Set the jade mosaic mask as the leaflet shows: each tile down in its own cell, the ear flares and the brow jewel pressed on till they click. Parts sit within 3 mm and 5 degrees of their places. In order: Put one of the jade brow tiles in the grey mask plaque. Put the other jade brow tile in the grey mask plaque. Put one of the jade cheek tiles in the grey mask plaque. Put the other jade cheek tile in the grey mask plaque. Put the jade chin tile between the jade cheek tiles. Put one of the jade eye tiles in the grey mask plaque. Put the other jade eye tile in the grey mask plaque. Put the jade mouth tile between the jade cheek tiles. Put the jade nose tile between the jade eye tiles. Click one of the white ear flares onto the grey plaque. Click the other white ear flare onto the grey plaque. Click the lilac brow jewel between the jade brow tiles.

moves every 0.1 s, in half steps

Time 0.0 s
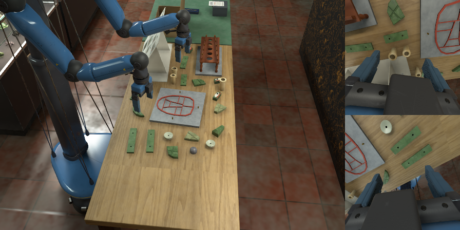C544 R466750532500600500451500413094e391715548 L512758636500600500451500413094e436719647

hold
R492502496
R480506488500500498500
R474506484500500496500
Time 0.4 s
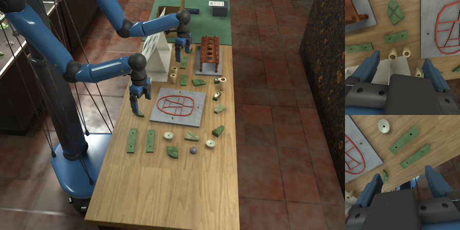C544 R463751530501600500451500413094e389716548 L513758636500600500451500413094e436719647

R474506486 L498498500
R482504492
hold
hold
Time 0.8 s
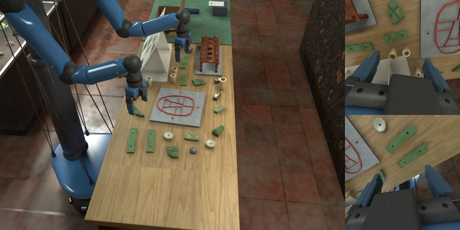C544 R460752529502600500451501413094e385718548 L512758636500600500451500413094e436719647

hold
hold
hold
hold
B502500498
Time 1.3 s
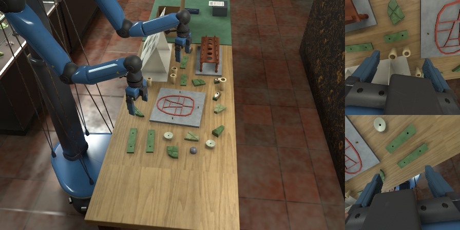C544 R460752529502600500451501413094e385718548 L512758636500600500451500413094e436719647

B506500494
B511501487
B517501481
R504502496500500500500 B522501476
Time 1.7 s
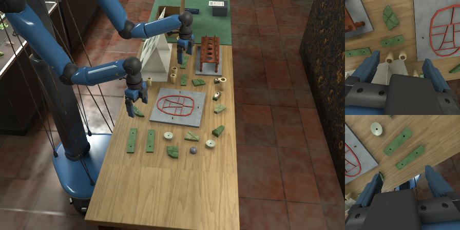C544 R460752525502600500449501414094e387718544 L515758631500600500448500414094e441720642

B526501472
B529501468
B531500466
B531500465
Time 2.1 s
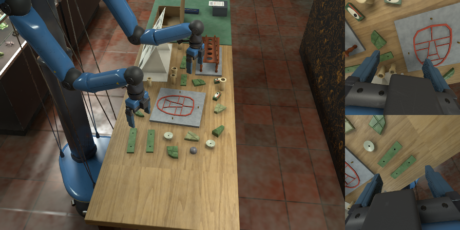C544 R463752507502600499440501420094e391718535 L529758607500600500440500420094e454719627

B531501465
B529501467
B527501469
B524501473
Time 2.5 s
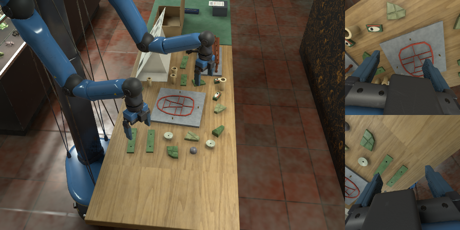C544 R463752490502600499432501427094e394718526 L539758582500600500432500427094e466719610

B520501478
B515500484
B509500489
hold
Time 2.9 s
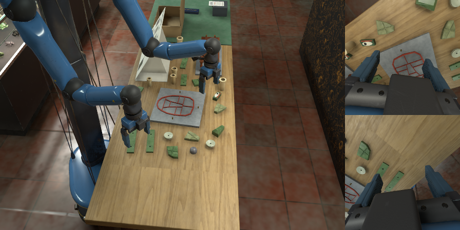C544 R462752480502600499428501430094e395718520 L543758569500600500428500430094e472719601

hold
hold
hold
hold
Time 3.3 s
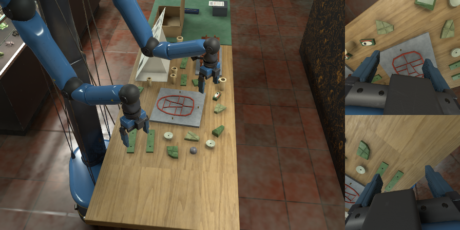C544 R461752481502600499428501430094e395718520 L542758569500600500428500431094e472719601

hold
hold
hold
hold
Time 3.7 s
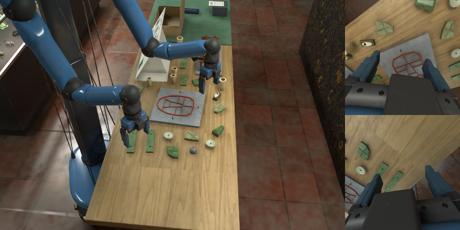C544 R462752481502600499428501430094e395718520 L543758569500600500428500431094e472719601

hold
L497510526500488500469
L495522554500474500500
L493532575500468500500
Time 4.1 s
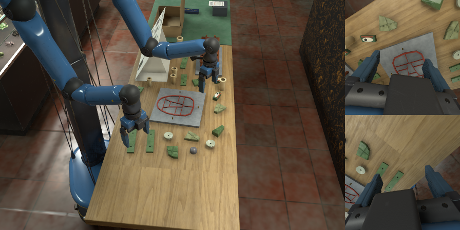C544 R461752481502600499428501430094e395718520 L542760573500600500433500426094e470721604

L494538590500466500500
L491540595500464500500
L491538595500464500500
L493540594500466500500
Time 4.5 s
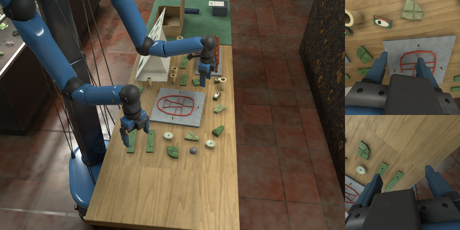C544 R462752481502600499428501430094e395718520 L541768592500600500455499411063e464724612

L491540595502466499500
L491540595502466499500
L493540594502464499500
L493540594500464500500
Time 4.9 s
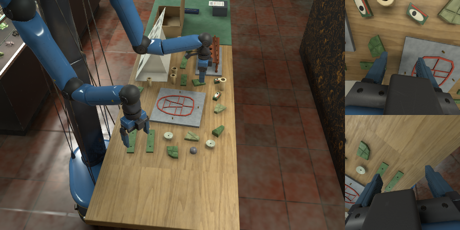C544 R461752481502600499428501430094e395718520 L539777614500600500480500402063e459726617

L490540593500466500500
L491542582502466499500
L494542569502466499500
L498540542502468499500
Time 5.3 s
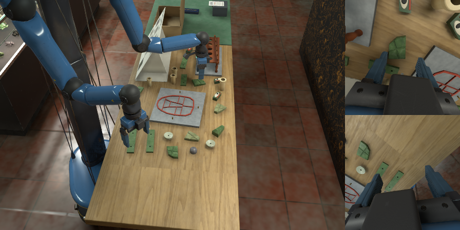C544 R461752481502600499428501430094e395718520 L537787633500600499507499400063e459726621

L499536517502470499500
L499524504500480500500
L500508500500492500500
L500500500
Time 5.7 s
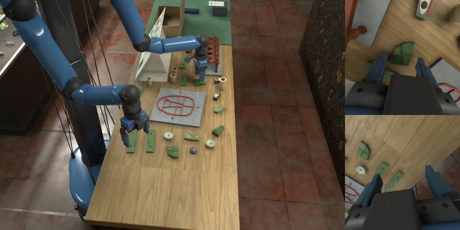C544 R462752481502600499428501430094e395718520 L537793637500600500526500403063e459725622

hold
hold
hold
L500520500
L501540502
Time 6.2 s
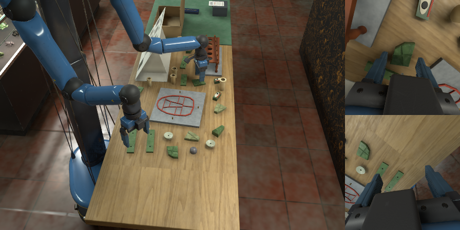C544 R461752481502600499428501430094e395718520 L537795637500600500526500403063e460725622

L501542502
L502532499
L500520500
L500508500
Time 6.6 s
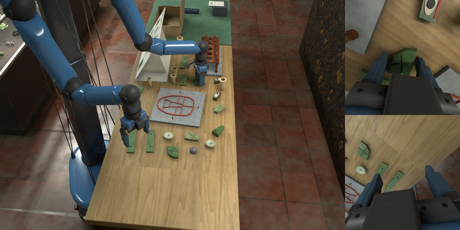C544 R462752481502600499428501430094e395718520 L537803637500600500526500403063e461725622

hold
hold
L500500500500500500460
L500500500500500500460
L500500500500500500460
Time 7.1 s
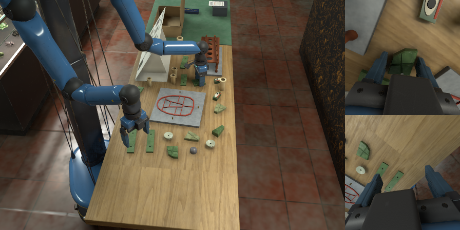C544 R461752481502600499428501430094e395718520 L538803637500600500526500403063e462725622

hold
L498498501500500500460
L498498501500500500490
L500496500500500500490
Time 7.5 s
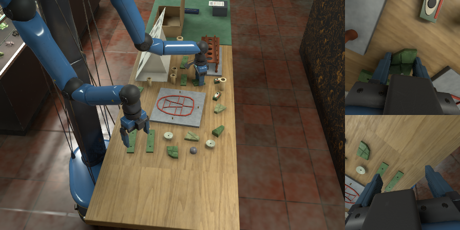C544 R462752481502600499428501430094e395718520 L537803637500600500526500403048e461725622

L500484500500500500490
L500472500499502498500
L496470495500516500500
L496470487500530500500
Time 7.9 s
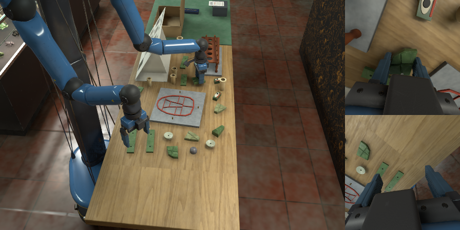C544 R462752481502600499428501430094e395718520 L537798637500600500520500402048e460725622

L492476473500536500500
L486484460500538500500
L484490453500538500500
L482492449500536500500
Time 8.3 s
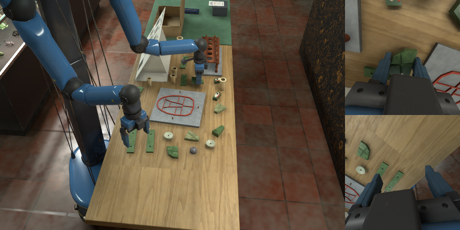C544 R462752481502600499428501430094e395718520 L535795629500600500492500400048e456726620

L482494449500536500500
L483494451500538500500
L483494451500538500500
L483494451500536500500
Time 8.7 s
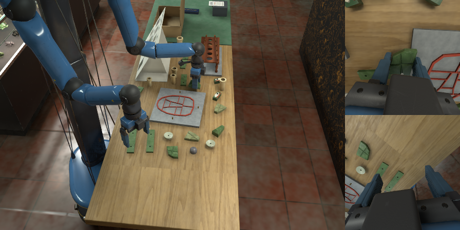C544 R462752481502600499428501430094e395718520 L531793617501600500464501407048e451727617

L482496449498536501500
L482496449498538501500
L482496449500538500500
L483496451500536500500
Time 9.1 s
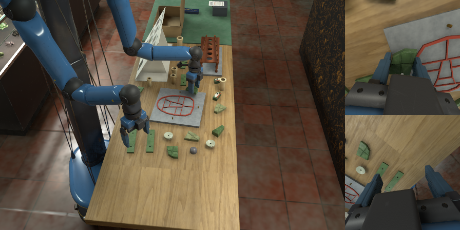C544 R462752481502600499428501430094e395718520 L527793606500600500439500421048e448728616

L483496451500536500500
L483496451500536500500
L483496451500536500500
L482496449498536501500
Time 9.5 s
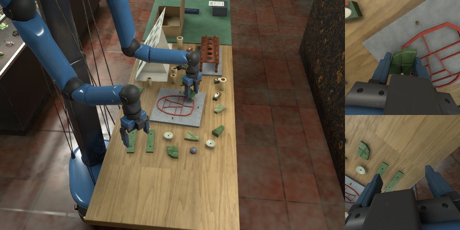C544 R462752481502600499428501430094e395718520 L523792595501600501419501441048e446728615

L482496449498538501500
L483496451500538500500
L484496453501536502500
L484496453501536502500
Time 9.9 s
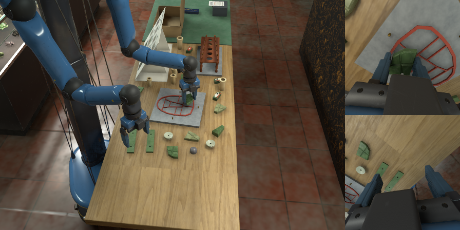C544 R462752481502600499428501430094e395718520 L519792584500600500406500467048e445728614

L487496456500536500500
L488496462498536501500
L490498467498538501500
L490502474500538500500
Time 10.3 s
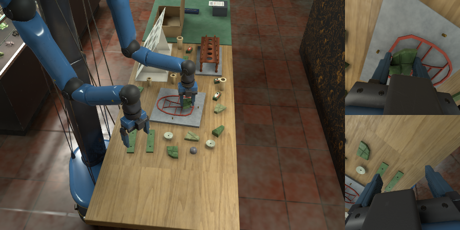C544 R462752481502600499428501430094e395718520 L517791575500600500400500495048e446728612

L492508481500536500500
L497512489500534500500
L499508496500522500500
L500502500499508498500
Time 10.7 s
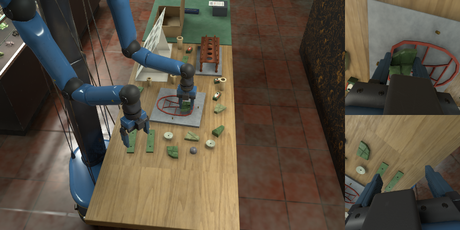C544 R462752481502600499428501430094e395718520 L516794572500600500402500519048e447728611

L498500501
L498498501500500500500
hold
L500498500
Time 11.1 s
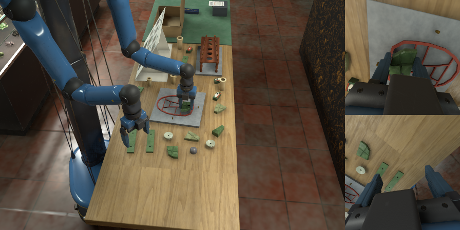C544 R461752481502600499428501430094e395718520 L516794572500600500402500519048e446728612

L500500500
L499508498
L499514498500502500500
L500516500
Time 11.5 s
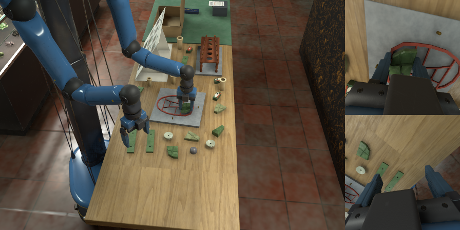C544 R462752481502600499428501430094e395718520 L516796572500600500402500520048e447728611

L500514500
L498514501
L500512500
L500506500
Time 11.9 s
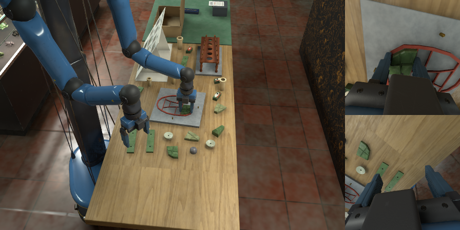C544 R462752481502600499428501430094e395718520 L516799572500600500402500520048e447728611

hold
hold
L500500500500500500510
L500500500500500500508
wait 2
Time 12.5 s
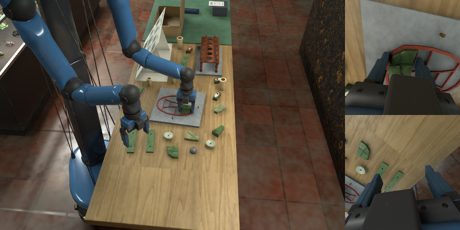C544 R461752481502600499428501430094e395718520 L516799572500600500402500520058e447728611

L500490500
L498474501
L494460487500498500500
L489456464500494500500
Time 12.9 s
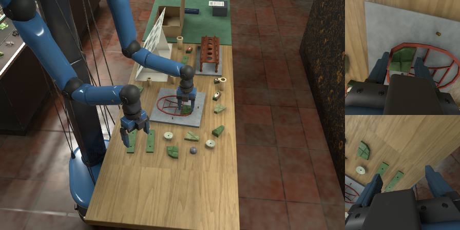C544 R462752481502600499428501430094e395718520 L516796571500600500402500520056e446728611

L485464438500492500507
L480480418501492502500
L478492406501494502500
L476496405500494500500
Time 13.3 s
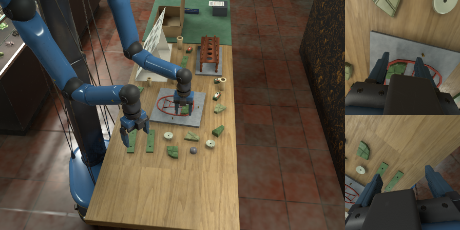C544 R461752481502600499428501430094e395718520 L511789554500600501401500514057e450727605

L476496405498492501500
L476494405498492501500
L476494405498494501500
L476494405498494501500
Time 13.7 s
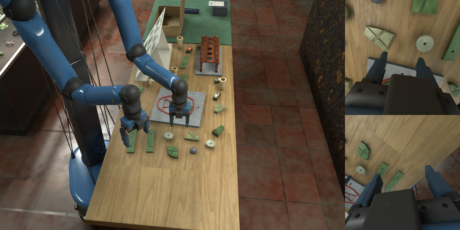C544 R462752481502600499428501430094e395718520 L505788533500600500400500509063e455723594

L476496405500494500500
L475496403500492500500
L477498411498492501500
L480504420498494501500
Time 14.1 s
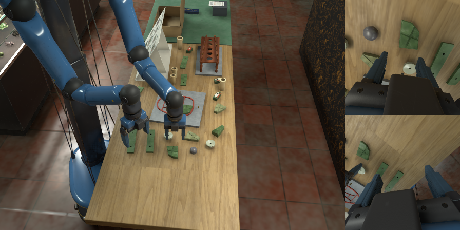C544 R462752481502600499428501430094e395718520 L501788514500600501400500504063e459717579

L485514442498494501500
L491526469498494501500
L497526489500494500500
L499514496
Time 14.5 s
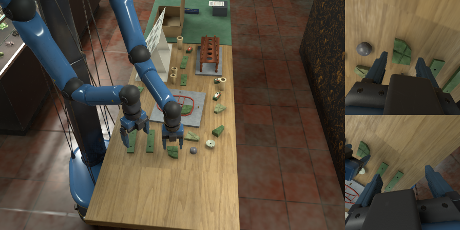C544 R461752481502600499428501430094e395718520 L498793503500600501400500498063e461711570

L500504500
hold
hold
hold
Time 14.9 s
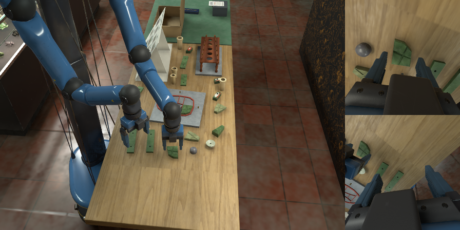C544 R461752481502600499428501430094e395718520 L498793503500600500400500498063e462711570

L500520500
L499540498
L499540498
L500530500498500499500
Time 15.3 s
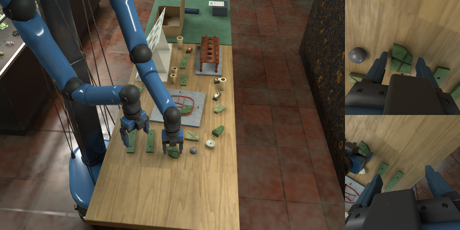C544 R461752481502600499428501430094e395718520 L498800503500600501400500498063e463708567

L498518501
L498508501
hold
hold
L501500502500500500460
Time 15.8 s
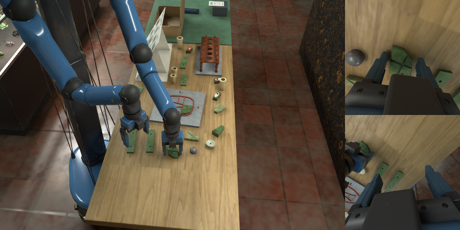C544 R461752481502600499428501430094e395718520 L498803503500600500400500498063e464707566

L501500502500500500460
L500500500500500500460
hold
L500498500500500500460
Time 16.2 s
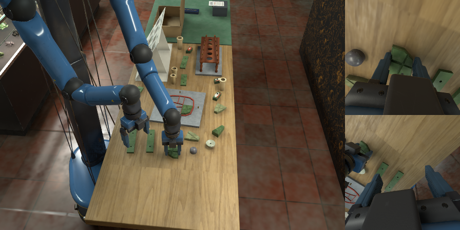C544 R462752481502600499428501430094e395718520 L498803503500600500400500498048e464707566

L500498500500500500490
L500496500500500500490
L500486500500500500490
L498474501500498500500
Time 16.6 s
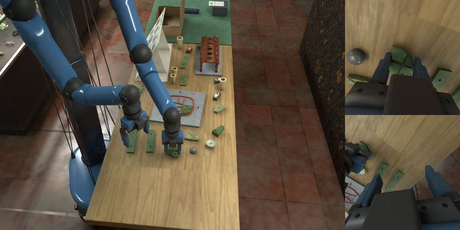C544 R462752481502600499428501430094e395718520 L498801503500600500400500498048e463708567

L501468502500484500500
L502468506500470500500
L505472517500466500500
L509478531500464500500
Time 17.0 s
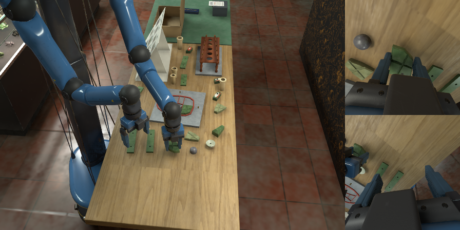C544 R461752481502600499428501430094e395718520 L498795506500600499403500476048e461712572

L513484538500464500500
L513488542501464502500
L511490545501464502500
L511492545500464500500
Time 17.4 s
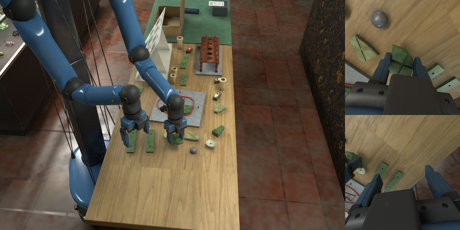C544 R462752481502600499428501430094e395718520 L501792515500600499413499450048e459717580

L511494545502466499500
L509494545502466499500
L509494545500464500500
L510496547500464500500
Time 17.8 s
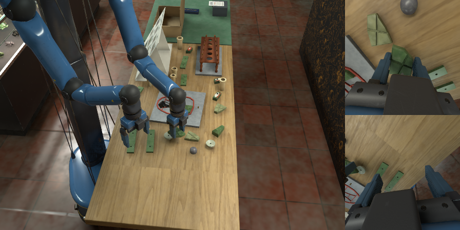C544 R462752481502600499428501430094e395718520 L504791525500600500430500428048e457721588

L511496545500464500500
L511494545500464500500
L509494545500466500500
L509496545500466500500
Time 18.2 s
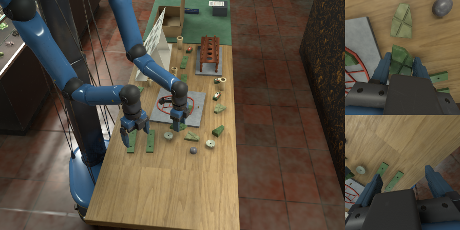C544 R462752481502600499428501430094e395718520 L506790534500600499449499414048e455724595

L509496545500464500500
L509494545502464499500
L509496545502464499500
L509496545500466500500
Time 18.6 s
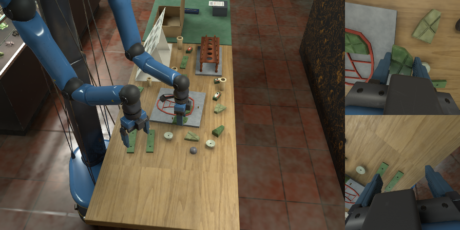C544 R462752481502600499428501430094e395718520 L509789545500600500478500402048e452726601

L510496547500466500500
L511494545500464500500
L509496545500464500500
L509496545500464500500
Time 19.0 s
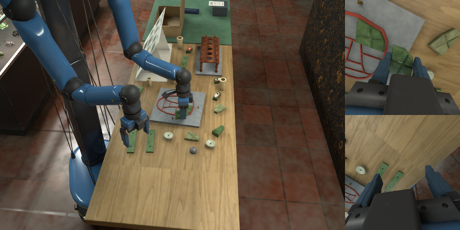C544 R462752481502600499428501430094e395718520 L511789555500600499506499400048e450727606

L509496545500464500500
L509496545500466500500
L509496545502466501500
L509496545502464501500
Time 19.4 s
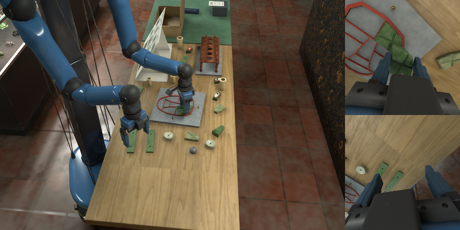C544 R462752481502600499428501430094e395718520 L513788564500600500529500404048e447728610

L511496545500464500500
L510498547500464500500
L510498547500464500500
L509498545500464500500
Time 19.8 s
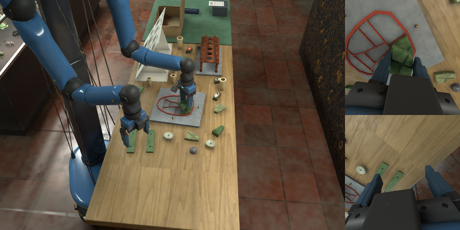C544 R462752481502600499428501430094e395718520 L516788576500600499558500418048e445728612

L509500545502466499500
L509502545502466499500
L508504541500464500500
L509506537500464500500
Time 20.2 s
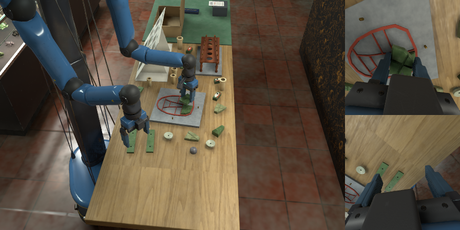C544 R462752481502600499428501430094e395718520 L518789585500600500578500437048e444728614

L508508533500466500500
L507508529500464500500
L505510524500464500500
L503512518502464499500
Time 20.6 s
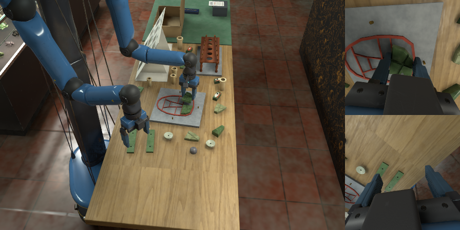C544 R462752481502600499428501430094e395718520 L520791591500600499592500461048e443728615

L502514512502464499500
L502512508500468500500
L501506504500480500500
L500502500499492498500
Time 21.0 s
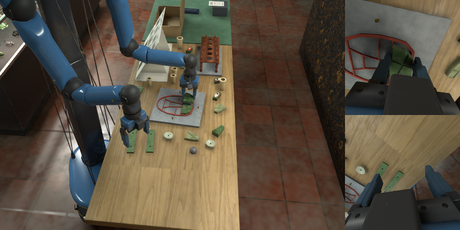C544 R462752481502600499428501430094e395718520 L520794592500600500598500480048e444728615

hold
hold
hold
L498506501
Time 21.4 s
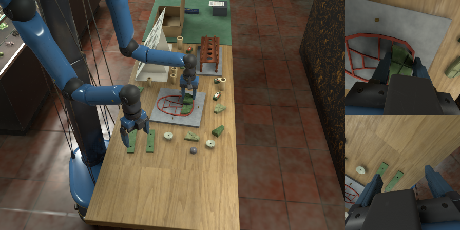C544 R461752481502600499428501430094e395718520 L520794592501600500598499480048e443728615

L498514501501500502500
L500516500
L502514499
L500512500
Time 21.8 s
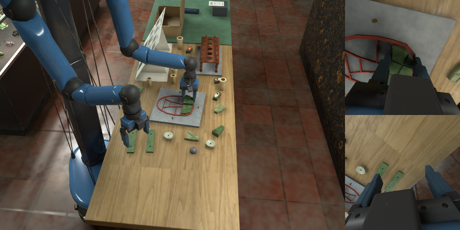C544 R462752481502600499428501430094e395718520 L520798592500600500598500480048e444728615

L498512501
hold
L500500500
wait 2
L500500500500500500510
L500500500500500500508
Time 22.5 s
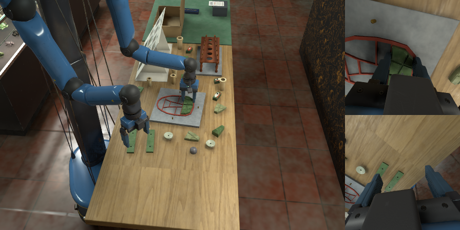C544 R462752481502600499428501430094e395718520 L520799592500600500598500480048e444728615

hold
hold
L500496500
L500482500
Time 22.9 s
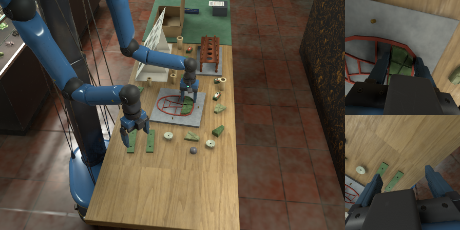C544 R462752481502600499428501430094e395718520 L520799592500600500598500480056e444728615

L499466496
L500458473500504500500
L502458443500508500525
L502470418500510500500
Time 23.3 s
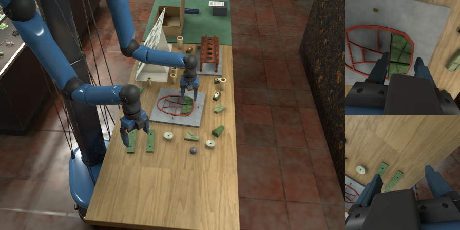C544 R461752481502600499428501430094e395718520 L520791586500600500597500477056e445728614

L504486403500510500500
L504494396498510501500
L504496396498510501500
L504496396500510500500
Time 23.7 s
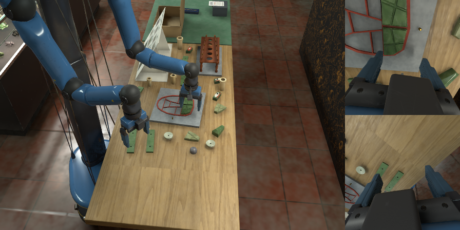C544 R462752481502600499428501430094e395718520 L521789564500600500595500470081e453726606

L504494396500508500500
L504494396498508501500
L505496398498510501500
L503500405498510501500
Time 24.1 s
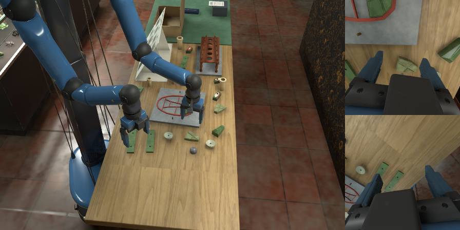C544 R461752481502600499428501430094e395718520 L522788541500600501593500463081e463721594

L502506418498510501500
L503520447498508499500
L501530477499508498500
L500522494
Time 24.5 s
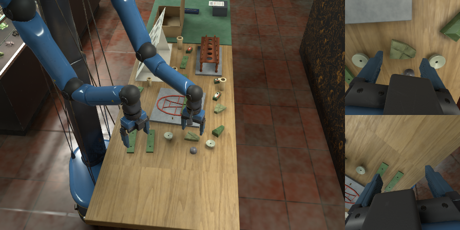C544 R462752481502600499428501430094e395718520 L522792528500600501590500457081e468716584

L500508500498502501500
hold
hold
hold
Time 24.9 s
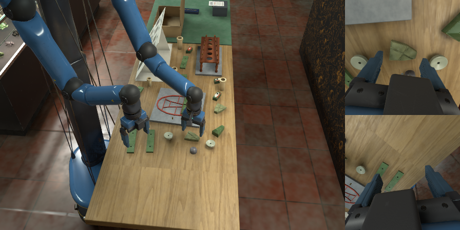C544 R461752481502600499428501430094e395718520 L522793528500600500590500456081e468716584

L501520498
L503540497
L502540499500498500500
L502530501
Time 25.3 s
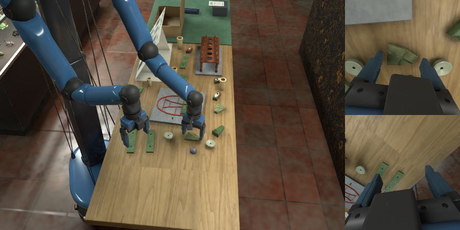C544 R461752481502600499428501430094e395718520 L522799528499600500590500456081e470714582

L501518502
L498508501
hold
hold
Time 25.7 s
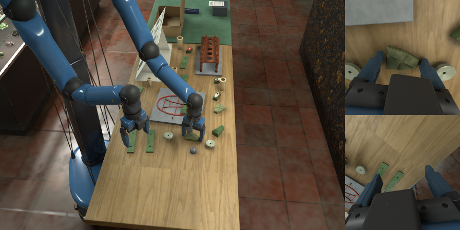C544 R462752481502600499428501430094e395718520 L522803528500600500590500457081e471713581

L500500500500500500460
L500500500500500500460
L502500499500500500460
hold
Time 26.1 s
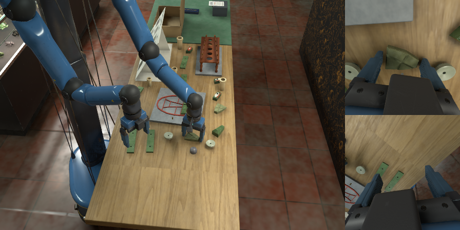C544 R461752481502600499428501430094e395718520 L522803528500600500590500457081e471713581

L500498500
L498498501499500498460
L500496500499500498490
L500484500500500500490
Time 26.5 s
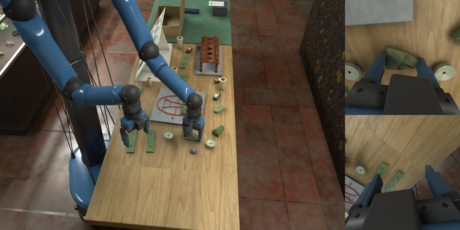C544 R462752481502600499428501430094e395718520 L522803528500600500590500457067e471713581

L500474500500504500490
L498474501500516500500
L497476503500530500500
L496478507500536500500
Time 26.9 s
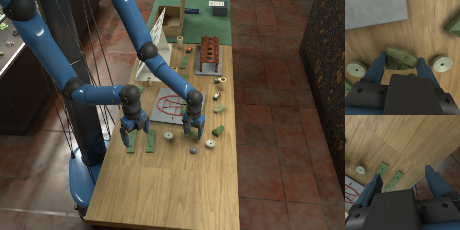C544 R462752481502600499428501430094e395718520 L522797528500600500584499446067e469715583

L493480512500536500500
L489482518500536500500
L485484521500538500500
L482488524502538499500
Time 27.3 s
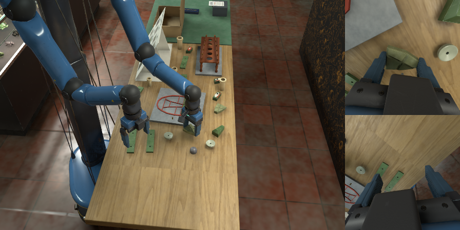C544 R462752481502600499428501430094e395718520 L521794531500600499568499427067e465719588

L483492526502536501500
L481494529501536502500
L483494528500536500500
L481494529500536500500
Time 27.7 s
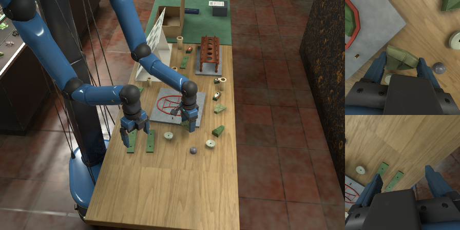C544 R462752481502600499428501430094e395718520 L517792537500600500544500410067e460722593

L481494529500538500500
L481494529500538500500
L483494526500536500500
L483494526500536500500
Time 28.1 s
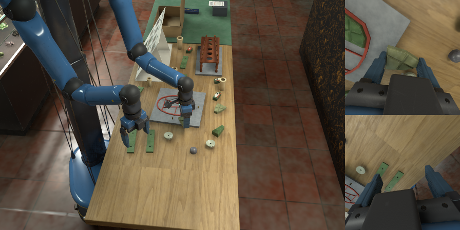C544 R462752481502600499428501430094e395718520 L512791544500600499513499401067e455725599

L481494529500536500500
L481496529500536500500
L481496529502538499500
L481494529502538499500
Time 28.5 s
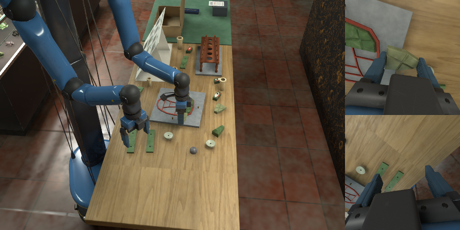C544 R462752481502600499428501430094e395718520 L508790550500600500484500401067e450727604

L483494526500536500500
L483496526500536500500
L481496529500536500500
L481496529500536500500
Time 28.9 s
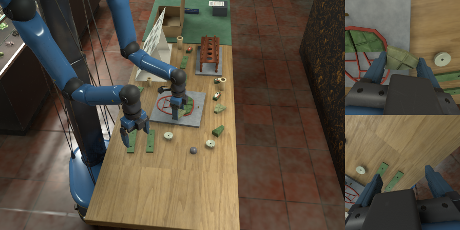C544 R462752481502600499428501430094e395718520 L505789556500600499457500410067e445728610

L481496529500536500500
L481496529500538500500
L481498529502538499500
L483498528502536499500
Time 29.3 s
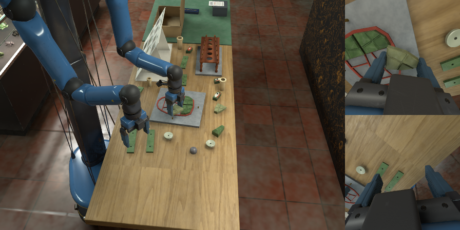C544 R462752481502600499428501430094e395718520 L501789562500600499436500423067e439728614

L483498526500536500500
L483500526500536500500
L485500526500536500500
L485502526500536500500
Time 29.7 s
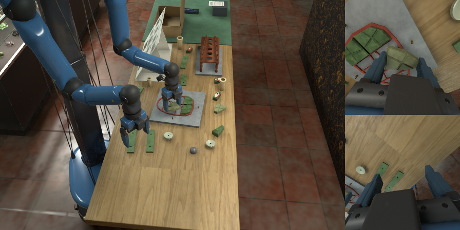C544 R462752481502600499428501430094e395718520 L497789568500600499415500447067e435729618

L486504523500536500500
L487504521502538499500
L489506518502538499500
L491506517500536500500
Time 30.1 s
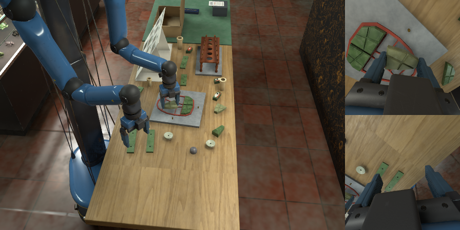C544 R461752481502600499428501430094e395718520 L494790572500600500404500471067e431728621

L492506515500536500500
L493508511500536500500
L495510506500536500500
L499510502500538500500
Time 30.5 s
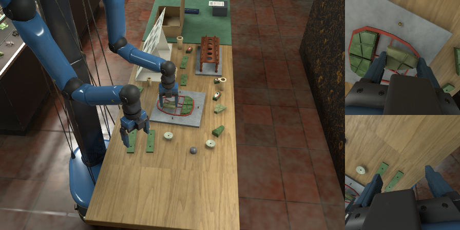C544 R461752481502600499428501430094e395718520 L493792575500600500400500502067e429728623

L499510502500534500500
L499506502500522500500
hold
L500498500500502500500
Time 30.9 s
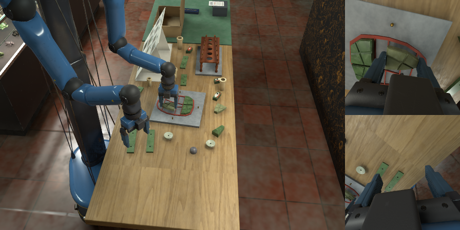C544 R462752481502600499428501430094e395718520 L493794576500600500402500519067e428728623

hold
hold
L500506500
L499516498
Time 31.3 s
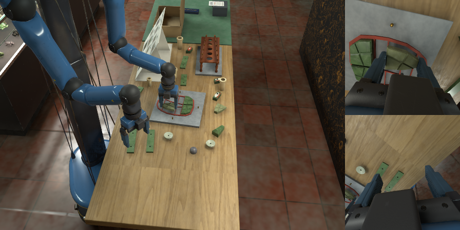C544 R461752481502600499428501430094e395718520 L493795576500600500402500520067e429728623

L500516500
L500514500
L500514500
L498512501
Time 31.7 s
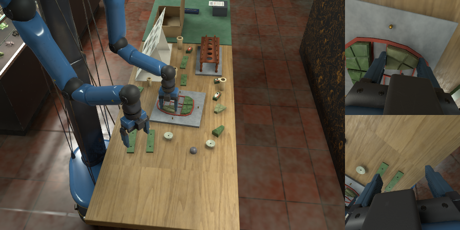C544 R462752481502600499428501430094e395718520 L493798576500600500402500520067e429728622

L500506500
L500502500
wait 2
L498500501500500500510
L498500501500500500507
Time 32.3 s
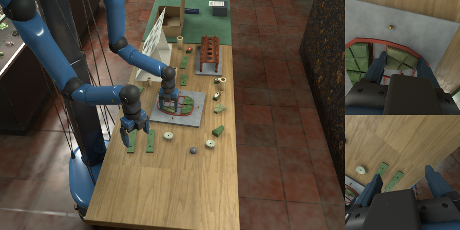C544 R462752481502600499428501430094e395718520 L493799576500600500402500520067e429728622

hold
hold
L500490500
L500474500
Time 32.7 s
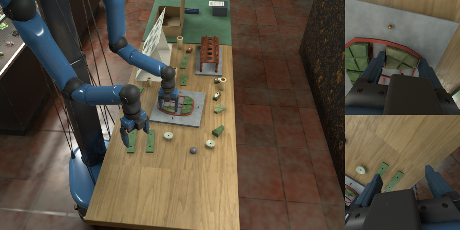C544 R461752481502600499428501430094e395718520 L493799576500600500402500520074e429728622

L511460501500492500500
L528456502500478500500
L553464503500468500507
L576482504500464500500
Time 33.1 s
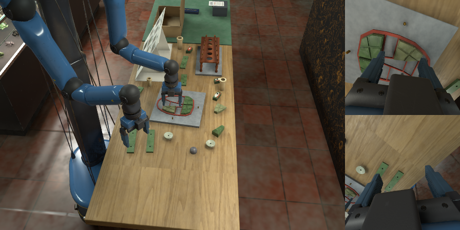C544 R461752481502600499428501430094e395718520 L499790576500600500400500505074e432728620

L591492504500464500500
L595496505500464500500
L597496504500464500500
L595494505502464499500
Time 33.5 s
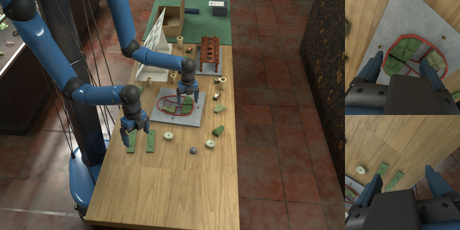C544 R462752481502600499428501430094e395718520 L520789577500600499403500477081e448728612

L593492505502464499500
L593494505500464500500
L595496505499464498500
L595494505499464498500
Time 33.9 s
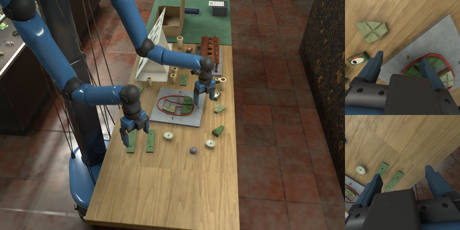C544 R461752481502600499428501430094e395718520 L541788578500600500413500451081e467722606

L589498504500464500500
L580504503500464500500
L559514503501466498500
L532526501501466498500
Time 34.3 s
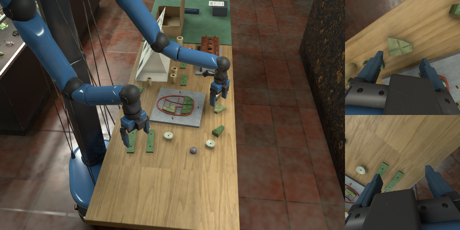C544 R462752481502600499428501430094e395718520 L558789578499600500427499431081e484713602

L511526501499472498500
L502514501499484498500
hold
L498500501500500500500
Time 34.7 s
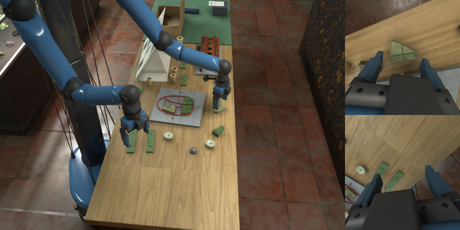C544 R461752481502600499428501430094e395718520 L560793579500600500440500420081e487711601

hold
L500500500
hold
L499510498
L498528499
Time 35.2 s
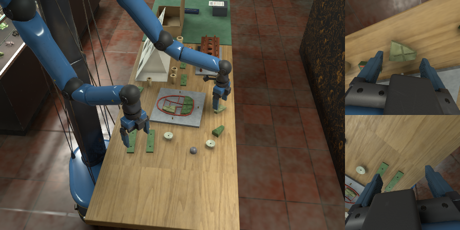C544 R462752481502600499428501430094e395718520 L560794578500600500440500420081e488711601

L496538499500502500500
L498536499
L499526498
L500514500
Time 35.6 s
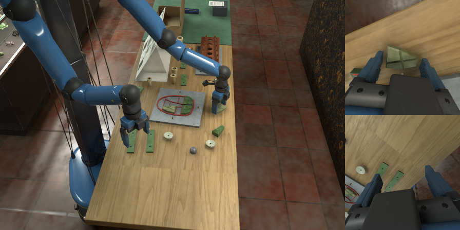C544 R462752481502600499428501430094e395718520 L560802578500600500439500421081e491708600

hold
hold
L498500501500500500460
L500500500500500500460
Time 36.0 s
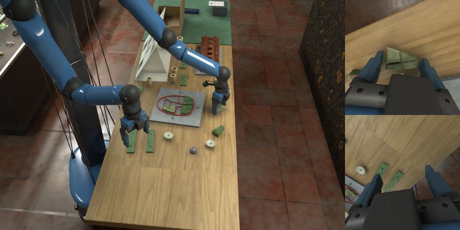C544 R461752481502600499428501430094e395718520 L560803578500600500439500421081e492707600

L500500500500500500460
L500498500500500500460
L500500500500500500490
L500500500500500500490
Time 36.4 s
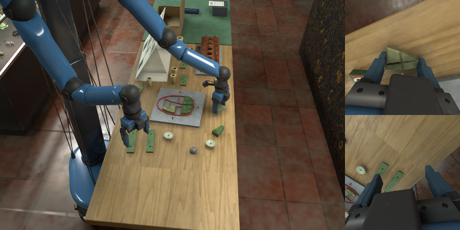C544 R462752481502600499428501430094e395718520 L560803578500600500439500421067e492707600

L500498500500500500490
L498486501
L498472501500502500500
L485460507500514500500
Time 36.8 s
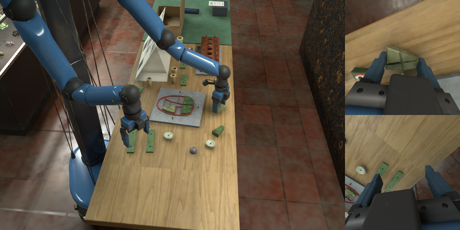C544 R462752481502600499428501430094e395718520 L560801578500600500439500421067e489709600

L467452514500528500500
L442460522500536500500
L423474528500536500500
L411484529500536500500
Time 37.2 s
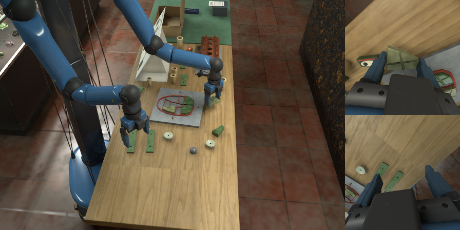C544 R462752481502600499428501430094e395718520 L551792582500600500424500435067e472720606

L410488527501536502500
L409492525501538502500
L411492525500538500500
L409492525500536500500
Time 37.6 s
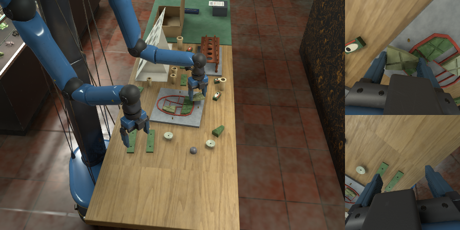C544 R462752481502600499428501430094e395718520 L528789588501600500407500463067e452727612

L409492525501534502500
L409496525501536502500
L413498524500536500500
L421506524500536500500
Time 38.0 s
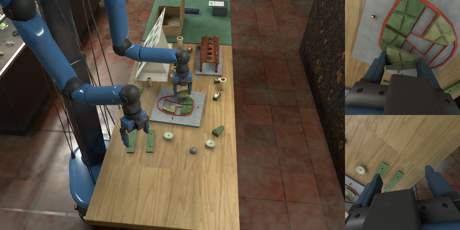C544 R461752481502600499428501430094e395718520 L509788594500600500401500489067e432728619

L434514522500536500500
L455522516500534500500
L473526508501532502500
L487518504501522502500
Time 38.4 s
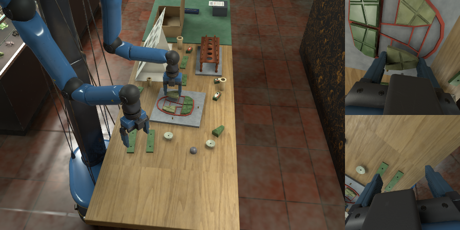C544 R461752481502600499428501430094e395718520 L498793598500600500401500516067e422727622

L498506501
hold
hold
L498498501
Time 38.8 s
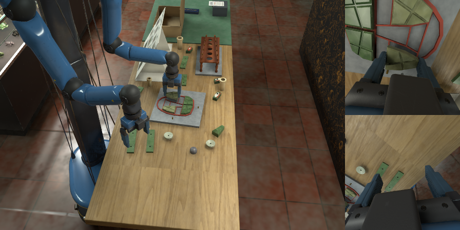C544 R462752481502600499428501430094e395718520 L497794598500600500402500520067e422727622

hold
hold
hold
L500508500
L500516500
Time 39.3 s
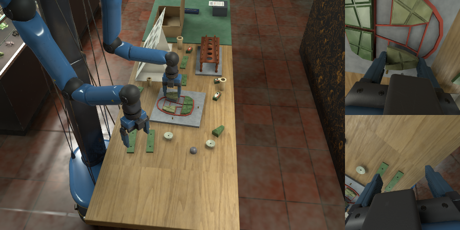C544 R462752481502600499428501430094e395718520 L497795598500600500402500519067e422727622

L500516500
L500514500501502498500
L500514500
L498512501500500500500
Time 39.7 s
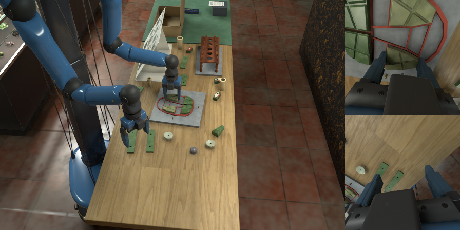C544 R462752481502600499428501430094e395718520 L497798598500600500402500520067e422727622

L500506500
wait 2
L500500500500500500510
L500500500500500500507
hold
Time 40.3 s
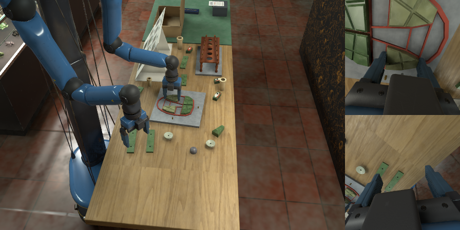C544 R461752481502600499428501430094e395718520 L497799598500600500402500520067e422727622

hold
hold
hold
L500490500
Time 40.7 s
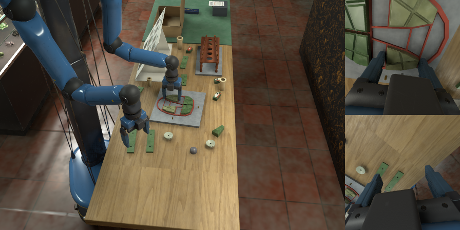C544 R461752481502600499428501430094e395718520 L497799598500600500402500520074e422727622

L500474500
L488462495500492500500
L466456485500476500500
L441462472500466500469
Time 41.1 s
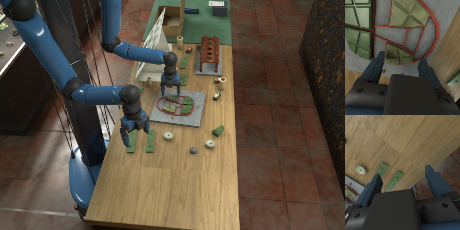C544 R462752481502600499428501430094e395718520 L496793597500600500401500515074e419727624

L419480462500464500500
L405492456500464500500
L402494452498464501500
L404496452498464501500
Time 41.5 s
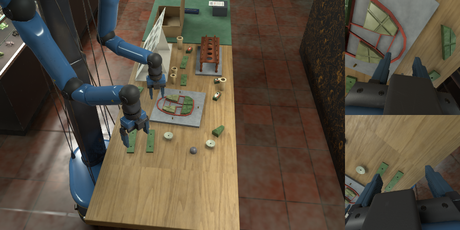C544 R461752481502600499428501430094e395718520 L475788587501600501401501484043e412723636

L405496454499464502500
L407500455499466502500
L414504457498466501500
L436514467498464501500
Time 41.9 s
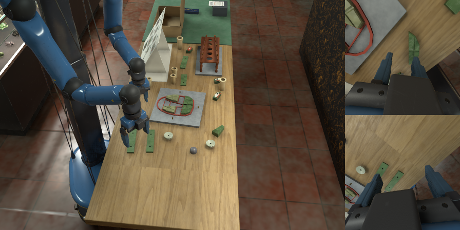C544 R461752481502600499428501430094e395718520 L457788578501600501408501462043e422722649

L464530484499466502500
L485530492499474502500
L495516497499486502500
L498506499
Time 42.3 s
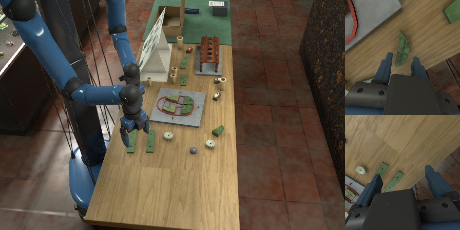C544 R461752481502600499428501430094e395718520 L450793575500600500419500442043e426722650

hold
L500500500500500500500
hold
hold
L500520500
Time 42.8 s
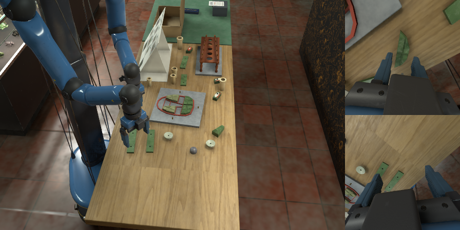C544 R461752481502600499428501430094e395718520 L450794575500600500419500442043e426722650

L501538498
L501540498
L500532500
L500518500
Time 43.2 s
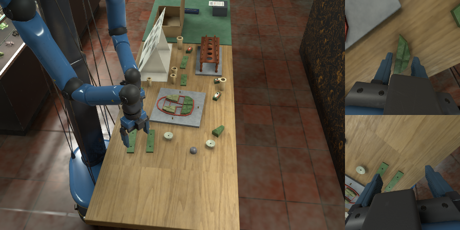C544 R461752481502600499428501430094e395718520 L450802574500600500419500442043e426723648

L500506500
hold
hold
L500500500500500500460
L500500500500500500460
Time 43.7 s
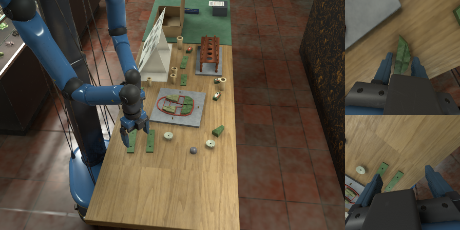C544 R461752481502600499428501430094e395718520 L450803574500600500419500442043e426723648

L500500500500500500460
L500500500500500500460
hold
hold
L500498500
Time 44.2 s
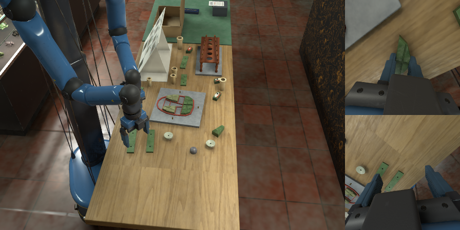C544 R461752481502600499428501430094e395718520 L450803574500600500419500442029e426723647

L500486500
L501472502500502500500
L510464505500514500500
L522464512500528500500
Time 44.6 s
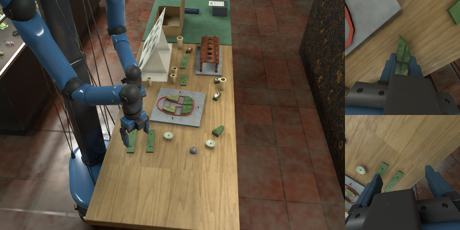C544 R462752481502600499428501430094e395718520 L452797575500600500415500448029e425722648

L542472521500534500500
L559480528500536500500
L568486532499536498500
L568492532501534498500
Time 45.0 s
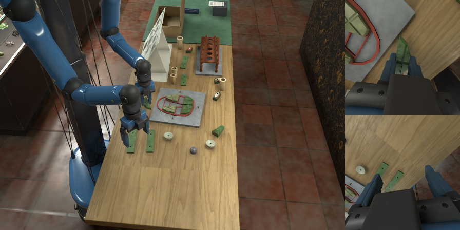C544 R461752481502600499428501430094e395718520 L465793581499600499404499473029e416722644

L568492532501534498500
L566492530501536498500
L556494527502536499500
L547498523502536499500
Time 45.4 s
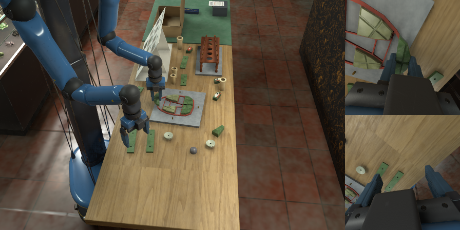C544 R461752481502600499428501430094e395718520 L476792587500600500400499496029e413724634

L534506517501536498500
L521512508499532498500
L509510503500520500500
L504504501500508500500
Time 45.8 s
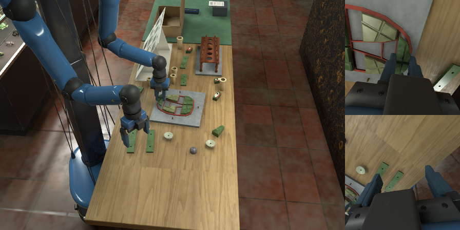C544 R462752481502600499428501430094e395718520 L482794589500600500402500519029e414725631

hold
hold
hold
L498508501
L498516501
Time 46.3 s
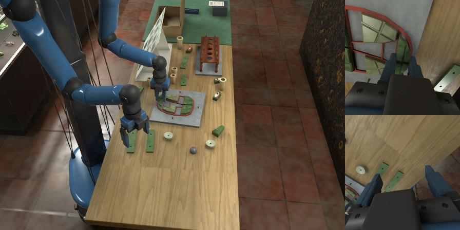C544 R461752481502600499428501430094e395718520 L482795589500600500402500520029e414725631

L500516500
L502512499
L500514500
L498514501
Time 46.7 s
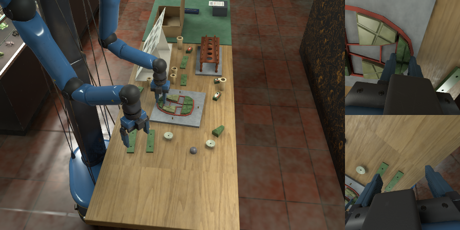C544 R462752481502600499428501430094e395718520 L482798589500600500402500520029e415725630

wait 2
L500500500
hold
L500500500500500500510
L500500500500500500507
hold
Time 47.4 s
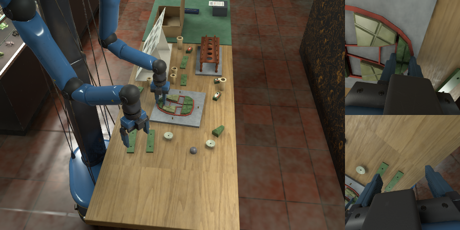C544 R461752481502600499428501430094e395718520 L482799589500600500402500520029e415725630

hold
hold
hold
L501496502
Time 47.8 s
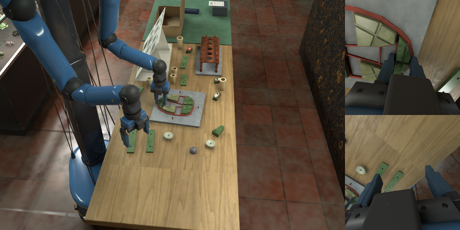C544 R461752481502600499428501430094e395718520 L482799589500600500402500520036e415725630

L501482502
L502468501500498500500
L518458503500486500500
L538458507500470500534
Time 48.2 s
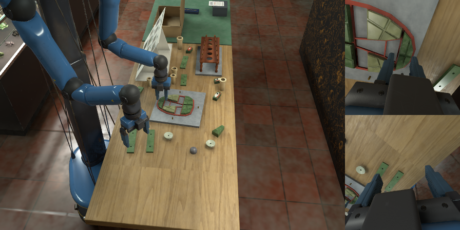C544 R461752481502600499428501430094e395718520 L485792590500600500401500512036e415725630

L564472512500464500500
L586486516500464500500
L595492517501464502500
L597494517502464499500
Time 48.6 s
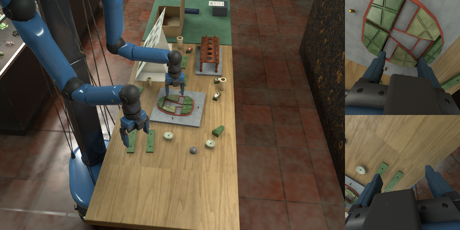C544 R461752481502600499428501430094e395718520 L504789593500600500401500484070e426728621

L595494517502464499500
L594492520500464500500
L594492520500464500500
L593492518502464499500
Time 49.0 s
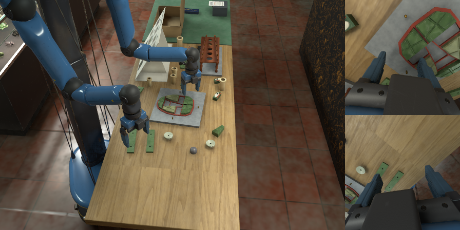C544 R461752481502600499428501430094e395718520 L522788597499600500408499460070e445728615

L593492518501466498500
L593494518499466498500
L595494517500464500500
L593494518502464499500
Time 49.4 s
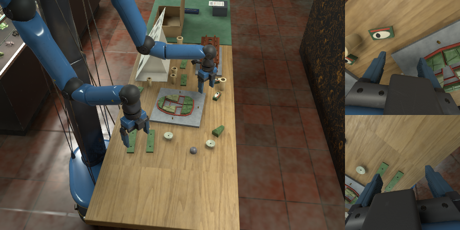C544 R461752481502600499428501430094e395718520 L543787601499600500423499437070e465724613

L584498516501464498500
L571506514499464498500
L547520509499464498500
L522528504499468498500
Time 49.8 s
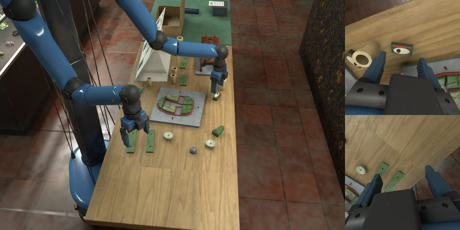C544 R462752481502600499428501430094e395718520 L559790604500600500446500416070e480717612

L506520500500480500500
L500506500500492500500
hold
L498500501
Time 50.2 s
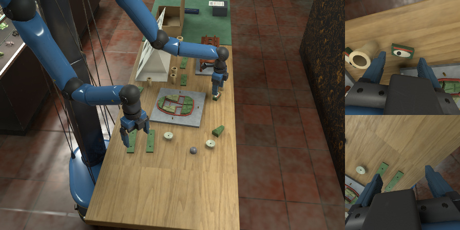C544 R461752481502600499428501430094e395718520 L560791604500600500451500413070e482716612

L500500500
hold
L500502500
L500514500
L500528500500498500500
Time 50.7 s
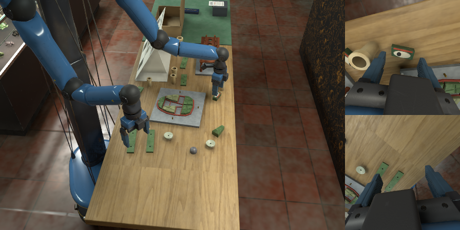C544 R462752481502600499428501430094e395718520 L560793604500600500451500413070e482716612

L500536500
L500536500
L500530500
L498522501
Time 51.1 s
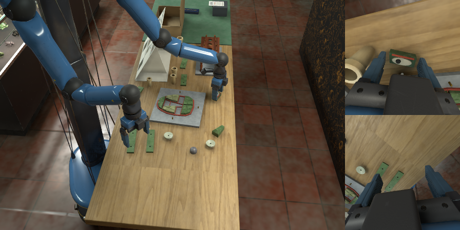C544 R462752481502600499428501430094e395718520 L560801604500600500452500412070e486714612

L498512501
L500504500
hold
hold
L500500500500500500460
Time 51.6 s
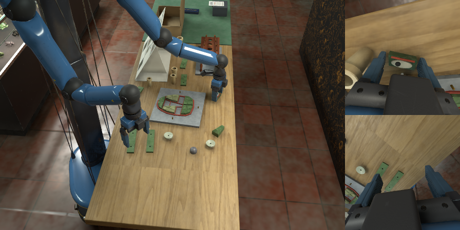C544 R461752481502600499428501430094e395718520 L560802604500600500452500412070e486713612

L500500500500500500460
L500500500500500500460
hold
L500498500500500500460
L500498500500500500490
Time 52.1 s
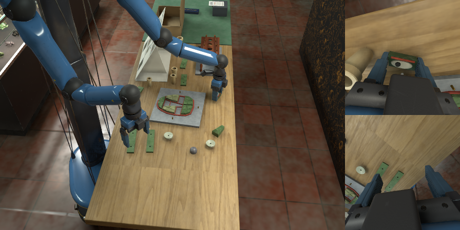C544 R462752481502600499428501430094e395718520 L560803604500600500452500412058e487713612

L500496500499500498490
L500484500499500498490
L496472499
L478462490
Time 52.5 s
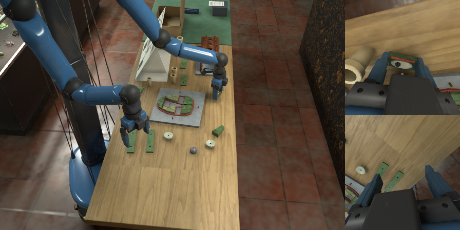C544 R462752481502600499428501430094e395718520 L560800604501600500452500412058e484715612

L455458476501498502500
L433466464501492502500
L418478456500488500500
L412488451500486500500
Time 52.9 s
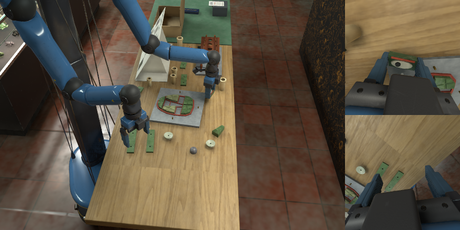C544 R462752481502600499428501430094e395718520 L546792596501600500457500410058e468723611

L412490449500484500500
L412490451501484502500
L413490453501484502500
L412492451498484501500
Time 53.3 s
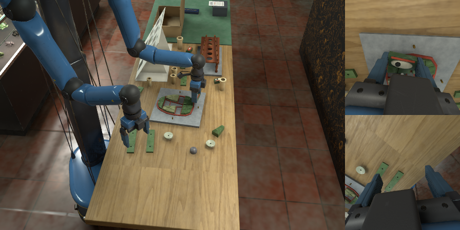C544 R461752481502600499428501430094e395718520 L529790587501600501466501406058e451727612

L414492451498484501500
L420496455501484502500
L430502463501486502500
L452512473498486501500
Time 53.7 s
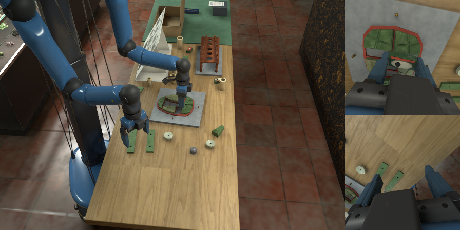C544 R461752481502600499428501430094e395718520 L509789576500600501479501402058e440728615

L472520483498488501500
L486518494
L497508497500498500500
hold
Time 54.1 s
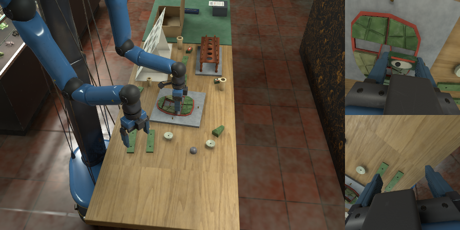C544 R462752481502600499428501430094e395718520 L505793574500600500485500401058e438729616

hold
L498498501
hold
hold
hold
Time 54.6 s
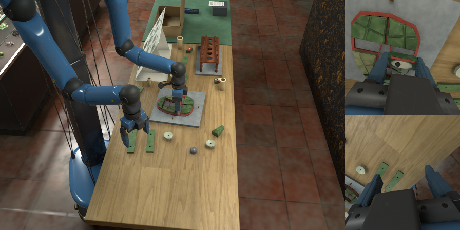C544 R461752481502600499428501430094e395718520 L505792574500600500485500401058e438729616

L500510500500498500500
L500522500
L500522500
L500518500
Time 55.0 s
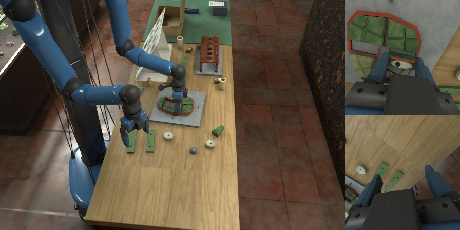C544 R462752481502600499428501430094e395718520 L505796574500600501486500401058e438729616

L498516501
L500514500
hold
L500500500
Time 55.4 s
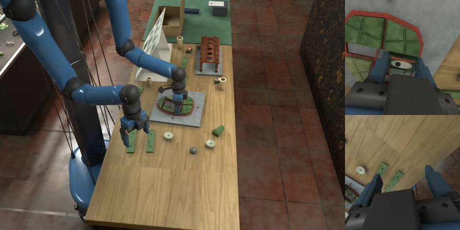C544 R461752481502600499428501430094e395718520 L505799574500600500486500401058e439729616

hold
hold
L500500500500500500510
L500500500500500500509
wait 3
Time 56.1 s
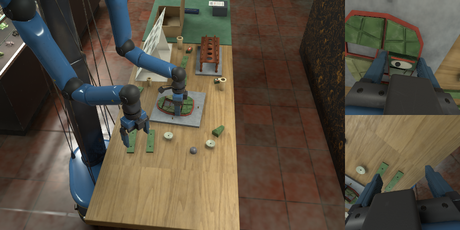C544 R461752481502600499428501430094e395718520 L505799574500600500486500401067e439729616

hold
L498496501
L499482502
L501466502500496500500
L502458506500484500500
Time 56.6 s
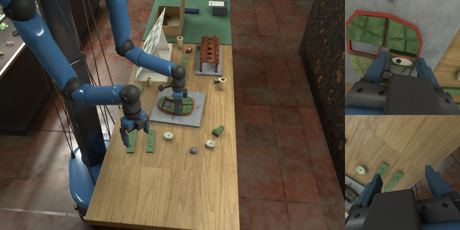C544 R462752481502600499428501430094e395718520 L505797574500600500486500401067e438729616

L506456513500472500507
L517458528500466500500
L528464546500464500500
L537470554500464500500
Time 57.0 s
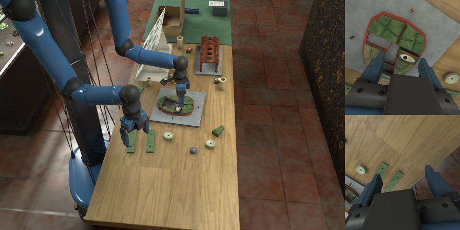C544 R461752481502600499428501430094e395718520 L509786580500600500511500401074e438729616

L543476554500466500500
L545480553500466500500
L545482553500464500500
L545482553502464499500
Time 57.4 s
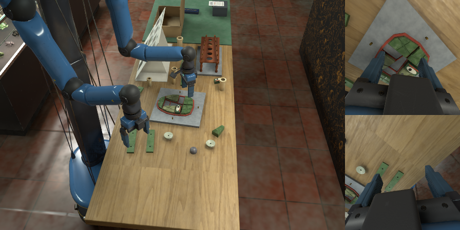C544 R462752481502600499428501430094e395718520 L519781592500600499538499407074e443728615

L545482553502466499500
L547482551500466500500
L547484553500464500500
L547486553502464499500
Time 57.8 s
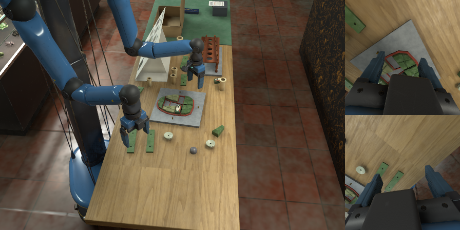C544 R461752481502600499428501430094e395718520 L528778602500600499558499419074e451727615

L549486552502466499500
L549488552500466500500
L549490552500464500500
L549494552500464500500
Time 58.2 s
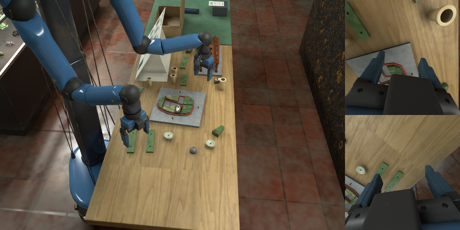C544 R462752481502600499428501430094e395718520 L541775615500600500580500441074e461725617

L549498552502466499500
L549504552502466499500
L550508550500464500500
L550518548499464498500
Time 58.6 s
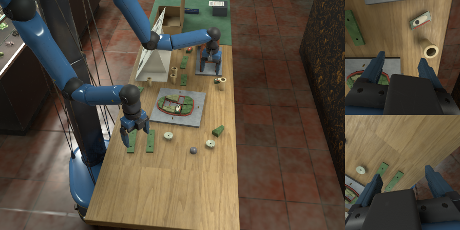C544 R461752481502600499428501430094e395718520 L552776626499600500594500465074e472721620

L547526544501466498500
L544532541502466499500
L542534535500466500500
L533536528499466498500
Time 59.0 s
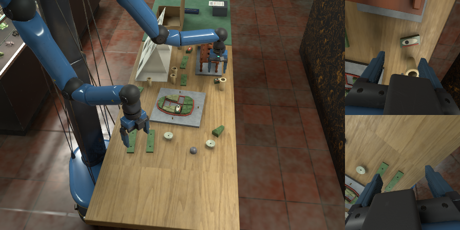C544 R461752481502600499428501430094e395718520 L562783636499600500600501491074e484715624

L523536520501464498500
L512532511502464499500
L504526505500468500500
L501516502499480498500
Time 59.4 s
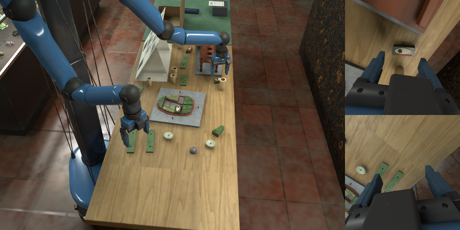C544 R462752481502600499428501430094e395718520 L565790639499600500599500515074e489711626

L500506500499492498500
L499502498500498500500
hold
hold
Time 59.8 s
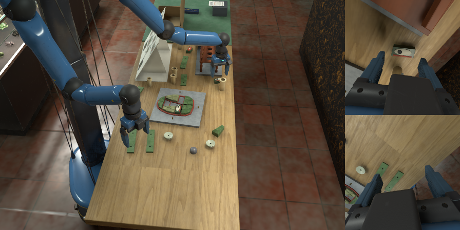C544 R461752481502600499428501430094e395718520 L565792638500600500598500521074e490710626

hold
L499512502
L499528504500498500500
L501536502
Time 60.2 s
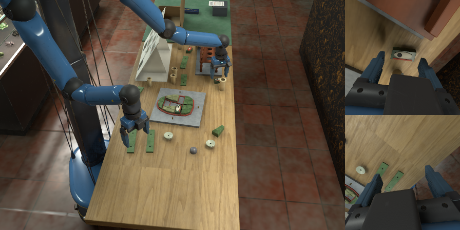C544 R461752481502600499428501430094e395718520 L565796639500600500598500522074e491709627

L502536501
L502530499
L500520500
L500512500
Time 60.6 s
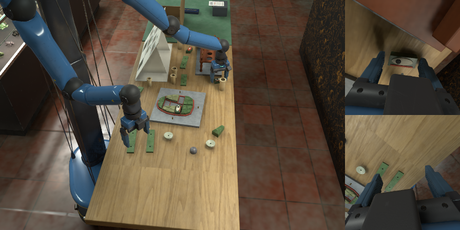C544 R462752481502600499428501430094e395718520 L566802639500600500598500522074e496705627

L500506500
hold
hold
L500498500500500500460
L498500501500500500460
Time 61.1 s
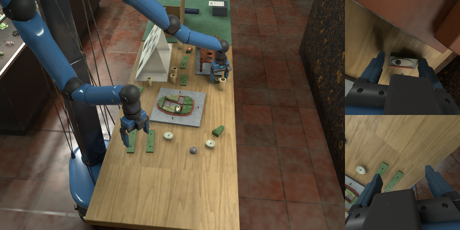C544 R461752481502600499428501430094e395718520 L566802639500600500598500522074e497704628

L498500501500500500460
hold
hold
L500498500500500500460
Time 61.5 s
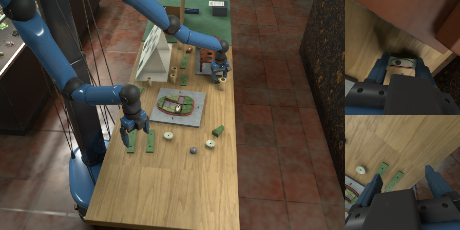C544 R462752481502600499428501430094e395718520 L565803639500600500598500522058e497705628

L500496500500500500490
L500486500500500500490
L498472499500498500490
L480464489500488500500
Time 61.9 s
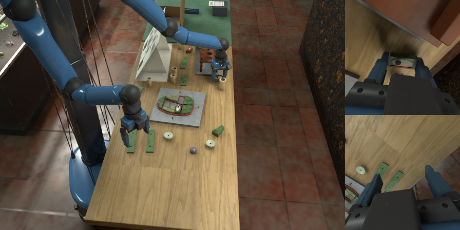C544 R462752481502600499428501430094e395718520 L565798639500600500597500524058e494707627

L460460477500478500500
L440468466500474500500
L427478457500474500500
L421484453500474500500
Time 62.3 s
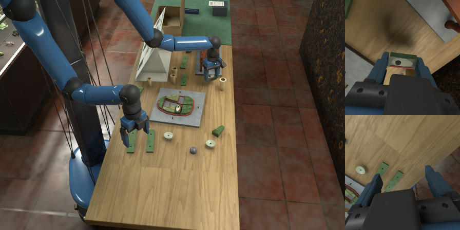C544 R462752481502600499428501430094e395718520 L554793632501600500592499540058e475720622

L421484453500474500500
L422486455499476502500
L425486458499476502500
L434488461500474500500
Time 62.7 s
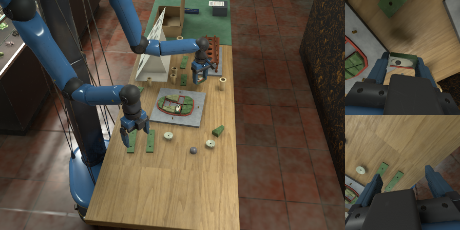C544 R462752481502600499428501430094e395718520 L535789621500600500581500559058e456726618

L444490467500476500500
L457492475498478501500
L470494482498478501500
L483496491501486502500
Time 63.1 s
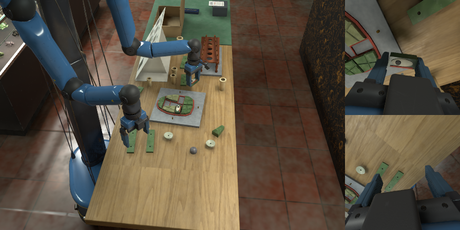C544 R461752481502600499428501430094e395718520 L526787617501600500571500571058e446728617

hold
hold
hold
B501499500
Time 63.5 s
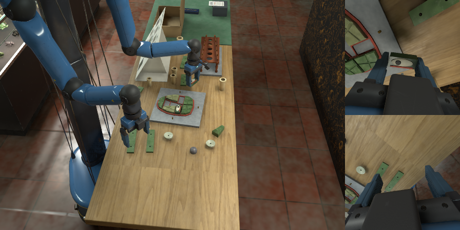C544 R462752481502600499428501430094e395718520 L526787616500600500569500572058e446728617

B505494500
L499498498 B513486499
B521477499
B525472499
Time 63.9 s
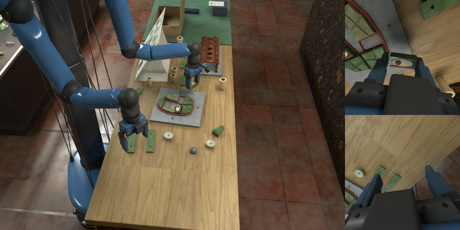C544 R461751475502600498428500430094e395718513 L525787610500600499570501572058e446728609

B525471499
B521476498
B514484499
hold
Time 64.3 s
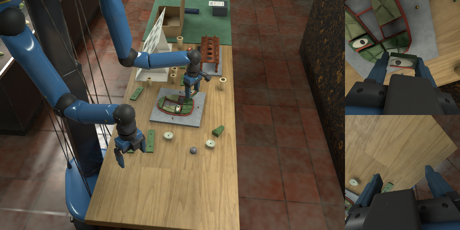C544 R459753456502600500428501431094e393718499 L524787591500600501570499571058e444728595

hold
hold
hold
hold
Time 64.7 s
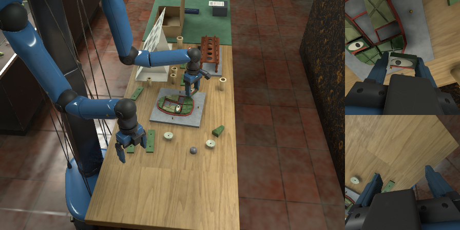C544 R460751460502600498428500431094e393718499 L524787595500600500570501572058e444728596

hold
hold
hold
hold
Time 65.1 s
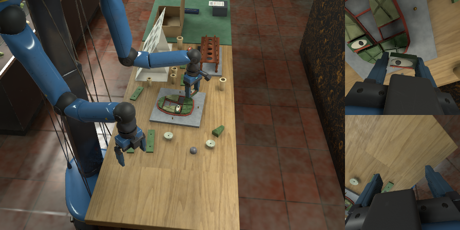C544 R459752458502600499428501431094e393718499 L524787593500600501570500571058e444728595

hold
L482502503500486500500
L465504500500472500500
L454506501500466500500
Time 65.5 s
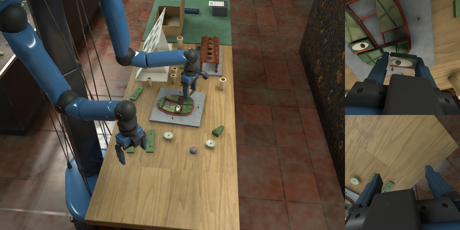C544 R460752459502600499428501431094e393718499 L520788594500600500559500581058e441728595

L451506503500466500500
L455508503500468500500
L464510505500468500500
L478514505500466500500
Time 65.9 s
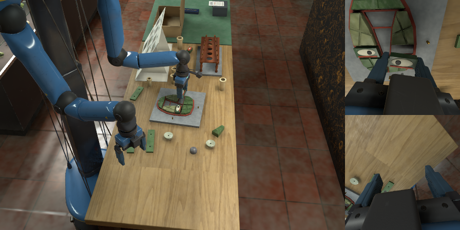C544 R459752459502600499428501431094e393718499 L510790595500600500537500593058e431729595

L490518503500468500500
L498512501500480500500
L499504498500492500500
hold
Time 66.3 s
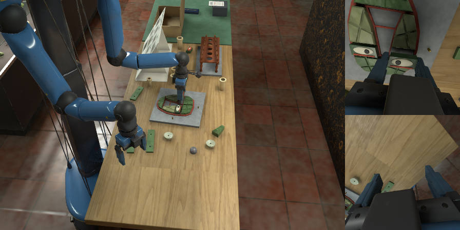C544 R459752459502600499428501431094e393718499 L510792595500600500524500597058e430728595

L498498501
hold
hold
L500510500
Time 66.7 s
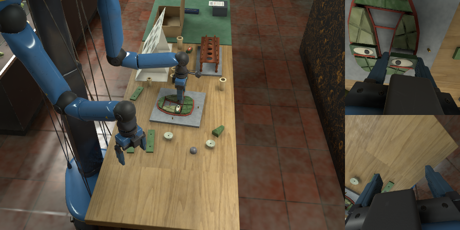C544 R459752459502600499428501431094e393718499 L510793595500600500525500597058e430728595

L500522500
L500522500
L500518500
L500516500
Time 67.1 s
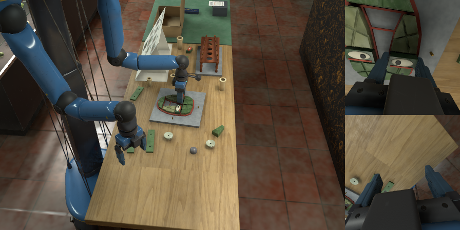C544 R459752459502600499428501431094e393718499 L510798595500600500525500597058e430728595

L500514500
hold
hold
hold
L501500502500500500510
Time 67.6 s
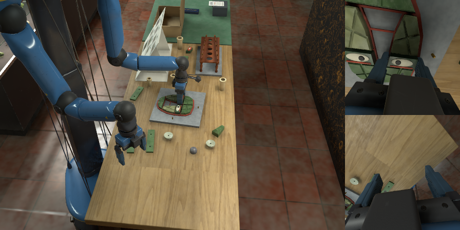C544 R459752459502600499428501431094e393718499 L510799595500600500525500597058e431728595

L501500502500500500509
hold
hold
L500498500
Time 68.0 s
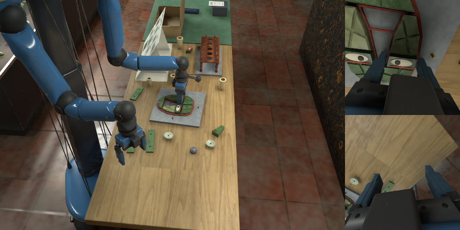C544 R459752459502600499428501431094e393718499 L510799595500600500524500597067e431728595

L500482500
L500464500500502500500
L503446510500510500500
L506438521500518500500
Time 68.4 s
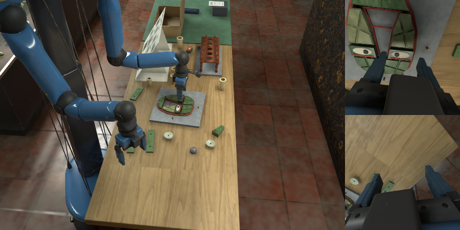C544 R459752459502600499428501431094e393718499 L510790597500600500530500596067e430728595

L511444530500518500500
L517454536500518500500
L516466533500518500500
L510476524501516502500
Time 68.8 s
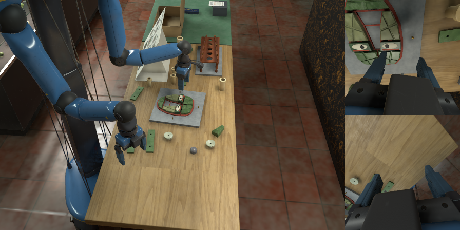C544 R459752459502600499428501431094e393718499 L513781604500600499543501590067e434729595

L504486513501510502500
hold
hold
hold
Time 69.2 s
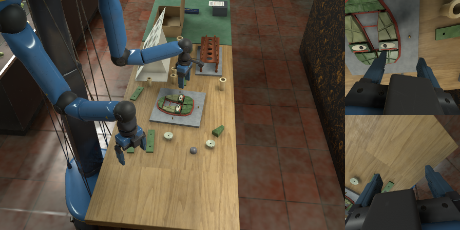C544 R459752459502600499428501431094e393718499 L514780605500600500545501589067e435729596

hold
hold
L499500498
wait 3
L500500500 B499501499
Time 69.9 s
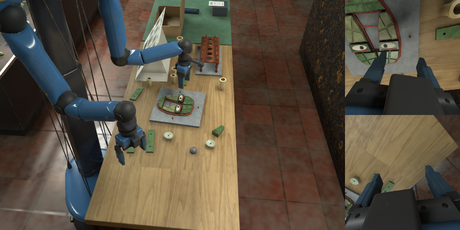C544 R459752459502600499428501431094e393718499 L514780604500600500545501589067e435729596

B494507497
B486516495
B480523492
B476528490
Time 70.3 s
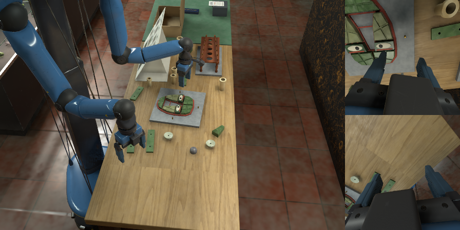C544 R458753464502600500427501432094e393718506 L515779609500600500547500588067e436729603

B474530490
B475530490
B478526491
B482521492
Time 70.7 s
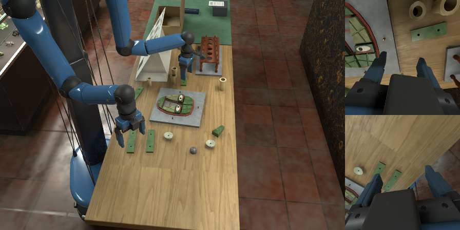C544 R457751480502600498425500434094e392718523 L518780623500600499549501587067e439729618

B488514495
B495506498
hold
hold
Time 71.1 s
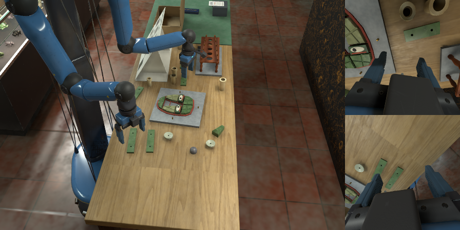C544 R456752485502600499424500435094e392718528 L519780627499600499550501587067e440729622

hold
hold
hold
L528494496500500500471
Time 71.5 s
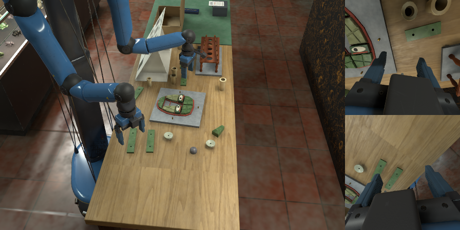C544 R456752484502600499424501435094e392718528 L519780626500600500550500587067e440729622

L556486486499502498500
L580480479499508498500
L594478476500516500500
L600476476500522500500
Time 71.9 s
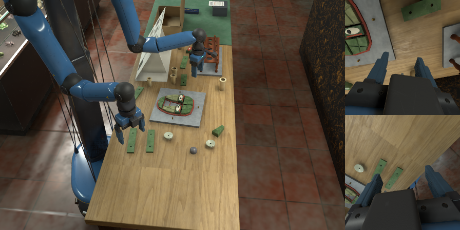C544 R456752484502600499424501435094e392718528 L535776622500600500556500583051e456727622

L599474480500526500500
L599472496500526500500
L594472517499526498500
L576472549499526498500
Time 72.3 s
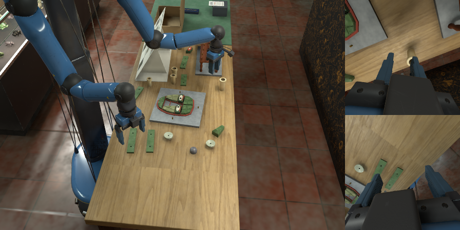C544 R456752484502600499424501435094e392718528 L557770621499600500571501570038e478720622

L556474575499526498500
L532480593499526498500
L514484601501526497500
L502486604502526499500
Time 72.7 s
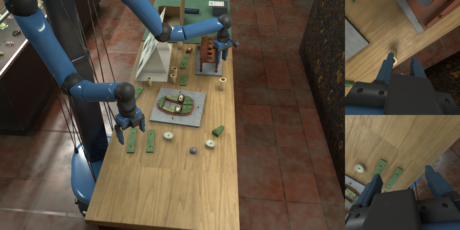C544 R456752484502600499424501435094e392718528 L565766641500600500584500555038e487715629

L494488605500526500500
L487490605500526500500
L483494604502526499500
L480492603502526499500
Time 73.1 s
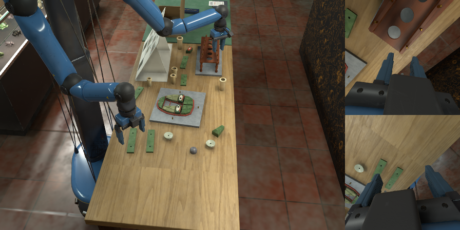C544 R456752484502600499424501435094e392718528 L564764661500600499592500539038e488713639

L475492601500526500500
L468494599500526500500
L464496599502526499500
L456498595502526499500
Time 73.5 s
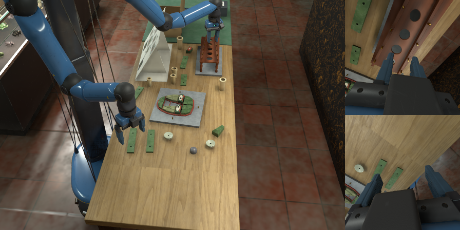C544 R456752484502600499424501435094e392718528 L557763686500600500599500517038e487711648

L450498591500526500500
L442500585501526502500
L434504580501524502500
L427510574500524500500
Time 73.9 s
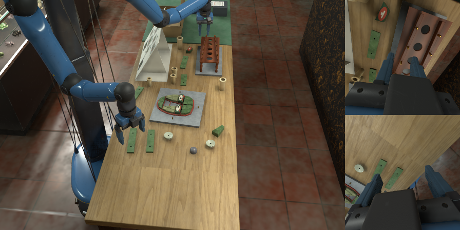C544 R456752484502600499424501435094e392718528 L544763706500600499600500498038e482710656

L425518568502526499500
L429536562502526499500
L438554553500526500500
L461568533500526500500
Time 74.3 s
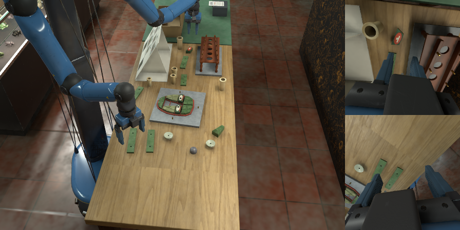C544 R456752484502600499424501435094e392718528 L530769718501600499598499480038e475712661

L486576514503524501500
L499566503503520501500
L501548497500516500500
L499526498500510500500
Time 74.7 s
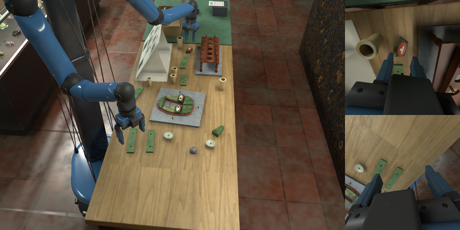C544 R456752484502600499424501435094e392718528 L527785721500600499593500462038e475710663

L500510500
hold
hold
hold
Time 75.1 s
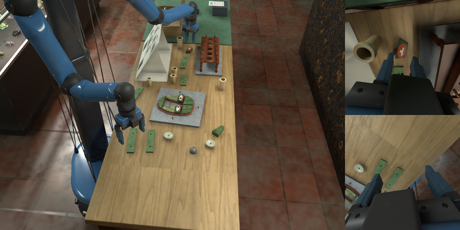C544 R456752484502600499424501435094e392718528 L527787721500600500592500461038e475710663

hold
L497518499500504500500
L495536498502506499500
L497546499502506499500
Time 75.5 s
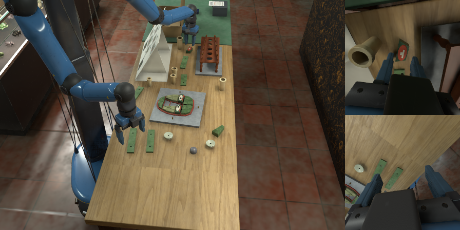C544 R456752484502600499424501435094e392718528 L526792721500600500591500458038e476710664

L500548500
L501538502500502500500
L500526500
L500514500
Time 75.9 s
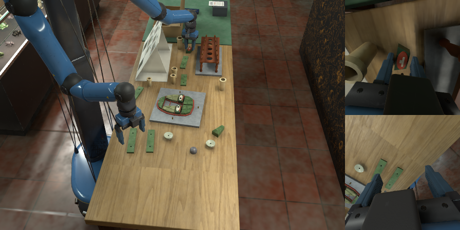C544 R456752484502600499424501435094e392718528 L526800721500600500590500457038e479706667

L500506500
L498502501
hold
hold
L500500500500500500462
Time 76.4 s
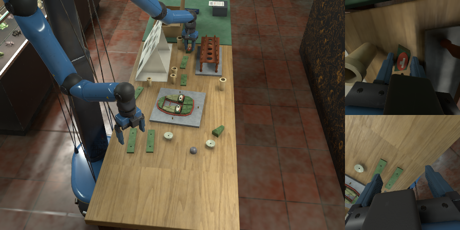C544 R456752484502600499424501435094e392718528 L526801721500600500590500457038e479705668

hold
hold
L500498500
hold
hold
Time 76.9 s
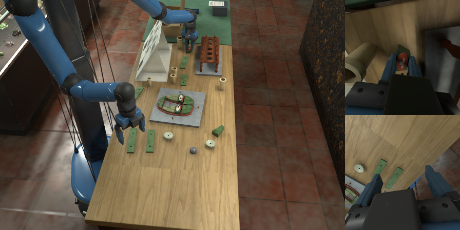C544 R456752484502600499424501435094e392718528 L526801721500600500590500457027e479705668

L500496500
L500484500
L499470498
L503448497500498500500
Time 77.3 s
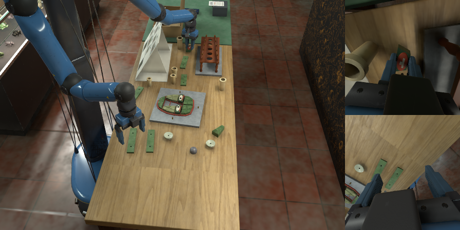C544 R456752484502600499424501435094e392718528 L526797721500600500590500457027e477708666

L506428493500496500500
L511416490500496500500
L513410484498494501500
L517410483498494501500
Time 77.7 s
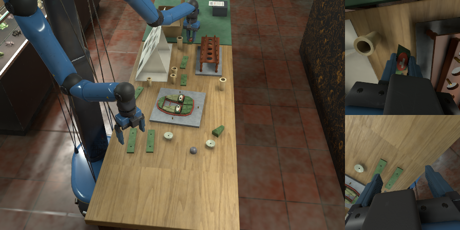C544 R456752484502600499424501435094e392718528 L529780719500600500592500460027e474712660

L518412485500494500500
L514422486500496500500
L512434487498496501500
L510448492498496501500
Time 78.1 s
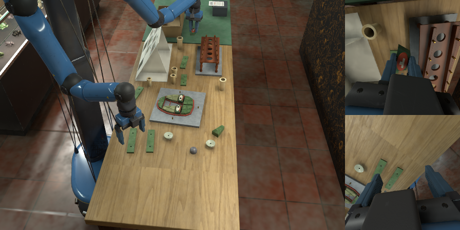C544 R456752484502600499424501435094e392718528 L532764716500600500593500463027e476712659

L507462495500496500500
L503478497
hold
hold
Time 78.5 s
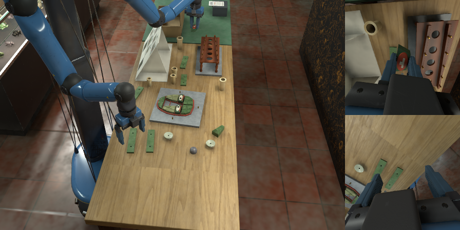C544 R456752484502600499424501435094e392718528 L533757715500600500594500465027e477712659

hold
B502498500
B506493502
B511486505
B516479507
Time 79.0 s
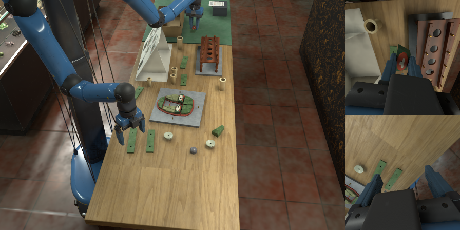C544 R457752483502600499425500434094e392718524 L532758714500600500594500466027e475712656

B522472509
B527466511
B531461513
L501496496 B534458514
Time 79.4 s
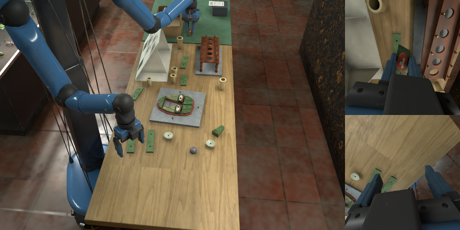C544 R457752465502600499427501432094e391718506 L524757699500600500595500469027e470712641

B536456515
B538454516
B538453516
B538453516
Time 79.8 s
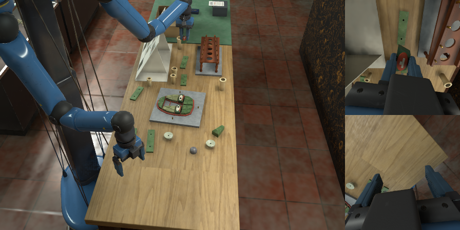C544 R459752446502600499430501429094e392718481 L516757682500600500596500473027e464712619

B537455515
B534458514
B530463513
B526467511
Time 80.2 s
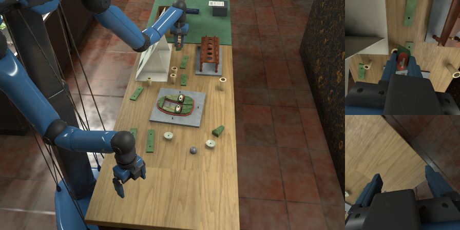C544 R461752424502600499433501426094e393718457 L508757662500600501597500477027e459712599

B522473509
B517479507
B511486505
B505493502
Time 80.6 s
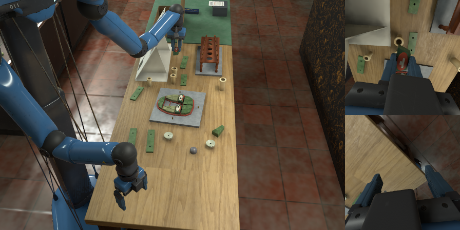C544 R464752411502600500435501424094e394718445 L504757651500600501598500480027e457712588

hold
hold
hold
hold
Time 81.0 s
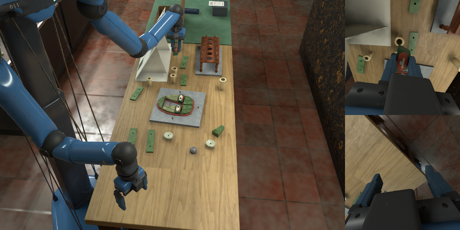C544 R464752412502600499435501424094e394718445 L504757651500600500598500480027e457712588

hold
hold
hold
hold
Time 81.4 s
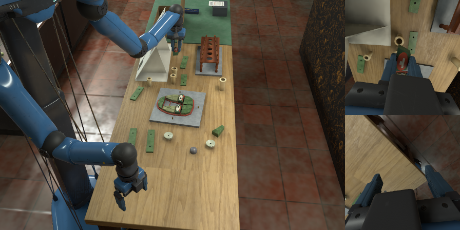C544 R464752411502600499435501424094e394718445 L504757651500600500598500480027e457712588

hold
L494510479
L491522453
L486532429
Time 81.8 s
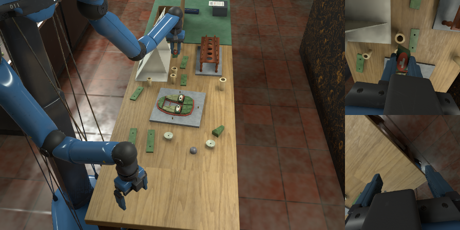C544 R464752412502600499435500424094e394718445 L503759648500600500598500480027e455715583

L482536418
L481540414498500500500
L481540414
L481542414
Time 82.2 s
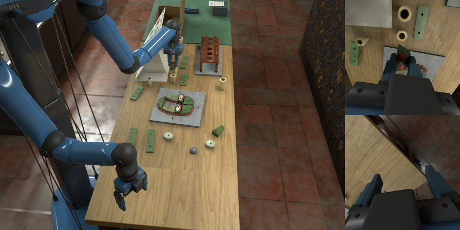C544 R464752411502600499435501424094e394718445 L499768628500600500598500480027e446723569

L481542416
L481542416
L483540414
L482540412
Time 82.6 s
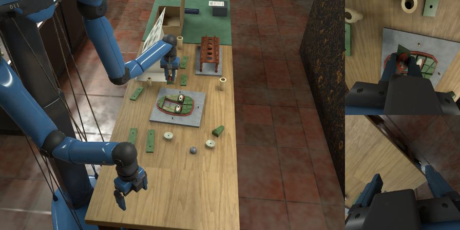C544 R464752412502600499435501424094e394718445 L495778609500600500598500480027e436727555

L481540416
L483538424
L485534436
L491532455
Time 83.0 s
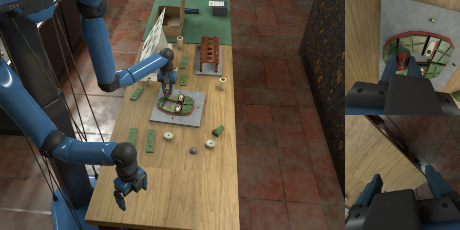C544 R464752411502600499435501424094e394718445 L491786593500600500598500480027e426729545

L495528473
L497518486
L499508496
hold
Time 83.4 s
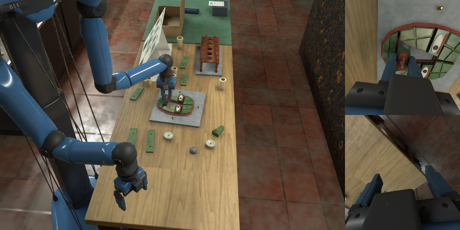C544 R464752412502600499435501424094e394718445 L490791588500600500598500480027e424729544

hold
hold
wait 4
L500508500
L500518500
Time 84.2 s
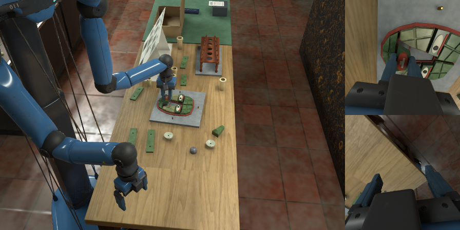C544 R464752412502600499435501424094e394718445 L490792588500600500598500480027e424729544

L500518500
L500516500
L500516500
L498514500
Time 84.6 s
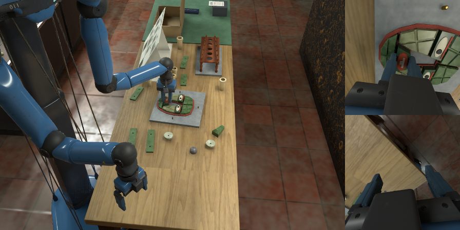C544 R464752412502600499435501424094e394718445 L490796588500600500598500480027e424729544

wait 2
L500500500
hold
L500500500500500500510
L500500500500500500507
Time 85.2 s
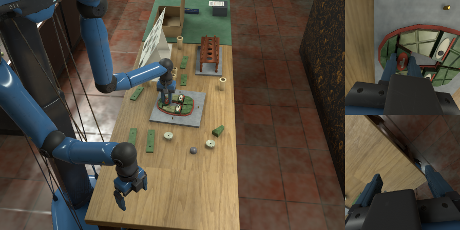C544 R464752412502600499435501424094e394718445 L490797588500600500598500480027e424729544

hold
hold
hold
hold
L500496500
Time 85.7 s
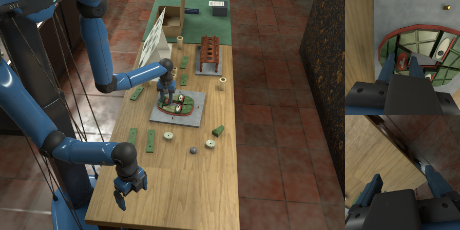C544 R464752412502600499435501424094e394718445 L490797588500600500598500480034e424729544

L500482500
L504466497500502500500
L519458484500508500500
L538458468500514500516
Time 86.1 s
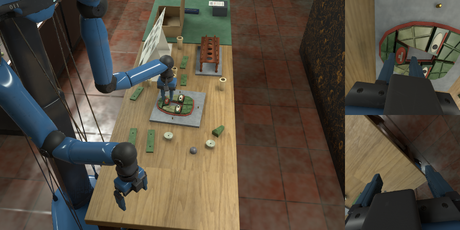C544 R464752412502600499435501424094e394718445 L492791587500600500597500477034e424729544

L558470454500518500500
L572484443500518500500
L575492438500516500500
L577492438500516500500
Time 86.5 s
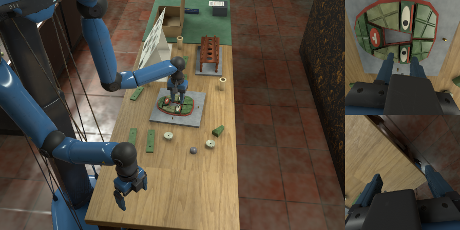C544 R464752412502600499435501424094e394718445 L507786575500600501594500465045e431728547

L577492438498516500500
L575492438498516498500
L575492438500516498500
L575492436500516500500
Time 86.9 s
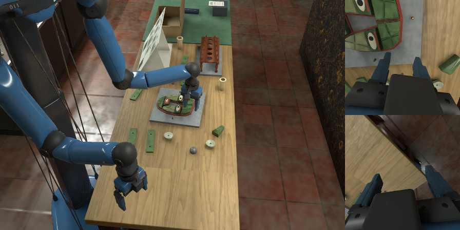C544 R464752412502600499435501424094e394718445 L523785561500600501588501453050e445726548

L577492436498516500500
L577492438498516498500
L575492438500516498500
L573492438500516500500
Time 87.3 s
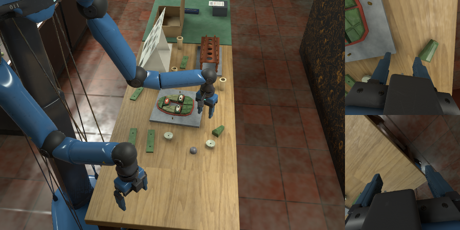C544 R464752412502600499435501424094e394718445 L538783548500600500583501444050e461721545

L568498444498516500500
L558506454498516498500
L535518471500516498500
L516526487500514498500
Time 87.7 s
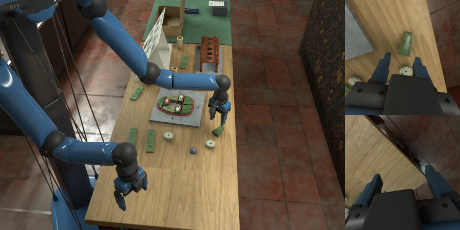C544 R464752411502600499435501424094e394718445 L552784536499600500575500434050e474714542

L505520495500510498500
L500508500
hold
hold
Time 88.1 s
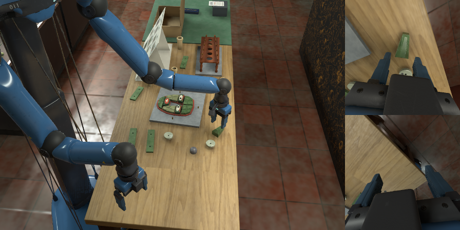C544 R464752412502600499435501424094e394718445 L553788535500600500571500430050e475714541

L500500500
hold
L500502500
L500516502500498500500
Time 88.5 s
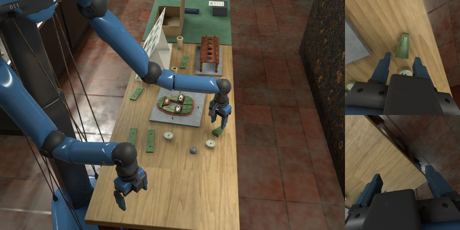C544 R464752412502600499435501424094e394718445 L554789535500600500572500430050e475714541

L502530502500496500500
L502540500
L502542500
L500534500
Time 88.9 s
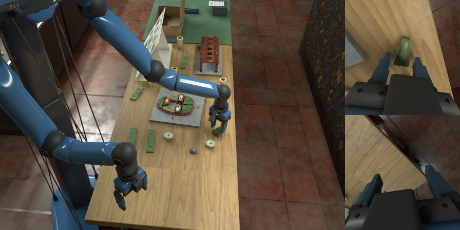C544 R464752412502600499435501424094e394718445 L554797536500600500573500431050e479711541

L500522500
L498514500
L498506500
hold
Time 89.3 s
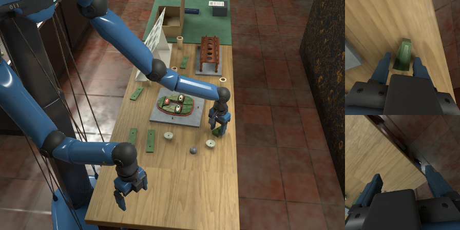C544 R464752412502600499435501424094e394718445 L554800536500600500573500431050e480710541

hold
L500500500500500500460
L500500500500500500460
L500500500500500500460
hold
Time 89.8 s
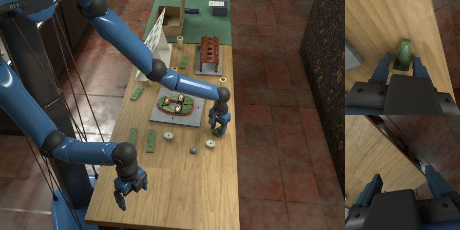C544 R464752412502600499435501424094e394718445 L554800536500600500573500431043e480710541

L500498500500500500460
L500498500500500500490
L500496500500500500490
L500484500500500500490
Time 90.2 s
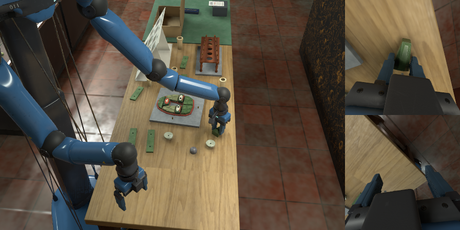C544 R464752412502600499435501424094e394718445 L554800536500600500573500431035e480710541

L498470502500502500500
L487456517500514500500
L470446533500528500500
L449454551500532500500
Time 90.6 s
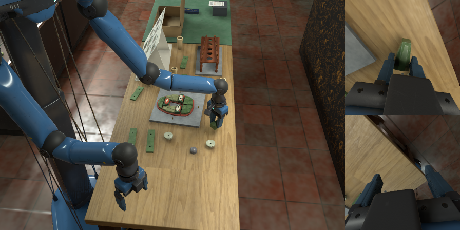C544 R464752411502600499435501424094e394718445 L550790540501600500562500422035e473715543

L431470565500532502500
L424482570500534502500
L424488570500534500500
L422490569500532500500
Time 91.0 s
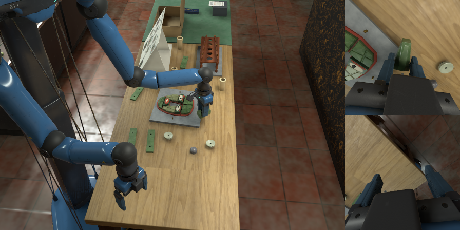C544 R464752412502600499435501424094e394718445 L533786556501600500541499409035e456723548

L422490569500532502500
L422490569500534502500
L424492568500534502500
L422494569502532500500
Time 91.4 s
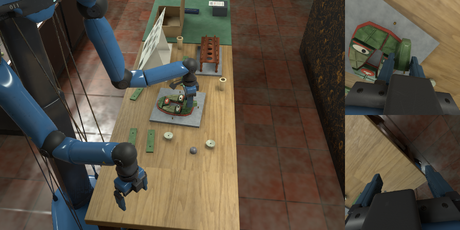C544 R464752412502600499435501424094e394718445 L517784571500600499516499401035e441727549

L424498568502532500500
L431504563500532502500
L442512555500532502500
L459520539502532500500
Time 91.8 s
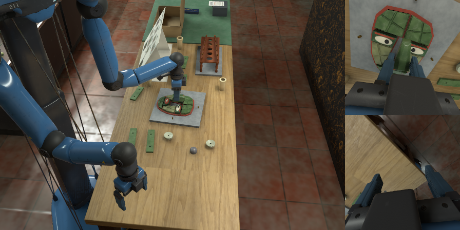C544 R464752412502600499435501424094e394718445 L502786584500600499492499400035e432728548

L476524523502528500500
L488518511500518502500
L496506503500508500500
L500500502
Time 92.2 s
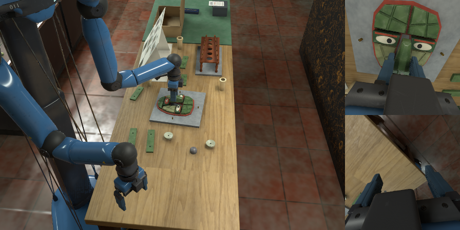C544 R464752412502600499435501424094e394718445 L500789586500600500480500402035e430728548

L500500500500500500500
hold
hold
L498510500
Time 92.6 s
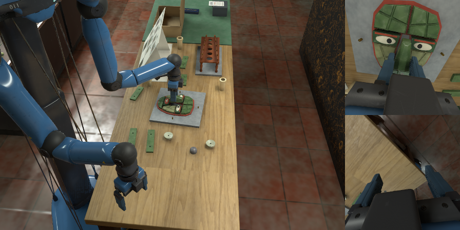C544 R464752412502600499435501424094e394718445 L500789586500600500480500402035e430728548

L498524500
L498526498
L500522500
L500518500
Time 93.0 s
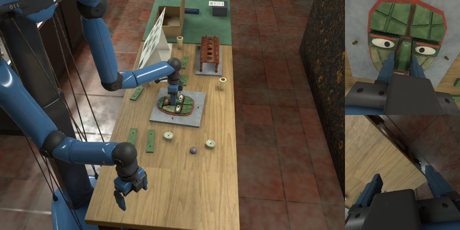C544 R464752412502600499435501424094e394718445 L500795586500600500480500402035e430728548

L500514500
hold
hold
hold
L500500500500500500510
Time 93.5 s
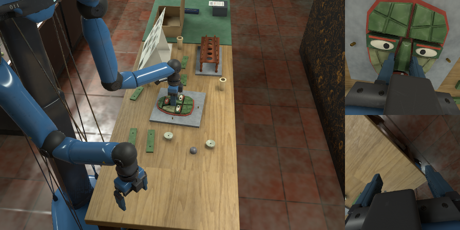C544 R464752412502600499435501424094e394718445 L500797586500600500480500402035e430728548

L500500500500500500507
hold
hold
L500488500
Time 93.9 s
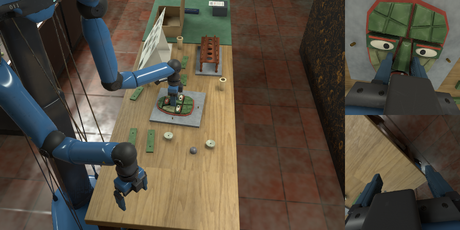C544 R464752412502600499435501424094e394718445 L500796586500600500480500402042e431728548

L500466500
L498452488500492500500
L493452467500478500500
L490466441500472500516
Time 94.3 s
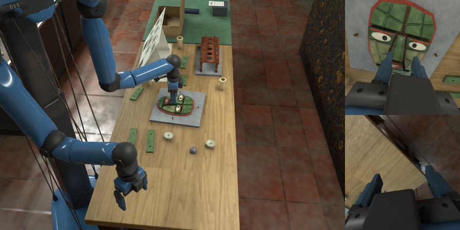C544 R464752412502600499435501424094e394718445 L499787581500600500491500400042e428729546

L490486418500472500500
L490498408500472500500
L487500407498470500500
L487500405498470500500
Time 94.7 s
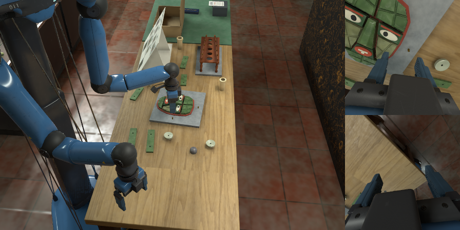C544 R464752411502600499435501424094e394718445 L497786561500600500513500401058e420728544

L487502405498472500500
L489502404498472500500
L489500404498472500500
L489504413498472500500
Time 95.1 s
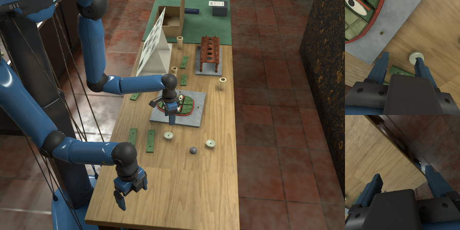C544 R464752412502600499435501424094e394718445 L494786542500600501531501405058e415728546

L489512423498472500500
L493522442498472498500
L496530470500472498500
L498528490500480500500
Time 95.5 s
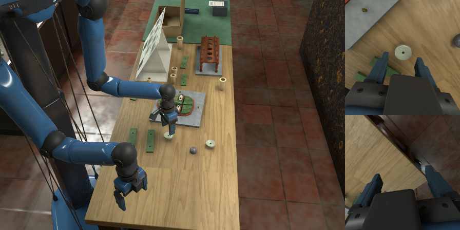C544 R464752411502600499435501424094e394718445 L493790530500600501551500414058e415728548

L500516498498490500500
L502504500498496500500
L500500500
hold
hold
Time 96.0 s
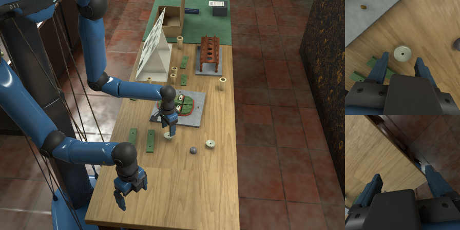C544 R464752412502600499435501424094e394718445 L493792529500600500555500417058e415728547

hold
L498522498
L498542498
L500544498
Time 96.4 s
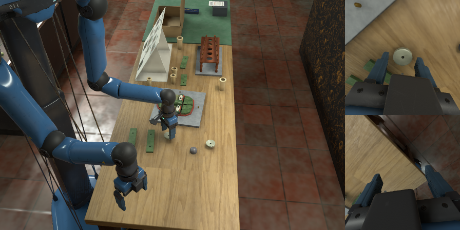C544 R464752412502600499435501424094e394718445 L492797529500600500555500417058e415728547

L500534498
L500520500
L500508500
hold
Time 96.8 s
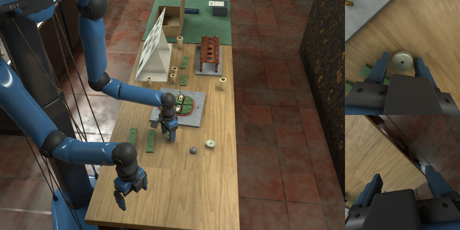C544 R464752412502600499435501424094e394718445 L493802529500600500555500417058e416728547

hold
L500500500500500500460
L500500500500500500460
L500498500500500500460
hold
L500500502500500500460
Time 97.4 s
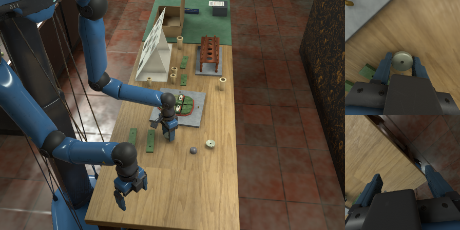C544 R464752412502600499435501424094e394718445 L492802529500600500555500417043e416728547

L500500500500500500490
L500498500500500500490
L500486500500500500490
L501472504500496500500
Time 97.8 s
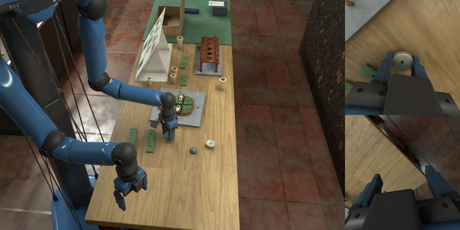C544 R464752412502600499435501424094e394718445 L493801529500600500555500416043e416728547

L503462526500484500500
L506458552500472500500
L511466575500468500500
L514476591502466500500
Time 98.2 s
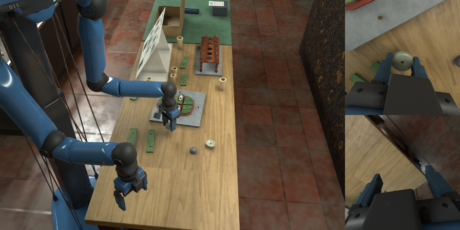C544 R464752411502600499435501424094e394718445 L494793539500600499569499428043e415728546

L516482591502466500500
L514486581502468500500
L510498559502468500500
L505510538500470502500
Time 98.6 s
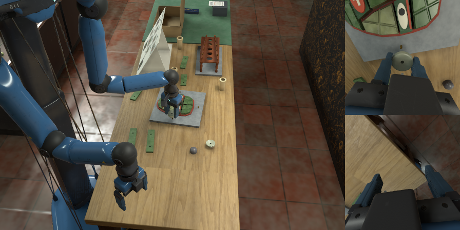C544 R464752412502600499435501424094e394718445 L497790555500600500583499445043e418728544

L504510520500482500500
L501504506502492500500
hold
L500500500
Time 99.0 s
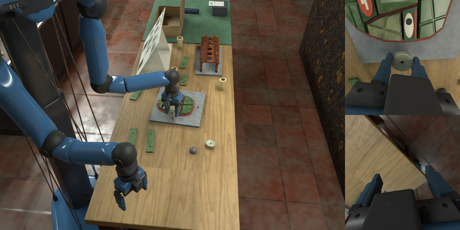C544 R464752412502600499435501424094e394718445 L497792559500600500590500456043e419728544

hold
hold
L500510500
L500522500
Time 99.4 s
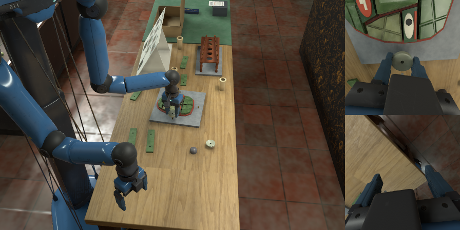C544 R464752412502600499435501424094e394718445 L498794559500600500589500455043e419728544

L500524500
L500522500
L500522500
L500520500
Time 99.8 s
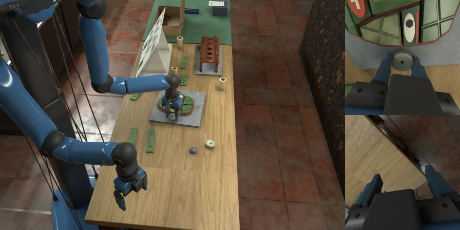C544 R464752412502600499435501424094e394718445 L498799559500600500589500455043e420728544

L500518500
L500524500
L498524500
L498518500
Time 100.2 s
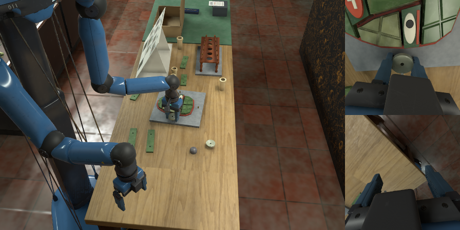C544 R463752411502600499435501424094e394718445 L498801559500600500589500455042e421728544

L500512500498500500460
L500510500
hold
hold
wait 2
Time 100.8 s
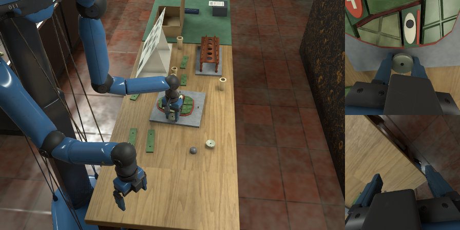C544 R463752411502600499435501424094e394718445 L498801559500600500589500455042e420728544

hold
L500508500
L500504500
L500500500
L500496500
L500492500
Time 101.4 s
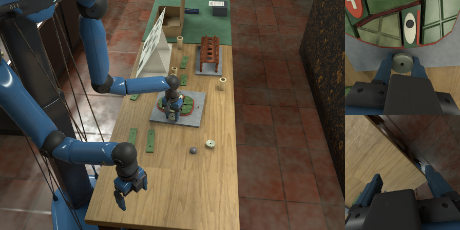C544 R464752412502600499435501424094e394718445 L498801559500600500589500455042e420728544

hold
hold
L500492502500500500510
L500492502500500500509
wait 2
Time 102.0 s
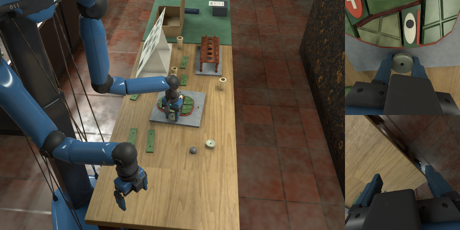C544 R464752411502600499435501424094e394718445 L498801559500600500589500455042e420728544

hold
hold
L498498498
L498484498
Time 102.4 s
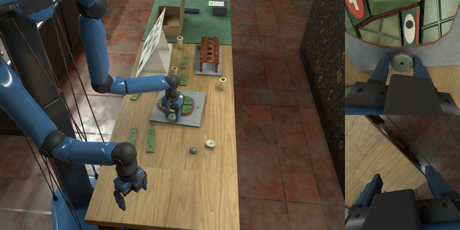C544 R464752412502600499435501424094e394718445 L498799559500600500589500455051e420728544

L501468496
L519456482
L540456464500500500507
L556470446
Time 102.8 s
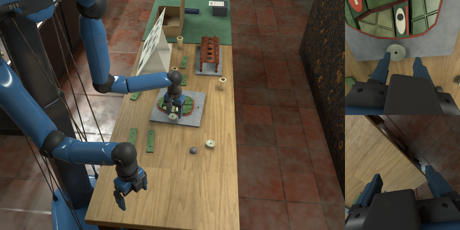C544 R464752412502600499435501424094e394718445 L501792556501600500589500455051e423729545

L569486435
L574492430
L576494430
L574494430
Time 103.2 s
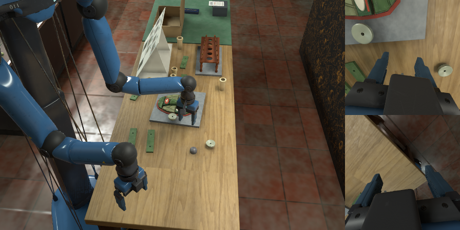C544 R464752412502600499435501424094e394718445 L516789542500600500589500455058e438728544

L574492430
L574492430
L572492431
L567498438
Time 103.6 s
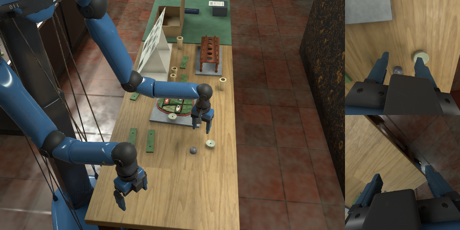C544 R464752412502600499435501424094e394718445 L532787526500600500589500455058e456723539

L556506446
L536520466
L517528484
L504520497
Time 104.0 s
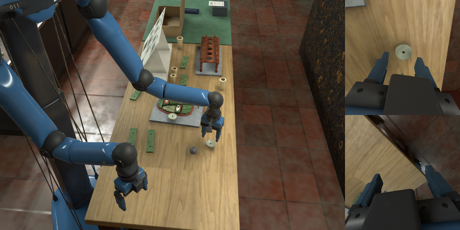C544 R464752411502600499435501424094e394718445 L543790516500600500589500455058e467718535

L498508500
hold
L500500500
hold
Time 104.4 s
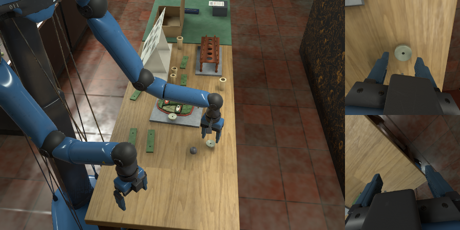C544 R464752412502600499435501424094e394718445 L543792516500600500589500455058e467718535

hold
L500522500
L502542500
L502542500
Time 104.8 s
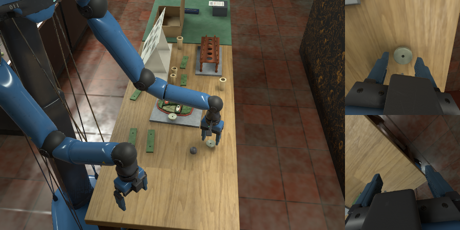C544 R464752412502600499435501424094e394718445 L543796516500600500589500455058e468717534

L500532500
L498520500
L500508500
hold
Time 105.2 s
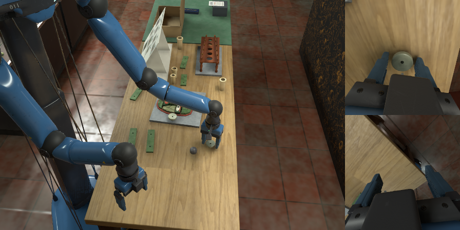C544 R464752412502600499435501424094e394718445 L543802515500600500589500455058e470716534

L500500500
L500500500500500500460
L500500500500500500460
L500500500500500500460
hold
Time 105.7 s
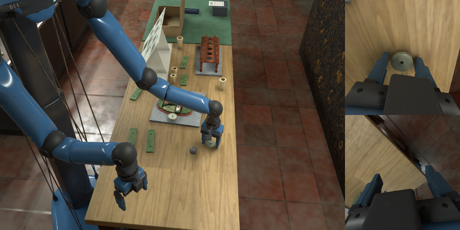C544 R464752412502600499435501424094e394718445 L543802515500600500589500455058e470716534

hold
L498498500500500500460
L498498500500500500490
L500498500500500500490
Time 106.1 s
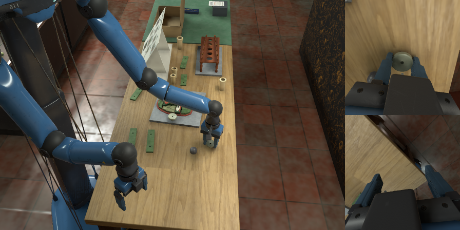C544 R464752412502600499435501424094e394718445 L543802515500600500589500455042e470716534

L500496500500500500490
L500486500
L497474505
L491462524
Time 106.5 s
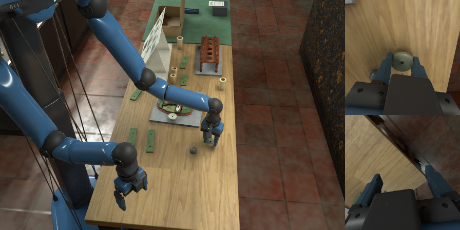C544 R464752411502600499435501424094e394718445 L543798516500600500589500455042e469717534

L480458551
L470468575
L465482593
L463488601
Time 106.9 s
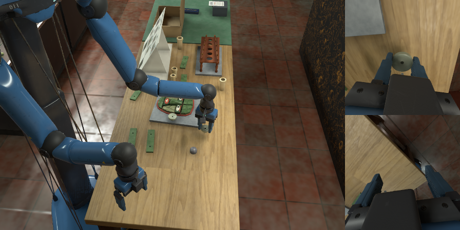C544 R464752412502600499435501424094e394718445 L537792531500600500589499455042e459722541

L463490601
L465492599
L464492597
L463490599
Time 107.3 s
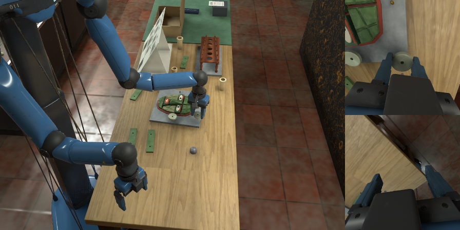C544 R464752412502600499435501424094e394718445 L530790553500600499589499455042e450725547

L465490599
L465492599
L465492599
L463492601
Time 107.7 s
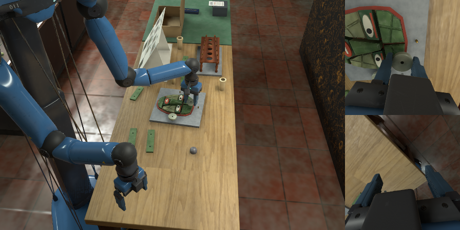C544 R464752412502600499435501424094e394718445 L521788578500600499589499455042e445726551

L463494601
L465496599
L464498597
L467502590
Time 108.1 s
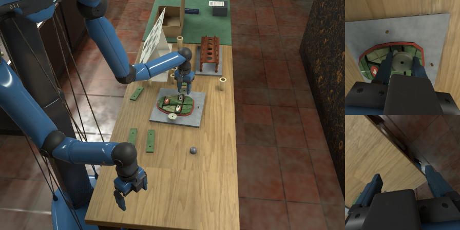C544 R464752412502600499435501424094e394718445 L513788600500600499589499455042e445726557

L469508580
L477516560
L487520537
L495516517
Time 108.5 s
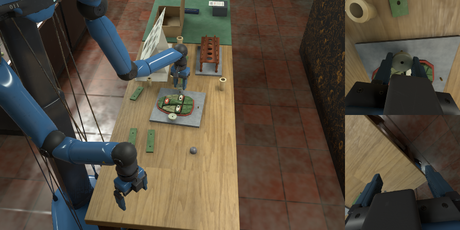C544 R464752412502600499435501424094e394718445 L509791611500600500589500455042e446725562

L499508504
hold
hold
hold
hold
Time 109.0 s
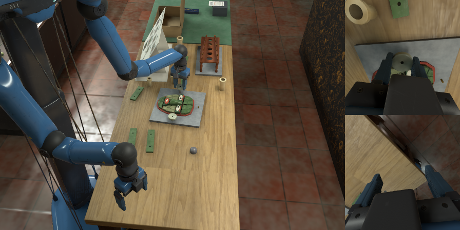C544 R464752412502600499435501424094e394718445 L509792611500600500589500455042e446724562

L498510500
L498522500
L500524500
L500522500
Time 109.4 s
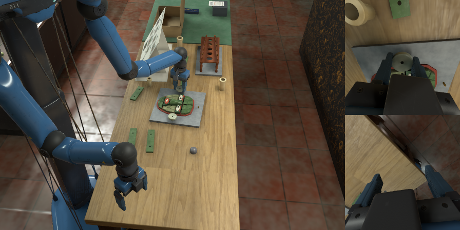C544 R464752412502600499435501424094e394718445 L508796611500600500589500455042e447724562

L500520500
L500520500
L500518500
L500524500
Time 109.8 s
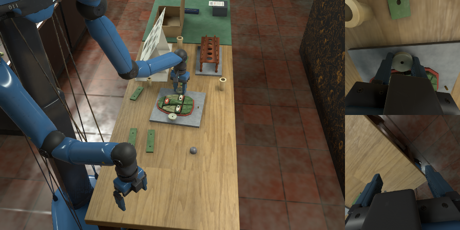C544 R463752411502600499435501424094e394718445 L508799611500600500589500455042e448724563

hold
L500522500
hold
hold
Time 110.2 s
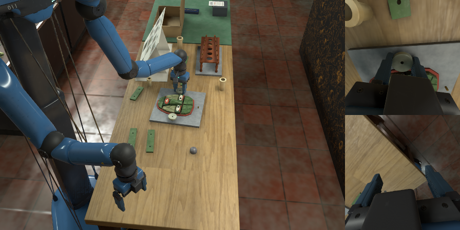C544 R463752411502600499435501424094e394718445 L508799611501600500589500455042e448724563

L500514500
L500506500
L500500500
L500496500
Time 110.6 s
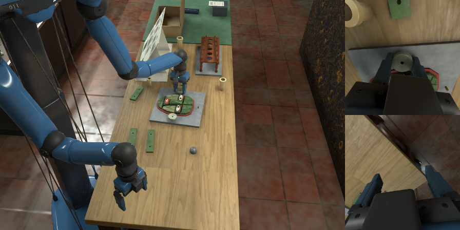C544 R464752412502600499435501424094e394718445 L508799611500600500589500455042e447724562

L500492500
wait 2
L500492500500500500510
L500492500500500500509
hold
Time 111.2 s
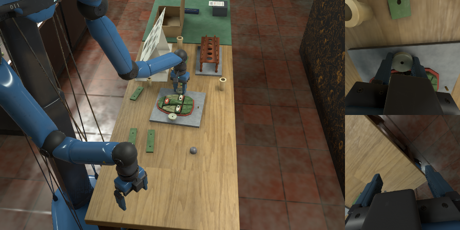C544 R464752412502600499435501424094e394718445 L508799611500600500589500455042e447724562

hold
L498496498
L498484498
L499468496500502500500
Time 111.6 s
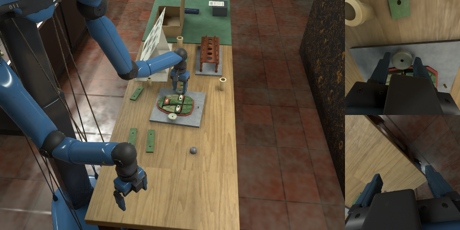C544 R464752411502600499435501424094e394718445 L508797611500600500589500455051e447724562

L503460473500512500500
L507460445500522500497
L509474423500526502500
L512488406498526502500
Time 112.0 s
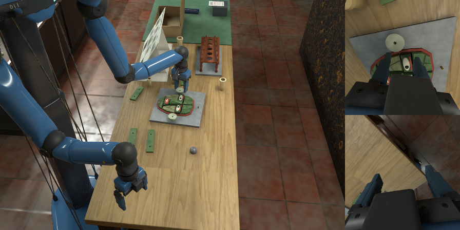C544 R464752412502600499435501424094e394718445 L510788601500600501582500443048e443726557

L513494402498524500500
L513498402498524500500
L513500402498524500500
L513498402500524500500
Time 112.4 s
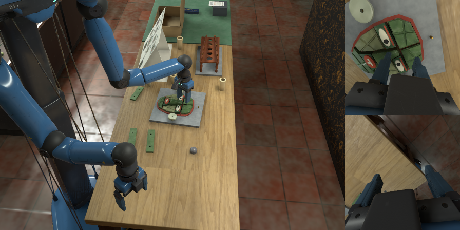C544 R464752411502600499435501424094e394718445 L512788581500600500572501431048e438727550

L513496402500524498500
L513496402498524498500
L513498402498524500500
L515498401498524500500
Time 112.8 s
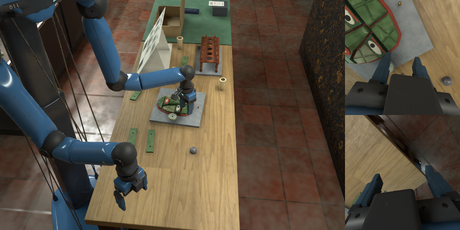C544 R464752412502600499435501424094e394718445 L515787560500600501558500418048e436728546

L515496401498524500500
L515496401498524500500
L513498402498524500500
L513498400498524500500
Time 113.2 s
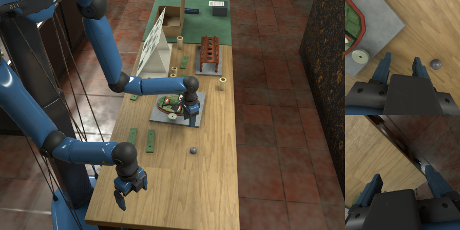C544 R464752412502600499435501424094e394718445 L518786535500600500540501408048e439728544

L515496399500524500500
L515498403500524500500
L513504412498524498500
L511510424498524500500
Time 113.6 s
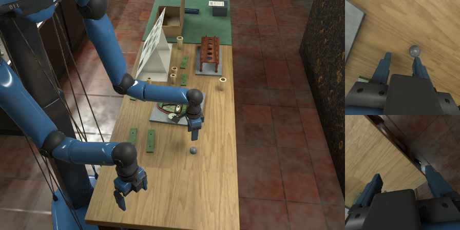C544 R464752412502600499435501424094e394718445 L521786516500600501524501403048e445726538

L507520452498524500500
L504528477498522498500
L501522494498514500500
L500508498
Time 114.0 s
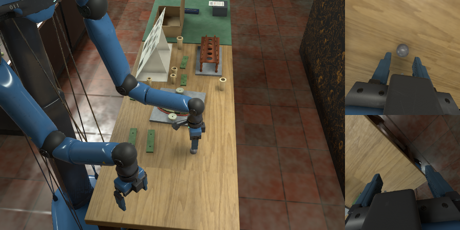C544 R464752412502600499435501424094e394718445 L522791507500600500507500400048e448725536

L500502500
hold
hold
L500514500
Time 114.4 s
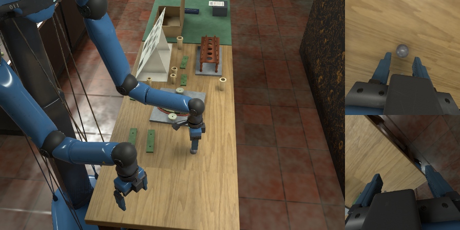C544 R464752412502600499435501424094e394718445 L522792507500600500506500400048e448725536

L498530500500502498500
L498538500
L498540500500500500500
L500532500
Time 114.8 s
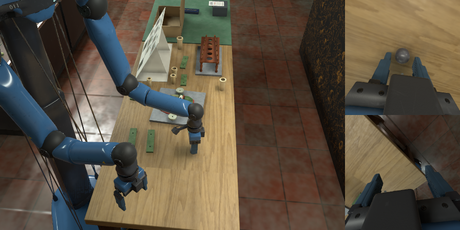C544 R464752412502600499435501424094e394718445 L522800507500600500506500400048e449725536

L500522500
L500512500
L500506500
hold
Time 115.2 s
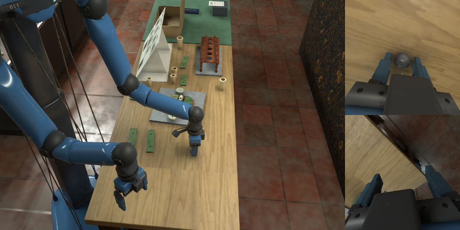C544 R464752412502600499435501424094e394718445 L522803506500600500506500400048e450725535

hold
L498500500500500500460
L498500500500500500460
L500500500500500500460
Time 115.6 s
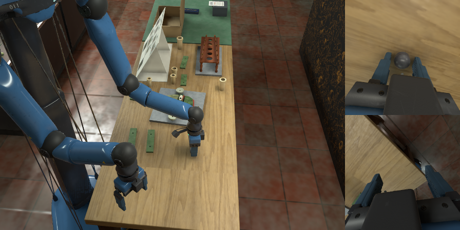C544 R464752412502600499435501424094e394718445 L522803506500600500506500400048e450725535

hold
L500498500500500500460
L500498500500500500490
L500496500500500500490
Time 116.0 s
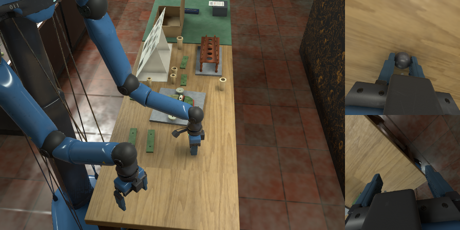C544 R464752412502600499435501424094e394718445 L522803506500600500506500400033e450725535

L500486500500500500490
L499474506
L502464528
L506462552
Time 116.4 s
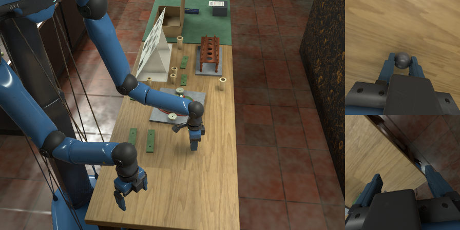C544 R464752411502600499435501424094e394718445 L522798509500600500506500400033e448725537

L511472575
L512484591
L513490597
L513490597
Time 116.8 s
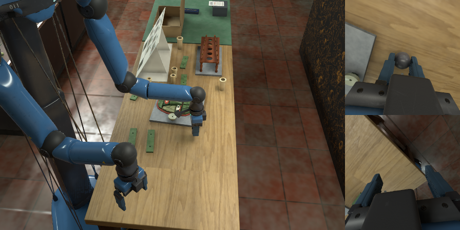C544 R464752412502600499435501424094e394718445 L525794528500600499506499400033e447726542

L513492597
L513494597
L513492597
L513492597
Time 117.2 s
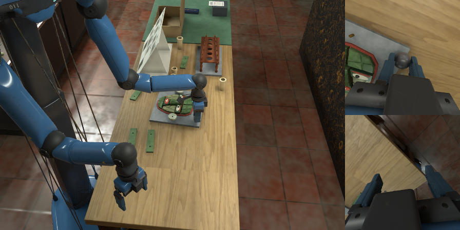C544 R464752411502600499435501424094e394718445 L529792552500600499506499400033e449726546

L513494597
L513492595
L511492587
L509496576
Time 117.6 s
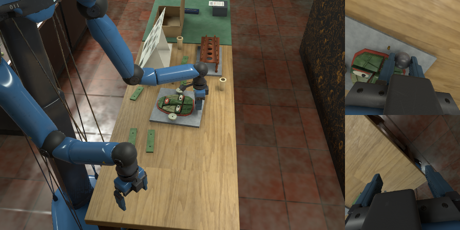C544 R464752412502600499435501424094e394718445 L531791572500600499506499400033e454724552

L507504556
L505510536
L502510518
L501506506
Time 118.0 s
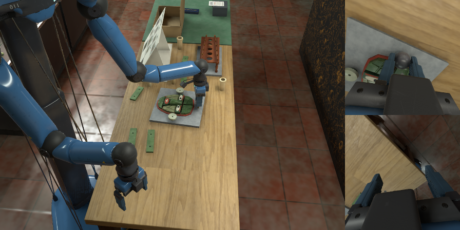C544 R464752412502600499435501424094e394718445 L532793579500600500506500400033e457722555

hold
hold
hold
L498510498
L498522498
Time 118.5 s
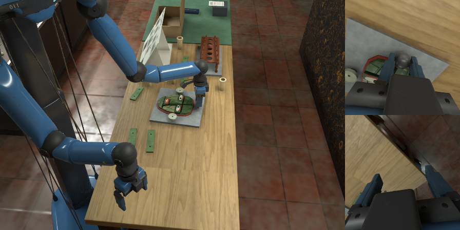C544 R464752412502600499435501424094e394718445 L532794579500600500506500400033e457722555

L500524500
L500522500
L498522500
L500522500
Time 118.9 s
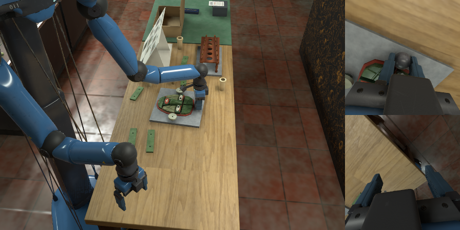C544 R464752412502600499435501424094e394718445 L532799579500600500506500400033e458722556

L500516500
L500520500
L500522500
hold
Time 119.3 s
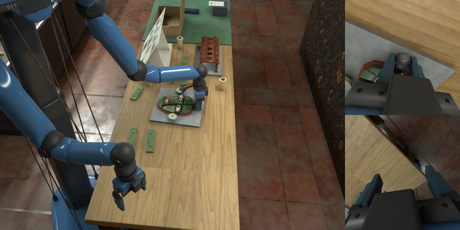C544 R463752411502600499435501424094e394718445 L532800579501600500506500400033e459721556

hold
L500514500
L500506500
L500500500
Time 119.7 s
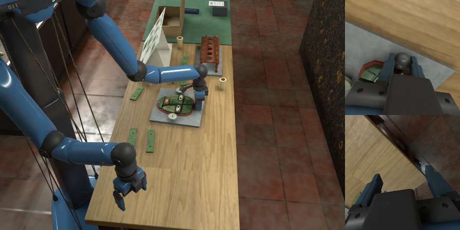C544 R463752411502600499435501424094e394718445 L532800579500600500506500400033e458722556

L500494500
L500492500
hold
L502490500
hold
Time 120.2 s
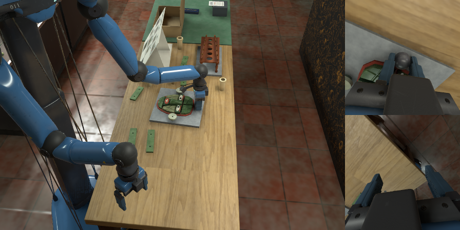C544 R464752412502600499435501424094e394718445 L532800579500600500506500400033e458722556

hold
L500490500502500500510
L500490500502500500508
hold
L496498499
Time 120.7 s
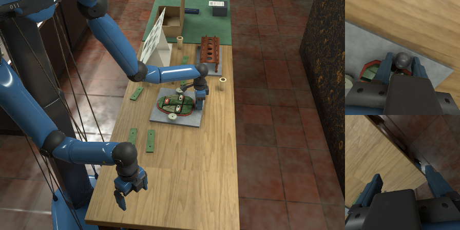C544 R464752412502600499435501424094e394718445 L533798579500600501506501400043e458722555

L496492499
L498472500
L497450496498492500500
L491432487498476500500
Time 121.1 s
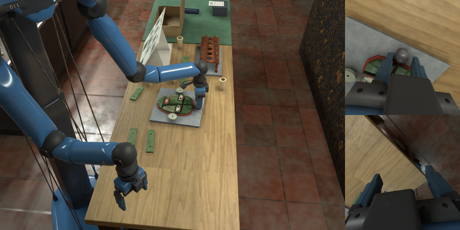C544 R464752412502600499435501424094e394718445 L532794579500600500507500400041e456723555

L483418475500466500519
L474412462500466500500
L471414459500466500500
L474422460500466502500
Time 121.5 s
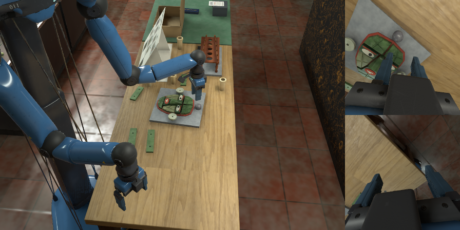C544 R464752412502600499435501424094e394718445 L528776573501600500530500405041e450725552

L477438468498466502500
L483454477498466500500
L489470486498474500500
hold
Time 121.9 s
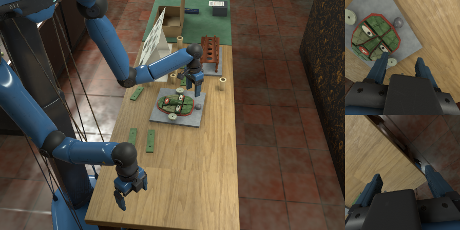C544 R464752412502600499435501424094e394718445 L524762566501600500554500416060e448726550

L500498498500498502500
hold
hold
hold
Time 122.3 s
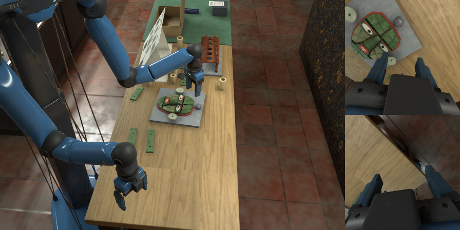C544 R464752412502600499435501424094e394718445 L524762566500600500555500417060e448725550

hold
hold
hold
hold
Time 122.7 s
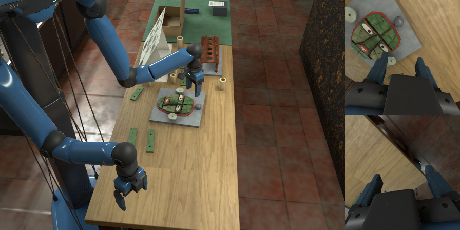C544 R464752412502600499435501424094e394718445 L524762566500600500555500417060e448725550

hold
hold
hold
hold
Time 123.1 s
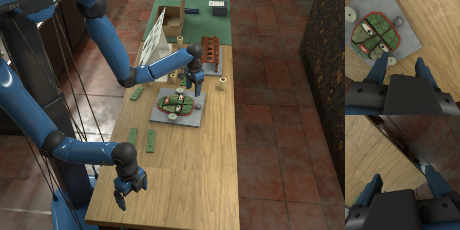C544 R464752412502600499435501424094e394718445 L524762566500600500555500417060e448725550

done
